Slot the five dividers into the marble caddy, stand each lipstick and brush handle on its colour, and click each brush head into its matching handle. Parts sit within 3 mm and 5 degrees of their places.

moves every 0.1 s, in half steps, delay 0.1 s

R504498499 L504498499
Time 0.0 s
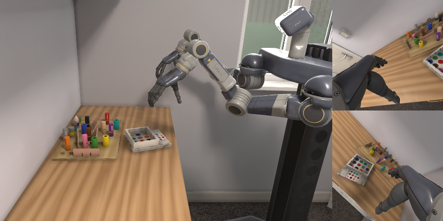C521 R509590607500600500404500472096t515488623i521606624m504606625r487607622l472604602e582591645 L504590507500600500596500528096t515512623i521394624m504394625r487393622l472396602e582593525

R504494499 L504494499
R501480498e498484500 L501482498e500482500
R501464498e498468499 L501466498e498466499
R503452497e498456499 L503452497e498456499
R504452499e498456500 L506450499e498454499
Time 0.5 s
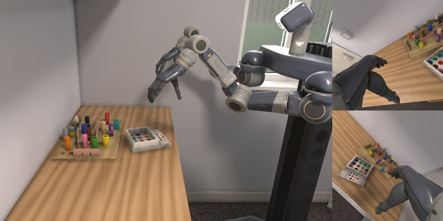C521 R509585607500600500404500472096t515488623i521606624m504606625r487607622l472604602e582587645 L503584507500600500596500528096t515512623i521394624m504394625r487393622l472396602e581589524

R504454499e498460500 L504454499e498458499
R504462499e500466500 L502464500e500464498
R502462500e500464500 L501464498e500462500
R502464500e500466500 L501464498e500464500
R503464497e500468500 L504464499e500466500
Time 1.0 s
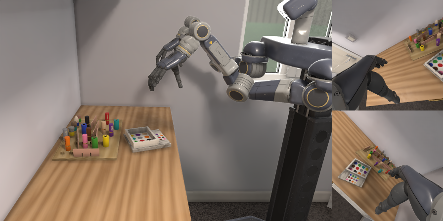C521 R509573607500600500404500472096t515488623i521606624m504606625r487607622l472604602e582575645 L503573507500600500596500528096t515512623i521394624m504394625r487393622l472396602e581578524

R503470497e502472500 L504470499e502470500
R503482497e504482499 L503484497e502482500
hold
hold
R502498500
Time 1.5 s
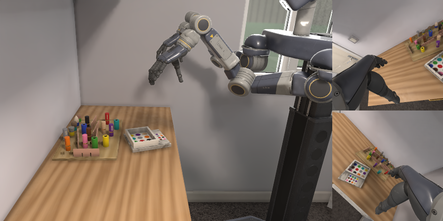C521 R509568607500600500404500472096t515488623i521606624m504606625r487607622l472604602e582569645 L504568507500600500596500528096t515512623i521394624m504394625r487393622l472396602e582572524

L504496499
hold
hold
Ri501500500r500487501l500497502
Ri502500500m501500500r500460494l502476507
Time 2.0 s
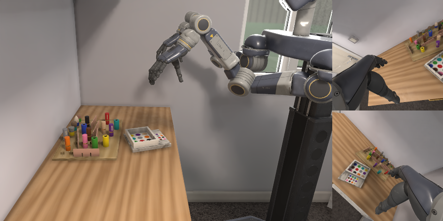C521 R509568607500600500404500472096t515488623i521606624m504606625r487606622l472604602e582569645 L504568507500600500596500528096t515512623i521394624m504394625r487393622l472396602e582572524

Rm502500500r502439468l506444494
Ri502500500m502500500r503448450l507438465
Rr502474452l505460454
Rr501494473l502489463
Rl500500487
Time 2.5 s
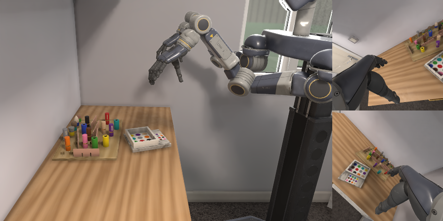C521 R509568607500600500404500472096t515488623i524605624m506606625r490540572l479537569e582569645 L504568507500600500596500528096t515512623i521394624m504394625r487393622l472396602e582571524

Rl501500497
Rr500500499l501500498 B502499505
B507497515
B513495529
B519493543
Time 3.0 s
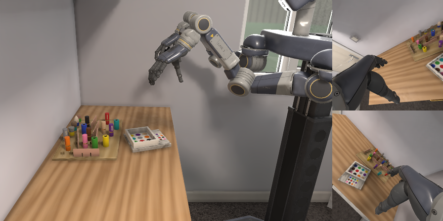C521 R506568604500600500405500469096t515488623i524605624m506606625r490540566l479539561e579569644 L503567504500600500595500531096t515512623i521394624m504394625r487393622l472396602e580571523

Rl500500499 B524491554
B529489562
B531488568
B532488571
B532489571
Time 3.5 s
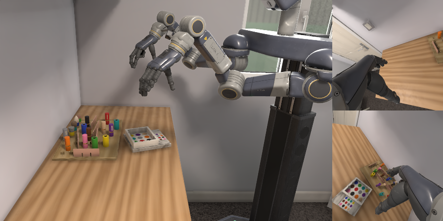C521 R475569571501600500414500448096t515488623i524605624m506606625r490540566l479539560e541569629 L496568473501600500585500552096t515512623i521394624m504394625r487393622l472396602e568571511

B532489569
B529490564
B525491557
B521492547
B515494534
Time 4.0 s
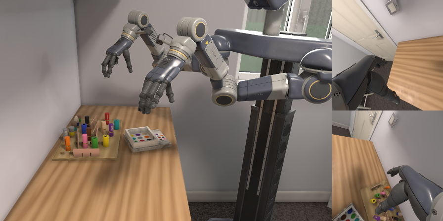C521 R454568529501600500430501429096t515488623i524605624m506606625r490540566l479539560e502569601 L497568439501600500570500571096t515512623i521394624m504394625r487393622l472396602e558571494

B509496520
B503498508
hold
hold
hold
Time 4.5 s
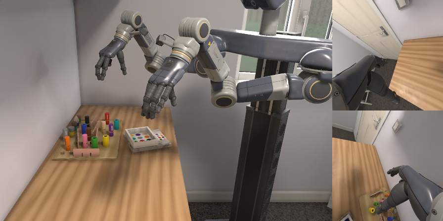C521 R451568520500600500433500425096t515488623i524605624m506606625r490540566l479539560e492569591 L499568433500600500566500575096t515512623i521394624m504394625r487393622l472396602e556572489

hold
hold
hold
hold
hold
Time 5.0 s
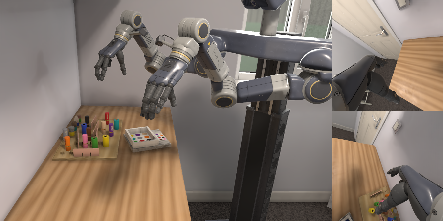C521 R451568520500600500434500425096t515488623i524605624m506606625r490540566l479539560e492569591 L499568432500600500566500575096t515512623i521394624m504394625r487393622l472396602e556571488

E490500
L503500499 E464499
E432499
E406499
E398499
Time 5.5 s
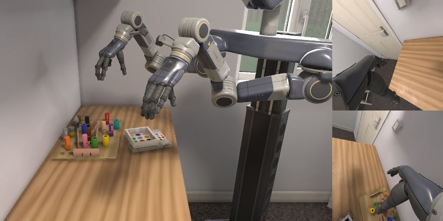C521 R451568520500600500433500425096t515488623i524605624m506606625r490540566l479539560e492569591 L499568432500600500566500575096t515512623i521394624m504394625r487393622l472396602e556571488

R504498500 E411498
E441499
hold
hold
hold
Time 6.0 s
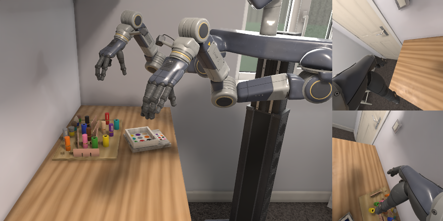C521 R451568520500600500433500425096t515488623i524605624m506606625r490540566l479539560e492569591 L499568432500600500566500575096t515512623i521394624m504394625r487393622l472396602e556571488

hold
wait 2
R488494509500504500500t500503501i500494501m500497500 L525508502500506500500
R470496520500510502500t500511501i500485501m500488500 L550518502500512500500
R450518533499518502500t500512501i500486501 L573528503500518500500
R434544543499522504500t500512500i500489500m500488500 L592536504500524500500e517546519
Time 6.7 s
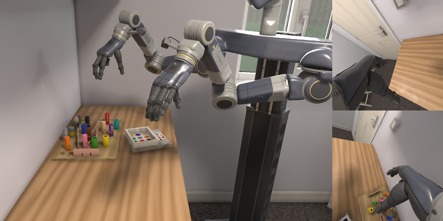C521 R447568522500600500431500428094t515491624i524599626m506603625r490540566l479539560e492568591 L504570432500600500570500572096t515512623i521394624m504394625r487393622l472396602e557575490

R427558547499524504500t500511500i500489500m500488500 L601540502500526500500e519532535
R427562547499524504500t500513500i500489500m500488500 L601540502500526500500e516504550
R429564546499524504500t500514500i500489500m500488500 L602540504502526500500e512484557
R429564546499524504500t500512500i500488500m500488500 L604540503501526498500e508470548
R429564546499524504500t500510500i500488500m500488500 L603540501500526498500e505458536
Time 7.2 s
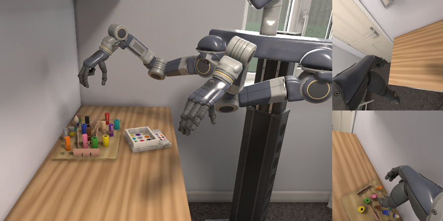C521 R427584534498600499417498445055t515511624i524580626m506583625r490540566l479539560e496578593 L530581433499600500585501553096t515512623i521394624m504394625r487393622l472396602e562580500

R430566544499524504500t500509500i500488500m500488500 L603540501500526498500e499446529
R435572539497522505500t500509500i500494500m500489500 L603542501500526498500e493436512
R441576535499520504500t500509500i500496500m500495500 L601542502500528500500e484428494
R452576530499516504500t500503500m500496500 L601540502500528498500e480418470
R463576524499512504500t500504500 L597538501500526498500e477416450
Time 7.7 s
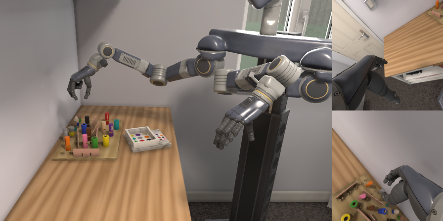C521 R408603546495600498407495464025t515526624i524566626m506566625r490540566l479539560e497585590 L558593434499600500595501531096t515512623i521394624m504394625r487393622l472396602e560565505

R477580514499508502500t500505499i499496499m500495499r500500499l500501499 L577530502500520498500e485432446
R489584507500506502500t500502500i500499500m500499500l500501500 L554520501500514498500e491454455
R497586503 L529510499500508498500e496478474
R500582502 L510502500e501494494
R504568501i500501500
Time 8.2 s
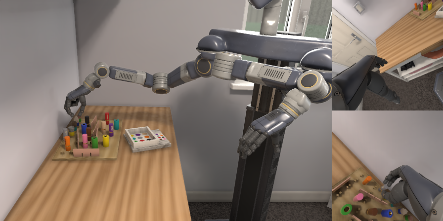C521 R401627550494600499405493471019t515530624i524563626m506563625r490540566l479539560e500595587 L575600435500600500599500515096t515512623i521394624m504394625r487393622l472396602e556549493

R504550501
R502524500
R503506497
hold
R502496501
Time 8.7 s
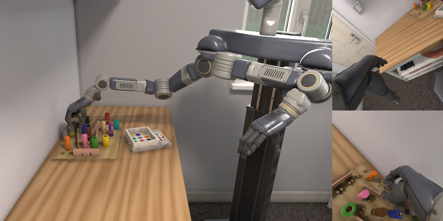C521 R401639549493600498405493471020t515529624i524564626m506564625r490540566l478539560e502600585 L575600435500600500599500515096t515512623i521394624m504394625r487393622l472396602e556549493

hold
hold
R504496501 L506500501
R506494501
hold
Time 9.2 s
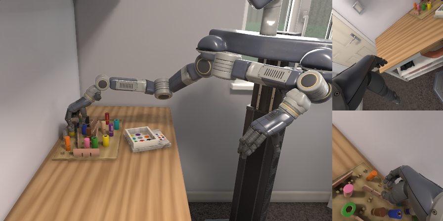C521 R401638550493600498405493471020t515529624i524564626m506564625r490540566l478539560e502600585 L575600435501600500599499515096t515512623i521394624m504394625r487393622l472396602e556549493

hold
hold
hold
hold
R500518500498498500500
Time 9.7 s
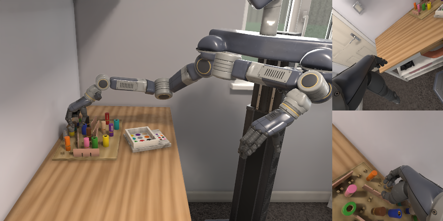C521 R402638550493600498405493471020t515529624i524564626m506564625r490540566l478539560e502600585 L576600435501600500599499515096t515512623i521394624m504394625r487393622l472396602e556549492

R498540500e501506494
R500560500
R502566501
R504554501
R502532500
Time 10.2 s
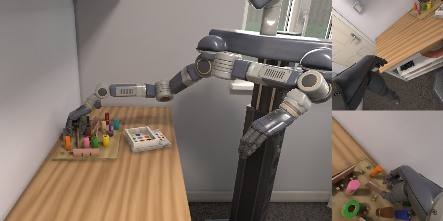C521 R401650550494600497405493470020t515529624i524564626m506564625r490540566l478539560e503603583 L576600435500600500599499515096t515512623i521394624m504394625r487393622l472396602e556549493

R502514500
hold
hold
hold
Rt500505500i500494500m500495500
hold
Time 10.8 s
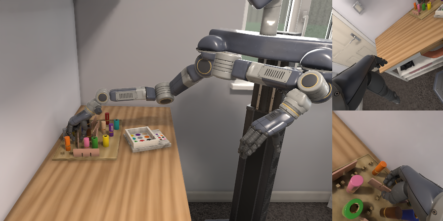C521 R401655550493600498405493470020t515529624i524564626m506564625r490540566l478539560e504605581 L576600435500600500599499515096t515512623i521394624m504394625r487393622l472396602e556549492

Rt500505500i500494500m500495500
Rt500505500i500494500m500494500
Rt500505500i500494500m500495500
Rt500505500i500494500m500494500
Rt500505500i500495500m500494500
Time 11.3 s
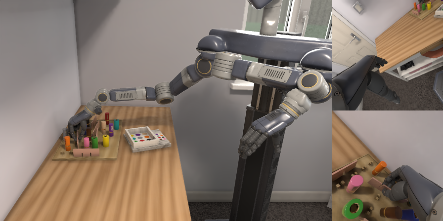C521 R401655550493600498405493470003t515537625i524555626m506555626r490540566l478539560e504605581 L576600435500600500599499515096t515512623i521394624m504394625r487393622l472396602e556549492

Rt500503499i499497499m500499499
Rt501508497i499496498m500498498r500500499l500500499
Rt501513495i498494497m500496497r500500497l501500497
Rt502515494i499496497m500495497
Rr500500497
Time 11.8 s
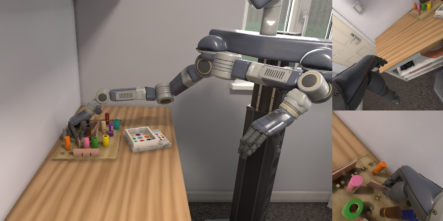C521 R401655550493600498405493470000t514537625i523550626m506553625r490540564l479540558e504605581 L576600435501600500599499515096t515512623i521394624m504394625r487393622l472396602e556549493

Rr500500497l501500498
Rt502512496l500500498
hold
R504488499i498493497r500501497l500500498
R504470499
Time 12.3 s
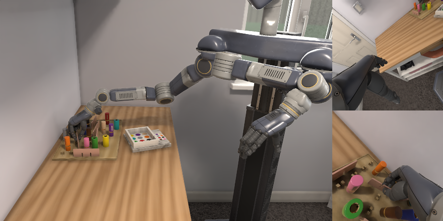C521 R401655550493600498405493470000t515539624i524553625m507554625r490540561l479540555e504605581 L576600435500600500599499515096t515512623i521394624m504394625r487393622l472396602e556549492

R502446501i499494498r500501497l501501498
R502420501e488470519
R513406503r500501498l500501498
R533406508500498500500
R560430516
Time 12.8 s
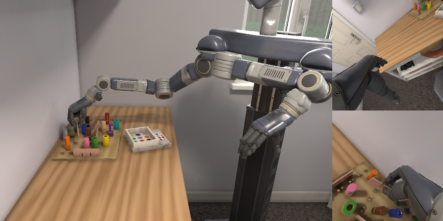C521 R403637550493600498405493470000t515539624i524553625m507554625r490541557l479541552e503600586 L576600435501600500599499515096t515512623i521394624m504394625r487393622l472396602e556549492

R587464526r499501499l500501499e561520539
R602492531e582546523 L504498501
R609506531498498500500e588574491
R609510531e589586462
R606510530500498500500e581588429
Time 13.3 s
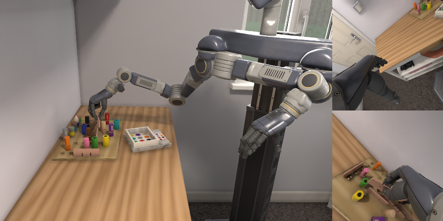C521 R427630558492600497405491469000t515539624i524553625m507554625r490542556l478542551e521610591 L576600435501600500599499515096t515512623i521394624m504394625r487393622l472396602e556549492

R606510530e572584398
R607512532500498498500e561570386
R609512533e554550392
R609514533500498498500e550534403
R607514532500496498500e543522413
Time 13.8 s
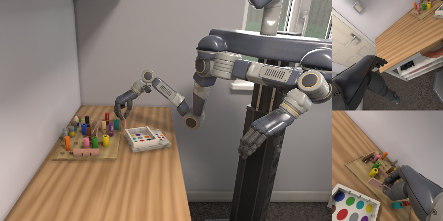C521 R456633566491600496406490468000t515539624i524553625m507554625r490542556l478542551e541630565 L576600435501600500599499515096t515512623i521394624m504394625r487393622l472396602e556549493

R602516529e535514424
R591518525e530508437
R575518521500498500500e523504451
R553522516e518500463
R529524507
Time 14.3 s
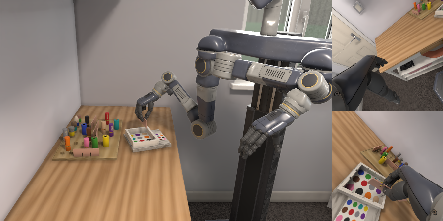C521 R480637574490599496406490467000t515539624i524553625m507554625r490542556l478542551e551634546 L576600435501600500599499515096t515512623i521394624m504394625r487393622l472396602e556549493

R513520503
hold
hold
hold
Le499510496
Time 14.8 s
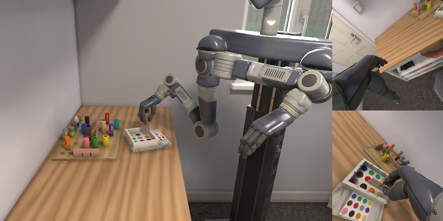C521 R482641574491600496406490466000t515539624i524553625m507554625r490542556l478542551e553633542 L576600435501600500599499515096t515512623i521394624m504394625r487393622l472396602e556549493

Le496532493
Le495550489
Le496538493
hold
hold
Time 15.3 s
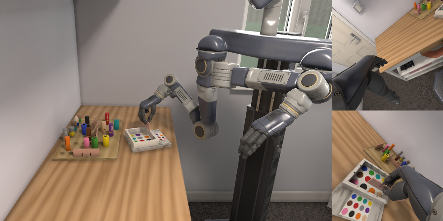C521 R482641574491600496406490466000t515539624i524553625m507554625r490542556l478542551e553634542 L576600435501600500599499515096t515512623i521394624m504394625r487393622l472396602e555557491

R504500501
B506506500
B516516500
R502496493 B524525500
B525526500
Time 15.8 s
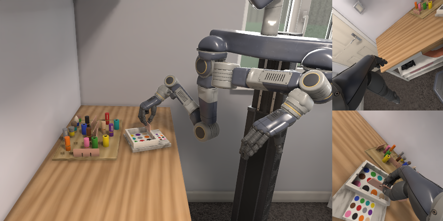C521 R482641570491600495406490466000t515539624i524553625m507554625r490542556l478542551e553634537 L576599430500600499599500514096t515512623i521394624m504394625r487393622l472396602e556557487

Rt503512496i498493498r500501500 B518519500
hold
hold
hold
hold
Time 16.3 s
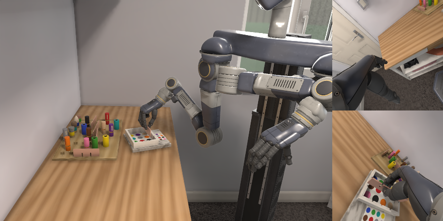C521 R483641559491600496406490466000t516539624i524553626m507554625r490543556l478542551e554634526 L577600420500600500599500515096t515512623i521394624m504394625r487393622l472396602e557557476

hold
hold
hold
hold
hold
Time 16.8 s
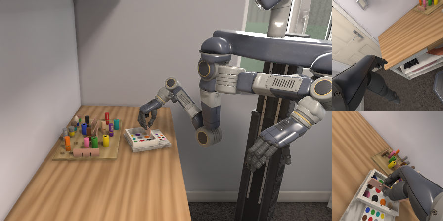C521 R483641558491600496406491466000t516539624i524553626m507554625r490543556l478542551e554634527 L577600419500600501599499515096t515512623i521394624m504394625r487393622l472396602e557557476

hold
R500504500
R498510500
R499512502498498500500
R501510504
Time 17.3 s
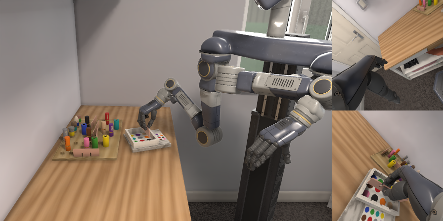C521 R483643559491600496406490466000t516539624i524553626m507554625r490543556l478542551e554634527 L577600420500600500599499515096t515512623i521394624m504394625r487393622l472396602e557557476

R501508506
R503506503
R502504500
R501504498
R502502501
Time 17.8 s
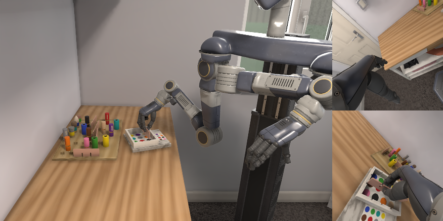C521 R482645560491599495407490466000t516539624i524553626m507554625r490543556l478542551e554634526 L577600420500600500599499515096t515512623i521394624m504394625r487393622l472396602e557557476

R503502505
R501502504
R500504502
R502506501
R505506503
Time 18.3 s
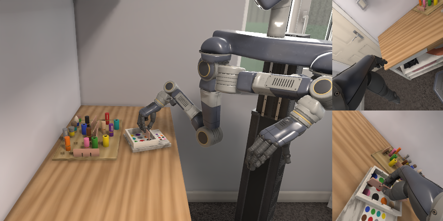C521 R482646560491599495407490465000t516539624i524553626m507554625r490543556l478542551e555634526 L577600420500600500599499515096t515512623i521394624m504394625r487393622l472396602e557557476

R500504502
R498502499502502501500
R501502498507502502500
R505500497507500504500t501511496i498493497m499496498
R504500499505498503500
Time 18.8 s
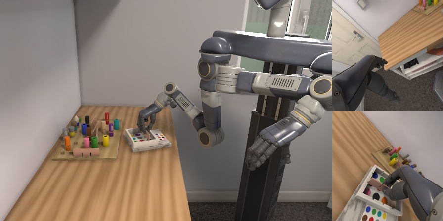C521 R482647560490599498407490466000t516539624i524553626m507554625r490543556l478542551e556633524 L577600420500600500599499515096t515512623i521394624m504394625r487393622l472396602e557557476

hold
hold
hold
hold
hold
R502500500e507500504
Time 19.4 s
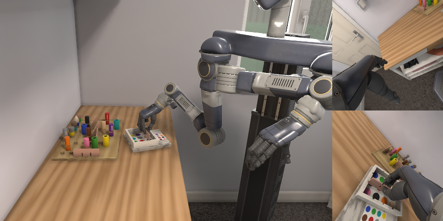C521 R482647560489599499407490465000t516539624i524553626m506554625r490543556l478542551e557633523 L577600420500600500599499515096t515512623i521394624m504394625r487393622l472396602e557557476

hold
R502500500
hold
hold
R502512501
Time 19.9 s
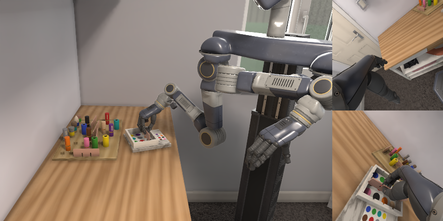C521 R482648560489599499407490465000t515539624i524553626m506554625r490543556l478542551e558633524 L577600420500600500599499515096t515512623i521394624m504394625r487393622l472396602e557557476

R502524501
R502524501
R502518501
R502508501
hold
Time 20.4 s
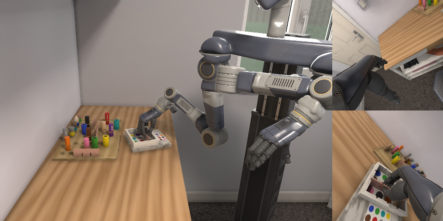C521 R482653560489599499407490465000t516539624i524553626m506554625r490543556l478542551e560633522 L577600420500600500599500515096t515512623i521394624m504394625r487393622l472396602e557557476

R502502500
hold
R502500501
hold
hold
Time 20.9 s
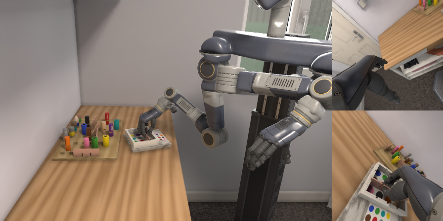C521 R482653560489599499407490465000t515539624i524553626m506554625r490543556l478542551e560633522 L577600420500600500599500515096t515512623i521394624m504394625r487393622l472396602e557557476

hold
Rt501510497i498494497m500497499
Rt500504499i499497499m500499500
Rt500499500i500501500m500501500
Rt500498500i500502500m500502500
Rt500497500i500503500m500503500
Rt500496500i500504500m500504500
R502498500t500495500i500507500m500505500r500500503l501498502
Rt500497500i500505500r500499504l501498503
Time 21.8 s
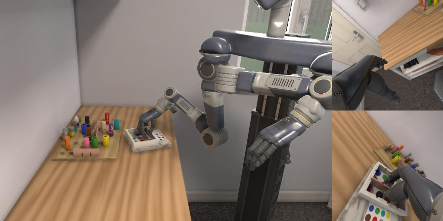C521 R482653560490599499407490465007t515535624i524557626m506558625r490543556l478542551e560633522 L577600420501600500599499515096t515512623i521394624m504394625r487393622l472396602e557557476

Rt500498500r501497505l501498506
Rr500498506
Rr500500504
R500484500r500501503l500500502
R499466502r500500502l500500502
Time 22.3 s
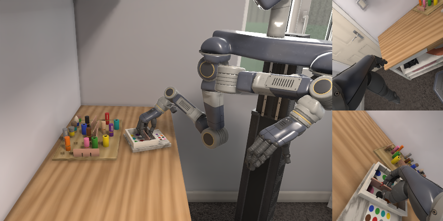C521 R482652560490599499407490465013t515533624i524561626m506561625r490541564l479539557e560633522 L577600420500600500599499515096t515512623i521394624m504394625r487393622l472396602e557557476

R474452512499504502500
R445448526497508505500
R422456536498510507500r500500501
R412472542499512506500
R406480544499514506500
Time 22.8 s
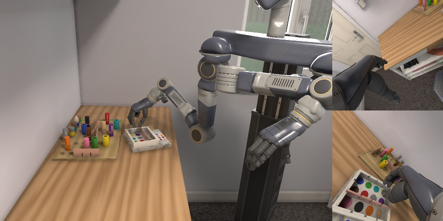C521 R468641566486599499405486471013t515532624i524561626m506561625r490540565l479539559e548634531 L577600420500600500599500515096t515512623i521394624m504394625r487393622l472396602e557557476

R406484544498514509500
R406488544498514509500
R406488544498514509500
R406488546498514509500
R406490546498514509500
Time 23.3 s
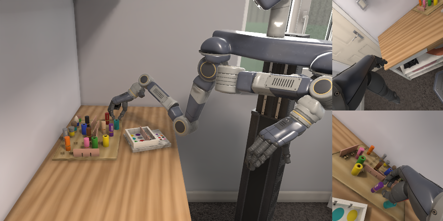C521 R441637578480598498403480484013t515532624i524561626m506561625r490541566l479539559e529629542 L577600420500600500599500515096t515512623i521394624m504394625r487393622l472396602e557557476

R408496543498514509500e448470531
R413502542498512509500
R434510535498510507500
R456516521499508506500
R480514511
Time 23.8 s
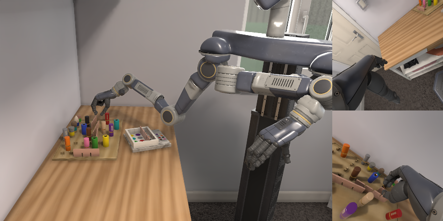C521 R418638589474597498404474495013t515532624i524561626m506561625r490541566l479539559e515621550 L577600420500600500599499515096t515512623i521394624m504394625r487393622l472396602e557557476

hold
R504500501
hold
R502500501
R502514501
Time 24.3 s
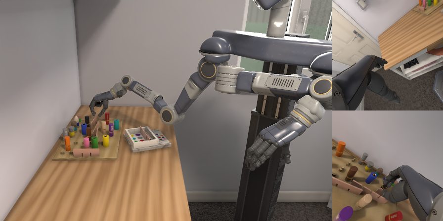C521 R416639590473596499404473496013t515532624i524561626m506561625r490541566l479539559e514620550 L577600420500600500599500515096t515512623i521394624m504394625r487393622l472396602e557557476

R504532501
R504550499
R504562499
R504552499
R502534500
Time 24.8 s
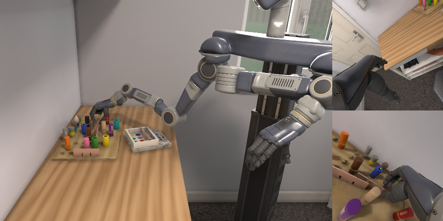C521 R416652590473596499404473496013t515532624i524561626m506561625r490541566l479539559e516622549 L577600420500600500599499515096t515512623i521394624m504394625r487393622l472396602e557557476

R502516500
hold
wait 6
Rt500504500i500494500m500495500
hold
Rt500504500i500494499m500495500
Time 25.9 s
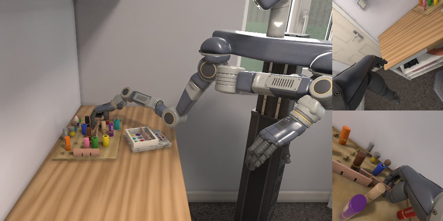C521 R416655590473596499404473496012t515533624i524560626m506560625r490541566l479539559e516622549 L577600420500600500599499515096t515512623i521394624m504394625r487393622l472396602e557557476

Rt500504500i500493499m500495500
Rm500495500
Rt500502500i500497500m500495500
Rt500504499i499500499m500499499
Rt501509497i499498499m500499498r500500498l500500498
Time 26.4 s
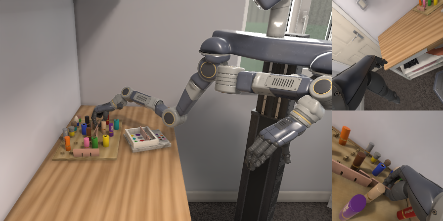C521 R416655590472596499404472496001t515536625i524553626m506553626r490541566l479539559e516622549 L577600420500600500599499515096t515512623i521394624m504394625r487393622l472396602e557557476

Rt501514495i498496498m500497497r500500497l501500497
Rt501512495
Rt501511496i498493497m499494497r500500497l501501498
Rr500500497l501500498
Rl500500498
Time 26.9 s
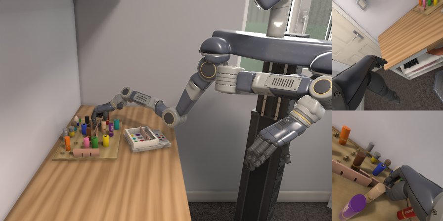C521 R416655590473596499404473496000t515539624i523553625m506554625r490540563l479540556e516622549 L577600420501600500599499515096t515512623i521394624m504394625r487393622l472396602e557557476

Ri499494498r500500497l500500498
hold
R502490500m500495498r500501497l500501498
R502476500
R502454500
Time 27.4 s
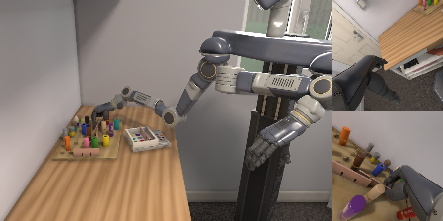C521 R416654590473596499404473496000t515539624i523553625m506553625r490541558l479540553e516622549 L577600420500600500599499515096t515512623i521394624m504394625r487393622l472396602e557557476

R502428501r499501498l500501498
R512414497500498500500
R534418486501494498500
R560438475503490495500
R582470465502486491500
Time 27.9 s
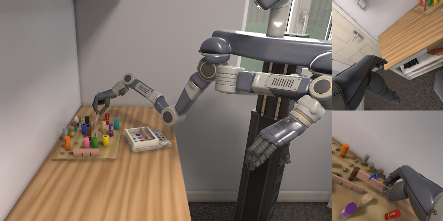C521 R421635587473596499404474493000t515539624i523553625m506553625r490542556l478542551e515621550 L577600420501600500599499515096t515512623i521394624m504394625r487393622l472396602e557557476

R593494461502482491500
R597506458504482491500
R599510457503482489500
R599512457502482489500
R595514458502482489500
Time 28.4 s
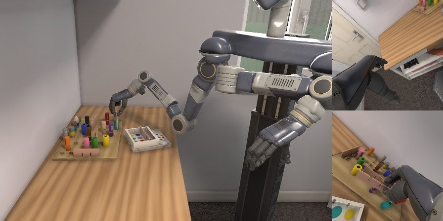C521 R446634576482598499404482477000t515539624i523553625m506553625r490542556l478542551e527628544 L577600420501600500599499515096t515512623i521394624m504394625r487393622l472396602e557557476

R589514462502482491500
R582516465500484492500
R569518471500488492500
R552520477501490494500
R530522487
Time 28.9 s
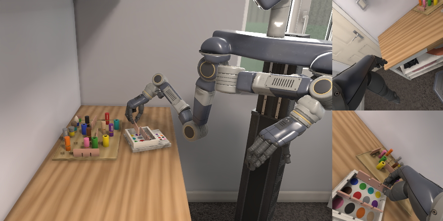C521 R468639567489599499407490464000t515539624i523553625m506553625r490542556l478542551e540632537 L577600420501600500599499515096t515512623i521394624m504394625r487393622l472396602e557557476

R512520497
R504510501
hold
hold
R504504499498500500500
R504510499495500503500
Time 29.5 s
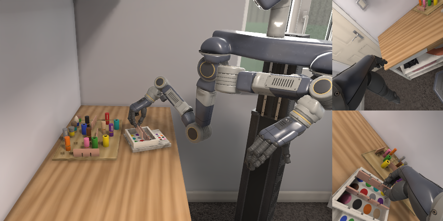C521 R470642566490600499408490462000t515539624i523553625m506553625r490542556l478542551e544633534 L577600420501600500599499515096t515512623i521394624m504394625r487393622l472396602e557557476

R504510501
R502506501
R500504502
R502504500
R503502497
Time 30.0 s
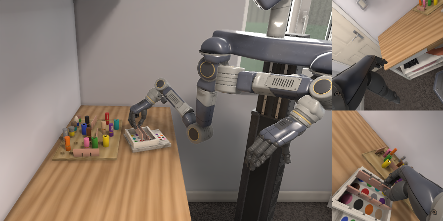C521 R470644566489599496408488463000t515539624i523553625m506553625r490542556l478542551e545633533 L577600420500600500599499515096t515512623i521394624m504394625r487393622l472396602e557557476

R505500497
R503502497
R501504498
R504506499
R506506501
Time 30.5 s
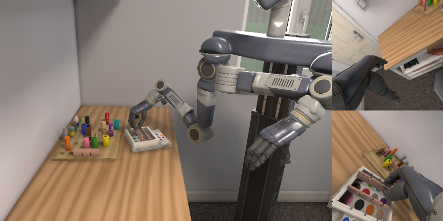C521 R470646565489599497408488463000t515539624i523553625m506553625r490542556l478542551e546633532 L577600420500600500599499515096t515512623i521394624m504394625r487393622l472396602e557557476

R502504500
R498502500498498500500
R499500502494498499500
R501500506493500498500
R503498503495502497500
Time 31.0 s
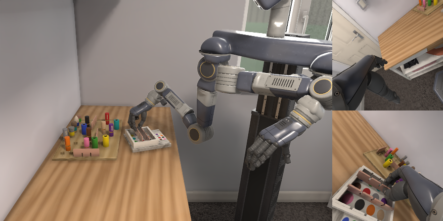C521 R470647565489599494408488462000t515539624i523553625m506553625r490542556l478542551e545633533 L577600420500600500599499515096t515512623i521394624m504394625r487393622l472396602e557557476

hold
R502498501
hold
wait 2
R502512500
R502524500
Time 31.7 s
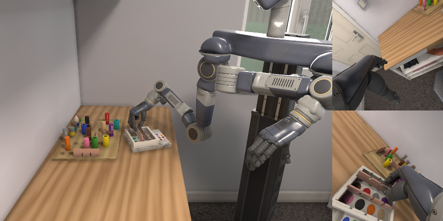C521 R470647566491599492408488463000t515539624i523553625m506553625r490542556l478542551e544633534 L577600420500600500599499515096t515512623i521394624m504394625r487393622l472396602e557557476

R504524499
R504518499
hold
R502500501
R502500501
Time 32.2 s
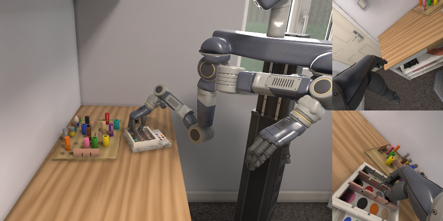C521 R470652566490599492408488463000t515539624i523553625m506553625r490542556l478542551e546633532 L577600420500600500599499515096t515512623i521394624m504394625r487393622l472396602e557557476

hold
Rt500508498i499495498m500497499r500501500
Rt500503499i500498499m500499499
Rt500499500i500501500m500501500r500499500
Rt500498500i500502500m500502500r500499500
Rt500497500i500503500m500503500
Rt500496500i500504500m500504500
Rt500496500i500506500m500506500r500498502l500499503
Rr500499506
Rl501498506
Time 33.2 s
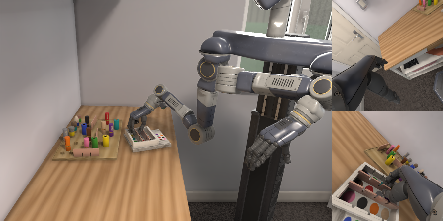C521 R470653566491599492408488463009t515534624i524558625m506558625r490541556l478541551e546633532 L577600420501600500599499515096t515512623i521394624m504394625r487393622l472396602e557557476

Rr500500504l500499503
R502496500r500500502
R500480502r500500502l500500502
R493462506500500502500r500500502
R468456522501506504500r500500502
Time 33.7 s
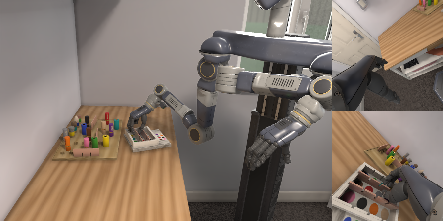C521 R470651566490599492408488463013t515533624i524561625m506561625r490540563l478540556e546633533 L577600420500600500599499515096t515512623i521394624m504394625r487393622l472396602e557557476

R440458540501512504500r500500502l501500502e449488543
R422468550501514506500r500500502
R415478558500516508500
R413482556500516508500
R415482556502516508500
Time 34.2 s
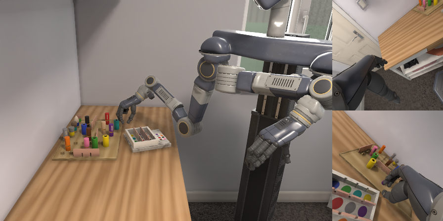C521 R453642577485599494405484473013t515533624i524561625m506561625r490540566l479539559e532630543 L577600420500600500599500515096t515512623i521394624m504394625r487393622l472396602e557557476

R415484556502516508500
R415484556500516508500
R413486556500516508500
R413488556500516508500
R416492553500516508500
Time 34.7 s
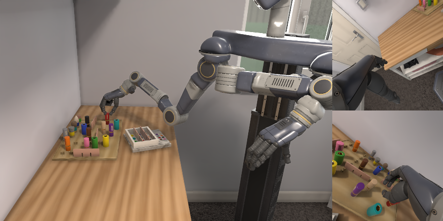C521 R428638593479598496403479487013t515533624i524561625m506561625r490540566l479539559e516620553 L577600420500600500599500515096t515512623i521394624m504394625r487393622l472396602e557557476

R424498550502516508500
R444508539502512508500
R465516525501508506500
R484512512
hold
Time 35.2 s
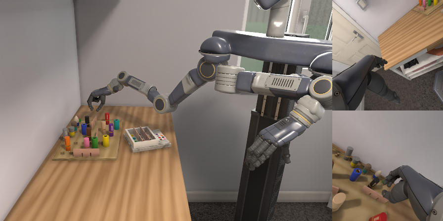C521 R409639604473596499404473498013t515533624i524561625m506561625r490540566l479539559e505610559 L577600420500600500599500515096t515512623i521394624m504394625r487393622l472396602e556557476

hold
hold
R504518499
R503538497
R504554499
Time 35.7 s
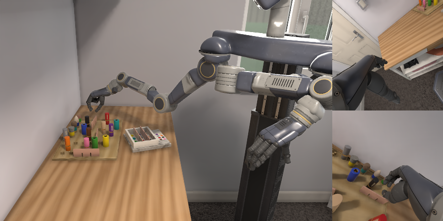C521 R408641605473596500404473498013t515533624i524561625m506561625r490540566l479539559e505610559 L577600420500600500599500515096t515512623i521394624m504394625r487393622l472396602e556557476

R502560500500500502500
R502550500
R504530499
R504512501
hold
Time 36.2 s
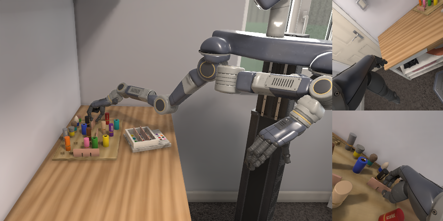C521 R408654604472596500404472498013t515533624i524561625m506561625r490540566l479539559e506611558 L577600420501600500599499515096t515512623i521394624m504394625r487393622l472396602e557557476

hold
hold
Rt500504500i500496500m500496500
hold
Ri500495500m500496500
Rt500503500i500495500m500495500
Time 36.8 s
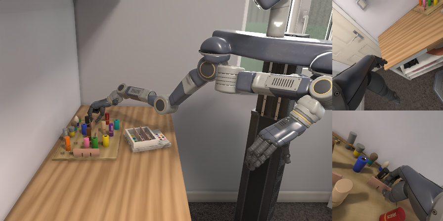C521 R408655605472596500404472498007t515536624i524558625m506558625r490540566l479539559e506611558 L577600420500600500599499515096t515512623i521394624m504394625r487393622l472396602e557557476

Rt500503500i500495500
Ri500495500m500495500
Rt500499500i500498500m500499500
Rt500505499i499498499m500499499r500500499
Rt501510497i499496498m500497498r500500497l500500497
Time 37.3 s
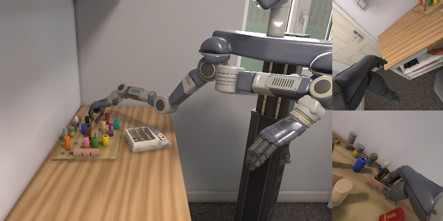C521 R408655605472596500404472498002t515536624i524553626m506554625r490540566l479539559e506611558 L577600420500600500599499515096t515512623i521394624m504394625r487393622l472396602e557557476

Rt501514495i499495497m500495497
Rt501511496r500500497
Rt501512496i498494498m499493497r500500497l501501498
Rl501501498
Rr500500497l501501498
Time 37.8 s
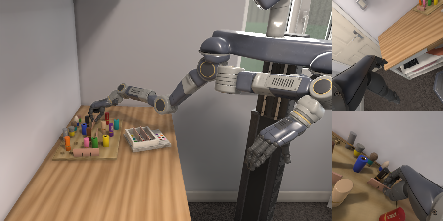C521 R408655605472596500404472498000t515539624i524553625m507553625r490540562l479540556e506611558 L577600420500600500599499515096t515512623i521394624m504394625r487393622l472396602e557557476

Rm499494498r500500497l500500498
R502490500
R502474500t502512496r500501497l500500498
R508450498500502500500
R517424496498506499500
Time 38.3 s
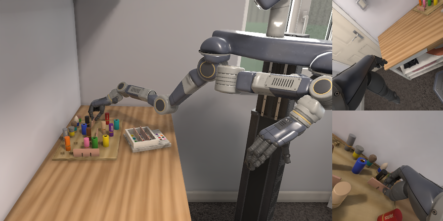C521 R409651605472596500404472499000t515538624i523553625m506553625r490540558l479540553e506611558 L577600420501600500599499515096t515512623i521394624m504394625r487393622l472396602e557557476

R533418492497514497500m500495497r500501499l500501499
R552428485496526493500
R566446482494532491500
R570466483494534491500t501512496r499501499l500501499
R572482482496534491500
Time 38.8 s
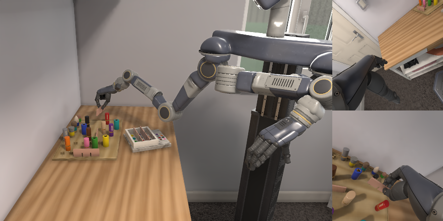C521 R421633601477597502405477520000t515538624i523553625m506553625r490541557l478541551e511618552 L577600420501600500599499515096t515512623i521394624m504394625r487393622l472396602e556557476

R572492482496534491500e538532472
R572498482496534493500
R572502482496536493500
R572502482498536492500
R570502483498536492500
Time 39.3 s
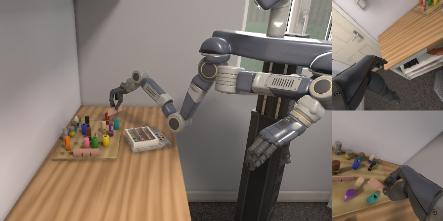C521 R440632596485599505415484551000t515538624i523553625m506553625r490542556l478542551e522626544 L577600420501600500599499515096t515512623i521394624m504394625r487393622l472396602e557557476

R570504483498534492500
R572504482500534492500
R572502482500536492500
R572502482500536492500
R570506483500534492500
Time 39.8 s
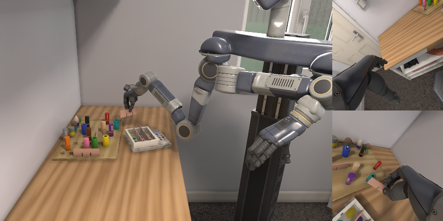C521 R460632592493599509437489577000t515538624i523553625m506553625r490542556l478542551e532631536 L577600420501600500599499515096t515512623i521394624m504394625r487393622l472396602e557557476

R566508484501532494500
R560510485502530493500
R551512488503524495500
R535516491501516496500
R519520495500510498500
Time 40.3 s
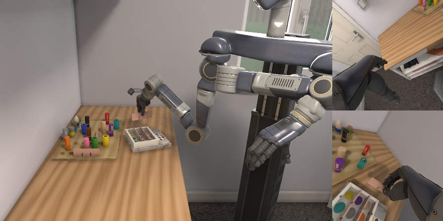C521 R476635588501599511459490591000t515538624i523553625m506553625r490542556l478542551e542633531 L577600420501600500599499515096t515512623i521394624m504394625r487393622l472396602e557557476

R508518498
R504510499
hold
hold
hold
B503503500
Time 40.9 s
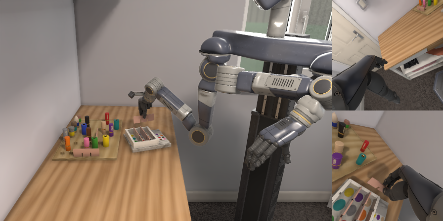C521 R477638587502599511462490592000t515538624i523553625m506553625r490542556l478542551e546634530 L577600420500600500599499515096t515512623i521394624m504394625r487393622l472396602e557557476

B511511500
B522522499
R502494491502500500500 B531531499
B536537500
R500496492 B537537500
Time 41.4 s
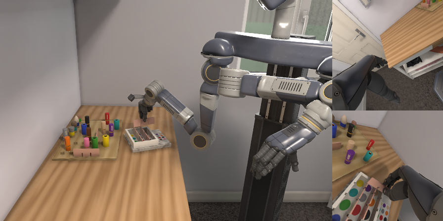C521 R479638573502599511462491592000t515538624i523553625m506553625r490542556l478542551e547634518 L578600405500600500599500514096t515512623i521394624m504394625r487393622l472396602e557557464

B533532499
B524524499
B512513500
hold
hold
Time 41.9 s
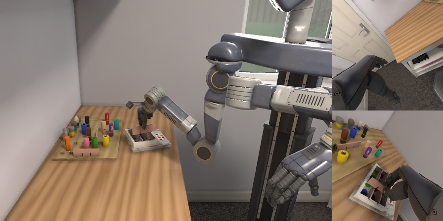C521 R480638553502599512462490592000t515538624i523553625m506553625r490542556l478542551e548634497 L579601385500600501599499514096t515512623i521394624m504394625r487393622l472396602e559557443

hold
hold
hold
hold
hold
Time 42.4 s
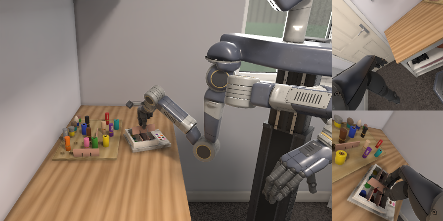C521 R479638554502599511462490592000t515538624i523553625m506553625r490542556l478542551e548634497 L579600386501600500599499514096t515512623i521394624m504394625r487393622l472396602e558557443

hold
hold
hold
R501508498502498501500
R501516498503496503500
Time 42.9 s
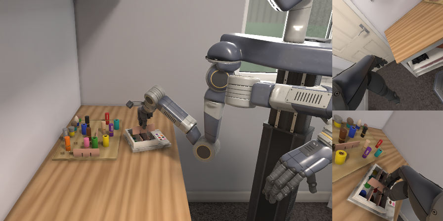C521 R479639554502599511462490592000t515538624i523553625m506553625r490542556l478542551e548634497 L579600387500600500599499514096t515512623i521394624m504394625r487393622l472396602e559557443

R502516500
R502512501
R502510501t500512496m500496498r500501500
R504510501
R504508501
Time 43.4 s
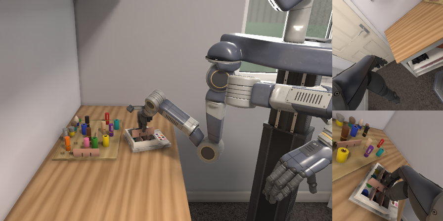C521 R479643554501599512461489591000t515539624i523553625m506553625r490542556l478542551e552634496 L579600387500600500599499514096t515512623i521394624m504394625r487393622l472396602e559557443

R504506499
R504506499
R502504501
R500502500
R498500499
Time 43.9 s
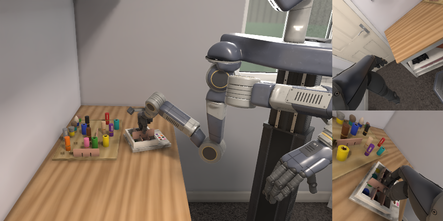C521 R479645554501599512461489591000t514539624i523553625m506553625r490543556l478542551e553634496 L579600387500600500599499514096t515512623i521394624m504394625r487393622l472396602e559557443

R498502499
R500504500
R502504500
R504504499
R506504500498498507500
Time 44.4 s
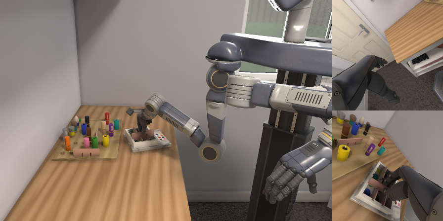C521 R479646554501599513461489591000t514539624i523553625m506553625r490543556l478542551e553634496 L579600387500600500599500514096t515512623i521394624m504394625r487393622l472396602e559557443

R509504504497500511500
R509500504498500509500
hold
hold
hold
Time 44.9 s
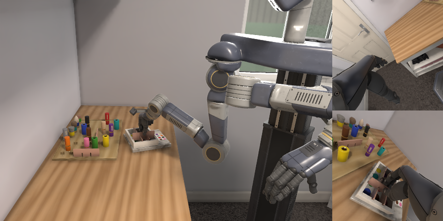C521 R480647554495599511461488591000t514539624i523553625m506553625r490543556l478542551e557634495 L579600387500600500599499514096t515512623i521394624m504394625r487393622l472396602e559557443

hold
R502500501
R504502501
R502504500
hold
R502502500
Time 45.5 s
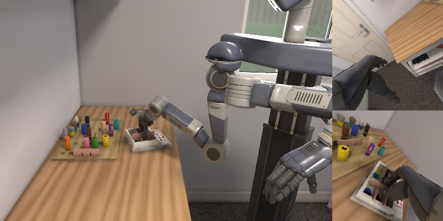C521 R480648554495599511461488591000t514539624i523553625m506553625r490543556l478542551e557634495 L579600387500600500599499514096t515512623i521394624m504394625r487393622l472396602e559557443

R504504501
R504510501
R502516500
R502518500
R502514500
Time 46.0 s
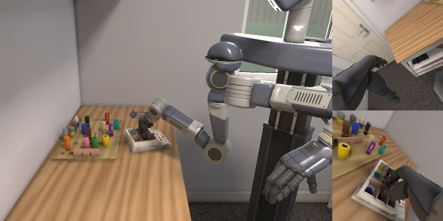C521 R480651554495599511461488591000t514539624i523553625m506553625r490543556l478542551e558634494 L579600387500600500599499514096t515512623i521394624m504394625r487393622l472396602e559557443

R502506501
Rt501512496i500495498
hold
hold
hold
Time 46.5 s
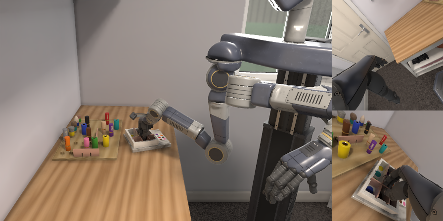C521 R480652554495599511461488591000t515539624i524553625m506553625r490543556l478542551e559633494 L579600386500600500599500514096t515512623i521394624m504394625r487393622l472396602e559557443

hold
Rt500506498i499497499m500498499
Rt499500500i499500500m500499500
Rt500498500i500502500m500502500
Rt500497500i500503500m500503500
Rt500497500i501504500m500504500
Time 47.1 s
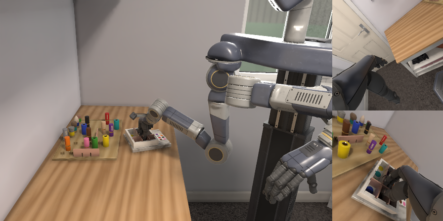C521 R480652554495599511461488591002t515537624i524554625m506554625r490543556l478542551e559634494 L579600387500600500599499514096t515512623i521394624m504394625r487393622l472396602e559557443

Rt500495500i500507500m500506500r500499502l500499501
R502498500t500497500m500505500r500497503l501498505
Rm500504500r500498506l500499503
Rr500499504l501498505
Rr500500503l500500503
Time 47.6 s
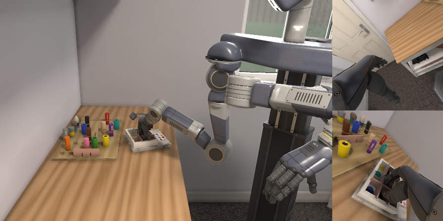C521 R480652554495599511461488591013t515533624i524561625m506561625r490540560l478541554e559634494 L579600387500600500599499514096t515512623i521394624m504394625r487393622l472396602e559557443

R502488500r500500502l500500503
R500470502r500500502l500500502
R487458505500490500500r500500502
R468458512498478499500r500500502
R452466516497468497500r500500502l501500501
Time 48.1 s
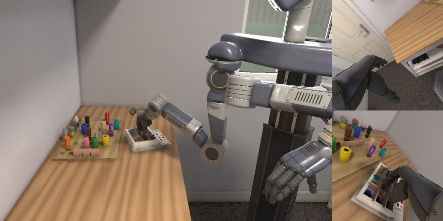C521 R477646555495599510456488589014t515532624i524562625m506561625r490540564l478540558e556634495 L579600387500600500599500514096t515512623i521394624m504394625r487393622l472396602e559557443

R445480518499464496500r500500502
R445488520500464498500
R445488520500464500500l500499501
R445486518500462500500
R447488517500462498500
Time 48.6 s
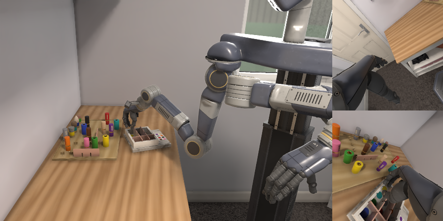C521 R461641560495600507428491569014t515532624i524562625m506561625r490540566l479539559e539632500 L579600387500600500599499514096t515512623i521394624m504394625r487393622l472396602e558557443

R447488517498464499500
R445488518498464500500
R445488520500464500500
R447488517500464500500
R447488517500464500500
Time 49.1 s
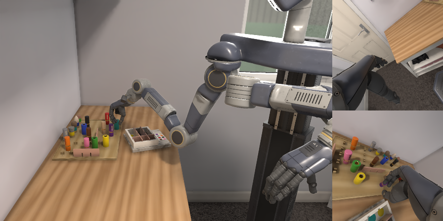C521 R445638565495600504408494540014t515532624i524562625m506561625r490540566l478539560e524627509 L579600387500600500599500514096t515512623i521394624m504394625r487393622l472396602e558557443

R447488517500462502500
R445488518499462502500e461460549
R445490518498464500500
R447494519500466500500
R449500517500466502500
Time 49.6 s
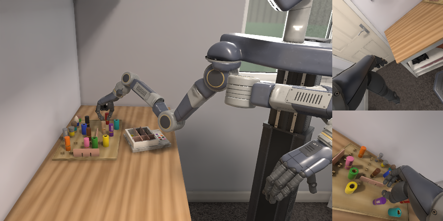C521 R429636570494600500400494505014t515532624i524562625m506561625r490540566l478539560e512616522 L579600387500600500599500514096t515512623i521394624m504394625r487393622l472396602e558557443

R458506513499470502500
R472514511499480502500
R485516506500488502500
hold
hold
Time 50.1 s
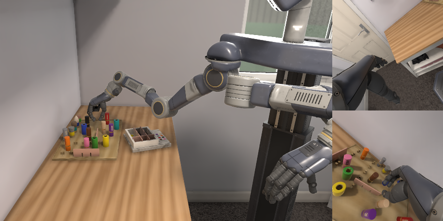C521 R420639573494600499401493484014t515532624i524562625m506561625r490540566l478539560e505604530 L579600387500600500599499514096t515512623i521394624m504394625r487393622l472396602e558557443

hold
R501516498
R501538496
R501556496
R502560500500502502500
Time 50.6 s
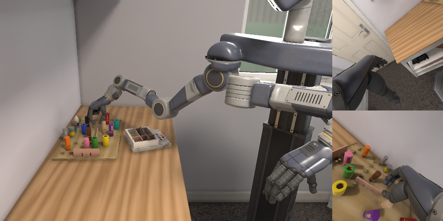C521 R420645572493600499401493485014t515532624i524562625m506561625r490540566l478539560e505605530 L579600387500600500599499514096t515512623i521394624m504394625r487393622l472396602e558557443

R504548501
R504530501
R504512499
hold
R502498500
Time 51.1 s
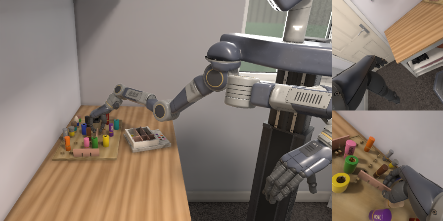C521 R420655572493600499401493485014t515532624i524562625m506561625r490540566l478539560e506607529 L579600387500600500599499514096t515512623i521394624m504394625r487393622l472396602e558557443

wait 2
Rt500504500i500496500m500496500
Ri500495500
Rt500504500i500495500m500495500
Rt500504500i500494500m500495500
Rt500504500i500494500m500495500
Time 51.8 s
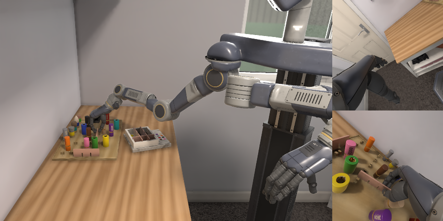C521 R420655572493600499401493485006t515536624i524557626m506557625r490540566l478539560e506607529 L579600387500600500599499514096t515512623i521394624m504394625r487393622l472396602e558557443

Rt500504500i499494500m500495500
Rt500501499i499498499m500499499
Rt501507497i499497498m500498498r500500499l501500499
Rt502512495i499496497m499497497r500500497l501500497
Rt502514496i499495498m499495498
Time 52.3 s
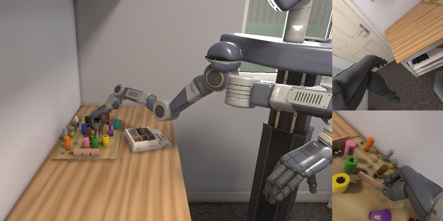C521 R420655572493600499401493485001t515537624i524553626m507554625r490540566l479539560e506607529 L579600387500600500599499514096t515512623i521394624m504394625r487393622l472396602e558557443

Rt502512496r500500497
Ri498494498m500495498r500500497l501500497
Rt501510496m500494497
Rr500500497
Rr500500497l500500498
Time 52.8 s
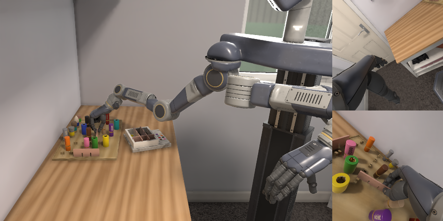C521 R420655572493600499401493485000t515539624i524553626m506554625r490540561l479539555e506607529 L579600387500600500599499514096t515512623i521394624m504394625r487393622l472396602e558557443

R502494500
R502480500
R502462500m499495498r500501498l500501498
R506436499
R512416499500504500500
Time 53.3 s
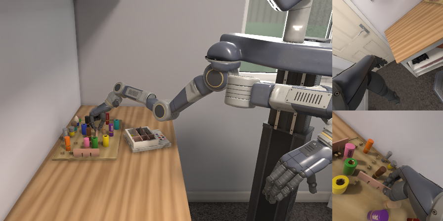C521 R419651572492600499401492485000t515539624i524553625m506554625r490540558l479539553e506607529 L579600387501600500599499514096t515512623i521394624m504394625r487393622l472396602e558557443

R528416497500514500500
R546430495500526498500r500501499l500501499
R558456494500534498500
R563480495498536499500
R565496494498536499500r499502499l500501500
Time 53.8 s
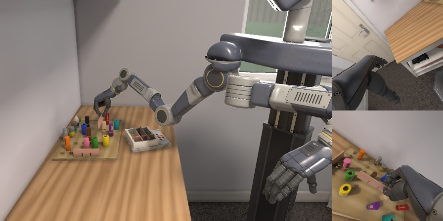C521 R428632571493600501400493503000t514539624i524553625m506554625r490541556l478541551e509613525 L579600387501600500599499514096t515512623i521394624m504394625r487393622l472396602e558557443

R565500494500536498500
R563502495500536498500
R563502495500536500500
R563502495500536500500
R563502495500536500500
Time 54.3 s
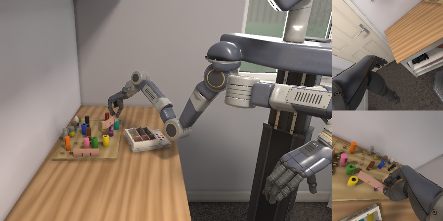C521 R445632570494600503407493537000t514539624i524553625m506553625r490543556l478542551e520623515 L579600387501600500599499514096t515512623i521394624m504394625r487393622l472396602e558557443

R562502493500536500500
R564502492500536498500
R565502494500536498500
R563502495500534500500
R563502495500534502500
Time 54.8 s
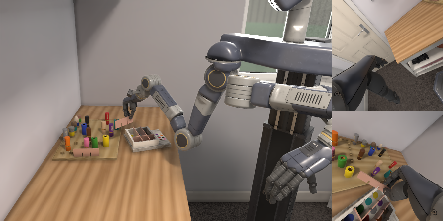C521 R462633568495600505426493567000t514539624i524553625m506553625r490543556l478542551e530629507 L579600387501600500599499514096t515512623i521394624m504394625r487393622l472396602e558557443

R562504493500536500500
R560506493502534500500
R556506494502532500500
R549510496500528500500
R539514499500522500500
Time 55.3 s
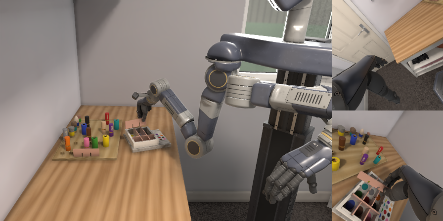C521 R479634566496600508452491587000t514539624i524553625m506553625r490543556l478542551e541633500 L579600387501600500599499514096t515512623i521394624m504394625r487393622l472396602e558557443

R524518498500514500500
R512520499
R506514499
hold
hold
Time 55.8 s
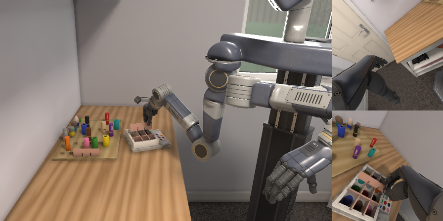C521 R484639566497600508462491592000t514539624i524553625m506554625r490543556l478542551e547633497 L579600387501600500599499514096t515512623i521394624m504394625r487393622l472396602e559557443

hold
R500500502502502500500t500510497
R500502502504502499500
R500502500506500499500
R502504500
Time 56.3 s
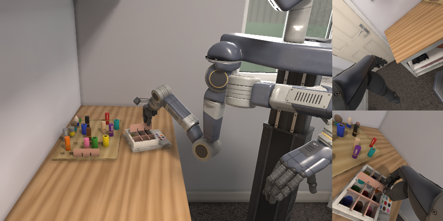C521 R484640566498599510463490592000t514539624i523553625m506554625r490543556l478542551e548633497 L579600387500600500599499514096t515512623i521394624m504394625r487393622l472396602e558557443

R504508499502500500500
R504510501
R502510501
R504510501
R504508499
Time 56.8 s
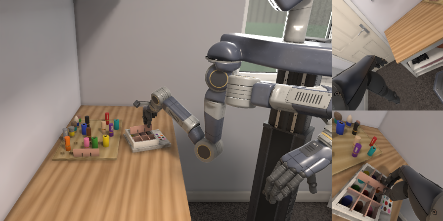C521 R484642566498599512462488592000t514539624i523553625m506554625r490543556l478542551e550634496 L579600387500600500599499514096t515512623i521394624m504394625r487393622l472396602e558557443

R504506499
R502506501
hold
R500502500
R499502496
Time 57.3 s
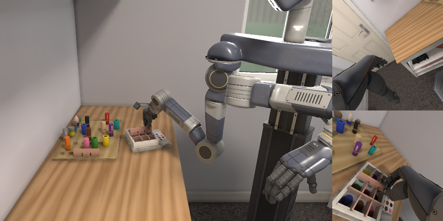C521 R484644566498599512463488592000t514539624i523553625m506554625r490543556l478542551e551634496 L579600387500600500599499514096t515512623i521394624m504394625r487393622l472396602e558557443

R500502498
R500504500
R502506500
R501506498
R504508501497500505500
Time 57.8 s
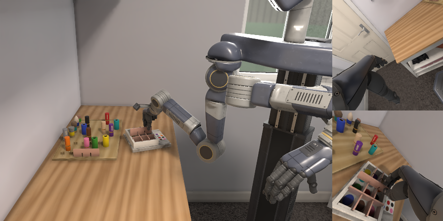C521 R484645566498599512463488592000t514539624i523553625m506554625r490543556l478542551e552634496 L579600387500600500599500514096t515512623i521394624m504394625r487393622l472396602e559557443

R509506504497500511500
R509502504496500509500
hold
hold
hold
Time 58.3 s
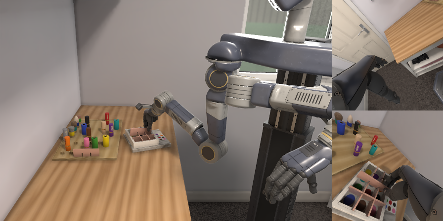C521 R484647566493599509463489592000t514539624i523553625m506554625r490543556l478542551e554634495 L579600387500600500599499514096t515512623i521394624m504394625r487393622l472396602e558557443

R502486500503502495500
R500472500504502491500
R500466500504500491500
R498468500502500491500
R500480500
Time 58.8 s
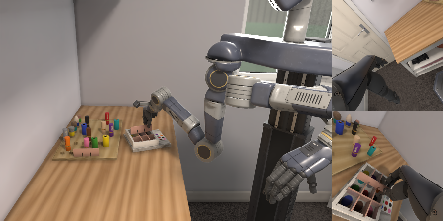C521 R484641566499599512463489592000t514539624i523553625m506554625r490543556l478542551e550634496 L579600387500600500599499514096t515512623i521394624m504394625r487393622l472396602e558557443

R502494500501500498500
R502498500
hold
hold
R502500500500502500500
R502500500498504500500
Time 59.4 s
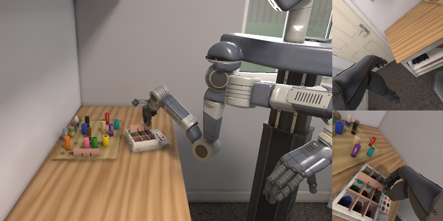C521 R484640566501599512463489592000t514539624i523553625m506554625r490543556l478542551e547633497 L579600387500600500599499514096t515512623i521394624m504394625r487393622l472396602e558557443

R502500500498504500500
R502502501500504500500
R504506499
R504510499500502500500
R504510501t501511496i499495498m500494496
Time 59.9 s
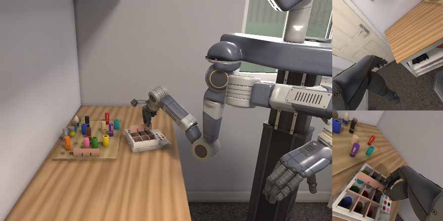C521 R484641566501599512466489593000t514539624i523553625m506554625r490543556l478542551e547633497 L579600387501600500599499514096t515512623i521394624m504394625r487393622l472396602e558557443

R504510501
R504508499
R504506499
R502506501
R500504502
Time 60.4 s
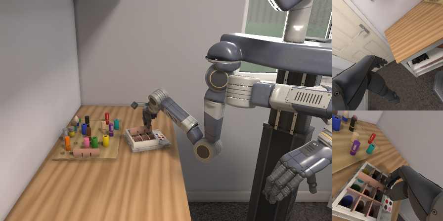C521 R484644566502599512467490594000t514539624i524553625m506554624r490543556l478542551e549634497 L579600387500600500599499514096t515512623i521394624m504394625r487393622l472396602e558557443

R500502500
R500500498
R500502498
R500504500
R502506500
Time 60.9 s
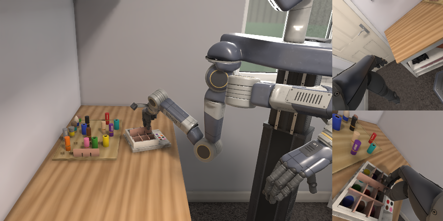C521 R484645566502599512467490594000t514539624i524553625m506554624r490543556l478542551e549634497 L579600387500600500599499514096t515512623i521394624m504394625r487393622l472396602e558557443

R504506499
R506506500498500507500
R509506504495500512500
R507502504496500509500
hold
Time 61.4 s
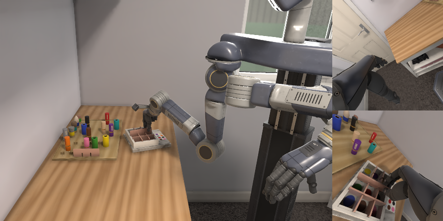C521 R484647566497600510467490594000t514539624i524553625m506554624r490543556l478542551e552634496 L579600387501600500599499514096t515512623i521394624m504394625r487393622l472396602e559557443

hold
hold
R504500501
R504502501
R502504500t502511496m500495498
hold
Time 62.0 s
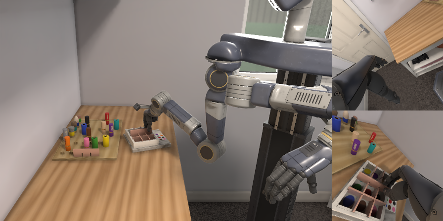C521 R485647566496599509467490594000t514539624i524553625m506554624r490543556l478542551e552634495 L579600387500600500599499514096t515512623i521394624m504394625r487393622l472396602e559557443

R502502500
R504504501
R504512501
R502518500
R500518500
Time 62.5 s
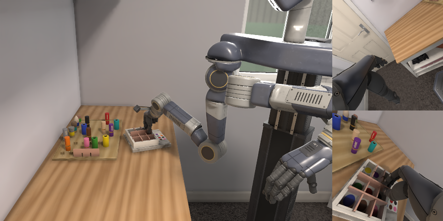C521 R485650566496599509467490594000t514539624i524553625m506554625r490543556l478542551e553634495 L579600387500600500599499514096t515512623i521394624m504394625r487393622l472396602e559557443

R502512500
R502506500
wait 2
Rt501505498i499498499m500497498
Rt500499500i500499500m500499500
R502500501t500498500i500502500m500502500
Rt500498500i500503500m500503500
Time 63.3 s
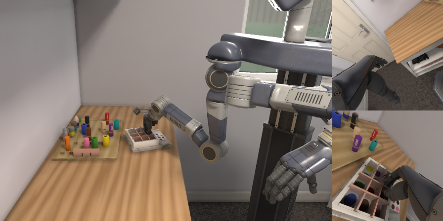C521 R485652566496599509467490594000t514538624i523553625m507554624r490543556l478542551e555634495 L579600387500600500599500514096t515512623i521394624m504394625r487393622l472396602e559557443

Rt500497500i500504500m500504500
Rt500495500i500507500m500505500r500499502l500499501
Rt501495500r501497503l500500503
Rt501498500m500503500r500498506l500499504
R502488500r500499504l501497504
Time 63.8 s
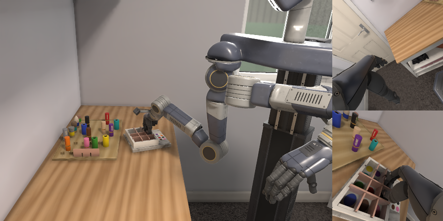C521 R485652566496599509467490594012t514533624i524560625m507560625r490541557l478541552e555634495 L579600387501600500599499514096t515512623i521394624m504394625r487393622l472396602e559557443

R500472498t500500501m500501501r500500503l501498505
R484460487502502501500r500501504
R457458469504504501500
R435464454504506499500r500500502l500500502
R424474445504506501500r500500502
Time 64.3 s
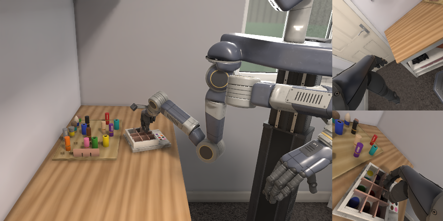C521 R480645563495599511469488594014t515532625i524561625m507561626r490541564l479539558e550634496 L579600387500600500599500514096t515512623i521394624m504394625r487393622l472396602e559557443

R420482442506508500500e448494513
R420486442506508500500r500499501
R420486444506508500500
R419486440507508502500
R419484440507506502500
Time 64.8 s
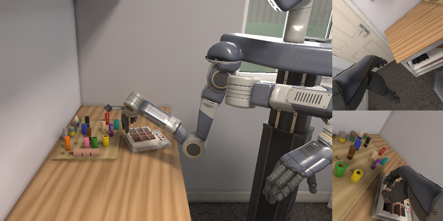C521 R457640547497599517476483595014t515532625i524561625m507561626r490540566l478539560e534631499 L579600387500600500599499514096t515512623i521394624m504394625r487393622l472396602e558557443

R420484442505506503500
R420486444505508503500
R418488442507508502500
R420492442506506500500
R424498445504506501500
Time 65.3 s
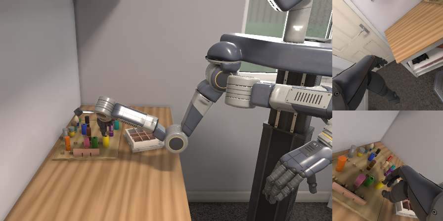C521 R434637531496597524483476596014t515532625i524561625m507561626r490540566l478539560e514622495 L579600387500600500599500514096t515512623i521394624m504394625r487393622l472396602e558557443

R439506455503506503500
R459514469503504503500
R480514484
hold
R502500500
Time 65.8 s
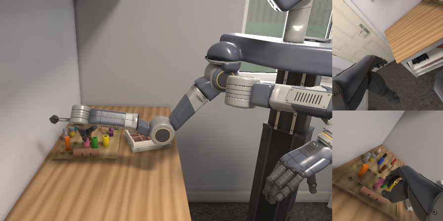C521 R419639521496596527488472595014t515532625i524561625m507561626r490540566l478539560e501612490 L579600387500600500599499514096t515512623i521394624m504394625r487393622l472396602e558557443

hold
hold
R505516503
R507538504
R505554503
R504558501500500500500
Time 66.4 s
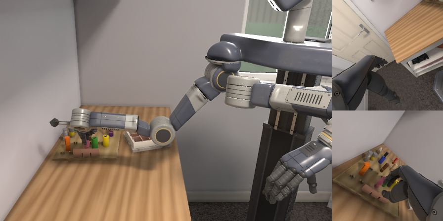C521 R419644521496596527488473595014t515532625i524561625m507561626r490540566l478539560e502613490 L579600387500600500599499514096t515512623i521394624m504394625r487393622l472396602e558557443

R504548499
R502532500
R502514500
hold
hold
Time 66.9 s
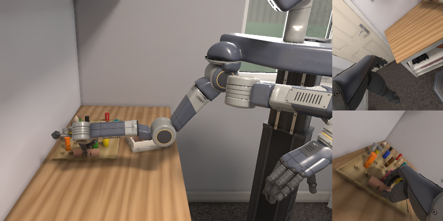C521 R419655521496596527488473595014t515532625i524561625m507561626r490540566l478539560e503614490 L579600387500600500599499514096t515512623i521394624m504394625r487393622l472396602e558557443

Rt500505500i500496500m500495500
Rt500506500m500494500
Rt500506500i500495500m500494500
Rt500506500i500495500m500494500
Rt500506500i500495500m500494500
Rt500501499i500495500m500499499
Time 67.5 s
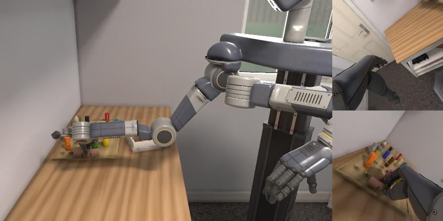C521 R419655521496596527488473595003t515538625i524556625m507555626r490540566l478539560e503614490 L579600387500600500599499514096t515512623i521394624m504394625r487393622l472396602e558557443

Rt501505498i500499499m499497498
Rt501511496i499498498m499495497r500501499l501500499
Rt502516495i499497498m499493497r500500497l501500497
Rt502516495i498494498
Rm499493497r500500497
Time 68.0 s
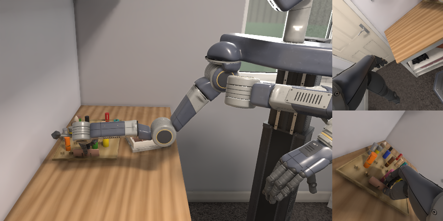C521 R419655521496596527488473595000t515540625i524555625m506554626r490540565l479539559e503614490 L579600387501600500599499514096t515512623i521394624m504394625r487393622l472396602e558557443

Rt501514495r500500497l501500497
hold
Rr500500497
Rr500500497l500500498
R504494501
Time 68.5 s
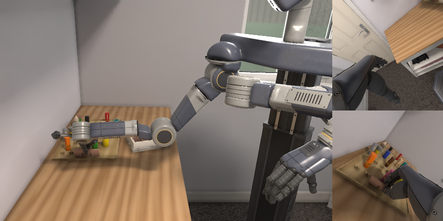C521 R419655521496596527488473595000t515540625i523555625m506554626r490540560l479539554e503614490 L579600387500600500599499514096t515512623i521394624m504394625r487393622l472396602e558557443

R504480501
R502462501r500501498l500501499
R502438501
R507420504500498498500
R531424525497494497500t501514495r499501499l500501499
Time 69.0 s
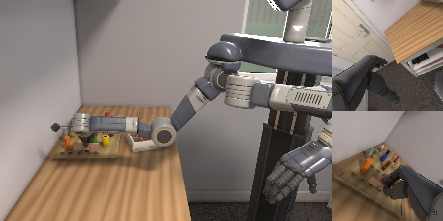C521 R419645521496596527487473595000t515540625i523555625m506554626r491541557l479540552e503614490 L579600387501600500599499514096t515512623i521394624m504394625r487393622l472396602e558557443

R555440548497492497500
R569466563495490495500e548540535
R575486570493488496500i499493497r500502499l500501499
R577498571493486496500
R579500571495486495500
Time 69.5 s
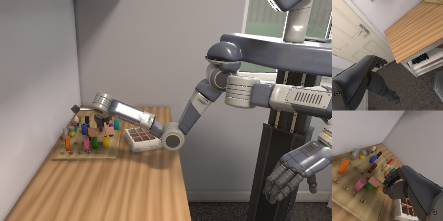C521 R435634536498598522477478595000t515540625i523555625m506554626r490542556l478541551e513622497 L579600387501600500599499514096t515512623i521394624m504394625r487393622l472396602e558557443

R579498571495488495500
R577498571493488496500
R578500573493486496500
R577502571495486495500
R575502568495488495500
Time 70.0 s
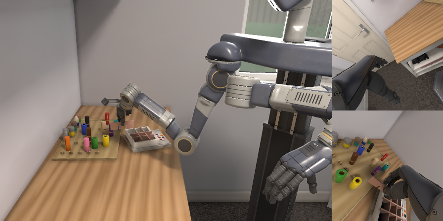C521 R456635556500599515464486592000t515540625i523555625m506554626r490543556l478542551e528629501 L579600387500600500599499514096t515512623i521394624m504394625r487393622l472396602e558557443

R569504561493488496500t500513495
R559508553495490497500
R547512542498492499500
R531518525498496499500
R515520511
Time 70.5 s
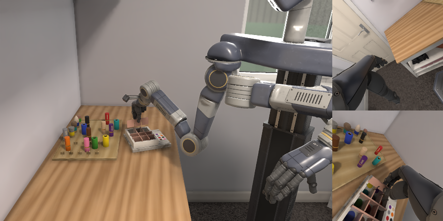C521 R472637570501599510455491589000t514540624i523554625m506554626r490543556l478542551e535631503 L579600387500600500599499514096t515512623i521394624m504394625r487393622l472396602e558557443

R505512503
hold
R502498500
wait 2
R500502500500502500500
R500506498502506501500
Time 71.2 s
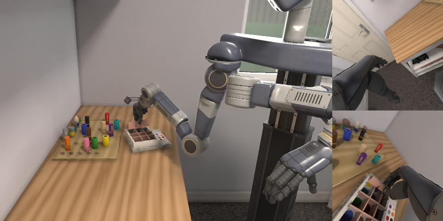C521 R473640571502599510455492589000t514540624i523554625m506554626r490543556l478542551e537632502 L579600387500600500599499514096t515512623i521394624m504394625r487393622l472396602e558557443

R500508498
R502510500
R504510501
R504510501
R504508501
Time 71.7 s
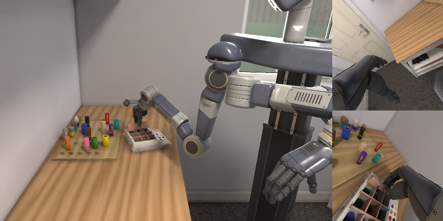C521 R472643571502599511457491590000t514540624i523554625m506554626r490543556l478542551e538632501 L579600387500600500599499514096t515512623i521394624m504394625r487393622l472396602e558557443

R504506499
R502506500
R500504502
R500502500
R500500498
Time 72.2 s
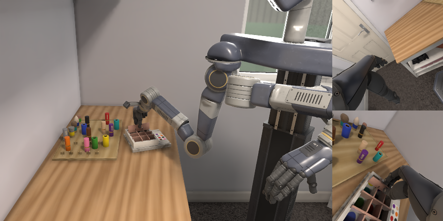C521 R472645571502599511457491590000t514540624i523554625m506554626r490543556l478542551e539632501 L579600387500600500599499514096t515512623i521394624m504394625r487393622l472396602e558557443

R500502498
R500504500
R502504500
R504504499
R506504500498500507500
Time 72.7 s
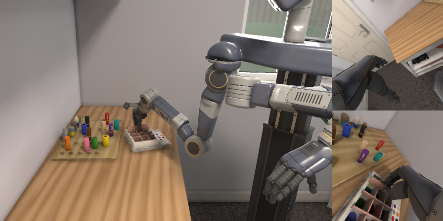C521 R472646571502599511457491590000t514540624i523554625m506553626r490543556l478542551e540632501 L579600387500600500599500514096t515512623i521394624m504394625r487393622l472396602e558557443

R509502502495500512500
R507500502496500509500
hold
hold
R504500501
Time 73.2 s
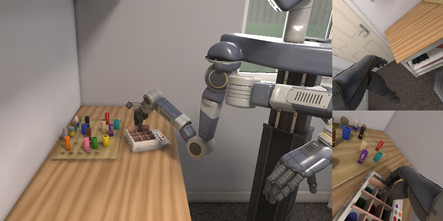C521 R473647571496600509458490590000t514540624i523554625m506553626r490543556l478542551e542633500 L579600387500600500599499514096t515512623i521394624m504394625r487393622l472396602e558557443

R504502501
R502504500
hold
R502502500
R504504501
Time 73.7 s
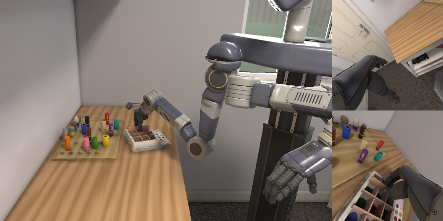C521 R473648571496600509458490590000t514540624i523554625m506553626r490543556l478542551e542633500 L579600387500600500599499514096t515512623i521394624m504394625r487393622l472396602e558557443

R504512501
R502518500
R502516500
R502512500
hold
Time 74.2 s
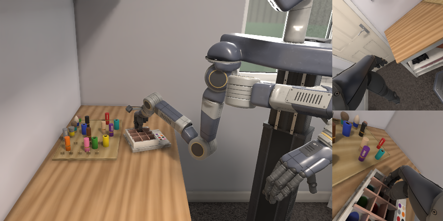C521 R473652571496600509458490590000t514540624i523554625m506553626r490543556l478542551e544633499 L579600387500600500599499514096t515512623i521394624m504394625r487393622l472396602e558557443

R502500500
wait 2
Rt500507498i499497499m500496498
Rt500501500i500499500m500499500
Rt500498500i500502500m500502500
Rt500498500i500503500m500503500
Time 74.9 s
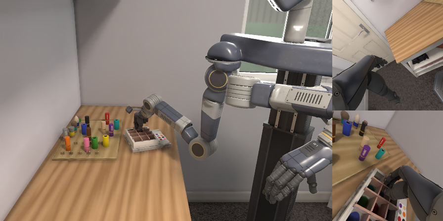C521 R473652571496600509458490590000t514539625i523555625m506554626r490543556l478542551e544633499 L579600387500600500599499514096t515512623i521394624m504394625r487393622l472396602e558557443

Rt500497500i500504500m500504500
Rt500494500i500507500m500507500r500499502l500499501
Ri500508500r500497503l501497503
Rt501497499i500507500r500498506l500499504
Ri501505500m501501499r500499504l500499503
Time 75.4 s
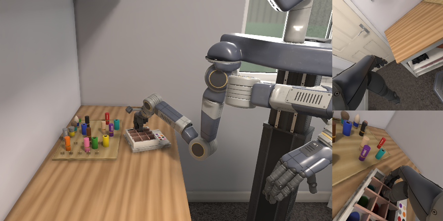C521 R473652571496600509458490590013t514533625i523561625m506561626r490542557l478541552e544633499 L579600387500600500599499514096t515512623i521394624m504394625r487393622l472396602e558557443

Rt501500500r500500503l501500506
R502490500r500501504
R500472500i500502501
R485458491500492498500i500501501r500500502
R464452478497480497500i500499501r500500502
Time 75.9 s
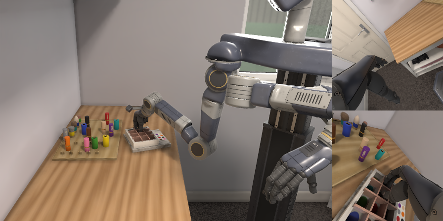C521 R473650571496600509458490590017t515532625i524566625m507562625r490541564l479539559e543633499 L579600387500600500599499514096t515512623i521394624m504394625r487393622l472396602e558557443

R449458467497470497500i500495500r500499501
R441470461497466497500r500499501e466490521
R438478460497466497500
R439480462495466497500
R437482462495464497500
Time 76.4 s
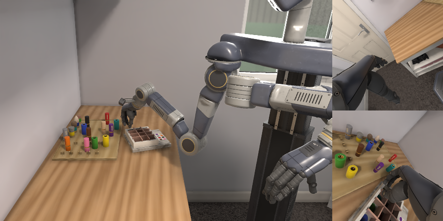C521 R458640562498600505435494576015t515532625i524562626m507562625r490540566l479539559e533631504 L579600387500600500599499514096t515512623i521394624m504394625r487393622l472396602e558557443

R439484462497464497500
R439488462496466499500
R441492463496468499500
R453500468498474499500
R468510477498482500500
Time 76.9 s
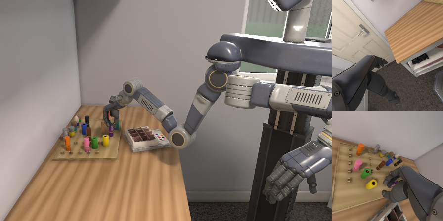C521 R441637551500600501414499551014t515532625i524562626m507562625r490540566l479539559e522626508 L579600387500600500599499514096t515512623i521394624m504394625r487393622l472396602e558557443

R483512488498488500500
R495504495
hold
hold
Rt500496500i500504500m500504501
Rt500489500i500511500m500511501
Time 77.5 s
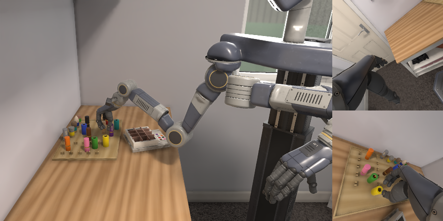C521 R435639548500600500409500542014t515532625i524562626m507562625r490540566l479539559e520625508 L579600387500600500599500514096t515512623i521394624m504394625r487393622l472396602e558557443

Rm500511500
hold
hold
hold
hold
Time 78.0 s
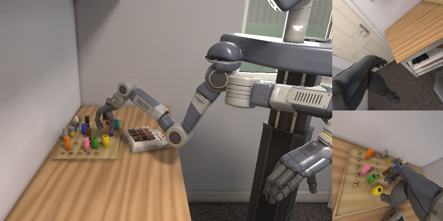C521 R435639548500600500409500542036t515521625i524573626m507573625r490540566l479539559e520625508 L579600387500600500599499514096t515512623i521394624m504394625r487393622l472396602e558557443

hold
R502500500
R502512500
R502528500500502502500
R502538500
R502544500
R502536501
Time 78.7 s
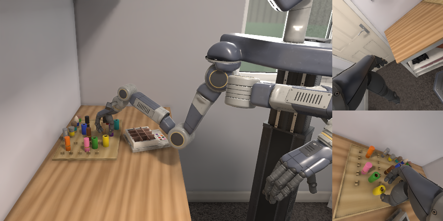C521 R435645547500600500410500543036t515521625i524573626m507573625r490540566l479539559e523626507 L579600387500600500599499514096t515512623i521394624m504394625r487393622l472396602e558557443

R502522501
R502510501
hold
hold
hold
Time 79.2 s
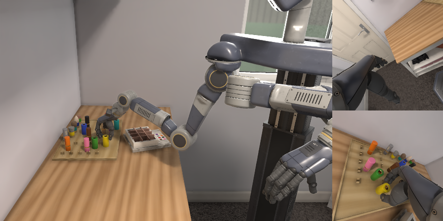C521 R435651548500600500410500543037t515521625i524573626m507573625r490540566l479539559e525627506 L579600387500600500599499514096t515512623i521394624m504394625r487393622l472396602e558557443

Rt500507500i500494500m500495500
hold
Ri500494500m500495500
Rt500506500i500494500m500495500
Rt500500499i500494500m500495500
Ri500499499m500495500
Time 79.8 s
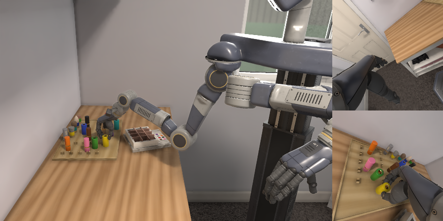C521 R435651548500600500410500543024t515528625i524566626m507567625r490540566l479539559e525627506 L579600387500600500599499514096t515512623i521394624m504394625r487393622l472396602e558557443

Rt501503499i499497499m499500500
Rt501509498i499496499m500500499
Rt501514498i499494499m500498499r500500497l500500497
Rt501511498
Rm500496499r500500497
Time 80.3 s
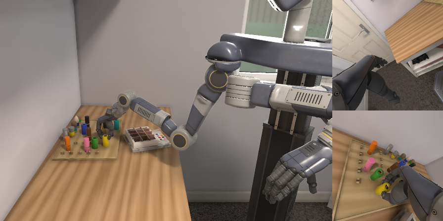C521 R435651548500600500410500543022t515528624i524565626m507566625r490540564l479540558e525627506 L579600387500600500599499514096t515512623i521394624m504394625r487393622l472396602e558557443

Ri499493498r500500497l501500498
Rr500500497l501501498
Rl501501498
Rt501510497r500500497l500500498
R504488499t501511497l500500498
R504472501r500501497l500500498
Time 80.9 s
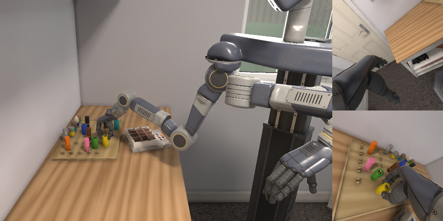C521 R435651548500600500410500543022t515528624i524565626m507565625r491540559l479540554e525627506 L579600387500600500599499514096t515512623i521394624m504394625r487393622l472396602e558557443

R515456511500508500500m500496498l500501498
R534448529498520500500i499493498
R550450543498530500500r499501499
R560460549500536500500t501512497l500501499
R562470551500536500500m499495498r499501499
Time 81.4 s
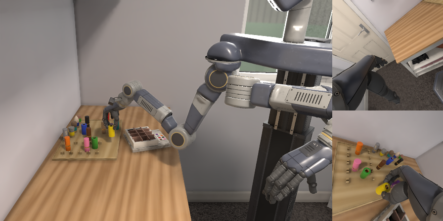C521 R443639555499600500418499558021t515528624i524565626m507565625r490541557l479541552e523627507 L579600387501600500599499514096t515512623i521394624m504394625r487393622l472396602e558557443

R562474552500536498500r500502499
R561478553500538498500e505500511
R558482550500536500500
R551492541500530500500
R536506530500522500500
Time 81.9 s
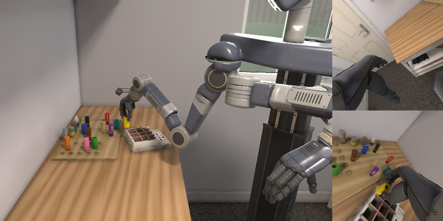C521 R459633569499600499443500582021t515528624i524565626m506565625r490543556l478542551e525627509 L579600387500600500599499514096t515512623i521394624m504394625r487393622l472396602e558557443

R521510517500512498500
R510504508
R504500501502502500500
R502498500
hold
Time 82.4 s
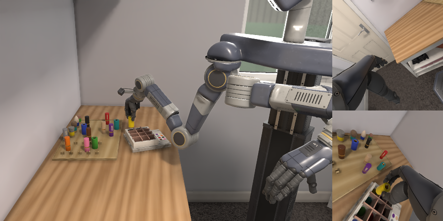C521 R463635572500600500450500587021t515528624i524565626m506565625r490543556l478542551e526627509 L579600387501600500599499514096t515512623i521394624m504394625r487393622l472396602e558557443

R502506500500498502500
R503520497503498505500
R503532497
R504538499
R504538501500500502500
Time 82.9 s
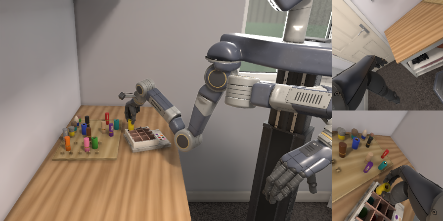C521 R463640571498600502450497586021t515528624i524565626m506565625r490543556l478542551e530629507 L579600387500600500599499514096t515512623i521394624m504394625r487393622l472396602e558557443

R502534501
R502524500
R502516500
R502508500
hold
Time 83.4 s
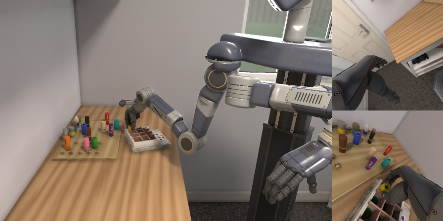C521 R463648572497600502450497586021t514528624i524565626m506565625r490543556l478542551e533631505 L579600387500600500599499514096t515512623i521394624m504394625r487393622l472396602e558557443

R504500501
hold
hold
Rt501512497i498492498
Rt500506499i499496499m500498500
R502500500t499500500i501500500m500499500
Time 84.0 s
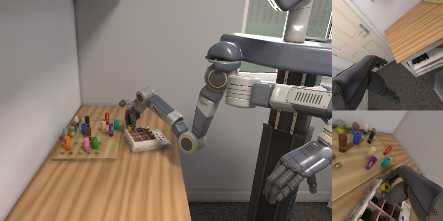C521 R463648572497600502450497586021t514529624i524565626m506565625r490543556l478542551e534631505 L579600387500600500599499514096t515512623i521394624m504394625r487393622l472396602e558557443

Rt500498500i500501500m500502500
Rt500497500i500503500m500503500
Rt500496500i500504500m500504500
Rt500496500i500504500m500504500
Rt500495500m500501500
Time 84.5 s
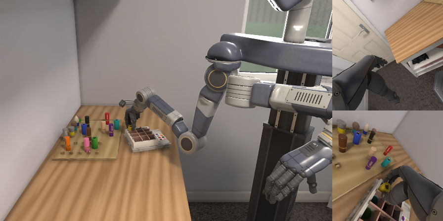C521 R463648572497600502450497586027t514526624i524568626m506568625r490543556l478542551e534631505 L579600387500600500599499514096t515512623i521394624m504394625r487393622l472396602e558557443

Rt500496500
hold
Rt501500500i500501500r500499502l500499502
R502488500m500501500r500499504l500499503
R500470500r500497505l501498506
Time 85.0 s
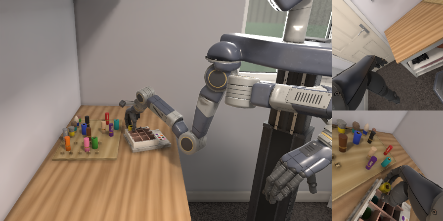C521 R463648571497600502450497586033t515522624i524571626m506569625r490542557l478541552e534631504 L579600387500600500599499514096t515512623i521394624m504394625r487393622l472396602e558557443

R483460490500498500500t500501500i499500499r500499506l500499504
R454458472500494500500l500500503
R430466458500492498500r500501504l500500502
R418478452500490498500m500501500r500500502
R415486449500490500500r500500502
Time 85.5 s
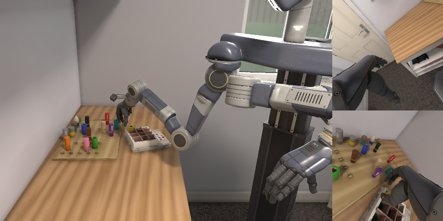C521 R451639565498600502446498584032t515523624i523571625m506570625r490541564l478540557e526628506 L579600387500600500599500514096t515512623i521394624m504394625r487393622l472396602e558557443

R415490449500490500500l500500501
R415488449500490500500r500499501e452472506
R415488449498490500500
R414490451498490500500l501499501
R413492449500488500500
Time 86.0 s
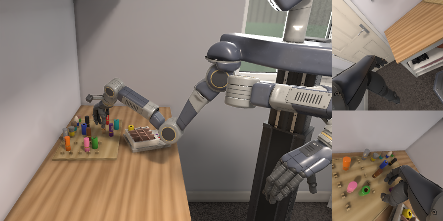C521 R426637551499600501438499578033t515523624i523571625m506571625r490540566l478540559e512620507 L579600387500600500599500514096t515512623i521394624m504394625r487393622l472396602e558557443

R418494450500490500500
R422500451500490500500
R435506461498492500500
R456514474498494500500
R478514485
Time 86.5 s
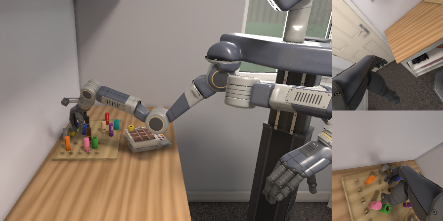C521 R405637538500600500431500573033t515523624i523571625m506571625r490540566l479539559e498609505 L579600387500600500599499514096t515512623i521394624m504394625r487393622l472396602e558557443

hold
hold
R504498501
hold
B497497500
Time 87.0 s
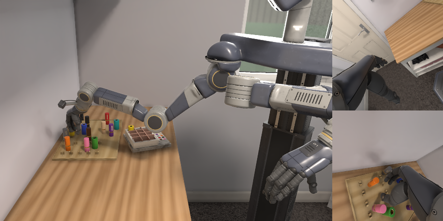C521 R403639537500600500430500572033t515523624i523571625m506571625r490540566l479539559e497607505 L579600387500600500599500514096t515512623i521394624m504394625r487393622l472396602e558557443

B490490500
B479480500
B469470500
B462464501
B460461501
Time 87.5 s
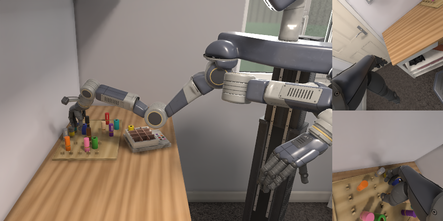C521 R403639551500600500430500572033t515523624i523571625m506571625r490540566l479539559e497607516 L578600400500600501599500514096t515512623i521394624m504394625r487393622l472396602e558557455

B461463500
B466468500
B474475501
B485485501
hold
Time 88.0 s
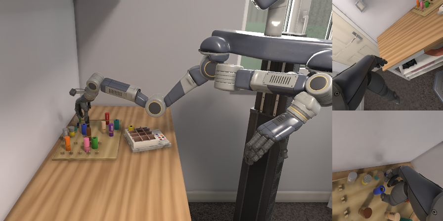C521 R401639577500600499430500572033t515523624i523571625m506571625r490540566l479539559e496607543 L578600427500600500599500515096t515512623i521394624m504394625r487393622l472396602e557557481

hold
hold
hold
hold
hold
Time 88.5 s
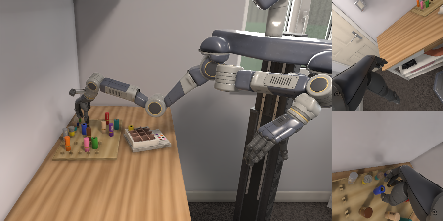C521 R401639576500600500430500572033t515523624i523571625m506571625r490540566l479539559e495607544 L578600426500600501599499515096t515512623i521394624m504394625r487393622l472396602e557557483

hold
hold
hold
hold
R503512505t500498500i500502500m500502500
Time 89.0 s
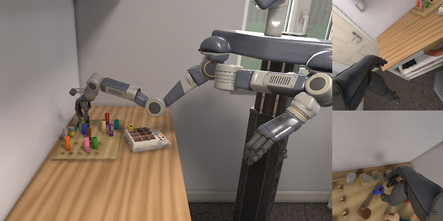C521 R401639576500600500430500572033t515523624i523571625m506571625r490540566l479539559e495607545 L577600427500600500599499515096t515512623i521394624m504394625r487393622l472396602e557557483

R502528510500502500500
R502540508
R503542503
R504534499
R504522499
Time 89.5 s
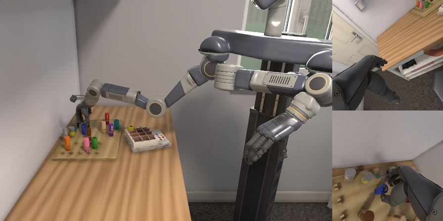C521 R401648578500600500431500572036t515521624i523573625m506573625r490540566l479539559e497608545 L577600427501600500599499515096t515512623i521394624m504394625r487393622l472396602e557557483

R504510499
hold
hold
Rt500504500i500497500m500496500
Rt500505500i500496500
Rt500505500m500496500
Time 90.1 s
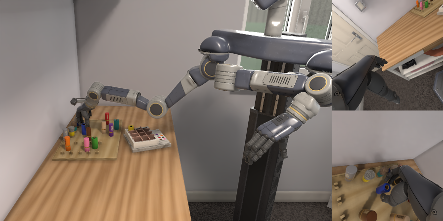C521 R401651578500600500431500572034t515523624i523572625m506571625r490540566l479539559e497609545 L577600427500600500599499515096t515512623i521394624m504394625r487393622l472396602e557557483

Rt500504500i500497500m500495500
Rt500504500i500497500
Rt500504500i500497500m500495500
Rt500499500i500497500m501500500
Ri500497501
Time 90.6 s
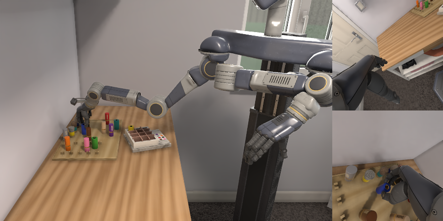C521 R401651578500600500431500572024t515527625i523567625m506566626r490540566l479539559e497609545 L577600427500600500599499515096t515512623i521394624m504394625r487393622l472396602e557557483

Ri500496501m500501500
Rt500501500i500501500m500499500
Rt501506499i500499499m500497499
Rt501508499i500499499m500496499r500500497l500500498
Rt500506499m500497499
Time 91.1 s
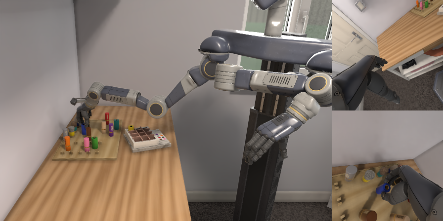C521 R401651578500600500431500572024t515527624i524566625m507566625r490540566l479539559e497609545 L577600427500600500599499515096t515512623i521394624m504394625r487393622l472396602e557557483

Rt500506499i499497499r500500497l500500497
Rm500496499r500500497
Rt500507498i499496499r500500497l501501498
Rt501508498i500496499m500495498r500500497l501501498
Rt501509498r500500497l501501498
Rl500500498
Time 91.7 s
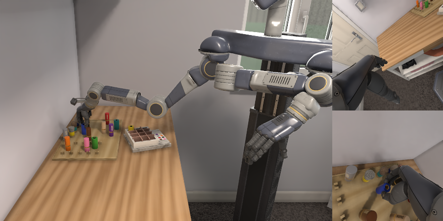C521 R401651578500600500431500572022t515528624i524565625m507565625r491540560l479540555e497609545 L577600427500600500599499515096t515512623i521394624m504394625r487393622l472396602e557557483

Ri499496499r500501497l500500498
Rt500509498l500500498
Rl500501498
Rt500510498i499495499m499495499r499501499
Rr499501499
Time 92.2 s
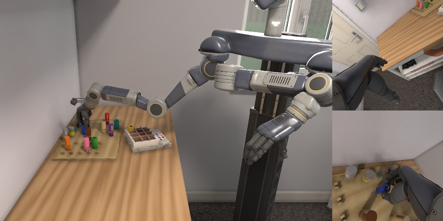C521 R401651578500600500431500572022t515528624i523565625m507565625r491541557l479541552e497609545 L577600427500600500599499515096t515512623i521394624m504394625r487393622l472396602e557557483

R502494500m499494498l500501499
R502482500t501510497m500494498r500502499
R504464499500498500500t501511497
R516438496500494500500
R529424491500486500500
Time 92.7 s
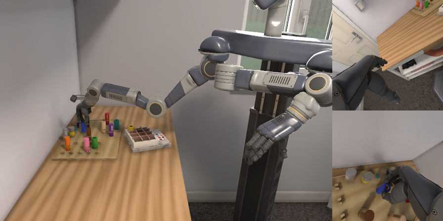C521 R402645577500600500430500571021t515528624i523565625m506565625r490543556l478542551e497609545 L577600427501600500599499515096t515512623i521394624m504394625r487393622l472396602e557557483

R547430482500476500500
R562446475500468500500
R570464473500464500500
R571478472500464500500
R570490473500464498500
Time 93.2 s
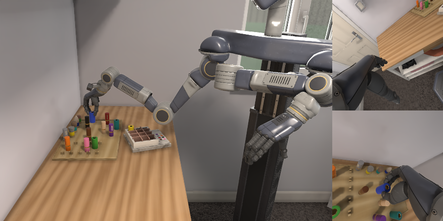C521 R416630571499600500414499550021t515528624i523565625m506565625r490543556l478542551e504616544 L578600427501600500599499515096t515512623i521394624m504394625r487393622l472396602e557557483

R569496471500464498500
R569498471500464500500
R570498473498464500500
R570500473498464499500
R570500473500464498500
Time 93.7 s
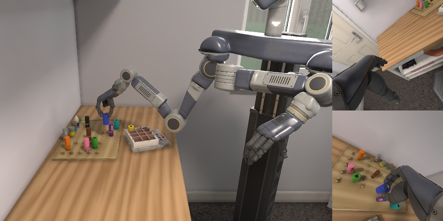C521 R435629564499600500402499518021t515528624i523565625m506565625r490543556l478542551e518625543 L577600427501600500599499515096t515512623i521394624m504394625r487393622l472396602e557557483

R570500473500464498500
R570498473500464498500
R569498471500464498500
R569500471498464500500
R570502473498464500500
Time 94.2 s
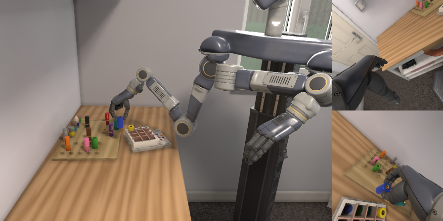C521 R453629555499600501401500484021t515528624i523565625m506565625r490543556l478542551e529630542 L577600427501600500599499515096t515512623i521394624m504394625r487393622l472396602e557557483

R568502473500464498500
R566506474500464498500
R562512475500468498500
R547520480498476499500
R530522489498484499500
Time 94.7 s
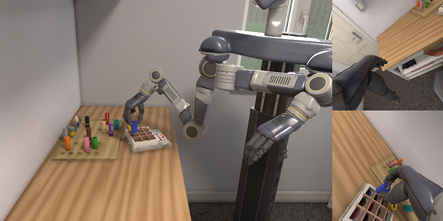C521 R470632548499600500412500453021t515528624i523565625m506565625r490543556l478542551e540633540 L577600427501600500599499515096t515512623i521394624m504394625r487393622l472396602e557557483

R516514496500492500500
R506504499500498500500
hold
hold
R504512499500500502500
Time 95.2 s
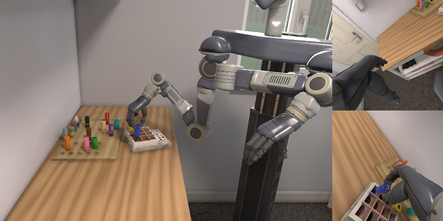C521 R473634547500600500414500449021t515528624i523565625m506565625r490543556l478542551e545633538 L577600427501600500599499515096t515512623i521394624m504394625r487393622l472396602e557557484

R505528497
R505538497499500502500
R502542500
R502538500
R502530500
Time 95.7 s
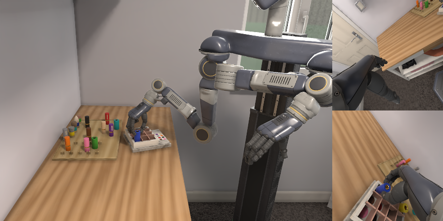C521 R473643546498600499414498449021t515528624i523565625m506565625r490543556l478542551e552634536 L578600427500600500599499515096t515512623i521394624m504394625r487393622l472396602e557557483

R502522501
R502514501
hold
R504502499
hold
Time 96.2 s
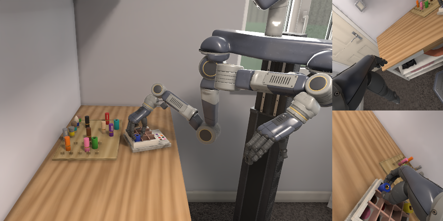C521 R473648547498600499414498449021t515529624i523565625m506565625r490543556l478542551e555634535 L578600427500600500599500515096t515512623i521394624m504394625r487393622l472396602e557557484

hold
R502498500
hold
hold
hold
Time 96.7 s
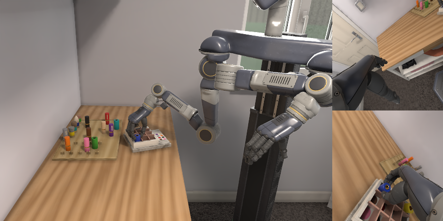C521 R473648546498600499414498449021t515529624i523565625m506565625r490543556l478542551e555634535 L577600427501600500599499515096t515512623i521394624m504394625r487393622l472396602e557557484

Rt500509498i500496499
Rt500504499i500498499m500498499
Rt500499500i500501500m500501500
Rt500498500i500502500m500502500
Rt500497500i500503500m500503500
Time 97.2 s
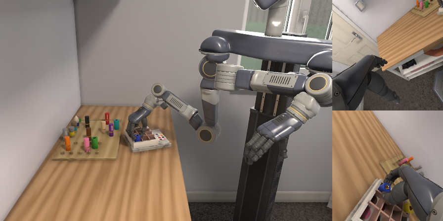C521 R473648546498600499414498449024t514527624i524566625m506566626r490543556l478542551e555634535 L577600427500600500599499515096t515512623i521394624m504394625r487393622l472396602e557557484

Rt500496500i500504500m500504500
hold
Rr500500503l500498504
R502498501i500501500r500499504l500499503
R500484502r500498507l501498506
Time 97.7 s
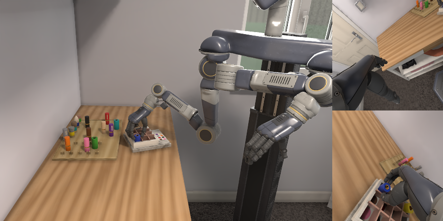C521 R473648546498600499414498449032t514523624i524570625m506570626r490543557l478541552e555634535 L577600427500600500599499515096t515512623i521394624m504394625r487393622l472396602e557557484

R496466501500502500500t501500500r500499504
R466458496500514500500r500501504l500500503
R430458492500526500500r500500502l500500502
R407468492500532500500r500500502l500500502
R399480490500536500500
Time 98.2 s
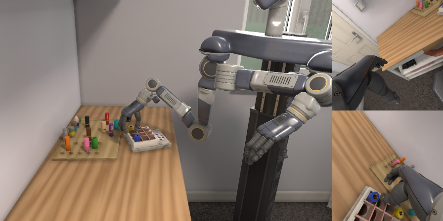C521 R462639546499600499408499461032t515523624i524570625m506571626r490542564l478540558e546633538 L578600427500600500599500515096t515512623i521394624m504394625r487393622l472396602e557557484

R395486491500538500500r500499501
R397488490502538500500r500499501l500500501
R399492490502536500500
R403498491500536500500r500499501
R426506493500528502500r500500501
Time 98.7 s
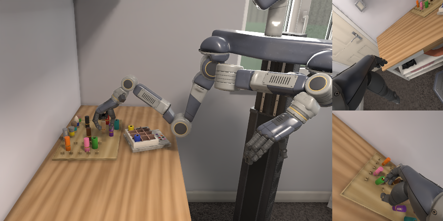C521 R433636543501600500400501495032t515523624i524570625m506571626r490540565l478539560e524628539 L577600427500600500599500515096t515512623i521394624m504394625r487393622l472396602e557557483

R452516495500518502500
R477514497500510502500
hold
hold
hold
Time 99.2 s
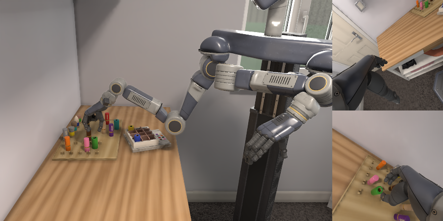C521 R423639542500600500400500507032t515523624i524570625m506571626r490540566l478539560e517625538 L577600427500600500599500515096t515512623i521394624m504394625r487393622l472396602e557557483

R500514500t500498500i500502500m500502500
R500530500
R502540500t500498500i500502500
R502544500
R502536500
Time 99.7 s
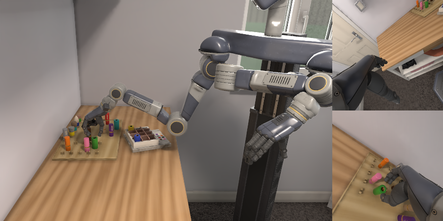C521 R423646542500600500400500507036t515521624i524572625m506572626r490540566l478539560e519626538 L577600427500600500599499515096t515512623i521394624m504394625r487393622l472396602e557557483

R504522501
R504510501
hold
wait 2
Rt500505500i500495500m500494500
hold
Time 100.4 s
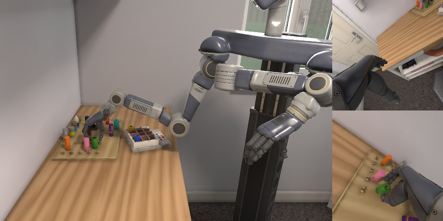C521 R423651542500600500400500507036t515521624i524573625m506573626r490540566l478539560e522627537 L577600427500600500599499515096t515512623i521394624m504394625r487393622l472396602e557557483

Rt500505500i500495500m500494500
Rt500504500i500495500m500494500
Rt500504500i500495500m500494500
Rt500499500i500495500m500494499
Rt500502500i500499500m500498499
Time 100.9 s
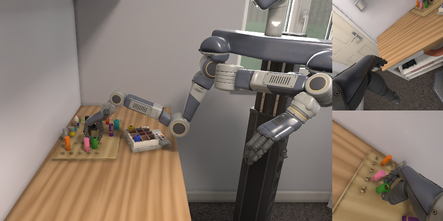C521 R423651542500600500400500507024t515526625i524566626m506564626r490540566l478539560e522627537 L577600427500600500599499515096t515512623i521394624m504394625r487393622l472396602e557557483

R502498500t501508498i499499499m500497498r500500498l501500499
Rt501514497i499498499m500497498r500500497l501500497
Ri499496499m500495498
Rt501512497i499494499m500493498r500500497
Rr500500497l501500498
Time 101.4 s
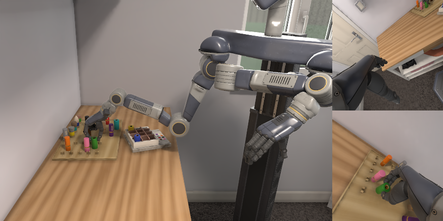C521 R423651542500600500400500507022t515528624i523565625m506564626r490540564l479539557e522627537 L577600427500600500599499515096t515512623i521394624m504394625r487393622l472396602e557557483

Rl501500498
Rt500511497r500500497l500500498
Rl500500498
R504488501r500500497l500500498
R504472501
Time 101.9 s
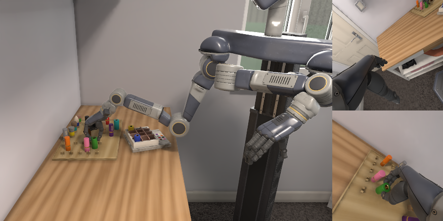C521 R423651542500600500400500507021t515528624i523565626m507564626r491540560l479540554e522627537 L577600427500600500599499515096t515512623i521394624m504394625r487393622l472396602e557557483

R521454503500494500500r499501498l500501498
R551444506500486500500
R579444510500478500500
R596450512500472500500r500501499l500501499
R604458512500470500500
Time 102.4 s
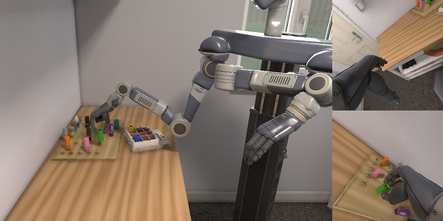C521 R433639543500600501400500497021t515528624i523565626m507564626r490541557l479540552e524628538 L577600427501600500599499515096t515512623i521394624m504394625r487393622l472396602e557557483

R606462511500468498500
R604466512500468498500r500501499l500501499
R604470512498470499500
R591482509498474499500
R566498509500480498500
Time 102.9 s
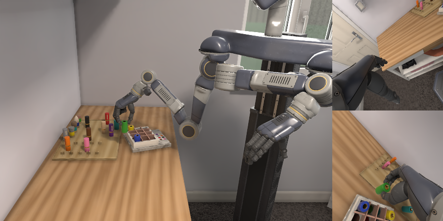C521 R461629546499600500405499469021t515528624i523565626m507564626r490542556l478542551e536632539 L577600427501600500599499515096t515512623i521394624m504394625r487393622l472396602e557557483

R538506505500488498500
R517504502
hold
hold
hold
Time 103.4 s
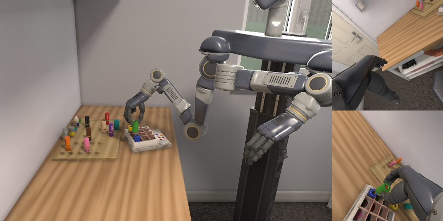C521 R470630547500600500408500460021t515528624i523565626m507564626r490542556l478542551e541633539 L577600427501600500599499515096t515512623i521394624m504394625r487393622l472396602e557557484

hold
hold
R502500501
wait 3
B497497500
B491491500
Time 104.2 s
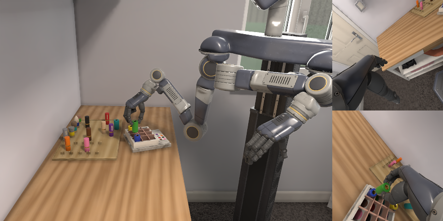C521 R470630548500600500408500460021t515528624i523565626m507564626r490542556l478542551e541633539 L577600427500600500599499515096t515512623i521394624m504394625r487393622l472396602e557557483

B485485500
B485486500
hold
hold
hold
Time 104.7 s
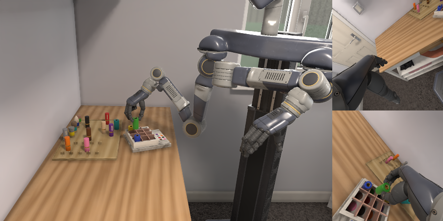C521 R470630557500600499408500460021t515528624i523565626m507564626r490542556l478542551e540633547 L577599437500600499599500515096t515512623i521394624m504394625r487393622l472396602e557557492

R503498487
hold
hold
hold
hold
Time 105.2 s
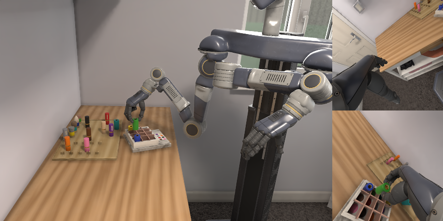C521 R470630555500600500408500460021t515528624i523565626m507564626r490542556l478542551e541633546 L577600434500600500599499515096t515512623i521394624m504394625r487393622l472396602e557557491

hold
hold
R502506500
R502514501
R502514500
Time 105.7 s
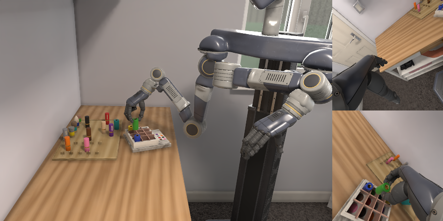C521 R470631555500600500408500460021t515528624i523565626m507564626r490542556l478542551e541633546 L577600434501600500599499515096t515512623i521394624m504394625r487393622l472396602e557557491

R501512498
hold
hold
hold
hold
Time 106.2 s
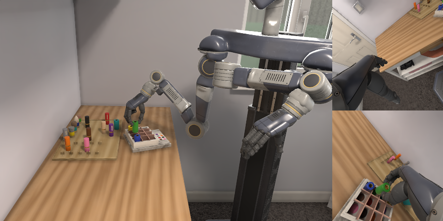C521 R470634554500600500408500460021t515528624i523565626m507564626r490542556l478542551e544633545 L577600434500600500599499515096t515512623i521394624m504394625r487393622l472396602e557557491

R505514503501500504500
R505530505499498506500
R505540503
R502544501499500502500
R502540501
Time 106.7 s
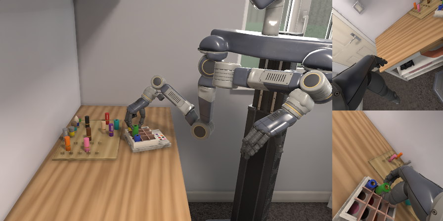C521 R470641555497600499409497459021t515528624i523565626m507564626r490542556l478542551e549634544 L577600434500600500599499515096t515512623i521394624m504394625r487393622l472396602e557557491

R502532501
R502524500
R502516500
hold
hold
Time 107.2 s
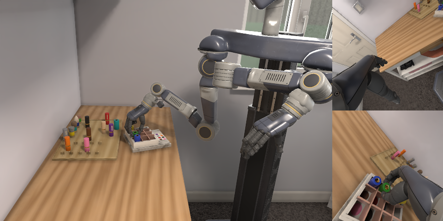C521 R470648555497600499409497459021t515528624i523565626m507564626r490542556l478542551e555634542 L577600434500600500599499515096t515512623i521394624m504394625r487393622l472396602e557557491

Rt502511497i500494498m499493497r500501500
hold
Rt501508498i500496499m499495498
Rt500503500i499499500m500499500
Rt500499500i499501500m501501500r500499500
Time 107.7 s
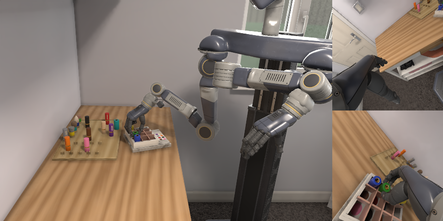C521 R470648555497600499409497459021t515527624i524564625m506563626r490543556l478542551e555634542 L577600434500600500599499515096t515512623i521394624m504394625r487393622l472396602e557557491

Rt500498500i499502500m501503500
Rt500497500i500503500m501503500
Rt500496500i500504500m500504500
Rt500495500i500505500m500506500r500499504l500498504
Rt500495500i500503499m500504499l500499503
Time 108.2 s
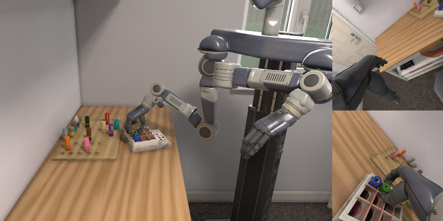C521 R470648555497600499409497459029t515524624i523569626m507568626r490542556l478542551e555634542 L577600434501600500599499515096t515512623i521394624m504394625r487393622l472396602e557557491

Rr500499508l501498506
Rt500501500l500500503
R502496500l500500503
R502480501r500500502l500500502
R499464506500504500500r500500502
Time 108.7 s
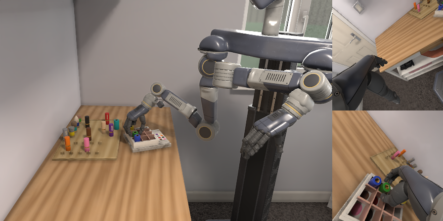C521 R470648555497600499409497459034t515522624i523571625m507571625r490541564l478540557e555634542 L577600434500600500599499515096t515512623i521394624m504394625r487393622l472396602e557557491

R483458525500516500500l501499502
R470460544500526500500l501499502
R462472555500532498500
R459484559500534498500
R459490559500536498500
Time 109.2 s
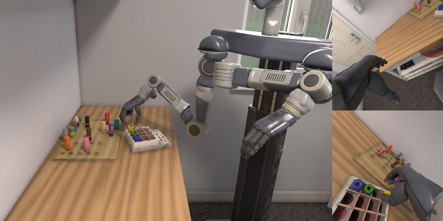C521 R462639565498600499402498479033t515523624i523571625m507571625r490541566l479539560e544633545 L577600434500600500599499515096t515512623i521394624m504394625r487393622l472396602e557557491

R459490559500536500500
R459488559502536500500
R461490559502536500500
R461492559502536500500
R461494559500534500500
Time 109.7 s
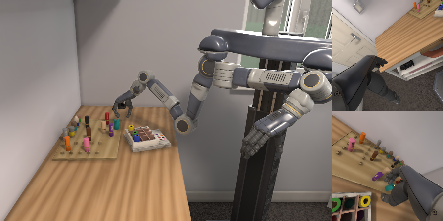C521 R450637582499600500401499514033t515523624i523571625m507571625r490541566l479539560e531631549 L577600434500600500599500515096t515512623i521394624m504394625r487393622l472396602e557557491

R460496557500534500500
R463502552502532500500
R475512539502524500500
R485518524502516500500
R495512512
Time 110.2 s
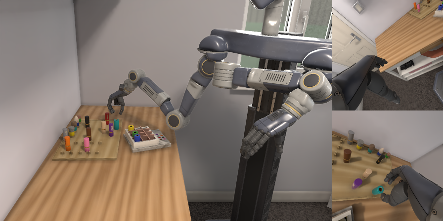C521 R441638595501600500409501541033t515523624i523571625m507571625r490541566l479539560e521626552 L577600434500600500599499515096t515512623i521394624m504394625r487393622l472396602e557557491

hold
R502498500500500502500
hold
R504500499t500498500i500502500m500502500
R504512499
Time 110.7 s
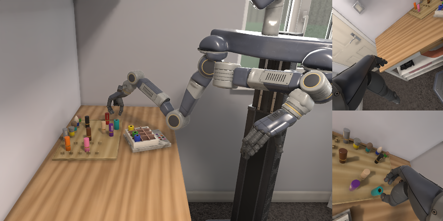C521 R440639596500600500409500542033t515523624i523571625m507571625r490541566l479539560e520626551 L577600434500600500599500515096t515512623i521394624m504394625r487393622l472396602e557557491

R504526499498500500500
R504538499
R502542501
R502534501500500502500
R502522500
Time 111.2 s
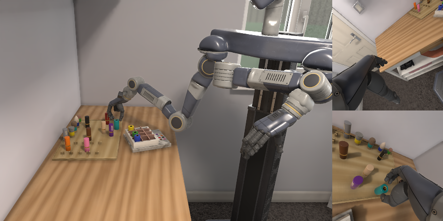C521 R440648596500600500409500542037t515521624i523573625m507573625r490541566l479539560e524628550 L577600434500600500599499515096t515512623i521394624m504394625r487393622l472396602e557557491

R502510500
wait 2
Rt500504500i500498500m500496500
Rt500505500i500497500m500495500
hold
Rt500504500i500497500m500495500
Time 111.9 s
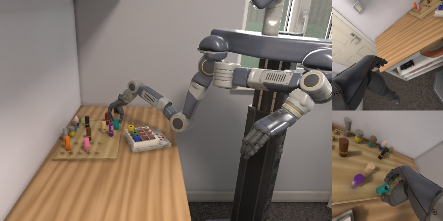C521 R440651596500600500409500542032t515524624i523571625m507570625r490541566l479539560e525629550 L577600434500600500599499515096t515512623i521394624m504394625r487393622l472396602e557557491

Rt500503500i500497500m500495500
Rt500503500m500495500
Rt500499500i500497501m499500500
Ri500497501
Rt500499500i500497501
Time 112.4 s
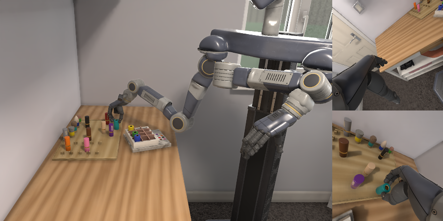C521 R440651596500600500409500542026t515526624i523567625m506566626r490541566l479539560e525629550 L577600434500600500599499515096t515512623i521394624m504394625r487393622l472396602e557557491

Ri500494500
Ri500494500
hold
Rt501506499i500498499m500498499r500500499l500500499
Rt501509498i500498498m500497499r500500497l500500497
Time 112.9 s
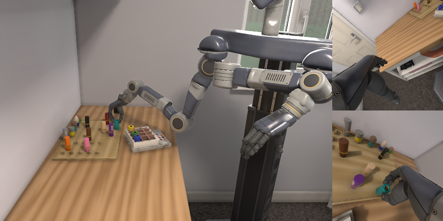C521 R440651596499600500409500542025t515524625i524562626m506566625r490541566l479539560e525629550 L577600434500600500599499515096t515512623i521394624m504394625r487393622l472396602e557557491

hold
Ri499495499m500497500r500500497
Rt501508499i499494499m500496499r500500497l501501498
Rt501507499l501501498
Rr499500497l501501498
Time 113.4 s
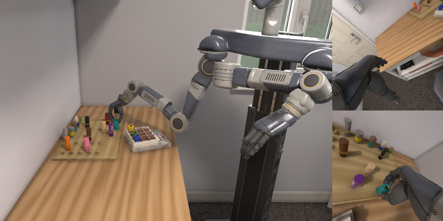C521 R440651596500600500409500542022t515527624i524563626m506564625r491541562l479540556e525629550 L577600434500600500599499515096t515512623i521394624m504394625r487393622l472396602e557557491

R504496501t501508498r499500497l500500498
R504482501
R505464497500498500500r500501497l500500498
R515446484500488500500
R525438469500478500500
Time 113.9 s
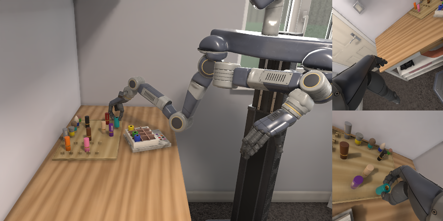C521 R441646595500600500409500541022t515527624i524563626m506564625r490541558l479540553e524628550 L577600434501600500599499515096t515512623i521394624m504394625r487393622l472396602e557557491

R536446460500470500500t501509498r500501499l500501499e508502508
R540460453500464500500t501510498i499494498r500501499
R542472453500464500500t501511498i498493498m500496499l500501499
R541478451500464498500r500501499l500501499
R541480451500462498500m500496498
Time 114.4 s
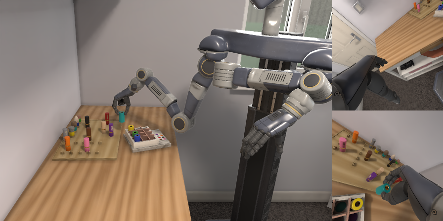C521 R450634584499600500401499511021t515527624i524562626m506564625r490542557l478541552e527629551 L577600434500600500599499515096t515512623i521394624m504394625r487393622l472396602e557557491

R541480451500462500500t502511497i499493498
R542480453498464500500
R542482453498464499500
R540486453500464498500
R537492456500466500500
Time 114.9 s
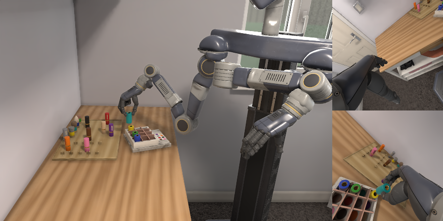C521 R461629570500600500403500476021t515527624i524563626m506564624r490543556l478542551e531630550 L577600434501600500599499515096t515512623i521394624m504394625r487393622l472396602e557557491

R529504466500476500500
R520514479500484498500t501509498i499494498m500497499
R512510489t501508498i499495498
R505502497498498500500
Rm500498499
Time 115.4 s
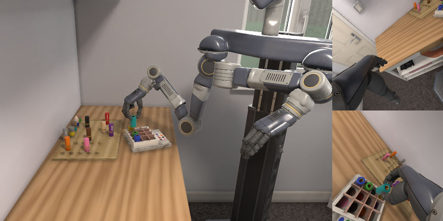C521 R466631563500600500408501460021t515527624i524563625m506564624r490543556l478542551e535632548 L577600434501600500599499515096t515512623i521394624m504394625r487393622l472396602e557557491

hold
R502502501
R502516501
R500534500500500502500
R502546500
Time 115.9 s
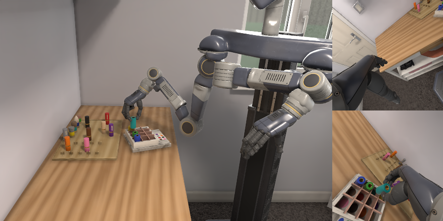C521 R466633563500600500408500460022t515527624i524563625m506564624r490543556l478542551e537632548 L577600434500600500599499515096t515512623i521394624m504394625r487393622l472396602e557557491

R502550500
R502548501
R502542501
R502530500
R504518499
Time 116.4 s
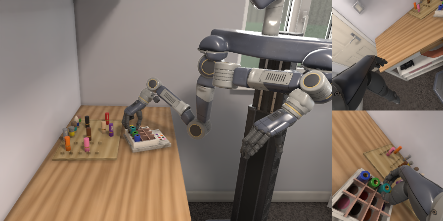C521 R466647563500600500408500460022t515527624i524563625m506564624r490543556l478542551e546633545 L577600434500600500599499515096t515512623i521394624m504394625r487393622l472396602e557557491

R504508499
hold
Rt501509498i499494499m500497499
Rt501510498m500496499
Rt501508498i499495499m500497499
Rt500503500i500498500m500499500
Rt500499500i500501500m500501500
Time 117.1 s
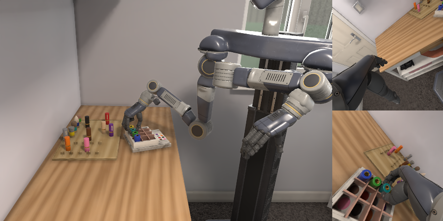C521 R466648563499600500408499460021t515527624i524563626m506564624r490543556l478542551e547633544 L577600434500600500599499515096t515512623i521394624m504394625r487393622l472396602e557557491

Rt500498500i500502500m500503500
Rt500497500i500504499m500504500
Rt500497500
Rt500497500
Rt500497500
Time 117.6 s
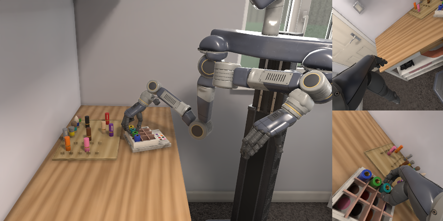C521 R466648563499600500408499460028t515524624i524567625m506568625r490543556l478542551e547633544 L577600434501600500599499515096t515512623i521394624m504394625r487393622l472396602e557557491

R502496501t501497500
R500480500
R494464499500502500500t501500500i500503500r500499502l500499501
R467460498500514500500t500501500m500501500l501498503
R437462495500526500500r500498506l501498506
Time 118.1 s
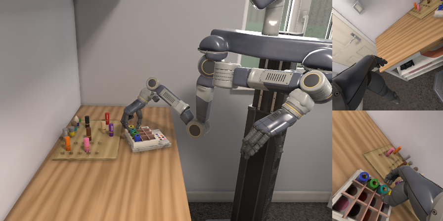C521 R464644563500600500408500462032t515522624i524568625m506569625r490542557l478541551e545633545 L577600434500600500599500515096t515512623i521394624m504394625r487393622l472396602e557557491

R420474493500532500500m500502500r500499504l500500504
R413484490500534500500l500499503
R411490491500534502500r500500502l500500502
R411490491500534502500
R414490492500536502500r500500502l500500502
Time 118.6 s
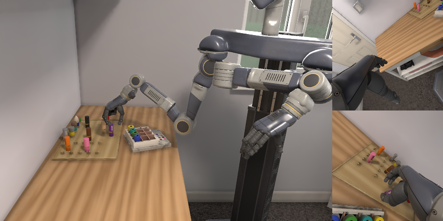C521 R441638561500600500400500492033t515523624i524570625m506571625r490541562l478540557e529630547 L577600434500600500599499515096t515512623i521394624m504394625r487393622l472396602e557557491

R414492492500536502500r500500502
R412492493500536502500
R412492493500536502500r500500502l501500501
R412492493500536500500e433458496
R411492491500534500500
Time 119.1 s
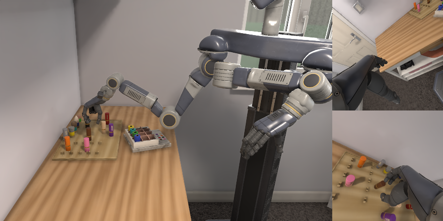C521 R416637559500600500403500526033t515523624i524570625m506571625r490541565l479540559e511622545 L577600434500600500599500515096t515512623i521394624m504394625r487393622l472396602e557557491

R412494493500534502500
R414496492500536502500
R420500493500534502500
R426504493500530502500
R445512495500522502500
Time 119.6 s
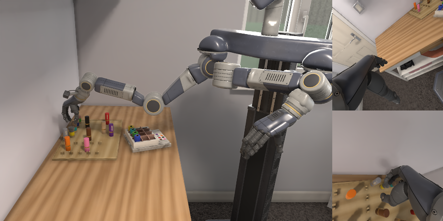C521 R391636557501600500417501555033t515523624i524570625m506571625r490541566l479540559e492605542 L577600434500600500599500515096t515512623i521394624m504394625r487393622l472396602e557557491

R465518498500516502500
R484514500
R498504500500502500500
hold
R504498501
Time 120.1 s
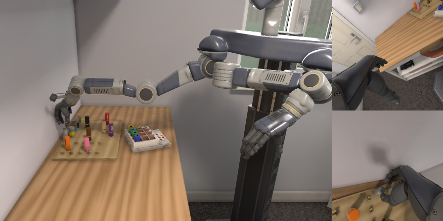C521 R384639556500600500422501563033t515523624i524570625m506571625r490541566l479540559e484591542 L577600434500600500599500515096t515512623i521394624m504394625r487393622l472396602e557557491

hold
hold
R504502501500496502500
R505506503500490502500
R505516503500486500500
R505524503500484500500
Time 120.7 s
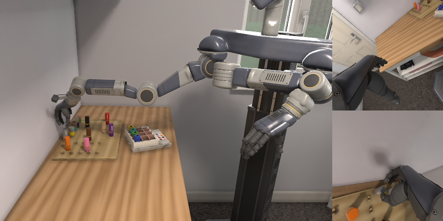C521 R384641556500600500419500559033t515523624i524570625m506571625r490541566l479540559e485593542 L577600434500600500599499515096t515512623i521394624m504394625r487393622l472396602e557557491

R506528501500488502500
R504522501
R504512499
R504502501500500500500
hold
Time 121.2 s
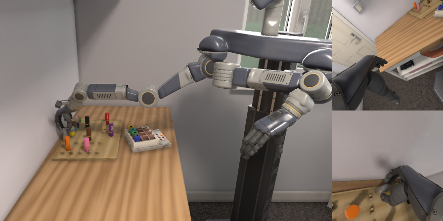C521 R384647556499600500416499553033t515523624i524570625m506571625r490541566l479540559e487596543 L577600434500600500599499515096t515512623i521394624m504394625r487393622l472396602e557557491

hold
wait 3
R502494500
hold
hold
hold
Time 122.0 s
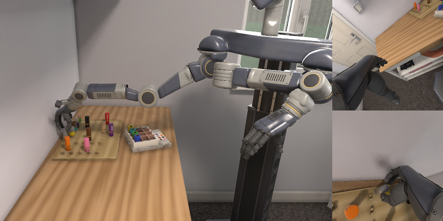C521 R384647557500600500415500553033t515523624i524570625m506571625r490541566l479540559e486596543 L577600434500600500599499515096t515512623i521394624m504394625r487393622l472396602e557557491

Rt500504500i500496500m500496500
hold
Ri500496500
R504498501t500503500i500496500m501496500
Rt499503500i500496500
Rt499503500i500496500m500496500
Rt500503500i500496500m500496500
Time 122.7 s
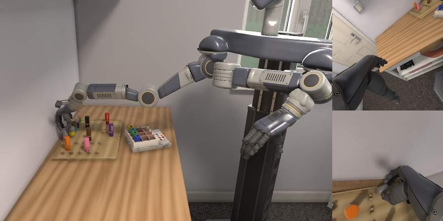C521 R384647557500600500415500553022t515527624i524564625m507565625r490541566l479540559e486596543 L577600434500600500599499515096t515512623i521394624m504394625r487393622l472396602e557557491

Rt500504500i500496500
Rt500499500i500495500m500496500
Rt500503500i499499500m499500500
Rt501508498i499498499m500498499r500500498l500500498
Rt502514496i499497498m500498498r500500497
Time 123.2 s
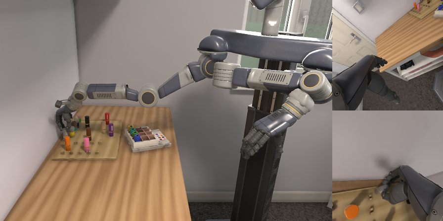C521 R384647557500600500415499553018t515527625i524560626m506561625r490541566l479540559e486596543 L577600434500600500599499515096t515512623i521394624m504394625r487393622l472396602e557557491

Rt501512496m500496498l500500497
Rt501511497i499493498m500494498r500500497
Rr500500497l501501498
Rl501501498
Rr499500497l501501498
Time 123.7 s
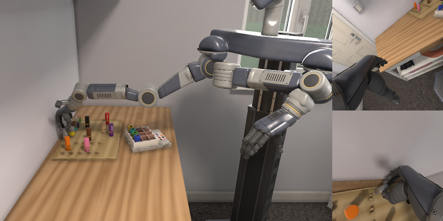C521 R384647557500600500415500553016t515531624i524561625m507562625r491541562l479540556e486596543 L577600434500600500599499515096t515512623i521394624m504394625r487393622l472396602e557557491

R504490499
R504474499r500501497l500500498
R511454503
R524430515500502500500r500501498l500500498
R544422526
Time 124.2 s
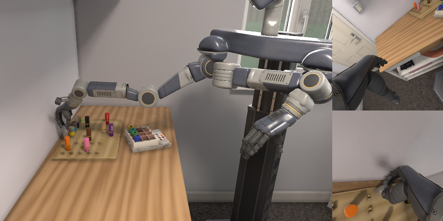C521 R385642557499600500415499553016t515530624i524561625m507562625r490541558l479541553e487597543 L577600434501600500599499515096t515512623i521394624m504394625r487393622l472396602e557557491

R567432539500504500500
R582450550500506500500r499501499l500501499
R590468556500508498500
R594480557500508498500
R597486559500508498500
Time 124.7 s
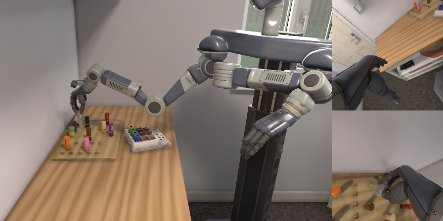C521 R403626568499600500418499558016t515530624i524561625m507562625r490542556l478542551e495608545 L577600434501600500599499515096t515512623i521394624m504394625r487393622l472396602e557557491

R597490559500508498500
R597494559501506498500
R597496559501506498500
R597496561500508498500
R595494559500508498500
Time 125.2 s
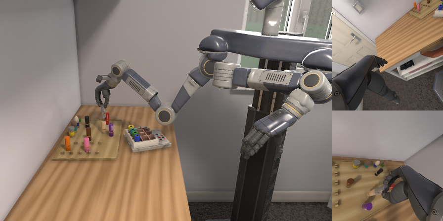C521 R429624584499600501422499563016t515530624i524561625m507562625r490542556l478542551e508620548 L577600434501600500599499515096t515512623i521394624m504394625r487393622l472396602e557557491

R595494559500508498500
R594496557500508500500
R594496557500508500500
R594498557500506498500
R592504556500506498500
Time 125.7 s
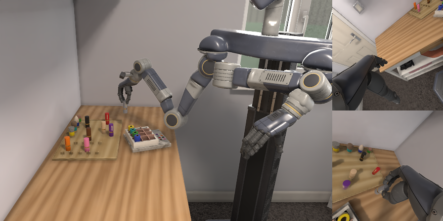C521 R454623600499600500427499569016t515530624i524561625m507562625r490542556l478542551e519626551 L577600434501600500599499515096t515512623i521394624m504394625r487393622l472396602e557557491

R580510548500506500500
R556518534500506500500
R534518521
R516510508
hold
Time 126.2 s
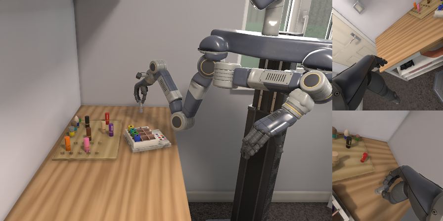C521 R472626611500600500431500572016t515530624i524561625m507562625r490542556l478542551e526629552 L577600434500600500599499515096t515512623i521394624m504394625r487393622l472396602e557557491

hold
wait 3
R502500501
hold
R502500500
hold
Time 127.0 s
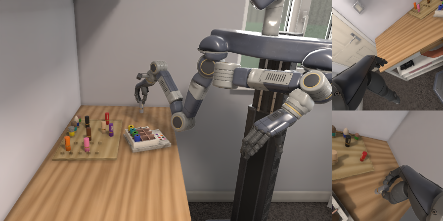C521 R472627611500600500431500572016t515530624i524561625m507562625r490542556l478542551e527629552 L577600434500600500599499515096t515512623i521394624m504394625r487393622l472396602e557557491

hold
hold
B504504500
B513513500
B524524499
B532532499
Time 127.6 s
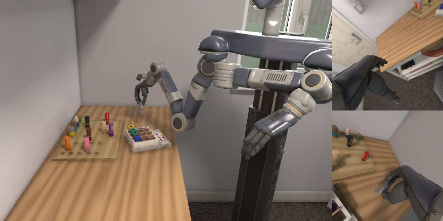C521 R473628608500600499431501572016t515530624i524561625m507562625r490542556l478542551e527629549 L577599431500600499599500515096t515512623i521394624m504394625r487393622l472396602e557557487

B538538500
B541540500
R500500502 B540539499
B535535499
B528529500
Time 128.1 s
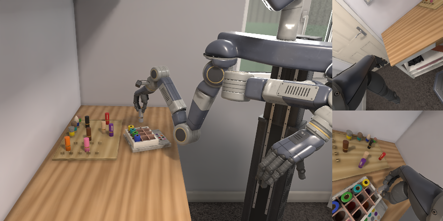C521 R474627576500600500431500572016t515530624i524561625m507562625r490542556l478542551e529629520 L579600399500600501599499514096t515512623i521394624m504394625r487393622l472396602e558557459

B520520500
B510509500
hold
hold
hold
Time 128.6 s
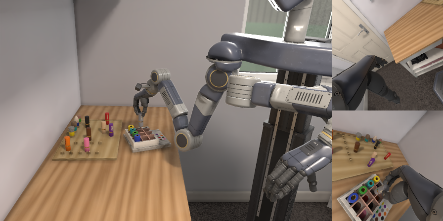C521 R475627566500600500431500572016t515530624i524561625m507562625r490542556l478542551e529629507 L580600389500600500599500514096t515512623i521394624m504394625r487393622l472396602e559557446

hold
hold
hold
hold
hold
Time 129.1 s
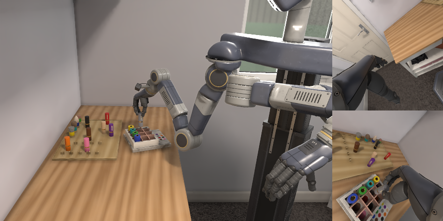C521 R475627566500600500431500572016t515530624i524561625m507562625r490542556l478542551e529629507 L579600389500600500599499514096t515512623i521394624m504394625r487393622l472396602e559557446

hold
R500514502
R500532502
R500552502
R502560501500500502500
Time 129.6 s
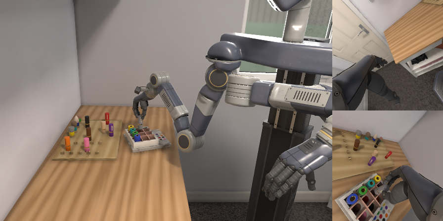C521 R474632567500600500431500572016t515530624i524561625m507562625r490542556l478542551e532630506 L579600389501600500599499514096t515512623i521394624m504394625r487393622l472396602e559557446

R504554501
R502538501
R502524500
R502514500
hold
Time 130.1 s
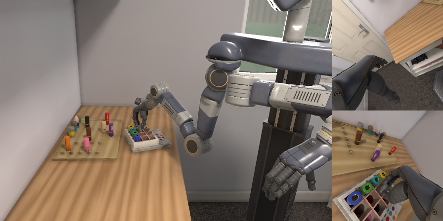C521 R474644567500600500431500572016t515530624i524561625m507561625r490542556l478542551e540632502 L579600389500600500599499514096t515512623i521394624m504394625r487393622l472396602e559557446

hold
hold
Rt501508498i499496499m499496498
Rt500503500i500499500m500499500
Rt500499500i500501500m500501500
Rt500498500i500502500m501502500
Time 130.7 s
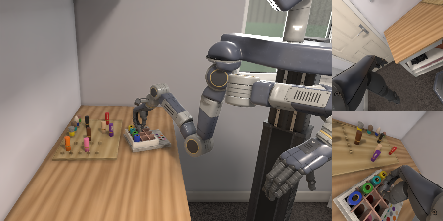C521 R474644567499600500431499572016t515530624i524561625m506561625r490542556l478542551e540632502 L579600389500600500599499514096t515512623i521394624m504394625r487393622l472396602e559557446

Rt500497500i500504500m500504500
Rt500497500
Ri500503500m500503500
Rt500499500i500503500m500502500r500499504l500500503
Rm500502500l500499504
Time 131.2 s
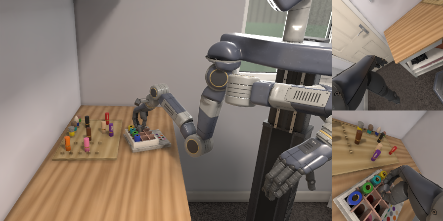C521 R474644567500600500431500572024t515526624i524565625m506566625r490542556l478542551e540633502 L579600389501600500599499514096t515512623i521394624m504394625r487393622l472396602e559557446

Rr500499507
R502496500r500499505l501497504
R500480500r500499505l501498503
R493462496500498500500l501499503
R461460483500490500500
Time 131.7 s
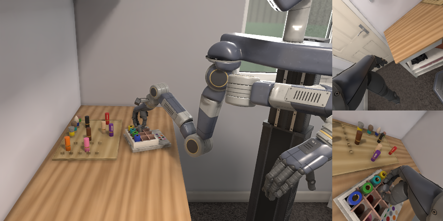C521 R474643567499600500431500572027t515526624i524567625m507568625r490540564l478539557e539632503 L579600389500600500599499514096t515512623i521394624m504394625r487393622l472396602e559557446

R429468470500484500500r500500501l500500502
R410480462500480500500
R404490460500478500500
R402494461500478500500
R402494461500478502500l501500500
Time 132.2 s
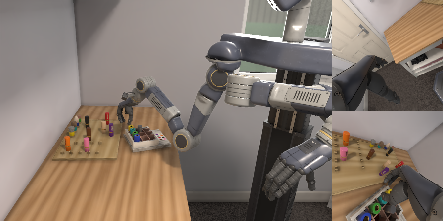C521 R455636559500600500421500561027t515526624i524567625m507568625r490540566l478539560e526628506 L579600389500600500599499514096t515512623i521394624m504394625r487393622l472396602e559557446

R404494460500478502500
R404494460500478502500
R403496458500478502500
R403496458500478502500
R402496461500478502500
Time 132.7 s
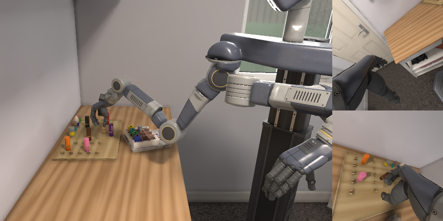C521 R429635549500600500411500545027t515526624i524567625m507568625r490540566l479539560e511620507 L579600389500600500599500514096t515512623i521394624m504394625r487393622l472396602e559557446

R402498461499478502500
R408502461499480502500
R415508465500482502500
R436516475500486502500
R461520485500490502500
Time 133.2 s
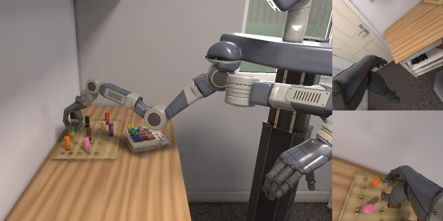C521 R400636537501600500403501524027t515526624i524567625m507568625r490540566l479539560e496605509 L579600389500600500599500514096t515512623i521394624m504394625r487393622l472396602e559557446

R484512494
hold
hold
hold
R504518499t500498500i500503500m500502500
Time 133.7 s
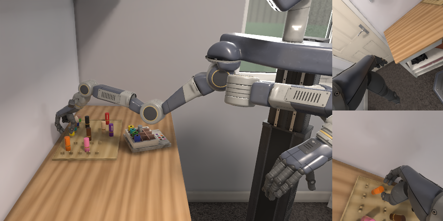C521 R394639535500600500402500519027t515526624i524567625m507568625r490540566l479539560e493601510 L579600389500600500599500514096t515512623i521394624m504394625r487393622l472396602e559557446

R501534498498500500500
R502536500
R502526501
R504514501
hold
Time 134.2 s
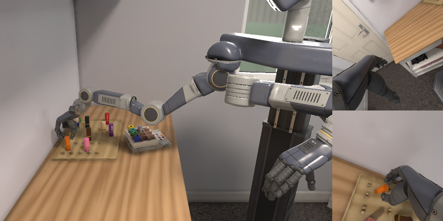C521 R394647535500600499402500519031t514524624i524570626m507569625r490540566l479539560e494603510 L579600389501600500599499514096t515512623i521394624m504394625r487393622l472396602e559557446

hold
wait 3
Rt501506500i500494500m500496500
hold
Rm500496500
Rt500504500i499494500m500496500
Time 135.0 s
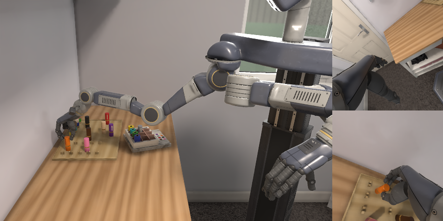C521 R394647535500600499402500520024t515528624i524566626m507567625r490540566l479539560e494603510 L579600389500600500599499514096t515512623i521394624m504394625r487393622l472396602e559557446

Rt500504500i499494500m500496500
Ri500494500m500496500
Rt500499500i500500499m500495500
Rt500505499i500496499m500499500
Rt501510497i499495498m500498499r500500498l500501498
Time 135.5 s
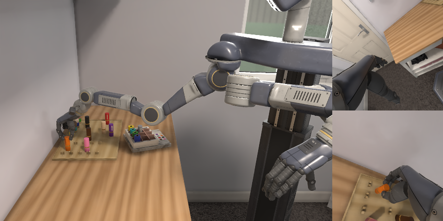C521 R394647535500600499402500520018t515529625i524562626m507562625r490540566l479539560e494603510 L579600389500600500599499514096t515512623i521394624m504394625r487393622l472396602e559557446

Rt501511497r500500497l501500497
hold
Ri499494499m499496499r500500497l501500497
Rm499496498r500500497
Ri499493498l500500498
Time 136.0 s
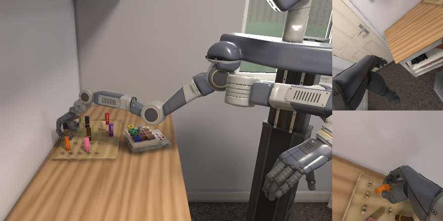C521 R394647535500600499402500520016t515531624i524562626m507563625r490540563l479539557e494603510 L579600389500600500599499514096t515512623i521394624m504394625r487393622l472396602e559557446

Rt501509498r500500497l500500498
R504488499
R504474499t502511497i498494498r500501497l500501498
R511454503500502500500l500501498
R530436511500504500500r500501498
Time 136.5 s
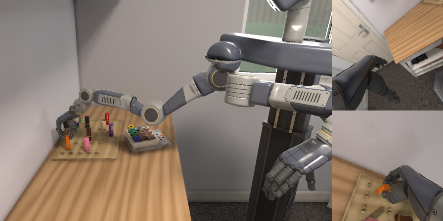C521 R394645535500600499402500520016t515530624i524561626m506562625r490540559l479540553e494603509 L579600389501600500599499514096t515512623i521394624m504394625r487393622l472396602e559557446

R552436520500510500500i499493498r500501498l500501499
R573448527500514500500t502512497m500496499l500501499
R587462534500516500500t502513497i499492498r500501499
R594474538500518498500r500502499l500501499
R596480538500518498500m500495498
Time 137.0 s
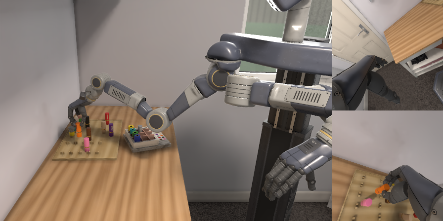C521 R409631540499600500404499529015t515531624i524561626m506562625r490541556l478541551e501611508 L579600389501600500599499514096t515512623i521394624m504394625r487393622l472396602e559557446

R596484538500518498500
R596484538500518498500
R596484540500520500500e541528506
R598486539500520500500
R598486538500518498500
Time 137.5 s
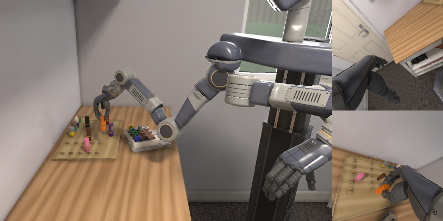C521 R435626551499600500411499546015t515531625i525561626m506562625r490543556l478542551e512620508 L579600389501600500599499514096t515512623i521394624m504394625r487393622l472396602e559557446

R596484540500518498500
R596484540500518498500
R596486538501518498500
R596488538501520498500
R594490538500518500500
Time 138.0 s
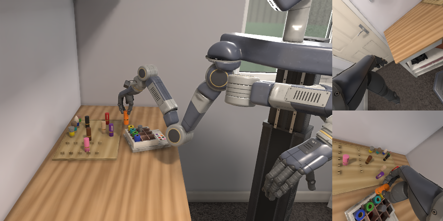C521 R461622561500600500420500561015t515531625i525561626m506562625r490543556l478542551e521625509 L579600389501600500599499514096t515512623i521394624m504394625r487393622l472396602e559557446

R592496537500516500500
R575504529500514498500
R550512520500510498500i498491497
R530514511500506500500
hold
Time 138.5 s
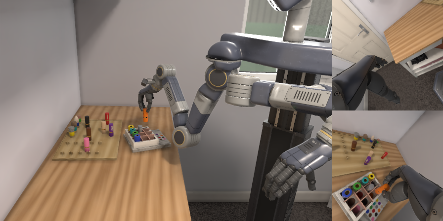C521 R482623570500600500430500571015t515531625i524561626m506562625r490543556l478542551e528628509 L579600389500600500599499514096t515512623i521394624m504394625r487393622l472396602e559557446

R504500501
hold
hold
R502518501498500500500
R502540501496500501500
R502560500
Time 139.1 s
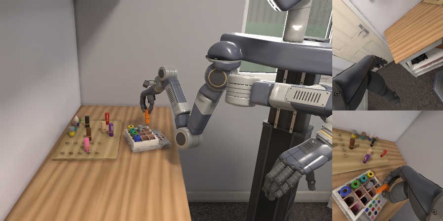C521 R483625570500600500431500572015t515531625i524561626m506562625r490543556l478542551e530629508 L579600389501600500599499514096t515512623i521394624m504394625r487393622l472396602e559557446

R502570500
R504564499
R504548501
R502532501
R502518500
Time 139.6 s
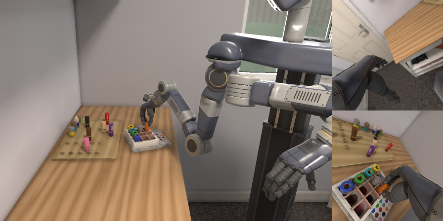C521 R483642570500600499431501572015t515531625i524561626m506562625r490543556l478542551e541633502 L579600389500600500599499514096t515512623i521394624m504394625r487393622l472396602e559557446

R502506500
hold
hold
Rt501506498i499496498m500498499
Rt501500500i500499500m500499500
Rt500499500i500502500m500502500
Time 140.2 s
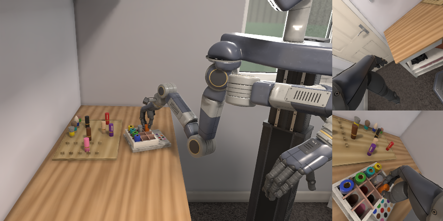C521 R483644570499600499431500572015t515531625i524561626m506562625r490543556l478542551e543633502 L579600389500600500599500514096t515512623i521394624m504394625r487393622l472396602e559557446

Rt500498500i500503500m500503500
Rt500497500i500504500m500505500
Rt500495500i500507500m500506500r500499502l500499501
Rt500497500i500505500m500503500r500497503l501497503
Rt500499500r500498506l500499504
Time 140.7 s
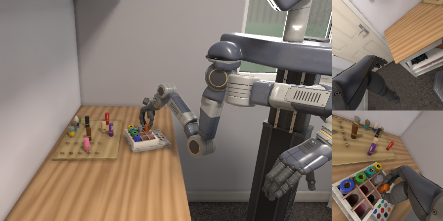C521 R483645570500600499431501572026t515526625i524567626m506568625r490542557l478541551e543633502 L579600389501600500599499514096t515512623i521394624m504394625r487393622l472396602e559557446

Ri499500500r500499504l501499503
Rr500500503l501499506
R502490500r500500502
R500472500r500500502
R479460505500502500500r500500502
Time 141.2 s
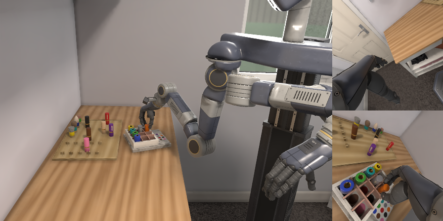C521 R483643570500600499431501572027t515525625i523568626m506568625r490541562l479539558e543633502 L579600389500600500599499514096t515512623i521394624m504394625r487393622l472396602e559557446

R446462513500504500500r500500502
R420472518500504500500r500500502
R406484519500506500500r500500502
R402490520500506500500e435470528
R402492520502506500500
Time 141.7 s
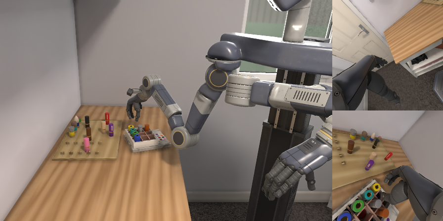C521 R463636574500600498434501575027t515525625i523568626m506568625r490540565l479539559e526628508 L579600389501600500599499514096t515512623i521394624m504394625r487393622l472396602e559557446

R402494522502508500500
R402498520502506501500
R404502520502506501500
R408506519500506502500
R426512516500504502500
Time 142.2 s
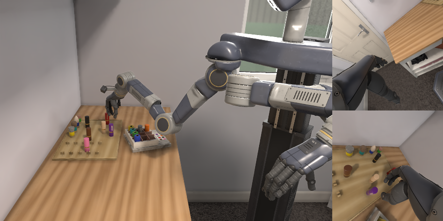C521 R436636580501600499438501579027t515525625i523568626m506568625r490540566l479539559e509617515 L579600389500600500599500514096t515512623i521394624m504394625r487393622l472396602e559557446

R451518510502504501500
R475516506
R492508502
hold
hold
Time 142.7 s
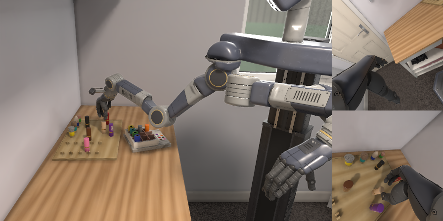C521 R426639582501600500440500580027t515525625i523568626m506568625r490540566l479539559e502610518 L579600389500600500599500514096t515512623i521394624m504394625r487393622l472396602e559557446

hold
R504516499t500498500i500502500m500502501
R504532499
R504536499498500500500
R502526501m500501500
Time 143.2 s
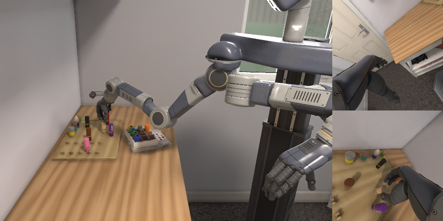C521 R426644582501600500440500580030t515524625i523570626m506569626r490540566l479539559e503611517 L579600389500600500599499514096t515512623i521394624m504394625r487393622l472396602e559557446

R504514501
hold
hold
hold
Rt500506500i500494500m500495500
Rt500507500
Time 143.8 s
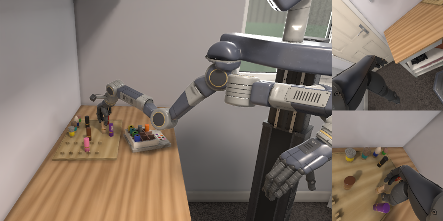C521 R426647582500600499440501580031t515524625i523570626m506570626r490540566l479539559e504612517 L579600389500600500599499514096t515512623i521394624m504394625r487393622l472396602e559557446

Ri500493500m500494500
Rt500506500i500493500m500494500
Rt500506500i500493500m500494500
Rt501501499i500498499m500494499
Rt501505498i500496498m500498498
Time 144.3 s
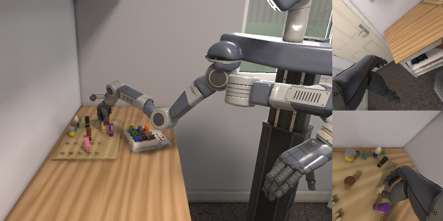C521 R426647582500600499440501580017t514530626i524562627m506562626r490540566l479539559e504612517 L579600389500600500599499514096t515512623i521394624m504394625r487393622l472396602e559557446

Rt502511497i499495498m500498498r500500499l500501499
Rt501516496i499493498m500497498r500500497l500500497
Rl501500497
Rt501513496i498492497m500495498r500500497l501500497
Rr499500497l501501497
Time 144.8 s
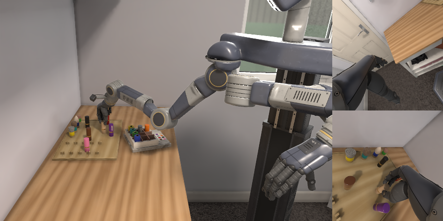C521 R426647582500600499440501580015t514532625i524562626m506562625r491540563l479539557e504612517 L579600389500600500599499514096t515512623i521394624m504394625r487393622l472396602e559557446

hold
Rr500500497l500500498
Ri499492498r500501497l500500498
R502494500
R502482500
R502464501r500501498l500501499
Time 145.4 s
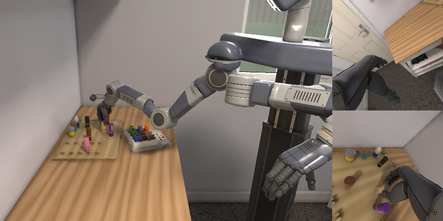C521 R426647582500600499440501580015t514531624i524562626m506562625r490541558l479540553e504612517 L579600389500600500599499514096t515512623i521394624m504394625r487393622l472396602e559557446

R508442500500498502500
R518424500500496502500
R539418499500492500500
R559424496500486500500r499501499l500501499
R579446495500480500500
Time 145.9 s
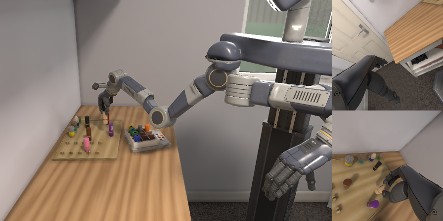C521 R430631582500600500437500578015t514531624i524562626m506562625r490542557l479541552e503610518 L579600389501600500599499514096t515512623i521394624m504394625r487393622l472396602e559557446

R594466495500476500500
R602486495500474498500
R604500495500474498500
R602510495498474500500
R602516495498474500500
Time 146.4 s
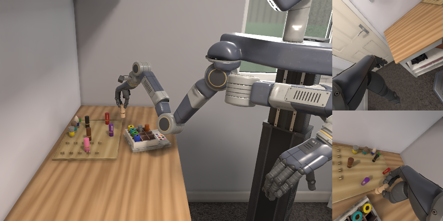C521 R454623580500600501422499562015t514531624i524562626m506562625r490543556l478542551e512619517 L579600389501600500599499514096t515512623i521394624m504394625r487393622l472396602e559557446

R598520494500474498500
R587522495500478498500
R563524497500484500500
R539524499498490500500
R518516500
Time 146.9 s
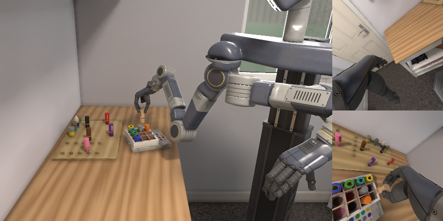C521 R477628579499600501410499544015t514531624i524562626m506562625r490543556l478542551e525626516 L579600389500600500599499514096t515512623i521394624m504394625r487393622l472396602e559557446

R506506500
Rt503513496i498491497
hold
R504502501
R506520500
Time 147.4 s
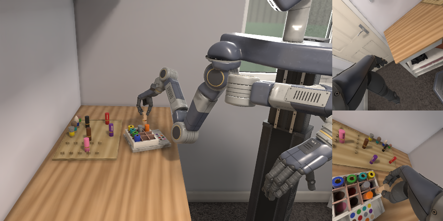C521 R479631579499600500410500543015t515531624i524562626m506562625r490543556l478542551e526627515 L579600389501600500599499514096t515512623i521394624m504394625r487393622l472396602e559557446

R506540500498500500500
R504550501
R502552500
R502538500
R502520500
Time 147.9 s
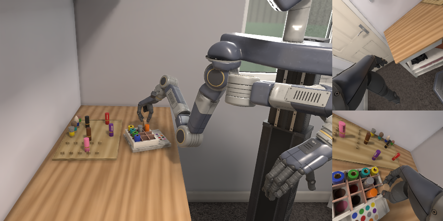C521 R480641579499600499410500543015t515531624i524562626m506562625r490543556l478542551e531629511 L579600389500600500599499514096t515512623i521394624m504394625r487393622l472396602e559557446

R502508501
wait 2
Rt501510497i499494498m500497499
Rt500503499i500498499m500499499
Rt500499500i500501500m500501500
Rt500498500i500502500m500502500
Rt500497500i500503500m500503500
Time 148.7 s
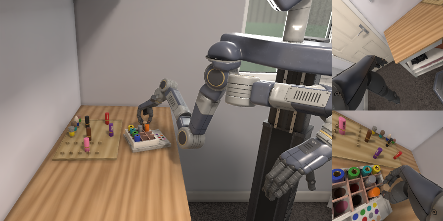C521 R480644579499600499410500543018t515530624i524563626m506563625r490543556l478542551e532630510 L579600389500600500599499514096t515512623i521394624m504394625r487393622l472396602e559557446

Rt500496500i500504500m500505500
Ri500505500r500500503l500498504
Ri500503500r500499504l500499503
R502496500r500498507l501498506
R502482500r500499504l501500503
R496466499r500501504l500500503
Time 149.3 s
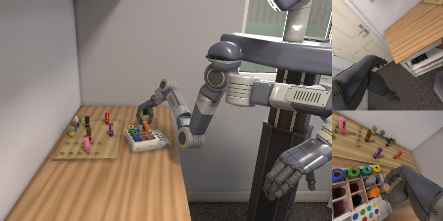C521 R480644579499600499410500543027t515526624i524568626m506568625r490541560l478540554e532630510 L579600389500600500599499514096t515512623i521394624m504394625r487393622l472396602e559557446

R468460498500502500500r500500502l500500502
R437464495500504500500r500500502
R418474492500506500500
R409486492502508500500r500499501l501500501
R405494493502508500500r500499501
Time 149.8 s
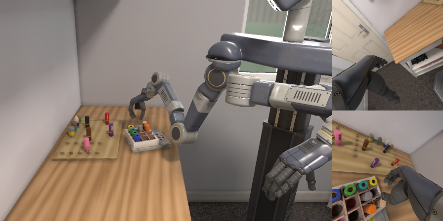C521 R467636578500600499411500545027t515526624i524568626m506568625r490541564l478540558e524626514 L579600389500600500599500514096t515512623i521394624m504394625r487393622l472396602e559557446

R405496493502508500500e463478509
R412502493502508501500r500500501
R420508493500508502500l500499501
R443514494
R466516496502502501500
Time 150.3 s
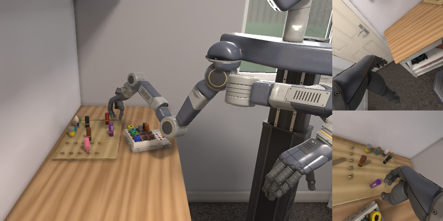C521 R442636576500600500415501552027t515526624i524568626m506568625r490540566l479539559e513619515 L579600389500600500599499514096t515512623i521394624m504394625r487393622l472396602e559557446

R487510499502502501500
R498502500
hold
hold
R504516499498500500500t500498500i500502500m500502500
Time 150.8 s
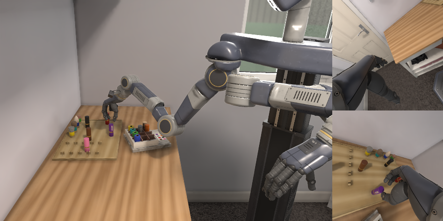C521 R437639575500600501415500553027t515526624i524568626m506568625r490540566l478539560e512619515 L579600389500600500599500514096t515512623i521394624m504394625r487393622l472396602e559557446

R501534498
R502536500
R504528499
R504514499
hold
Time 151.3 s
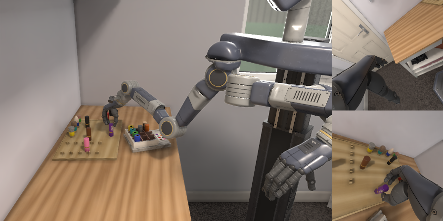C521 R437647575500600500415500553031t514524624i524570626m506570625r490540566l478539560e514620514 L579600389501600500599499514096t515512623i521394624m504394625r487393622l472396602e559557446

hold
Rt501505500i500495500m500496500
R502498501t501506500i500494500
Ri500494500m500496500
Rt500505500i500494500m500496500
Rt500504500i500494500m500496500
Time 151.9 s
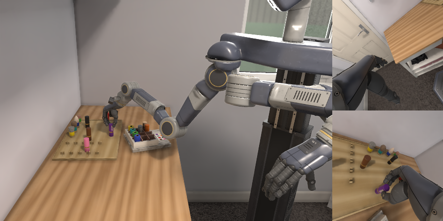C521 R437647575500600500415500553021t515529624i524565626m506566625r490540566l478539560e514620514 L579600389500600500599499514096t515512623i521394624m504394625r487393622l472396602e559557446

Rt500504500i500493500m500496500
Rt500499500i499499499m500495500
Rt500505498i499496498m500499499
Rt501510497i499495498m500498499r500500498l501501498
Rt501514496r500500497
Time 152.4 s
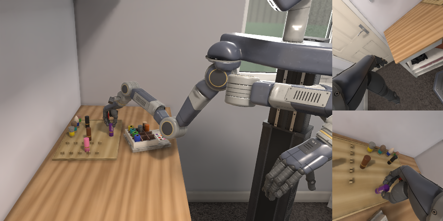C521 R437647575500600500415500553017t515529625i524561626m506561625r490540566l478539560e514620514 L579600389500600500599499514096t515512623i521394624m504394625r487393622l472396602e559557446

Rt501510498m500498499l501501497
Rt501508498r500500497l501500497
Ri498494498m500496498r500500497
Rl500500498
Rr500500497l500500498
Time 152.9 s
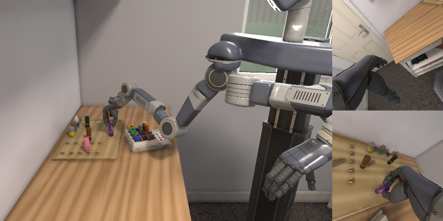C521 R437647575500600500415500553016t515531624i525561626m506563625r490540562l479539556e514620514 L579600389500600500599499514096t515512623i521394624m504394625r487393622l472396602e559557446

R502496500
R504484499t502509498m500497499r500501497l500501498
R506468500
R516452500r500501498l500501498
R533442500r500501498l500501498
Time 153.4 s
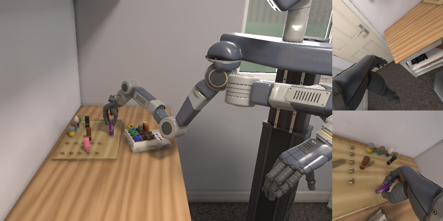C521 R437644575500600500415500553016t515531624i524561626m506563625r490541558l478540553e513620514 L579600389501600500599499514096t515512623i521394624m504394625r487393622l472396602e559557446

R556440501t501510498
R575446502t501511497m500496499r500501499l500501499
R585454502t501512497i499493498r500501499
R589462501m500495498
R589472501
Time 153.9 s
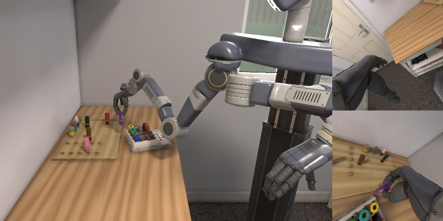C521 R452629575499600500415499553016t515531624i524561626m506563625r490542556l478542551e516622515 L579600389501600500599499514096t515512623i521394624m504394625r487393622l472396602e559557446

R584482500
R562496499
R537508501
R519510501
hold
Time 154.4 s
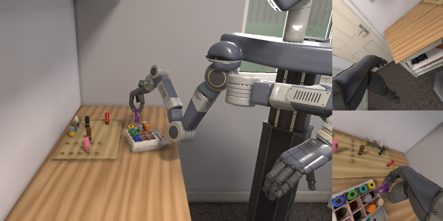C521 R471626575500600500415500553015t515531624i524561626m506562625r490543556l478542551e522625514 L579600389500600500599499514096t515512623i521394624m504394625r487393622l472396602e559557446

hold
hold
R504516499
R504534499498500500500
R504552499
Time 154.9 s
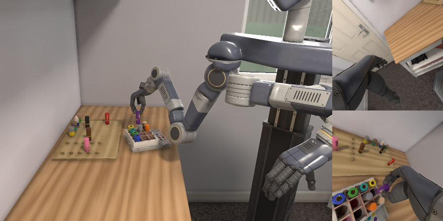C521 R471630575500600499415500553015t515531624i524561626m506562625r490543556l478542551e524626513 L579600389501600500599499514096t515512623i521394624m504394625r487393622l472396602e559557446

R502562500
R502554500
R502538501
R502524501
R504514499
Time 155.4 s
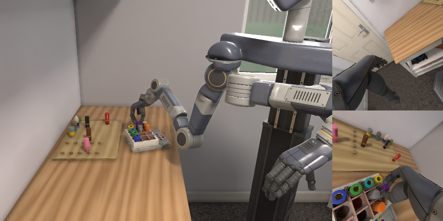C521 R471643575500600499415501553015t515531624i524561626m506562625r490543556l478542551e531629509 L579600389500600500599499514096t515512623i521394624m504394625r487393622l472396602e559557446

hold
hold
R502502501t502509498i499495499m500497499
Rt501503499i500498499m500499499
Rt500499500i500501500m500501500
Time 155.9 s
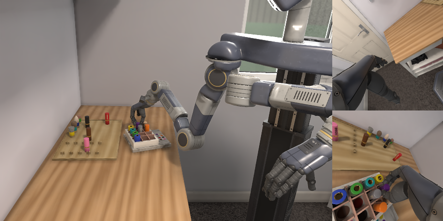C521 R471644575500600499415500553016t515531625i524561626m506562625r490543556l478542551e532630508 L579600389500600500599500514096t515512623i521394624m504394625r487393622l472396602e559557446

Rt500498500i500502500m500502500
Rt500497500i500504500m500503500
Rt500496500i500505500m500505500
Ri499505500r500500503l501498502
Rm500502501r500499504l500499503
Rr500498507l501498506
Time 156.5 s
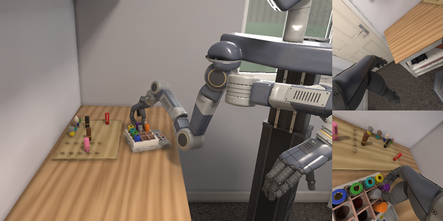C521 R471645575500600499415501553026t515526625i524567626m507568625r490542556l478541551e532630508 L579600389501600500599499514096t515512623i521394624m504394625r487393622l472396602e559557446

Rr500499504l500499504
R502494500r500500504
R501480498r500500502l500500502
R498464492500498500500
R480460468500494500500r500500502
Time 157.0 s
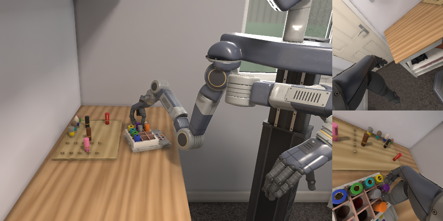C521 R471643575500600499415501553027t515526625i524568626m507568626r490541563l478539557e531630508 L579600389500600500599499514096t515512623i521394624m504394625r487393622l472396602e559557446

R461466442500490500500l500500502
R448478424500486502500r500500502
R444490417500484502500r500499501
R444496415500484500500l501500500
R446496416500484500500
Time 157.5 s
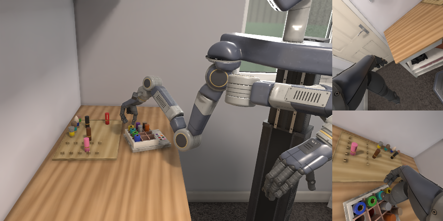C521 R460636559499600499410500544027t515526625i524568626m507568626r490541566l478539559e529629506 L579600389501600500599499514096t515512623i521394624m504394625r487393622l472396602e559557446

R446496416500484500500
R444496417500484500500
R444496417500484500500
R444496417500484502500
R444496417500484502500
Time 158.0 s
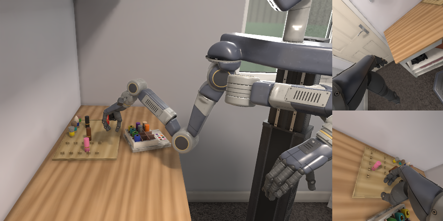C521 R444636536500600500405501530027t515526625i524568626m507568626r490540566l479539559e526628502 L579600389500600500599499514096t515512623i521394624m504394625r487393622l472396602e559557446

R444496417498484500500
R444496415498484500500
R446496415500486502500
R446496416500486502500
R444496417500484500500e465478490
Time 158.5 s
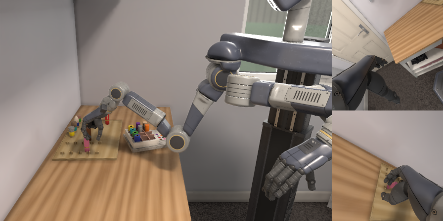C521 R428635512500600500401500515027t515526625i524568626m507568626r490540566l479539559e518624498 L579600389500600500599499514096t515512623i521394624m504394625r487393622l472396602e559557446

R444498417500484500500
R445500419500484502500
R450504422500486502500
R455508427500486502500
R466514447499490502500
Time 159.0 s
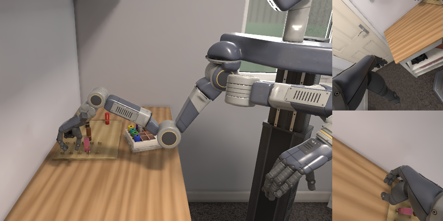C521 R412636489500600501400500501027t515526625i524568626m507568626r490540566l479539559e508617493 L579600389500600500599500514096t515512623i521394624m504394625r487393622l472396602e559557446

R480518468498494500500
R492512485
hold
R504498501500500502500
hold
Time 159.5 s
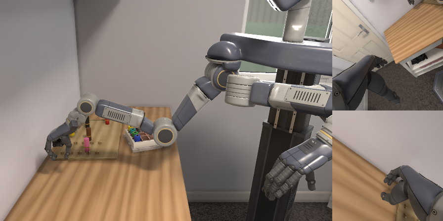C521 R406639481501600500400501495027t515526625i524568626m507568626r490540566l479539559e504614491 L579600389500600500599499514096t515512623i521394624m504394625r487393622l472396602e559557446

R502498501
B497497500
B491491500
B485484500
B479478500
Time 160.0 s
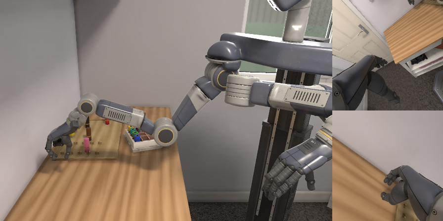C521 R406639482500600501400500495027t515526625i524568626m507568626r490540566l479539559e505614493 L579600391500600501599499514096t515512623i521394624m504394625r487393622l472396602e559557448

B474472500
B469467500
B465462500
R502498500 B461458500
B458455500
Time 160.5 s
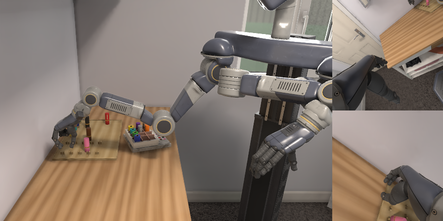C521 R404639505500600501400500495027t515526625i524568626m507568626r490540566l479539559e503615516 L577600414500600500599500514096t515512623i521394624m504394625r487393622l472396602e557557471

B456453500
B454452501
B453451501
B453450500
B454451500
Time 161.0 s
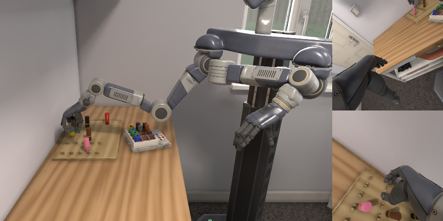C521 R401639541500600500400500495027t515526625i524568626m507568626r490540566l479539559e500615551 L574600450501600500599499515096t515512623i521394624m504394625r487393622l472396602e554557507

B456453500
B459456500
B462459500
B465463500
B469468500
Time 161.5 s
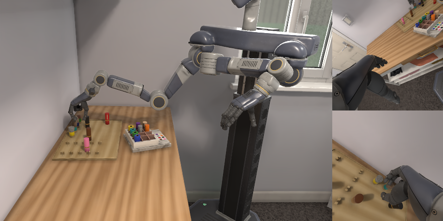C521 R398639576500600500400500495027t515526625i524568626m507568626r490540566l479539559e496614586 L571600485501600500599499515096t515512623i521394624m504394625r487393622l472396602e551557541

B474473500
B480478500
B486485500
B492491500
hold
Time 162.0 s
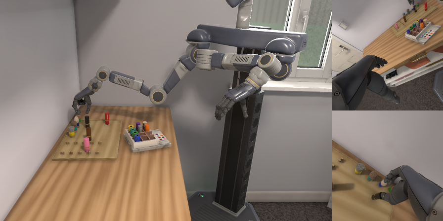C521 R396639595500600500400500495027t515526625i524568626m507568626r490540566l479539559e495614605 L569600504500600500599500514096t515512623i521394624m504394625r487393622l472396602e549557560

hold
hold
hold
hold
hold
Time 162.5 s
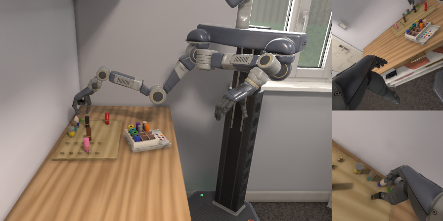C521 R396639595500600501400500495027t515526625i524568626m507568626r490540566l479539559e495614606 L569600504500600500599499515096t515512623i521394624m504394625r487393622l472396602e549557561

hold
hold
R513498501m500501500
R521498503t500498500i500502500m500502500
R524498504
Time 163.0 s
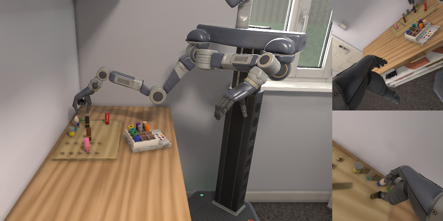C521 R397639596500600501400500495027t515526625i524568626m507568626r490540566l479539559e495615607 L569600505501600500599499515096t515512623i521394624m504394625r487393622l472396602e549557561

R521496503
R513498501
hold
hold
hold
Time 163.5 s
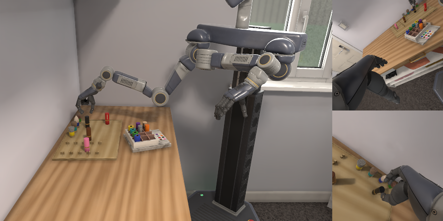C521 R400639597500600500400500495031t515524625i524570626m507570626r490540566l479539559e498617607 L569600505500600500599499515096t515512623i521394624m504394625r487393622l472396602e549557561

R502514501498500500500
R503530503
R503534503
R502526501
R504514499
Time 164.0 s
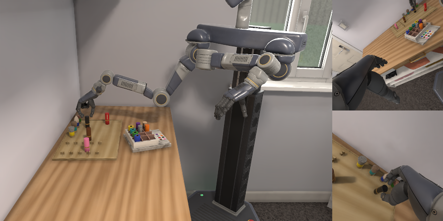C521 R400646597500600500400500495031t515524625i524570626m507570626r490540566l479539559e499619607 L569600505500600500599499515096t515512623i521394624m504394625r487393622l472396602e549557561

hold
hold
hold
Rt500506500i500494500m500495500
Ri500493500m500494500
Rt500506500i500493500m500494500
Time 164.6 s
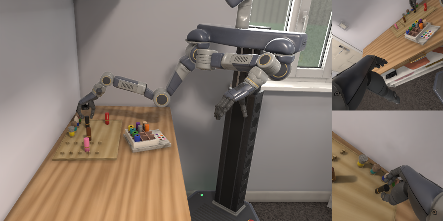C521 R400647597500600500400500495026t515526625i524567626m507568626r490540566l479539559e500619607 L569600505500600500599499515096t515512623i521394624m504394625r487393622l472396602e549557561

Rt500505500i500493500m500494500
Rt500505500i500493500m500494500
Rt500501499i500497499m500498499
Rt501506498i499497498m500498498
Rt501512497i499496498m499497498r500500497l500500498
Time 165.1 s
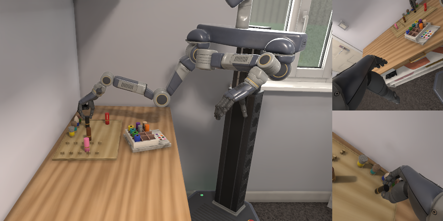C521 R400647597500600500400500495018t515528625i524560626m507562626r490540566l479539559e500619607 L569600505500600500599499515096t515512623i521394624m504394625r487393622l472396602e549557561

Rt502515496i499495498m499495498
Rt501513496i499494498l501500497
Ri499493498m500494498r500500497
Rt501511497l501500498
Rr500500497l500500498
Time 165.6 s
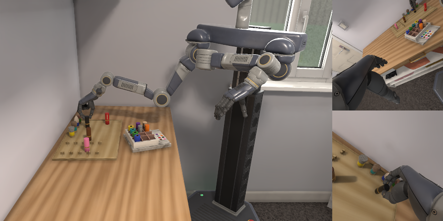C521 R400647597500600500400500495016t515531624i524561626m506562625r491540562l480539556e500619607 L569600505500600500599499515096t515512623i521394624m504394625r487393622l472396602e549557561

R502494501
R502480501t501512497r499500497l500500498
R506462499500498500500
R520444491500492500500r500501497l500501498
R541434484500484500500
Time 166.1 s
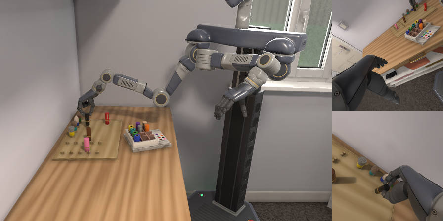C521 R401641597500600500400500493016t515531624i524561626m506562625r490540559l479540553e499618607 L569600505501600500599499515096t515512623i521394624m504394625r487393622l472396602e549557561

R566442476500474500500
R585456467500468500500r499501499l500501499
R590470463500464500500
R592480463500462498500
R592486463500464498500r500502499l500501499
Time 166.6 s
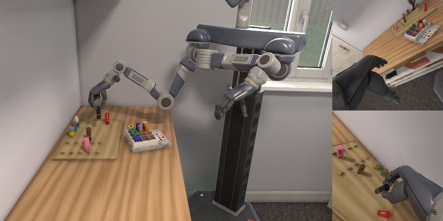C521 R421629589499600500406499467016t515531624i524561626m506562625r490541557l478541552e505623607 L569600505501600500599499515096t515512623i521394624m504394625r487393622l472396602e549557561

R592488463500464498500
R592488463500462498500
R592486463500462500500
R592486463500464500500
R592486463500464498500
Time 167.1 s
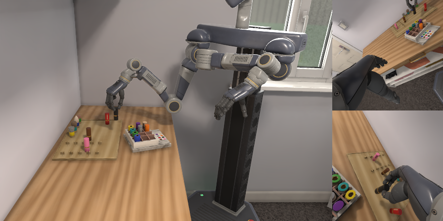C521 R445625579499600500423499437016t515531624i524561626m506562625r490543556l478542551e516628608 L569600505501600500599499515096t515512623i521394624m504394625r487393622l472396602e549557562

R592486463501462498500
R592486463501462498500
R592488463500464498500
R592490463500464498500
R588496464500464498500
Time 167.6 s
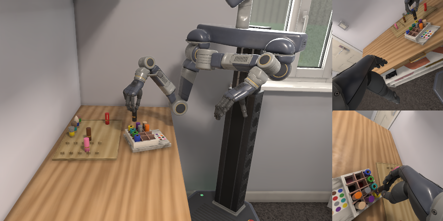C521 R470622569500600500449500414016t515531624i524561626m506562625r490543556l478542551e523631609 L569600505501600500599499515096t515512623i521394624m504394625r487393622l472396602e549557562

R581502468500468498500
R562510476500476500500
R541516484500484500500
R521510493500492498500
hold
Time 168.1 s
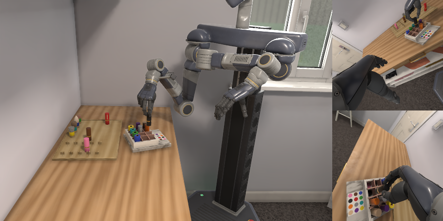C521 R486624562500600500470500405016t515531624i524561626m506562625r490543556l478542551e531632610 L569600505500600500599499515096t515512623i521394624m504394625r487393622l472396602e549557562

R500500500
hold
R502502501
R502516501499500502500
R502536500
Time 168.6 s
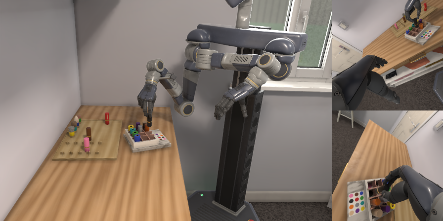C521 R486625562500600500470500404016t515531624i524561626m506562625r490543556l478542551e532633610 L569600505500600500599499515096t515512623i521394624m504394625r487393622l472396602e549557562

R504558499
R504570501
R502562501
R502546501
R502530500
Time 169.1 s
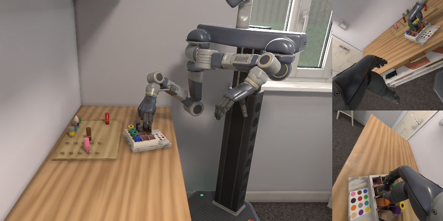C521 R486641562500600500471500404016t515531624i524561626m506562625r490543556l478542551e546634616 L569600505500600500599500515096t515512623i521394624m504394625r487393622l472396602e549557562

R502518500
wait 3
R502502501t501509498i499494499m500496499
Rt500503499i500498499m500499499
R502502501500500500500t500499500i500501500m500501500
Rt500498500i500503500m500502500
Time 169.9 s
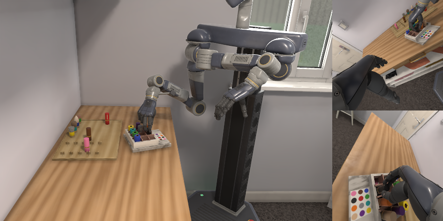C521 R486644561499600499471499404017t515530624i524561626m506562625r490543556l478542551e549633617 L569600505500600500599500515096t515512623i521394624m504394625r487393622l472396602e549557562

Rt500497500i500504500m500504500
Rt500496500i500504500m500505500
Ri500505500r500498504l501498502
Rt501499500r500499504l500499503
Ri499502500r500498507l500499504
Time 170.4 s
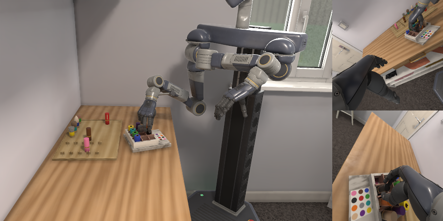C521 R486645562499600499471499404027t514525624i524567626m506568625r490542558l478541552e549634617 L569600505500600500599499515096t515512623i521394624m504394625r487393622l472396602e549557562

Rl500499503
R502496500r500500504l501497504
R500480502r500500502l501498503
R497466505500502500500r500500502l501499504
R478462520500514500500r500500502l500500502
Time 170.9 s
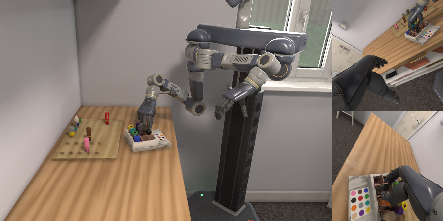C521 R486642562499600499470499404027t515526624i523568626m506568625r490541564l479538557e548634617 L569600505500600500599500515096t515512623i521394624m504394625r487393622l472396602e549557562

R457466535500526500500r500500502
R445478546500532500500l500501501
R442490549500534500500
R440496550500534500500
R440496550500534500500
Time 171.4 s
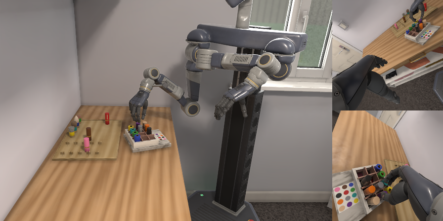C521 R473636572500600499446499416027t515526624i523568626m506568625r490541566l479539560e541634614 L569600505500600500599499515096t515512623i521394624m504394625r487393622l472396602e549557562

R442496549500534500500
R442496547500534502500
R442496549500536502500
R442496549500536500500
R442496549502534500500
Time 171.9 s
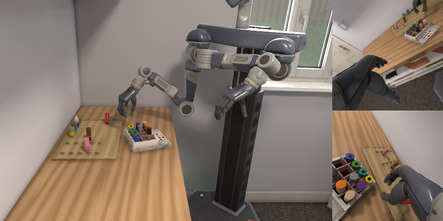C521 R456635586500600499422499438027t515526624i523568626m506568625r490541566l479539560e534633612 L569600505500600500599500515096t515512623i521394624m504394625r487393622l472396602e549557562

R442496547502534501500
R442496549500534502500
R442496549500534500500
R442498549500534500500e464490505
R444500549500534502500
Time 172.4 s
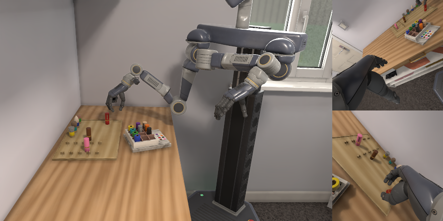C521 R438635600500600499406500467027t515526624i523568626m506568625r490541566l479539560e524631611 L569600505500600500599500515096t515512623i521394624m504394625r487393622l472396602e549557562

R445504546500534502500
R450508541500530502500
R464514529502522501500
R478518520502514501500
R490512511500508502500
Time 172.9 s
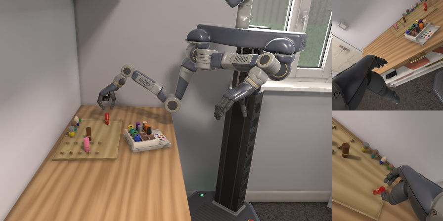C521 R425638611500600500400500493027t515526624i523568626m506568625r490541566l479539560e516628611 L569600505500600500599499515096t515512623i521394624m504394625r487393622l472396602e549557562

hold
R504498499500500500500
hold
R504500499t500498500i500502500m500502500
R504516499
R506532501
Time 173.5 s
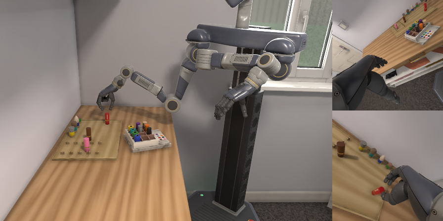C521 R424639611500600500400500495027t515526624i523568626m506568625r490541566l479539560e516628611 L569600505500600500599499515096t515512623i521394624m504394625r487393622l472396602e549557562

R506534501
R504526499
R502514500
hold
hold
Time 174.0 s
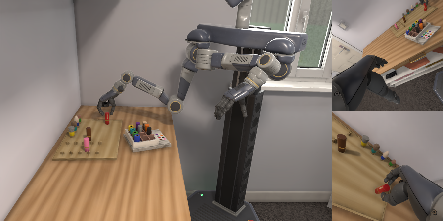C521 R425647611500600500400500495031t515524624i523570626m506570625r490541566l479539560e520630611 L569600505500600500599499515096t515512623i521394624m504394625r487393622l472396602e549557562

hold
Rt500506500i500494500m500495500
hold
Ri500493500m500495500
Rt500505500i500493500m500495500
Rt500504500i500494500m500495500
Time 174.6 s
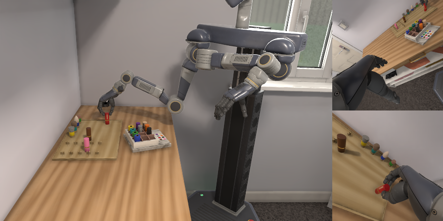C521 R425647611500600500400500495020t515529624i524563626m506565625r490541566l479539560e520630611 L569600505500600500599499515096t515512623i521394624m504394625r487393622l472396602e549557562

Rt500499500m500494500
Rt500504499i500497499m500499499r500500499l500500499
Rt501510497i499496498m500498498r500500498l500500498
Rt501516496i499496498m500497498r500500497l501500497
Rt502514496i499495498m500496498r500500497
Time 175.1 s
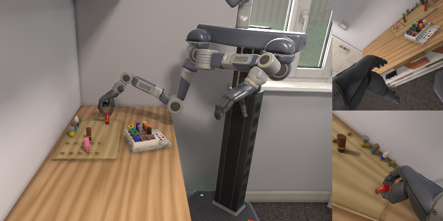C521 R425647611500600500400500495016t515530625i524560626m506563625r490541565l479539559e520630611 L569600505500600500599499515096t515512623i521394624m504394625r487393622l472396602e549557562

Ri499493498m500494498r500500497l501501497
Rr500500497
Rt501511497r500500497l500500498
Rr500500497l500500498
hold
R502488501r500501497l500501498
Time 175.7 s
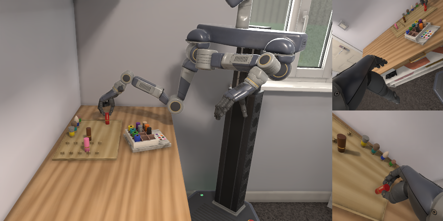C521 R425647611500600500400500495015t515531624i524560626m507563625r490540560l479540555e520630611 L569600505500600500599499515096t515512623i521394624m504394625r487393622l472396602e549557562

R504472501
R511454493500494500500
R522436480500486500500r499501498l500501498
R535432467500478500500
R548446453500470500500
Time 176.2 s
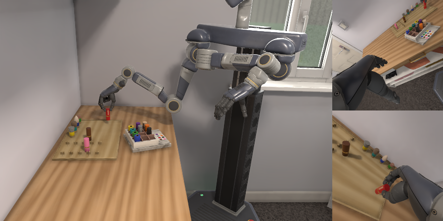C521 R427638609500600500400500490015t515531624i524560626m507563625r490541557l479541552e517628611 L569600505501600500599499515096t515512623i521394624m504394625r487393622l472396602e549557562

R555464447500466500500
R557478447500464498500
R557484447500464498500
R557484447500464500500
R557484447500464500500
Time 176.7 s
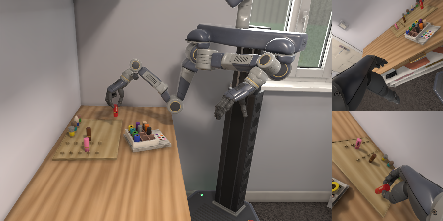C521 R441628595500600500409500459015t515531624i524560626m507563625r490542556l478542551e519629610 L569600505501600500599499515096t515512623i521394624m504394625r487393622l472396602e549557562

R557486447500464498500
R556486445500464498500
R556484445500464498500
R557484447500464500500
R555484447498464500500t502512497r500501500
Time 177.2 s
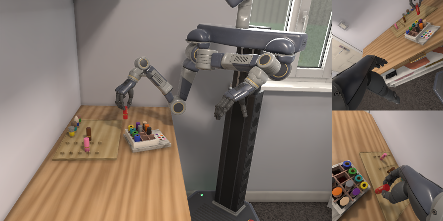C521 R456625580500600500428500431015t515531624i524560626m507563625r490542556l478542551e522630609 L569600505501600500599499515096t515512623i521394624m504394625r487393622l472396602e549557562

R557486447498464499500
R557488447500464498500
R555490447500466500500
R554494450500468500500
R545504458500472500500
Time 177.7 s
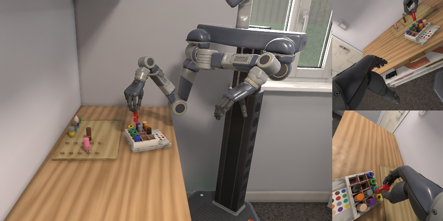C521 R471621565500600500456500410015t515531624i524560626m507562625r490543556l478542551e522630608 L569600505501600500599499515096t515512623i521394624m504394625r487393622l472396602e549557562

R532514472500480500500
R520514483498488499500
hold
hold
hold
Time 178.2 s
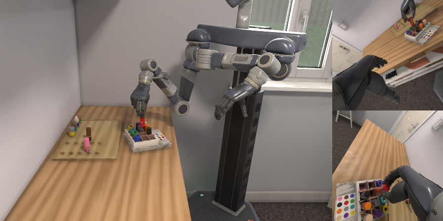C521 R478624558500600500471500404015t515531624i524560626m507562625r490543556l478542551e525631607 L569600505500600500599499515096t515512623i521394624m504394625r487393622l472396602e549557562

hold
R502518501
R502540501
R502560501500500502500
R502570501
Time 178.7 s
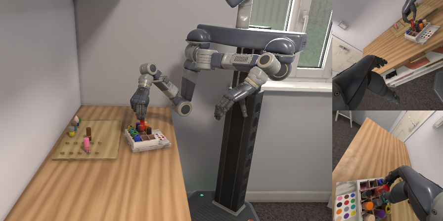C521 R478630558500600500471500404015t515531624i524560626m507562625r490543556l478542551e529632609 L569600505500600500599499515096t515512623i521394624m504394625r487393622l472396602e549557562

R504564501
R502550501
R502532500
R502518500
hold
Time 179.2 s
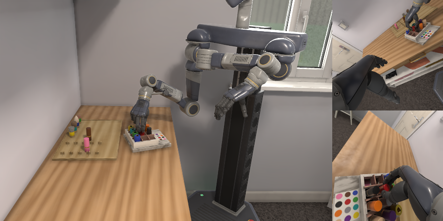C521 R478644558500600500471500404015t515531624i524560626m507562625r490543556l478542551e540633613 L569600505500600500599500515096t515512623i521394624m504394625r487393622l472396602e549557562

hold
R502502501
hold
R502498500
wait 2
R502500501
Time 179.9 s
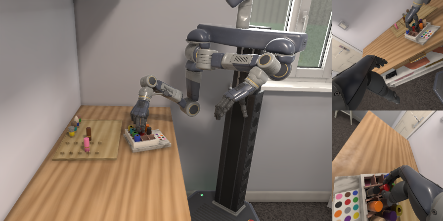C521 R478644558500600500471500404015t515531625i524560626m507562625r490543556l478542551e540634614 L569600505501600500599499515096t515512623i521394624m504394625r487393622l472396602e549557562

Rt502510497i499494498m499495498
Rt501504499i499498499m500498499
Rt500499500i500501500m500501500
Rt500498500i500502500m500502500
Rt500497500i500503500m500503500
Rt500496500i500504500m500504500
Ri500506500m500505500r500499502l500499503
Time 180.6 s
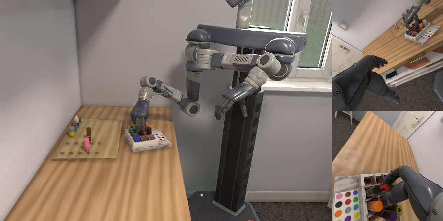C521 R478644558500600500471500404020t515528625i524562626m506564625r490543556l478542551e540634614 L569600505500600500599499515096t515512623i521394624m504394625r487393622l472396602e549557562

Rt500498500m500502500r500498506
Rr500499505l501498506
hold
R502496500r500500502l500500503
R502486500r500500502l500500502
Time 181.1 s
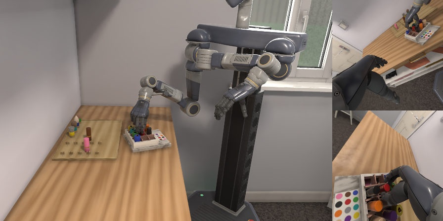C521 R478644558500600500471500404027t515525625i524568626m506568625r490541561l479540556e540634614 L569600505500600500599500515096t515512623i521394624m504394625r487393622l472396602e549557562

R498470499500502500500r500500502l500500502
R475464490500510500500r500500502
R445464477500520500500i500499500r500500502
R424476469500526500500t500501500
R413486464500530500500r500499501l501499501
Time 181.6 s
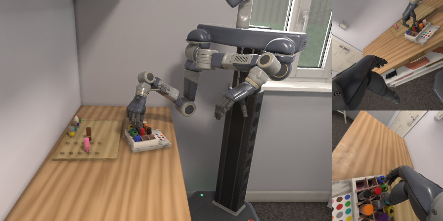C521 R472637556500600500463500407027t515525625i524568626m506568625r490541564l478540559e532632610 L569600505500600500599500515096t515512623i521394624m504394625r487393622l472396602e549557562

R410492462500532500500r500499501
R410494462500532502500
R411496464500532502500
R411496464500532502500
R410496462499532502500
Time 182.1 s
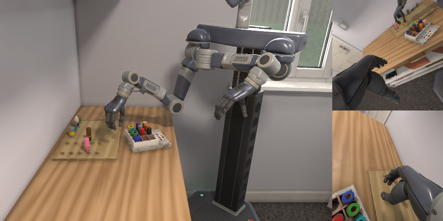C521 R447636545501600500438501422026t515526625i524567626m506568625r490540566l479539560e515626601 L569600505500600500599500515096t515512623i521394624m504394625r487393622l472396602e549557562

R410498462499532502500
R413504464500532502500
R420508466500528502500
R440514476500522502500
R463520484500514502500
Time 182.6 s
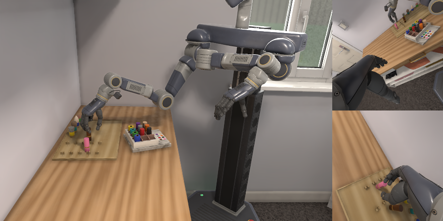C521 R422636535501600501418501443026t515526625i524567626m506568625r490540566l479539560e501615591 L569600505500600500599500515096t515512623i521394624m504394625r487393622l472396602e549557562

R484514494
R498504499499502502500
hold
hold
R502516500t500498500i500502500m500502500
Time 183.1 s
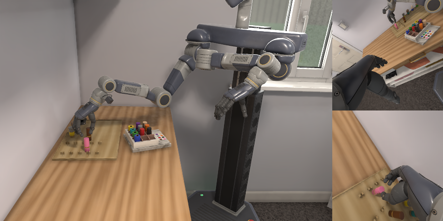C521 R416639533501600500414501449026t515526625i524567626m506568625r490540566l479539560e499613589 L569600505500600500599500515096t515512623i521394624m504394625r487393622l472396602e549557562

R504532499500500502500t500497500i500503500
R504534499m500502500
R504526501
R502514501
hold
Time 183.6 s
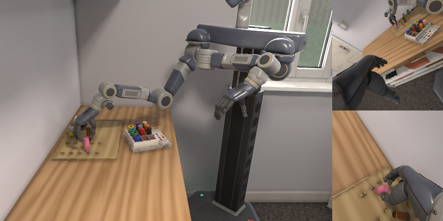C521 R416646533500600501414500448031t515524625i524570626m506570625r490540566l479539560e501614590 L569600505500600500599499515096t515512623i521394624m504394625r487393622l472396602e549557562

hold
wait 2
Rt500505500i500495500m500496500
Rt500506500i500494500m500495500
Rt500506500i500494500m500495500
Rt500505500i500494500m500495500
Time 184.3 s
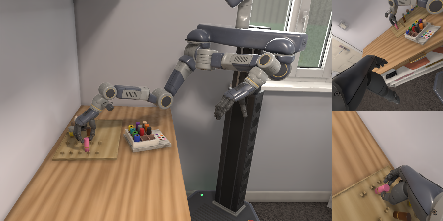C521 R416647533500600500414500449023t515528625i524566626m506566625r490540566l479539560e501615590 L569600505500600500599499515096t515512623i521394624m504394625r487393622l472396602e549557562

Rt500505500i500494500m500495500
Rt500502500i500493500m500495500
Rt500503499i499498499m500499499
Rt501508497i499497498m500498498r500500499l500501499
Rt501514496i499497498m500497498r500500497l500500497
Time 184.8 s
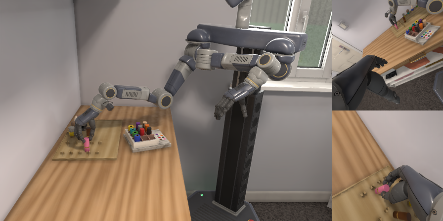C521 R416647533500600500414500449017t515529625i524561626m506562625r490540566l479539560e501614590 L569600505500600500599499515096t515512623i521394624m504394625r487393622l472396602e549557562

Ri499495498m500496498l501500497
Ri499494498m500495498r500500497l501500497
Rt501511497r500500497l501501497
hold
Rr500500497l500500498
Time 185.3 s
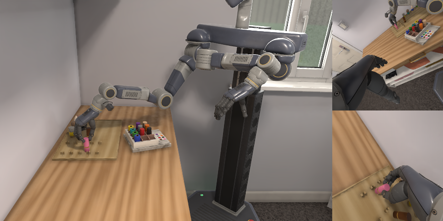C521 R416647533500600500414500449015t515531624i524561625m507563625r490540561l479540555e501615590 L569600505500600500599499515096t515512623i521394624m504394625r487393622l472396602e549557562

Rr500501497l500500498
R504494501
R504480501r500501498l500501498
R506464501
R522444505498494500500r500501498
R544432510498488500500
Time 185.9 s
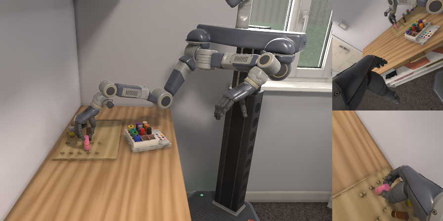C521 R417643533500600500414500449015t515531624i524561625m507563625r490541558l479540552e500614589 L569600505501600500599499515096t515512623i521394624m504394625r487393622l472396602e549557562

R566438519500482500500l500501499
R586452524502476500500
R597464528502472500500r499501499
R603474526500470498500
R604484528500470498500
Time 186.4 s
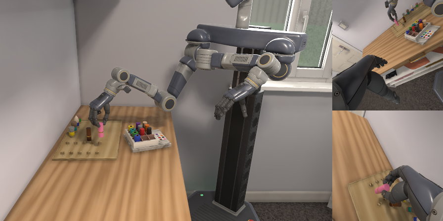C521 R435629538499600500425499434015t515531624i524561625m507563625r490542556l478541551e507620594 L569600505501600500599499515096t515512623i521394624m504394625r487393622l472396602e549557562

R604490528501472498500
R604490528501472498500
R604492528500470498500
R604494528500470498500
R604496528501470498500
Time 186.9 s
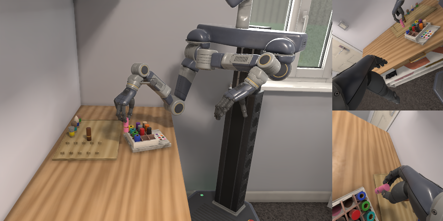C521 R463625546499600499446499416015t515531624i524561625m507563625r490542556l478542551e519628601 L569600505501600500599499515096t515512623i521394624m504394625r487393622l472396602e549557562

R601500527501470498500
R593506525500474498500
R571514520500480500500
R546518511502486500500
R524512504
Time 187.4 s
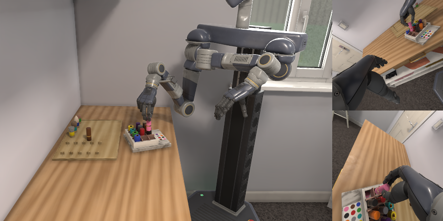C521 R487626553499600499468499405015t515531624i524561625m507563625r490542556l478542551e533633609 L569600505500600500599499515096t515512623i521394624m504394625r487393622l472396602e549557562

hold
hold
hold
R501516504498500500500
R501534506496500501500
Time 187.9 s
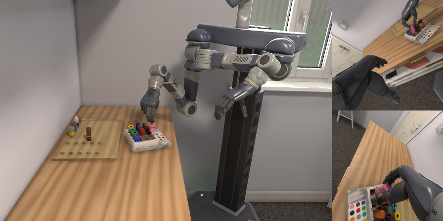C521 R490628553500600500471500404015t515531624i524561625m507563625r490542556l478542551e535633610 L569600505501600500599499515096t515512623i521394624m504394625r487393622l472396602e549557562

R503550503
R502558501
R502550501
R502536501
R502522500
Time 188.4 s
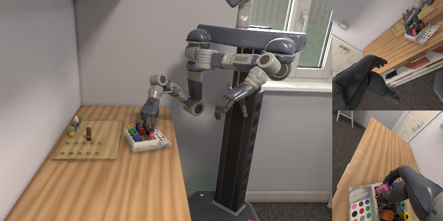C521 R490641554500600498471498404015t515531624i524561625m507563625r490542556l478542551e546634617 L569600505500600500599500515096t515512623i521394624m504394625r487393622l472396602e549557562

R502514500t502511497r500501500
hold
hold
hold
Rt502508498i499496499m499496499
R502502501t501503500i500499500m500499500
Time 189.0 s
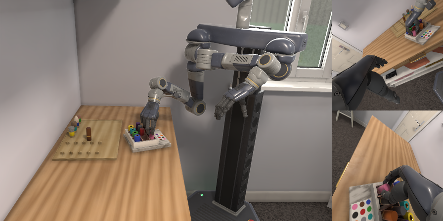C521 R490644553500600498471498404016t516531624i524561625m506563625r490543556l478542551e549633618 L569600505500600500599500515096t515512623i521394624m504394625r487393622l472396602e549557562

Rt500499500i500501500m500501500
R502502501500500500500t500498500i500502500m501502500
Rt500497500i500503500m500504500
Rt500497500i500504500m500504500
hold
Rt500498500i500503500m500501500r500498503l500499501
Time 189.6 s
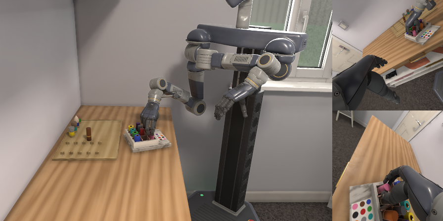C521 R490645554500600498471498404023t515528625i525565625m507567625r490543556l478542551e549633618 L569600505501600500599499515096t515512623i521394624m504394625r487393622l472396602e549557562

Ri499502500r500499503l501498505
Rr500498507l500499504
R502496500r500500504l500499503
R500480500l500500502
R494466501500502500500r500500502
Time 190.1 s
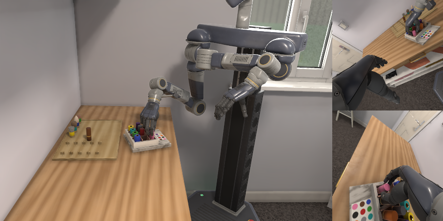C521 R490644554500600498471498404026t515526624i524568625m507567625r490541562l478540556e549633618 L569600505500600500599500515096t515512623i521394624m504394625r487393622l472396602e549557562

R464462505500512500500l501500502
R432466508500522500500r500500502
R414478509500528500500r500500502l500500502
R405490509500530500500l500500502
R401494510500532500500
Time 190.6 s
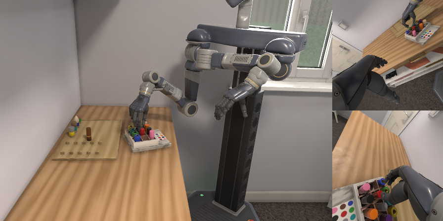C521 R474636555500600498455498411026t515526624i524568625m507567625r490541565l478540558e537633611 L569600505500600500599500515096t515512623i521394624m504394625r487393622l472396602e549557562

R401494510502532500500r500499501
R403494509502532500500
R404494511500532500500
R403496509500532502500
R403496509500532502500e445476487
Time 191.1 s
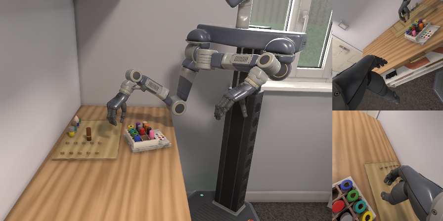C521 R446635558501600499430500429026t515526624i524568625m507567625r490540566l478540559e521629604 L569600505500600500599500515096t515512623i521394624m504394625r487393622l472396602e549557562

R403496509500530502500
R403500509500530502500
R407504508500530502500
R418508508500528502500
R440516507500520502500
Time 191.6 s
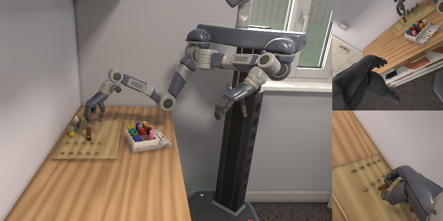C521 R419636560501600499412500452026t515526624i524568625m507567625r490540566l478540559e506621600 L569600505500600500599500515096t515512623i521394624m504394625r487393622l472396602e549557562

R464520505500512502500
R486512501500506502500
hold
hold
hold
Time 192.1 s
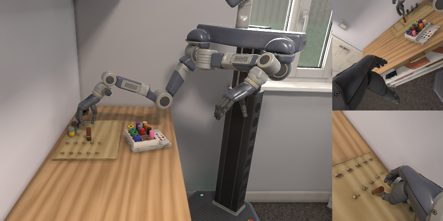C521 R411639561500600500409500459026t515526624i524568625m507567625r490540566l478540559e501618598 L569600505500600500599499515096t515512623i521394624m504394625r487393622l472396602e549557562

hold
hold
R502516500t500497500i500502500m500503500
R504532499
R504534499502500501500
R502526500
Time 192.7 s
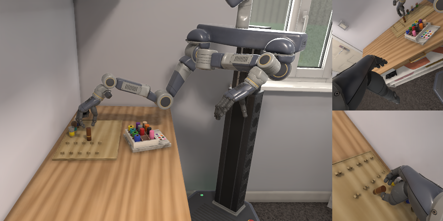C521 R412643561500600500409500459030t515524624i524569625m507569625r490540566l478540559e503619598 L569600505500600500599499515096t515512623i521394624m504394625r487393622l472396602e549557562

R502514501
hold
hold
hold
R504498499t500505500i500495500m500496500
Rt500506500
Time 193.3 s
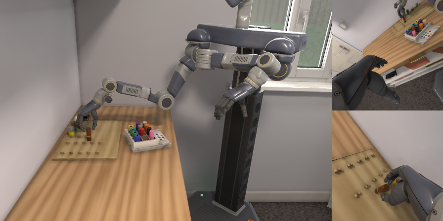C521 R412647561500600501409500459032t515523624i524570625m507570625r490540566l478540559e504620599 L569600505500600500599499515096t515512623i521394624m504394625r487393622l472396602e549557562

Rt500506500i500495500m500496500
Rt500505500i500494500m500496500
Rt500504500i500495500m500496500
Rt500504500i500494500m500496500
Rt500500499i500500499m500495500
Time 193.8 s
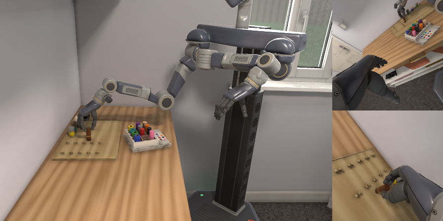C521 R412647561500600501409500459018t515530625i524563626m507564625r490540566l478540559e504620599 L569600505500600500599499515096t515512623i521394624m504394625r487393622l472396602e549557562

Rt500504499i500497499m500499500
Rt501509498i499496499m499498499r500500498l501500499
Rt501513497i499494499m499498498r500500497l501500497
Rt501510498i499495499
Ri499494498m500496498r500500497
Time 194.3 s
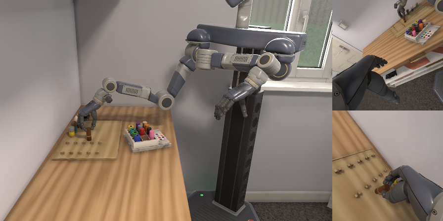C521 R412647561500600501409500459016t515531625i524561626m506563625r490540565l479540558e504620599 L569600505500600500599499515096t515512623i521394624m504394625r487393622l472396602e549557562

Rr500500497l501500498
Rl501500498
Rt501510497r500500497l500500498
R502494500l500500498
R502482500m500496499r500501497l500500498
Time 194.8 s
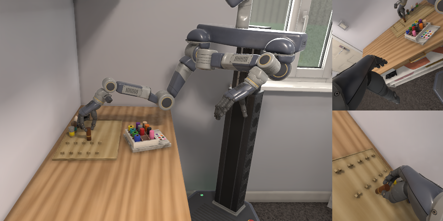C521 R412647561500600501409500459016t515531625i524561626m506563625r490540561l479540555e504620599 L569600505500600500599499515096t515512623i521394624m504394625r487393622l472396602e549557562

R504466501i499494498l500501498
R520446497500494500500t501511497r500501498l500501498
R538434495500488500500m500495498r500501498
R562438491500480500500i499493498l500501499
R582448488500472498500t502512497r499501499l500501499
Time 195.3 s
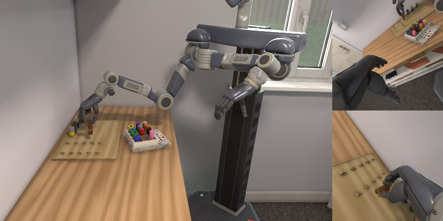C521 R415636560499600501411500455015t515531624i524561626m506563625r490541557l478541552e503619598 L569600505501600500599499515096t515512623i521394624m504394625r487393622l472396602e549557562

R591460486500468498500r499501499
R595472485500466498500r499502499
R599480484500466498500
R601484483500466498500
R601488485500464498500
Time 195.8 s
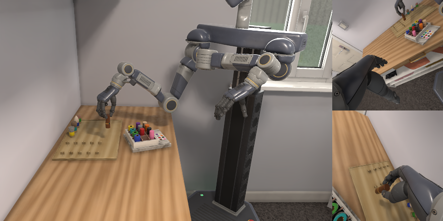C521 R439627556500600500427500431015t515531625i525561626m507563625r490543556l478542551e511624600 L569600505501600500599499515096t515512623i521394624m504394625r487393622l472396602e549557562

R601490485500464500500
R601490483500466500500
R599492484501466498500
R595498485501466498500
R589506486500468498500
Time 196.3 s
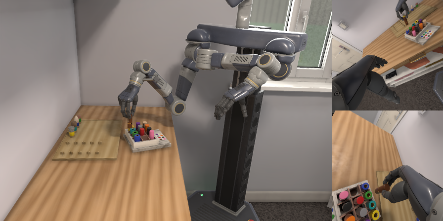C521 R466624552499600500453500412015t515531625i525561626m507563625r489543556l478542551e520629603 L569600505501600500599499515096t515512623i521394624m504394625r487393622l472396602e549557562

R566512490500478498500
R542516494500486498500
R520512497
hold
hold
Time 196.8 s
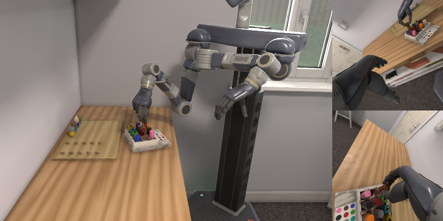C521 R481627550500600500470500404015t515531625i525561626m507563625r489543556l478542551e528631606 L569600505500600500599499515096t515512623i521394624m504394625r487393622l472396602e549557562

R502498500
R502500501
R504514501498500500500
R505534503496500501500
R505552503
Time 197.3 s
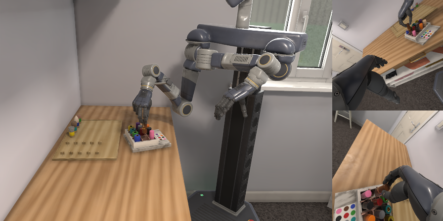C521 R482629550500600499470499404015t515531625i525561626m507563625r489543556l478542551e529632607 L569600505500600500599499515096t515512623i521394624m504394625r487393622l472396602e549557562

R504562501
R502554500
R502540500
R502524500500500502500
R502514501
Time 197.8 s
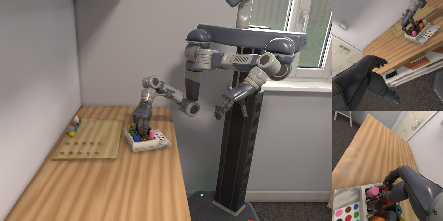C521 R482643550500600498470499405015t515531625i525561626m507563625r489543556l478542551e539633613 L569600505500600500599500515096t515512623i521394624m504394625r487393622l472396602e549557562

R502506501
hold
hold
Rt502509497i498494498m500496498
Rt501503499i499498499m500499499
Rt500499500i500501500m500501500
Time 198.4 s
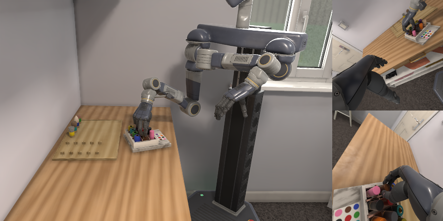C521 R482644550500600498471498404015t515531625i524561626m507563625r489543556l478542551e540633613 L569600505500600500599500515096t515512623i521394624m504394625r487393622l472396602e549557562

Rt500498500i501502500m500502500
Rt500497500i500503500m500504500
Rt500496500i500504500m500505500
Ri500506500r500498504l501498504
Ri500504500m500501501r500499504l500499503
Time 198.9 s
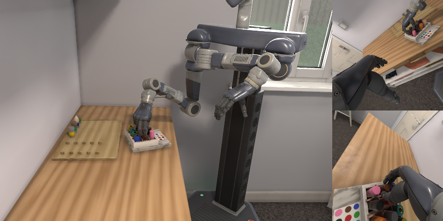C521 R482645550500600499470499404024t515527625i524565626m507568625r489543556l478542551e541633613 L569600505500600500599499515096t515512623i521394624m504394625r487393622l472396602e549557562

R502494500r500498507l501498506
R500478500i499500500r500500504
R494464501500504500500r500500504l500500503
R467462508500516500500r500500502l500500502
R439468513500528500500r500500502
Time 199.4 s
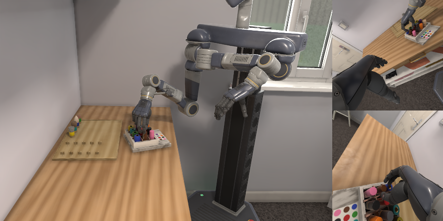C521 R480640550500600498468498405027t515526625i524568626m507568626r490541563l478540557e538633612 L569600505500600500599500515096t515512623i521394624m504394625r487393622l472396602e549557562

R425480514500534500500
R419490516500536500500r500500501l501500501
R420496518500538500500r500499501
R422496517500538500500
R421496515500536500500r500499501
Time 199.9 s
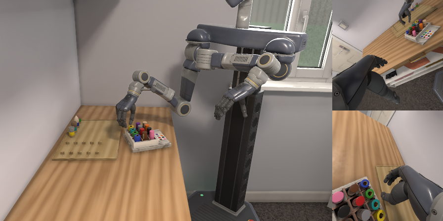C521 R458636554500600499438499421027t515526625i524568626m507568626r490541565l479539559e527631606 L569600505500600500599499515096t515512623i521394624m504394625r487393622l472396602e549557562

R421496515500536500500
R422496517500538502500
R422496517502538501500
R421496515502536501500
R421496515500536502500
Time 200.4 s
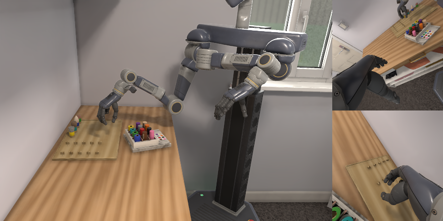C521 R435635559501600499415500448027t515526625i524568626m507568626r490540566l479539559e516627601 L569600505500600500599500515096t515512623i521394624m504394625r487393622l472396602e549557562

R421496515500538500500
R421496515500538500500
R421496515500536502500
R422496517500536502500
R421496515500538502500
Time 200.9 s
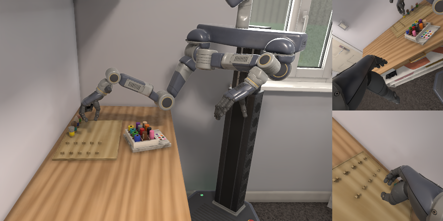C521 R413635563501600499402501481027t515526625i524568626m507568626r490540566l479539559e504619596 L569600505500600500599500515096t515512623i521394624m504394625r487393622l472396602e549557562

R423498515500536502500
R425504514502536501500
R429508513500534502500
R447514511500524502500
R469520508500516502500
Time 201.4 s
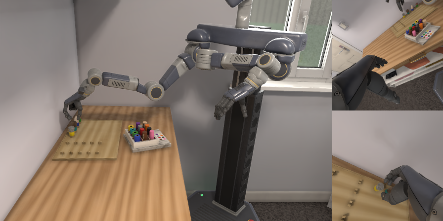C521 R391637567501600500401501514027t515526625i524568626m507568626r490540566l479539559e490605591 L569600505500600500599500515096t515512623i521394624m504394625r487393622l472396602e549557562

R488514503500508502500
hold
hold
hold
hold
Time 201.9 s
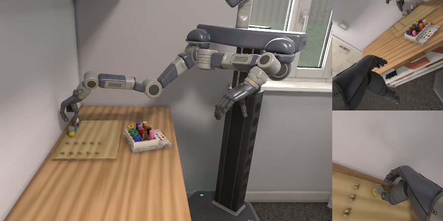C521 R388639568500600500402500519027t515526625i524568626m507568626r490540566l479539559e487601591 L569600505500600500599500515096t515512623i521394624m504394625r487393622l472396602e549557562

R502498500t500495500i500505500m500505500
hold
hold
hold
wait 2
R504506501
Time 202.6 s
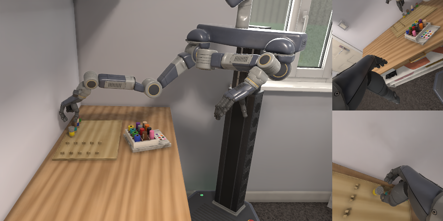C521 R388639568500600500402500519037t515521625i524573626m507573626r490540566l479539559e487601591 L569600505500600500599499515096t515512623i521394624m504394625r487393622l472396602e549557562

R502524501
R502542501
R502554501
R504550501
R504536501
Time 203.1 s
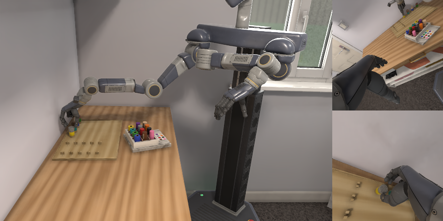C521 R388648568500600500402500519037t515521625i524573626m507573626r490540566l479539559e488602591 L569600505500600500599499515096t515512623i521394624m504394625r487393622l472396602e549557562

R504518501
hold
R502498501
R502498501
hold
Rt500510500i500491500m500491500
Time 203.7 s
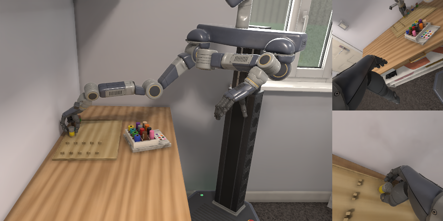C521 R388654568500600500402500519037t515521625i524573626m507573626r490540566l479539559e488603592 L569600505500600500599499515096t515512623i521394624m504394625r487393622l472396602e549557562

Rt500505499i500498499m500498499
Rt501516497i499493499m499493498r500500498l500500499
Rt500505500i500495500m500494500r500500501l500500501
Rt500502501i500497501m500496501r500500501
Rt500499500i500501500m500501500r500500501l500500501
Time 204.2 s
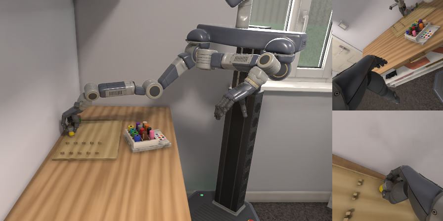C521 R388654568500600500402500519019t515531624i523565625m506565625r490540566l478539559e488603592 L569600505500600500599499515096t515512623i521394624m504394625r487393622l472396602e549557562

Rt502514495i499495498m500497497r500500498l500500498
Rt503525490i499489496m499490495r500500497l501500497
Rt503525490i499488496m499488495r500500497
Rt502524490i498487495m499488495r500500497l501501497
Rt502524490r500500497
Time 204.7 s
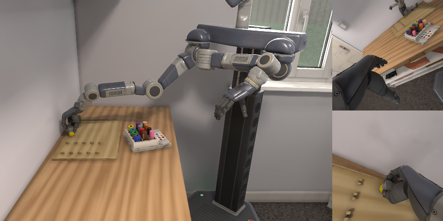C521 R388654568500600500402500519015t516533623i524564625m506564624r490540563l479539557e488603592 L569600505500600500599499515096t515512623i521394624m504394625r487393622l472396602e549557562

Rt503527489i498485495m500487495l501500498
Rt503528488r500500497l500500498
R502488500m500486495l500500498
R502472500
R515456501500496500500r500501497l500501498
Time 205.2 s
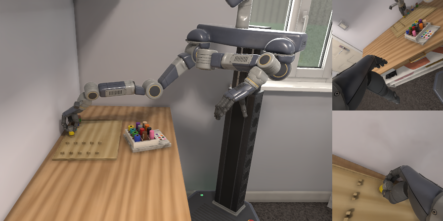C521 R388652568500600500402500519015t515533623i524563624m506563624r490540559l479540554e488603592 L569600505500600500599499515096t515512623i521394624m504394625r487393622l472396602e549557562

R535442502500486500500
R556444503500476500500
R571454503500468500500r500501499l500501499
R580468505500464500500
R580476505500464500500e542544527
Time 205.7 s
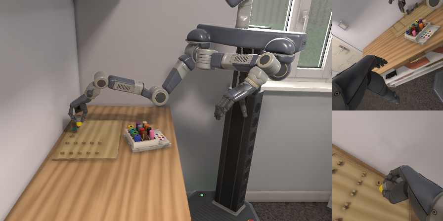C521 R401639569499600500400499499015t515533623i524563624m506563625r490541557l478541552e496612594 L569600505501600500599499515096t515512623i521394624m504394625r487393622l472396602e549557562

R579480503500464498500t504529487r500501499
R579482503501464498500
R577480504502464500500
R577480504500464500500
R580482505500464498500
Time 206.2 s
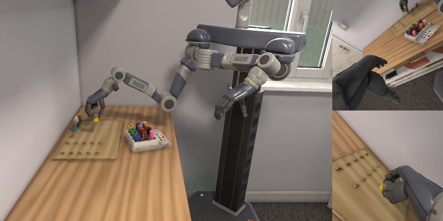C521 R422634570499600500406499466015t515533623i524563625m506563625r490542556l478542551e507622600 L569600505501600500599499515096t515512623i521394624m504394625r487393622l472396602e549557562

R580482505500464498500
R577480504500464498500
R577480504500464498500
R579482503500464498500
R579484503500464498500
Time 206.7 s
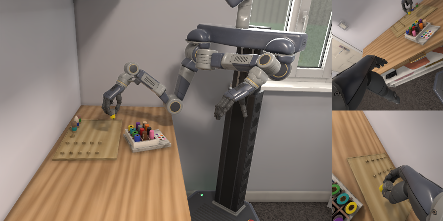C521 R442628571499600500423499437015t515533623i524563625m506563625r490542556l478542551e516627605 L569600505501600500599499515096t515512623i521394624m504394625r487393622l472396602e549557562

R575488504501464498500
R573492505502466500500
R563502503500472500500
R544512504500480498500
R525512502500488498500
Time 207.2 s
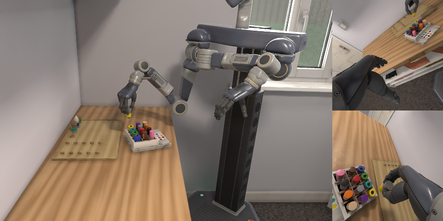C521 R461627572499600500445499417015t515533623i524563625m506563625r490542556l478542551e524630608 L569600505500600500599499515096t515512623i521394624m504394625r487393622l472396602e549557562

R510506500
hold
hold
R504498501
R504498501
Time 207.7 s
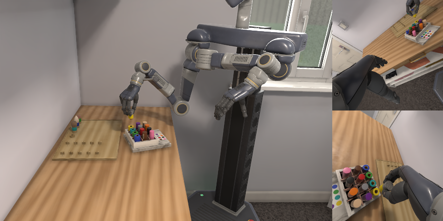C521 R463629572500600500448500415015t515533623i524563625m506563625r490542556l478542551e526631609 L569600505501600500599499515096t515512623i521394624m504394625r487393622l472396602e549557562

R505506503498500500500
R505518505495500505500
R506530507493500506500
R505538505
R502538501
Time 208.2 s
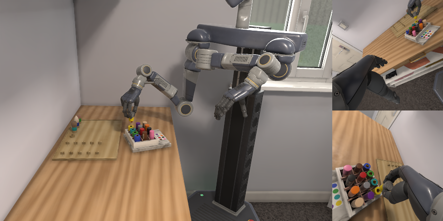C521 R463634573497600496448495415015t515533623i524563625m506563625r490542556l478542551e532632611 L569600505500600500599499515096t515512623i521394624m504394625r487393622l472396602e549557562

R502528500
R502514500
hold
hold
R504514501t504528488i497485495m500486494r499501500
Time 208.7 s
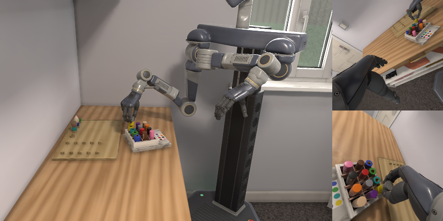C521 R463639573497600496448495415015t515534623i524563625m506563625r490542556l478542551e536633612 L569600505500600500599500515096t515512623i521394624m504394625r487393622l472396602e549557562

R504524501
R505532503501498498500
R505534505503498495500
R503518503503500495500
R500496500502500500500
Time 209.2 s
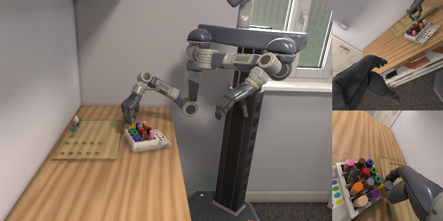C521 R463641573496600496449494414015t515534623i524563625m507564624r489543556l478542551e538633612 L570600505500600500599500515096t515512623i521394624m504394625r487393622l472396602e549557562

R502494500
R504496501500500500500
R505502503
R505506503
R504506501t503528488i498486495m499487494
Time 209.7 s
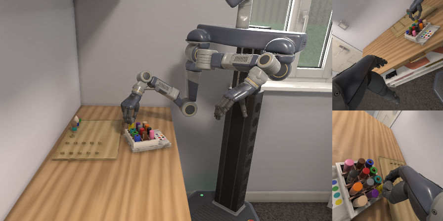C521 R463641573496600496449495414015t515533623i524563625m507564625r489543556l478542551e537633612 L569600505500600500599500515096t515512623i521394624m504394625r487393622l472396602e549557562

hold
R502506500501500498500
hold
Rt502522492i498490497m499490496
R502504501t501508498i499497499m500496499
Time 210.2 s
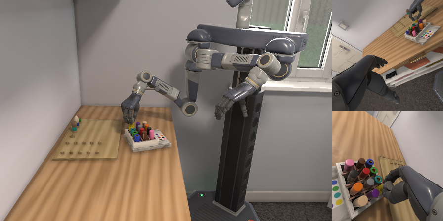C521 R463641573497600496448495414015t515533623i524563625m506564624r489543556l478542551e538633612 L569600505500600500599500515096t515512623i521394624m504394625r487393622l472396602e549557562

R502502501t500499500i500501500m500501500
Rt500498500i500502500m501502500
R502500501t500497500i500503500m500503500
Rt500496500i500504500m500504500
R502498500t500492500i500507500m500507500r500499502l501498502
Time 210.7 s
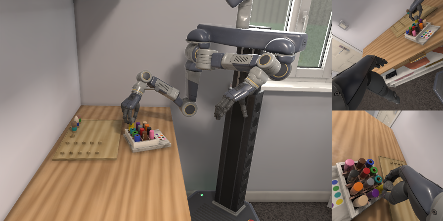C521 R463641573497600496449495414021t515530623i524566625m506566624r489543556l478542551e537633612 L569600505501600500599499515096t515512623i521394624m504394625r487393622l472396602e549557562

Rt500493501m500505501r500498506l500499503
Ri499503501m500502501r500499504l501498505
R500496502r500499503l500499503
R490482502500506500500r500500502l500500502
R476470504500514500500i500499500l500500502
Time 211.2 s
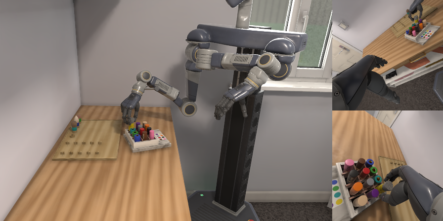C521 R463640573497600496448496415034t515523624i524572626m506571625r490541561l478540556e537633612 L569600505500600500599500515096t515512623i521394624m504394625r487393622l472396602e549557562

R454474505500522500500r500500502
R432484508500530498500r500500502
R424490510500536498500r500500502l501500502
R422494511500538498500r500500502
R422496511500538500500
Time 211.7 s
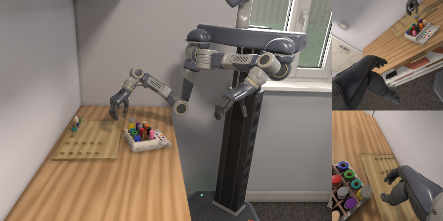C521 R446635575498600497427497431033t515523624i524571626m506571625r490541564l478540558e526631609 L569600505500600500599499515096t515512623i521394624m504394625r487393622l472396602e549557562

R424496510502536500500l500499501
R424496510502536500500r500499501
R424496508500536500500
R424498508500538500500
R424498508502538500500
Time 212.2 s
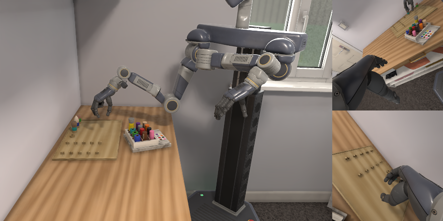C521 R424635578499600498408499461033t515523624i524571626m506571625r490540566l478539560e513626604 L569600505500600500599500515096t515512623i521394624m504394625r487393622l472396602e549557562

R424496510502536501500
R422496511500536502500
R422498511500538500500
R424500510502538500500
R426504510502536501500
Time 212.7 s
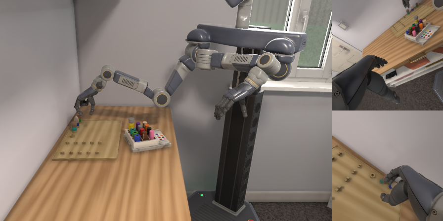C521 R402635581500600499400500496033t515523624i524571626m506571625r490540566l478539560e499616599 L569600505500600500599500515096t515512623i521394624m504394625r487393622l472396602e549557562

R432508508502532501500
R449516509500524502500
R468520506500516502500
R486514503
R498502500500502502500
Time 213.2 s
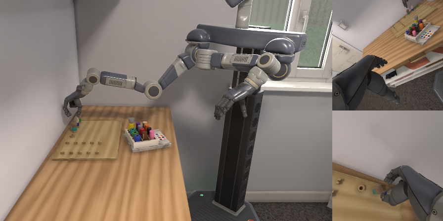C521 R387639582500600500402500518033t515523624i524571626m506571625r490540566l478539560e488605596 L569600505500600500599499515096t515512623i521394624m504394625r487393622l472396602e549557561

hold
hold
R504498501500500500500
hold
R504508499t500498500i500502500m500502500
R504524499
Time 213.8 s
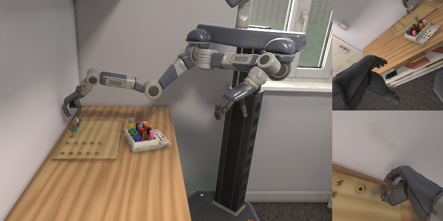C521 R387639582500600500402500519033t515523624i524571626m506571625r490540566l478539560e488605596 L569600505500600500599500515096t515512623i521394624m504394625r487393622l472396602e549557561

R504542499t500498500m500502500
R502554501
R502550501500502500500
R504536501
R504520499
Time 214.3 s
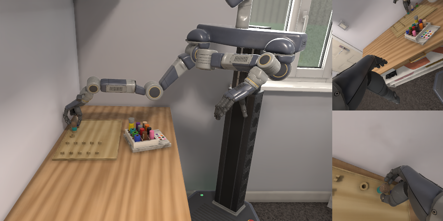C521 R387651582500600500402500519037t515521624i524573626m506573626r490540566l478539560e489607597 L569600505500600500599499515096t515512623i521394624m504394625r487393622l472396602e549557562

hold
hold
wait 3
Rt500505500i500495500m500495500
Rt500512500i500488500m500488500
Rt501509499i499495499m500496499r500500499l501501499
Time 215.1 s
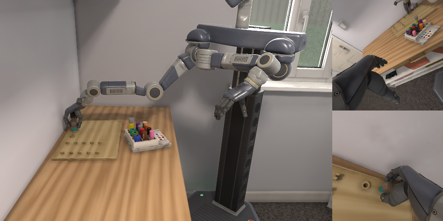C521 R387654582500600500402500520036t515521624i524572626m506572626r490540566l478539560e489607597 L569600505500600500599499515096t515512623i521394624m504394625r487393622l472396602e549557562

Rt500502500i500497500m500497500r501500500l501500500
Rt500502499i500496499m500498499
Rt501515496i499489498m500490498r500500499l500500499
Rt503527490i498484495m499485494r500500497l500500497
Rt504532486i497483494m499485493l501500497
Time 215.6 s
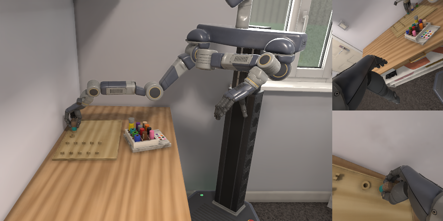C521 R387654582500600500402500520019t515529624i524563625m506564625r491540566l479539559e489607597 L569600505500600500599499515096t515512623i521394624m504394625r487393622l472396602e549557562

Rt504531487r500500497l501501497
Ri497483494m500485493r500500497l501501497
Rt503529488
Rt503528488i498484494m500486494r500500497l500500498
Rt502526490i498485495m499488495r500500497l500500498
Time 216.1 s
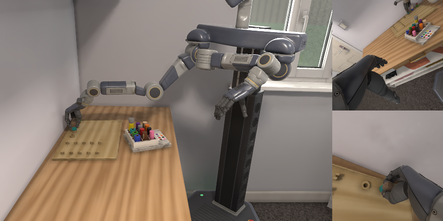C521 R387654582500600500402500520016t515532624i524562625m506562625r491540561l479540555e489607597 L569600505500600500599499515096t515512623i521394624m504394625r487393622l472396602e549557561

R502494501t502522492i498487496m499489496l500500498
R504482501t501520493i498488496m500490496r499501498l500501498
R508466500500498500500t501519494i498489496
R529454493500488500500t501517494m500491496
R552448487500476500500t501517495i498491497m500492497r500501499l500501499
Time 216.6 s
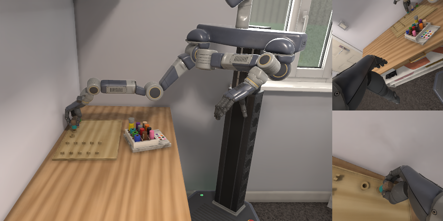C521 R388650582500600500402500519016t515531624i525562625m506562625r490541557l479541552e490607597 L569600505501600500599499515096t515512623i521394624m504394625r487393622l472396602e549557561

R570456485500470500500t501517495
R578466483500466500500t501519493i498490496m500491496r500501499
R582472482500464500500t502520493r500502499
R582474482500464500500i498490497m499491496
R582476482500464498500t502523492i497488497m499489496
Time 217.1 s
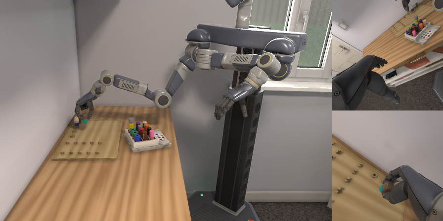C521 R406640578499600500400499491016t515531624i524562625m507562625r490542556l478542551e502618599 L569600505501600500599499515096t515512623i521394624m504394625r487393622l472396602e549557562

R582474482500464498500t502525491i497487496m499488495
R582474480500464500500
R582474480500464500500t502523491m500489495
R582474480500464498500t502521492i498488495m500490495
R582474480500464498500t501520493i498489496m500491496
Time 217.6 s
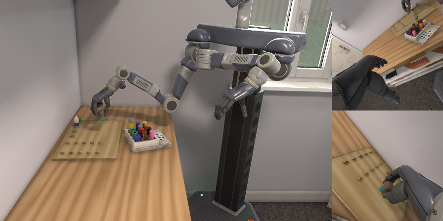C521 R427633573499600500409499459016t515531624i524562626m506562625r490543556l478542551e512625602 L569600505501600500599499515096t515512623i521394624m504394625r487393622l472396602e549557562

R582476482501464498500t501519493
R582476482501464498500t501521493
R580476480500464498500t502522492i498488496m500490496
R580478482500464498500t502523492
R578484483500466500500
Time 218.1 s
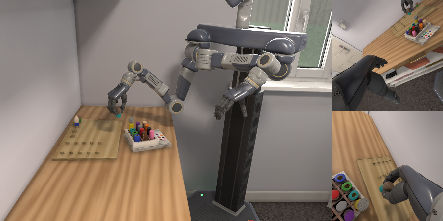C521 R449626568499600500428500431016t515531624i523562625m506562625r490543556l478542551e518628604 L569600505501600500599499515096t515512623i521394624m504394625r487393622l472396602e549557562

R574490482500468500500t502522492
R556502486500476498500
R537510491500484498500
R520510497
hold
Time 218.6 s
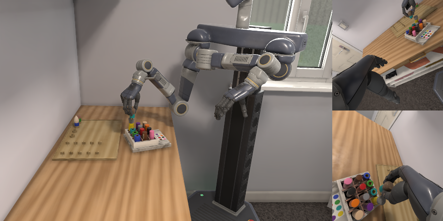C521 R465625564499600500447500415016t515531624i524562625m507562625r490543556l478542551e524630606 L569600505500600500599499515096t515512623i521394624m504394625r487393622l472396602e549557562

hold
hold
R500514502497500503500
R500532502493500506500
R503546503
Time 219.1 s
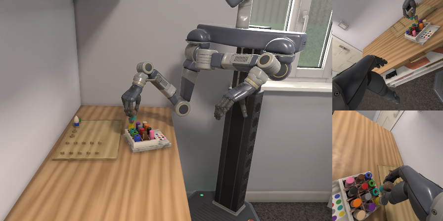C521 R466628564498600498449498414016t515531624i524562625m507562625r490543556l478542551e527631607 L569600505501600500599499515096t515512623i521394624m504394625r487393622l472396602e549557562

R502552501
R502542500
R502526500
hold
hold
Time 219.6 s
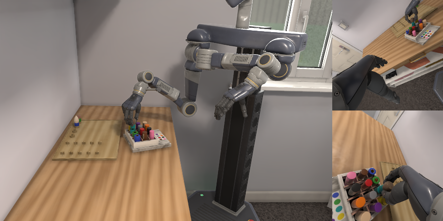C521 R466639564497600497449496414016t515531624i524562625m507562625r490543556l478542551e536633611 L569600505500600500599500515096t515512623i521394624m504394625r487393622l472396602e549557562

R502502501
hold
R502504501
R504512501
R505522503
R505530503501500498500
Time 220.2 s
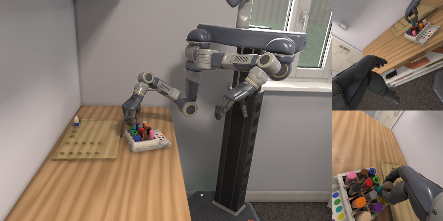C521 R466639564497600496449495414016t515531624i524562625m507562625r490543556l478542551e537633611 L570600505500600500599500515096t515512623i521394624m504394625r487393622l472396602e549557562

R503532503
R502516501t503524491i498487495m499488495
R502494500502500500500t503526490i498486495
R502492500m499487494
hold
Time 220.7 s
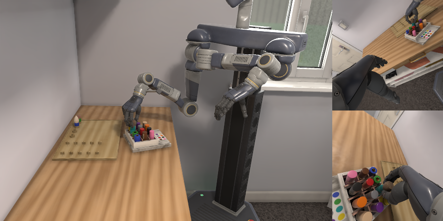C521 R466641564497600497448496414016t515531624i524562625m506562625r490543556l478542551e537633612 L569600505501600500599499515096t515512623i521394624m504394625r487393622l472396602e549557562

R504500501m499488495
R504506501t503525490
R504506501
Rt503524491i498487496
hold
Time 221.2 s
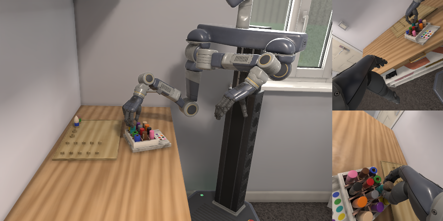C521 R466641564496600497448495414015t515532623i524562625m505562625r490543556l478542551e538633612 L569600505500600500599500515096t515512623i521394624m504394625r487393622l472396602e549557562

hold
Rt502518494i498490497m500491497
R502502501t501506498i499497499m500497499
R502500501t500499500i500501500m500501500
R502498500t500498500i500502500m500502500
Rt500497500i500503500m500503500
Rt500497500i500504500m500504500
Rt500493500i500508500m500507500r500498504l500500503
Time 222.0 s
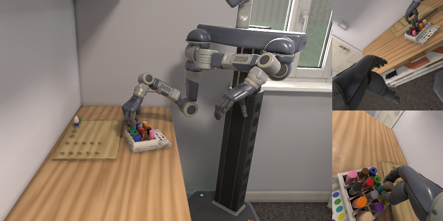C521 R466641564497600497448496414021t515529624i524564625m505565625r490543556l478542551e538633612 L569600505501600500599499515096t515512623i521394624m504394625r487393622l472396602e549557562

Rt500495501i500506500m501506500r500499503l500499503
Rr500498507l501498506
R502496501l500499504
R502480501r500500504
R500458502r500500502l500500502
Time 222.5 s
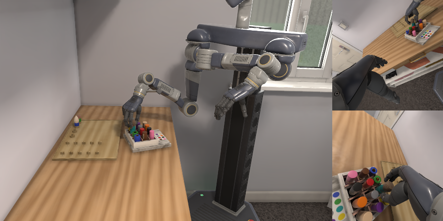C521 R466641564497600497449496414034t514523624i524571625m506571625r490541562l479540556e538633612 L569600505500600500599500515096t515512623i521394624m504394625r487393622l472396602e549557562

R493434506500504498500r500500502
R481424513500512498500
R455446527500522498500r500500502l500500501
R435474539500532498500
R426496543500536498500e465490500
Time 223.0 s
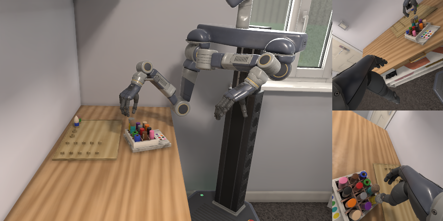C521 R461626567498600497441496420034t514523625i524571625m506572625r490541565l478540558e525631607 L569600505500600500599500515096t515512623i521394624m504394625r487393622l472396602e549557562

R425506545500536500500l501499501
R425508545500536500500r500499500
R427508545502536500500
R428508542502536500500
R426508543500536500500
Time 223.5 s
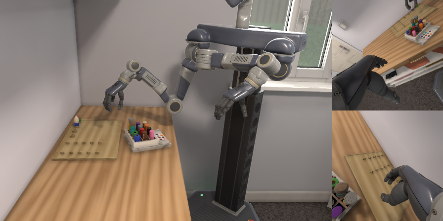C521 R439627579499600498417498444034t514523625i524571625m506572625r490540566l479539560e516628606 L569600505500600500599500515096t515512623i521394624m504394625r487393622l472396602e549557562

R427508545500538500500
R427508545500538500500
R426508543500536502500
R426508543502536501500
R426508543502536500500
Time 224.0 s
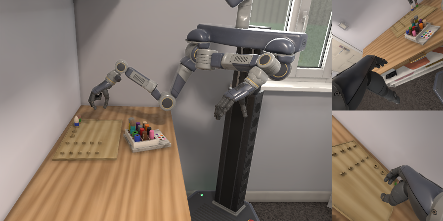C521 R418630592499600498403499477034t514523625i524571625m506572625r490540566l479539560e506623605 L569600505500600500599500515096t515512623i521394624m504394625r487393622l472396602e549557562

R427508545500536500500
R427510545500536502500
R428512542502536501500
R430514540502536500500
R435518539502534500500
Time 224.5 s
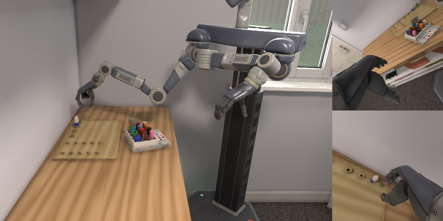C521 R397633604500600499401500511034t514523625i524571625m506572625r490540566l479539560e494613604 L569600505500600500599500515096t515512623i521394624m504394625r487393622l472396602e549557561

R451524528500524502500
R471524517500516502500
R490514509
R499504502
R502498500500500502500
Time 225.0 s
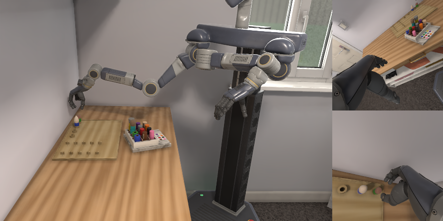C521 R385639611501600499405501531034t514523625i524571625m506572625r490540566l479539560e486605605 L569600505500600500599499515096t515512623i521394624m504394625r487393622l472396602e549557561

R504498499
hold
R504500499t501501500i500499500
R504514499m500499500
R504532501
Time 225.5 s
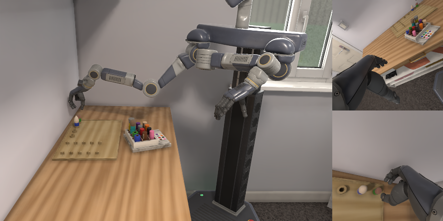C521 R385639611500600500405500531034t515523625i524571625m506572625r490540566l479539560e486606605 L569600505500600500599499515096t515512623i521394624m504394625r487393622l472396602e549557561

R502550501
R502556501
R504544501
R504528499
R504512499
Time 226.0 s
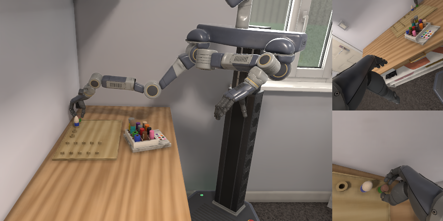C521 R385652611500600500405500531032t515523625i524571625m506571625r490540566l479539560e488608606 L569600505501600500599499515096t515512623i521394624m504394625r487393622l472396602e549557561

hold
hold
hold
R502498501t500505500i500496500m500497500
Ri500490500m500490500
Rt500505500i500495500
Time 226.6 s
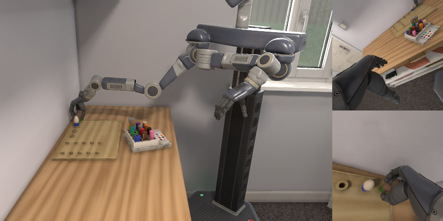C521 R385654611500600500405500531028t515525625i524569625m506569625r490540566l479539560e489608606 L569600505500600500599499515096t515512623i521394624m504394625r487393622l472396602e549557561

Rt500505500i500494500m500496500
Rt500505500m500497500
Rt500506498i499496499m500498499
Rt501514495i498493497m500492497r500500497l500500498
Rt502520492i498490496m500490495
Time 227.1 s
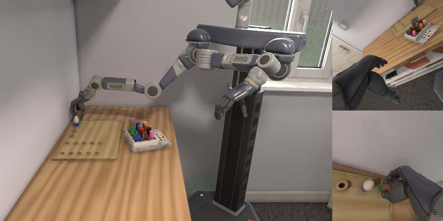C521 R385654611500600500405500531017t515530625i524562626m506562625r490540566l479539560e489608606 L569600505500600500599499515096t515512623i521394624m504394625r487393622l472396602e549557561

Rr500500497l501500497
Rt502522492i498489496m499489495r500500497l501501497
Rt502522492i498488496m499488495r500500497
Rt502523492r500500497l500500498
Rt502524491i498487496m499487494r500500497l500500498
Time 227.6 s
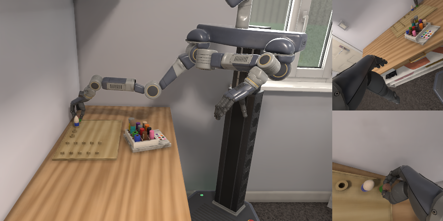C521 R385654611500600500405500531015t515531624i524561625m506562625r491540561l479540555e489608606 L569600505500600500599499515096t515512623i521394624m504394625r487393622l472396602e549557561

R504494499l500500498
R513480493500496500500r500501497l500501498
R527464485502490500500l500501498
R550458469500478500500i498487495
R569456454500468500500r499501499
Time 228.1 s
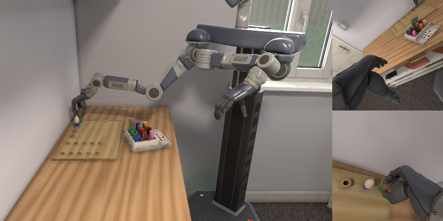C521 R389649608500600500403500526015t515532624i524561625m505561625r491541557l479540552e490610606 L569600505501600500599499514096t515512623i521394624m504394625r487393622l472396602e549557561

R580462449500464500500t502523491i498488495l500501499
R584466446500464500500t502522492m501488495r499501499
R584470446500464500500
R582470449500462500500
R582470447500462498500i498489496r500502499
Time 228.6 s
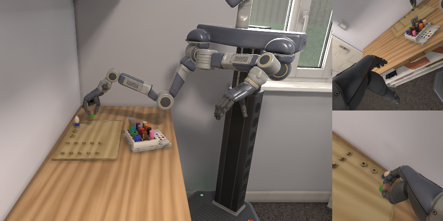C521 R410639594499600500400499492015t515531624i524561625m506562625r490541556l478542551e505622604 L569600505501600500599499515096t515512623i521394624m504394625r487393622l472396602e549557562

R582468447500462498500t502521492m499488494
R582468447500462498500
R582470447500464498500t502520493
R584470446500464498500t502521492
R584470446500462500500
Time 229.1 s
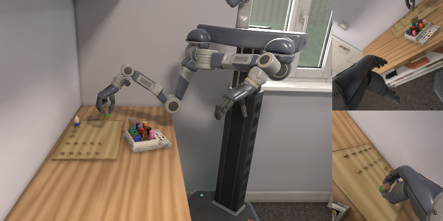C521 R432631580499600500409499458015t515531624i524561625m506561625r490543556l478542551e514627604 L569600505501600500599499515096t515512623i521394624m504394625r487393622l472396602e549557562

R582470447500462500500
R581470445500464498500
R581470445500464498500t502523492m500487494
R582474447500464498500
R580478449500464498500
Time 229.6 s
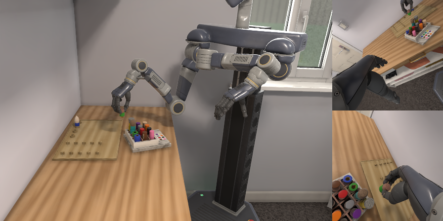C521 R455624565499600500429499429015t515531624i524561625m506561625r490543556l478542551e519629604 L569600505501600500599499515096t515512623i521394624m504394625r487393622l472396602e549557562

R573484453500466500500
R555498466500474500500
R537510476500484498500t502522492m499488494
R520508489
R507502496500498500500t502521493
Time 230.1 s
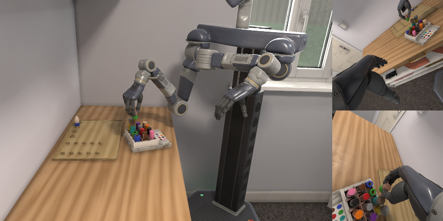C521 R469623555499600500448500415015t515531624i524561625m506561625r490543556l478542551e523630603 L569600505500600500599499515096t515512623i521394624m504394625r487393622l472396602e549557562

hold
hold
R503512503496500501500
R503530503494500501500
R503546503497500503500
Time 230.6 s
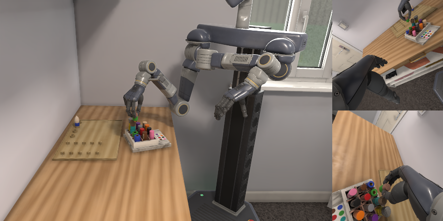C521 R470625555499600498449498414015t515531624i524561625m506561625r490543556l478542551e525630604 L569600505500600500599499515096t515512623i521394624m504394625r487393622l472396602e549557562

R502554501
R502548501
R504538499
R502526500
R502516501
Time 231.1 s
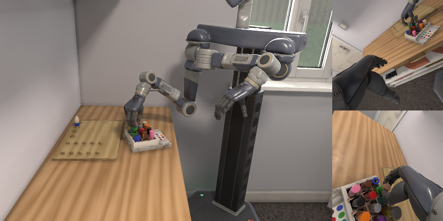C521 R470638555498600498449497414015t515531624i524561625m506561625r490543556l478542551e535633610 L569600505500600500599499515096t515512623i521394624m504394625r487393622l472396602e549557562

R502506501
hold
hold
R502514501t503522492m500488494
R503526503
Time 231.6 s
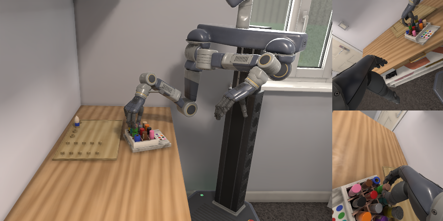C521 R470639555497600497449496414015t515531624i524561625m506561625r490543556l478542551e536633610 L569600505500600500599500515096t515512623i521394624m504394625r487393622l472396602e549557562

R505532505503500497500
R505534505503500495500t503525490i498488496m500488495
R502520501t503528488i497487495m500487494
R500498500501500498500t504529488i497486495m500486494
R502494500500500500500t504529488m499485493
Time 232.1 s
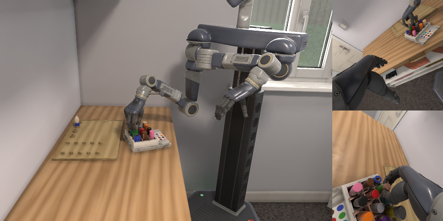C521 R470641555498600497448497414014t515532623i524561625m506562625r490543556l478542551e537633611 L570600505500600500599500515096t515512623i521394624m504394625r487393622l472396602e549557562

hold
R505500503t504527489m499486493
R503506503t503525490i497486495m500487494
R502506501502500500500t503523491i498487496
Ri498488496m500488495
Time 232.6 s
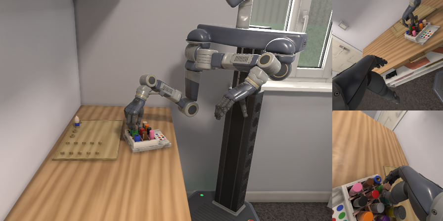C521 R470641555498600497448496414014t515532623i524561625m505562625r490543556l478542551e538633611 L570600505500600500599500515096t515512623i521394624m504394625r487393622l472396602e549557562

Rt503522492
hold
R502506501t502516494i498491497m500491496
R502504501t501506498i499497499m500497499
R502502501t500499500i500501500m500501500
R502500501t500498500i500502500m500503500
R502498501t500497500i500503500m500504500
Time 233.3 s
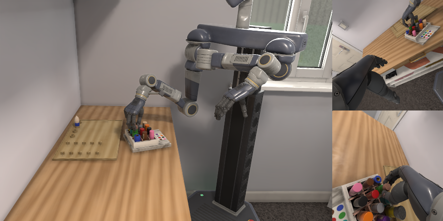C521 R470641555498600497448497414016t515531624i524562625m505562625r490543556l478542551e537633611 L569600505500600500599500515096t515512623i521394624m504394625r487393622l472396602e549557562

Rt500496500i500504500m500505500
Rt500496500i500505500m500505500r500498504l500499501
Rm501503500r500499504l501498505
Rt501498501r500498507l500499504
R502494500r500500504l500499503
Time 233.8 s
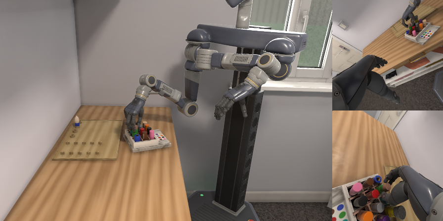C521 R470641555498600498448497414027t514526624i524568625m505569625r490542558l478540553e537633611 L569600505500600500599499515096t515512623i521394624m504394625r487393622l472396602e549557562

R502478500m500500501l500500502
R500458502r500500502
R489436507500504500500r500500502l501500502
R475424514500512500500r500500502
R449446527500522498500r500500502l500500502
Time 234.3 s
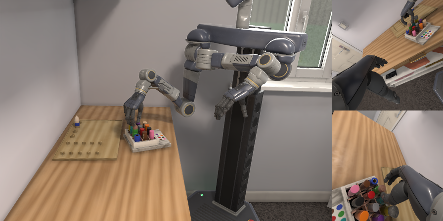C521 R469632556498600498447497415029t515525625i524568625m506569626r490541564l478540557e531632608 L569600505500600500599500515096t515512623i521394624m504394625r487393622l472396602e549557562

R425478537500532498500l500500502
R414498544500538500500r500499501
R414506544500538500500r500499501
R416510543500536500500
R416510543500536500500
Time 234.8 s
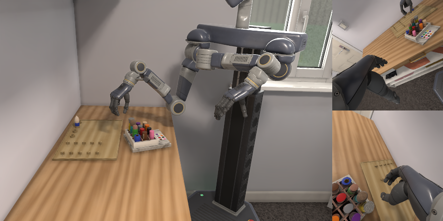C521 R449626566499600498425498434029t515525625i524568625m506569626r490541566l478540559e519628603 L569600505500600500599499515096t515512623i521394624m504394625r487393622l472396602e549557562

R414510544500538500500e463484501
R414510544502538500500
R416510543502536501500
R416508543500536502500
R414508544500538502500
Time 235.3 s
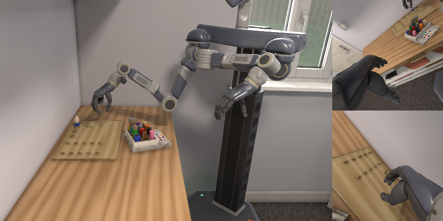C521 R424629578500600499407500464029t515525625i524568625m506569626r490540566l478540559e508623602 L569600505500600500599500515096t515512623i521394624m504394625r487393622l472396602e549557562

R414510544500538502500
R416512543500538502500
R415514541502536501500
R417518541502536501500
R425522537500534502500
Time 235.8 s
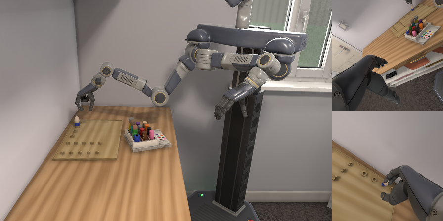C521 R400633590500600499400500499029t515525625i524568625m506569626r490540566l478540559e496614601 L569600505500600500599500515096t515512623i521394624m504394625r487393622l472396602e549557562

R445524528500524502500
R467524516500514502500
R485516508500508502500
R499504502
hold
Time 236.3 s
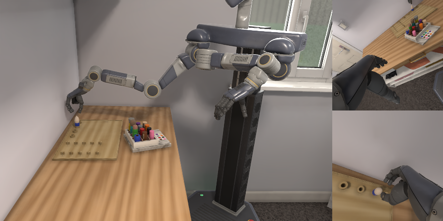C521 R386639597500600500402500519029t515525625i524568625m506569626r490540566l478540559e488606602 L569600505500600500599499515096t515512623i521394624m504394625r487393622l472396602e549557561

hold
hold
hold
R506514499t500498500i499503501m500503500
R508534498
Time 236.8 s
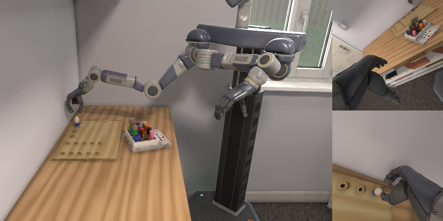C521 R386639597500600500402500519029t515525625i524568625m506569626r490540566l478540559e488606602 L569600505500600500599499515096t515512623i521394624m504394625r487393622l472396602e549557561

R506550499t500498500i500502500
R504554499
R504544501
R502528501
R502512501
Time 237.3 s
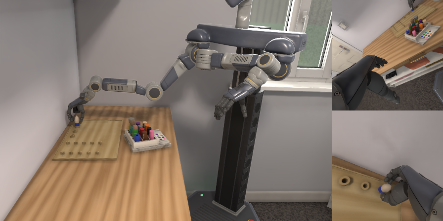C521 R387652596500600500402500519033t515523625i524571625m506572626r490540566l478540559e490609602 L569600505501600500599499515096t515512623i521394624m504394625r487393622l472396602e549557561

hold
hold
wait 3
Rt500506500i500492500m500491500
Ri500489500m500488500
Rt500506500m500494500
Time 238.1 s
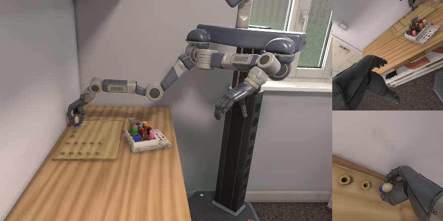C521 R387654596500600500402500519027t515525625i524567625m506568626r490540566l478540559e490610602 L569600505500600500599499515096t515512623i521394624m504394625r487393622l472396602e549557561

Rt500505500m500495499
Rt500505498i499498499m500496498
Rt502517494i498493497m500490496r500500497l501500498
Rt503527490i498488495m499487494
Rt502523492i498489496m499489495r500500497l501500497
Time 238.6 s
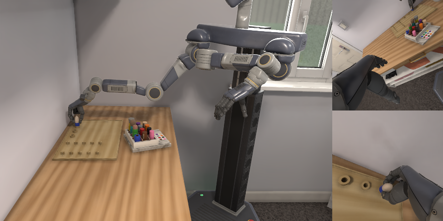C521 R387654596500600500402500519016t515530624i524561625m506561625r490540565l479540558e490610602 L569600505500600500599499515096t515512623i521394624m504394625r487393622l472396602e549557561

Rm499489495r500500497
Rr500500497l500500498
Rr500500497l500500498
Rr500500497l500500498
hold
R504488499r500501497l500501498
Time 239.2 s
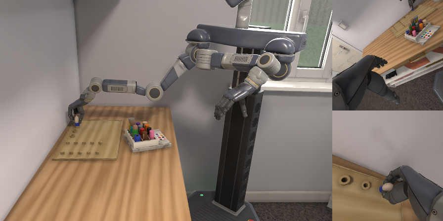C521 R387654596500600500402500519015t515531624i523561625m505561625r490540560l479540555e490610602 L569600505500600500599499515096t515512623i521394624m504394625r487393622l472396602e549557561

R504472499
R517460492500494500500
R542452477500484500500t501520493r500501499l500501498
R566454465500474500500t501522492i498488496m500488495
R580462456502468500500t502525490i498487495m500487494r499501499
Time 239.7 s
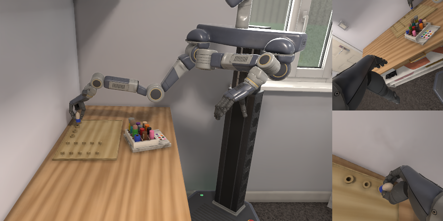C521 R391646594500600500401500514015t515531624i523561625m505561625r490541557l478541552e493612602 L569600505501600500599499515096t515512623i521394624m504394625r487393622l472396602e549557561

R589470451502466500500t503528489i498485495m500485494r499501499
R590474449500464498500t503529488i498485494m500485493
R590476449500464498500r500501499
R588476449500464498500t503527489i497486495
R588476449500464498500t502525491i497488496m499487494
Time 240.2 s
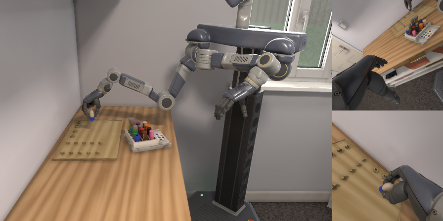C521 R413638581499600501402499482014t515531624i524560625m506561625r490542556l478541551e507622601 L569600505501600500599499515096t515512623i521394624m504394625r487393622l472396602e549557562

R590474449500464498500t502523491
R590474449500464498500t502522493i498489496m500488495
R590476449500464498500t502520493m501489495
R590476449500464500500t501519493i499489496
R590476449500464500500t501519494i499490497m500490496
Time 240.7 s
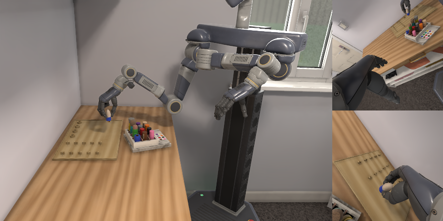C521 R438631567500600500413500450015t515530624i523561625m506561625r490543556l478541551e516627602 L569600505501600500599499515096t515512623i521394624m504394625r487393622l472396602e549557562

R590476449500464498500
R590476449500464498500t502521493i498490496m499489495
R587482450500464498500
R583488453500466498500t502520493i498491496
R571496462500472498500
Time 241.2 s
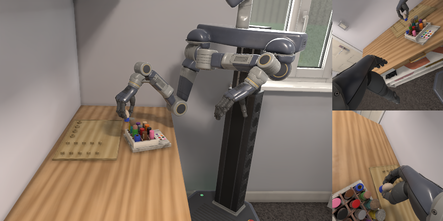C521 R462625553499600500435500424015t514530624i524560625m506561625r490543556l478541551e522629602 L569600505501600500599499515096t515512623i521394624m504394625r487393622l472396602e549557562

R551508473500480500500t502515496i498494498m500492497
R529510485500488500500t502516495i498493498m500491496
R513506493t502517495
Rm499491496
Ri498492497
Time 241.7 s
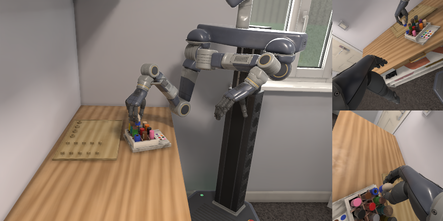C521 R473627546500600500449500414016t515530624i524561625m507561625r490543556l478541551e526630603 L569600505500600500599499515096t515512623i521394624m504394625r487393622l472396602e549557562

hold
R502506501499500502500
R502520501495502505500
R502536500493502506500
R502548500
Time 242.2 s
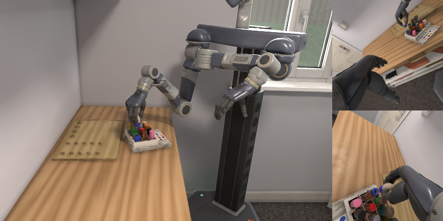C521 R473629546498600499448498414016t515530624i523561625m506561625r490543556l478541551e528631605 L569600505500600500599499515096t515512623i521394624m504394625r487393622l472396602e549557562

R502546501
R502532501
R502516500
R502506500
Rt502521493i499490497m500489495
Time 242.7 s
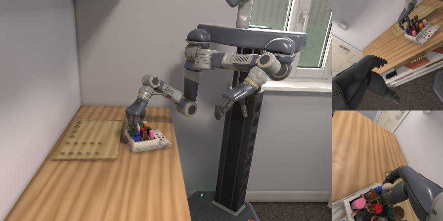C521 R473638546497600497448495415015t515530624i523560625m506561625r490543556l478541551e535633609 L569600505500600500599500515096t515512623i521394624m504394625r487393622l472396602e549557562

Rt502525491i498488496m500488494
Rt503528489i498487495m500486493
R502508501t503527489
R503520503
R505530503501500498500t503526490m499487494
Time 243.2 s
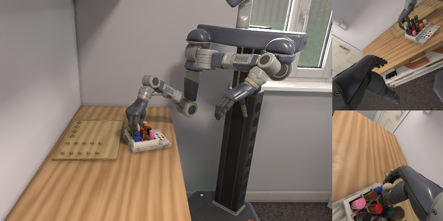C521 R473639546496600497448495415015t515530624i524560625m506561625r490543556l478541551e536633610 L569600505500600500599500515096t515512623i521394624m504394625r487393622l472396602e549557562

R505538503503500497500
R505528503t503528490m499486494
R502504500
R500494500501500498500t504528489
R500494502 L500498502
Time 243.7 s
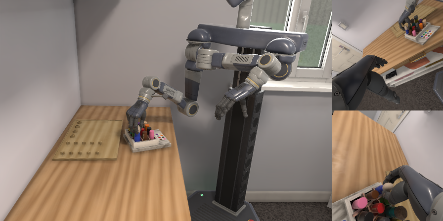C521 R473641546496600497448496415014t515531624i524560625m506561625r490543556l478541551e536633610 L570600505500600500599500515096t515512623i521394624m504394625r487393622l472396602e549557562

R503498505t503523491i498489496m499487494
R505504505t502516495i498492498m500491496
R505506503
R502506501
Rt502518494i498490497m500490496
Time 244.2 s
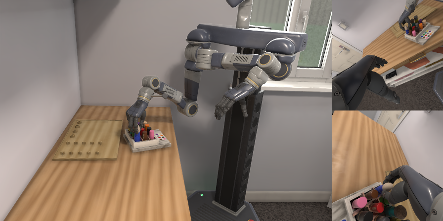C521 R473640547496600497448495415015t515531624i524561625m506561625r490543556l478541551e537633610 L570600505500600500599500515096t515512623i521394624m504394625r487393622l472396602e549557562

Rt502521493i498489496m499489495
Rt502524491i498488495m499488494
Rt501512497i499494498m500494498
R502504501t501500500i500500501m501500500
R502500501t500498500i500502500m501502500
R502500501t500497500i500503500m500503500
R502498501t500496500i500504500m500504500
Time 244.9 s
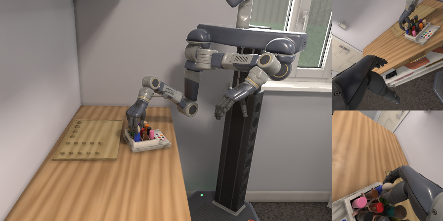C521 R473640547497600497448496415018t515529624i524562626m506562625r490543556l478541551e537633610 L569600505500600500599500515096t515512623i521394624m504394625r487393622l472396602e549557562

Rt500494500i500507500m500507500r500499502l500499501
Rt500496500i500506500r500497503l501497503
R502498500t500498500r500498506l501498505
Rm500501500r500499504
R502490500r500500503
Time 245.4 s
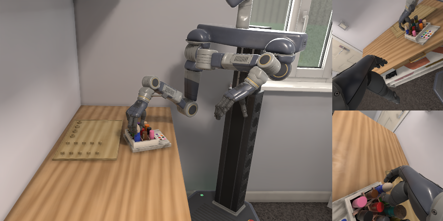C521 R473640547497600497448496415031t515524624i524569625m507570625r490540559l479539554e537633610 L569600505500600500599500515096t515512623i521394624m504394625r487393622l472396602e549557562

R502472500r500500502l500501503
R502454501r500500502
R502438501r500500502l500500503
R499432504r500500502
R494432510r500500502
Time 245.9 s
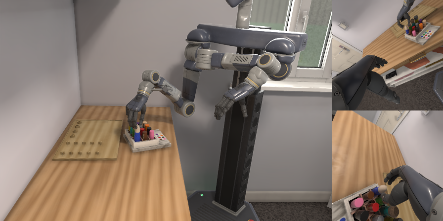C521 R473631547497600497448496415031t515524624i524570625m507570625r490540563l478540558e531632607 L569600505500600500599500515096t515512623i521394624m504394625r487393622l472396602e549557562

R484438518r500500502
R472446529
R471456534
R478466528
R488478517
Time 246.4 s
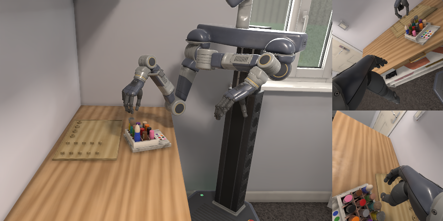C521 R467616553497600497448496415031t515524624i524570625m507570625r490540566l478539559e518627600 L569600505500600500599499515096t515512623i521394624m504394625r487393622l472396602e549557562

R496490507
hold
hold
hold
hold
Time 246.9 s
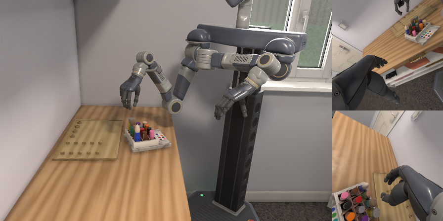C521 R465613555497600497448496415031t515524624i524570625m507570625r490540566l478539559e515626599 L569600505500600500599499515096t515512623i521394624m504394625r487393622l472396602e549557562

hold
hold
hold
hold
hold
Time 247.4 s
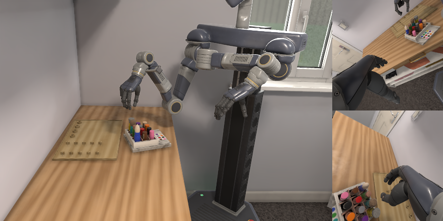C521 R465613555497600497448496415031t515524624i524570625m507570625r490540566l478539559e515626599 L569600505500600500599499515096t515512623i521394624m504394625r487393622l472396602e549557562

done
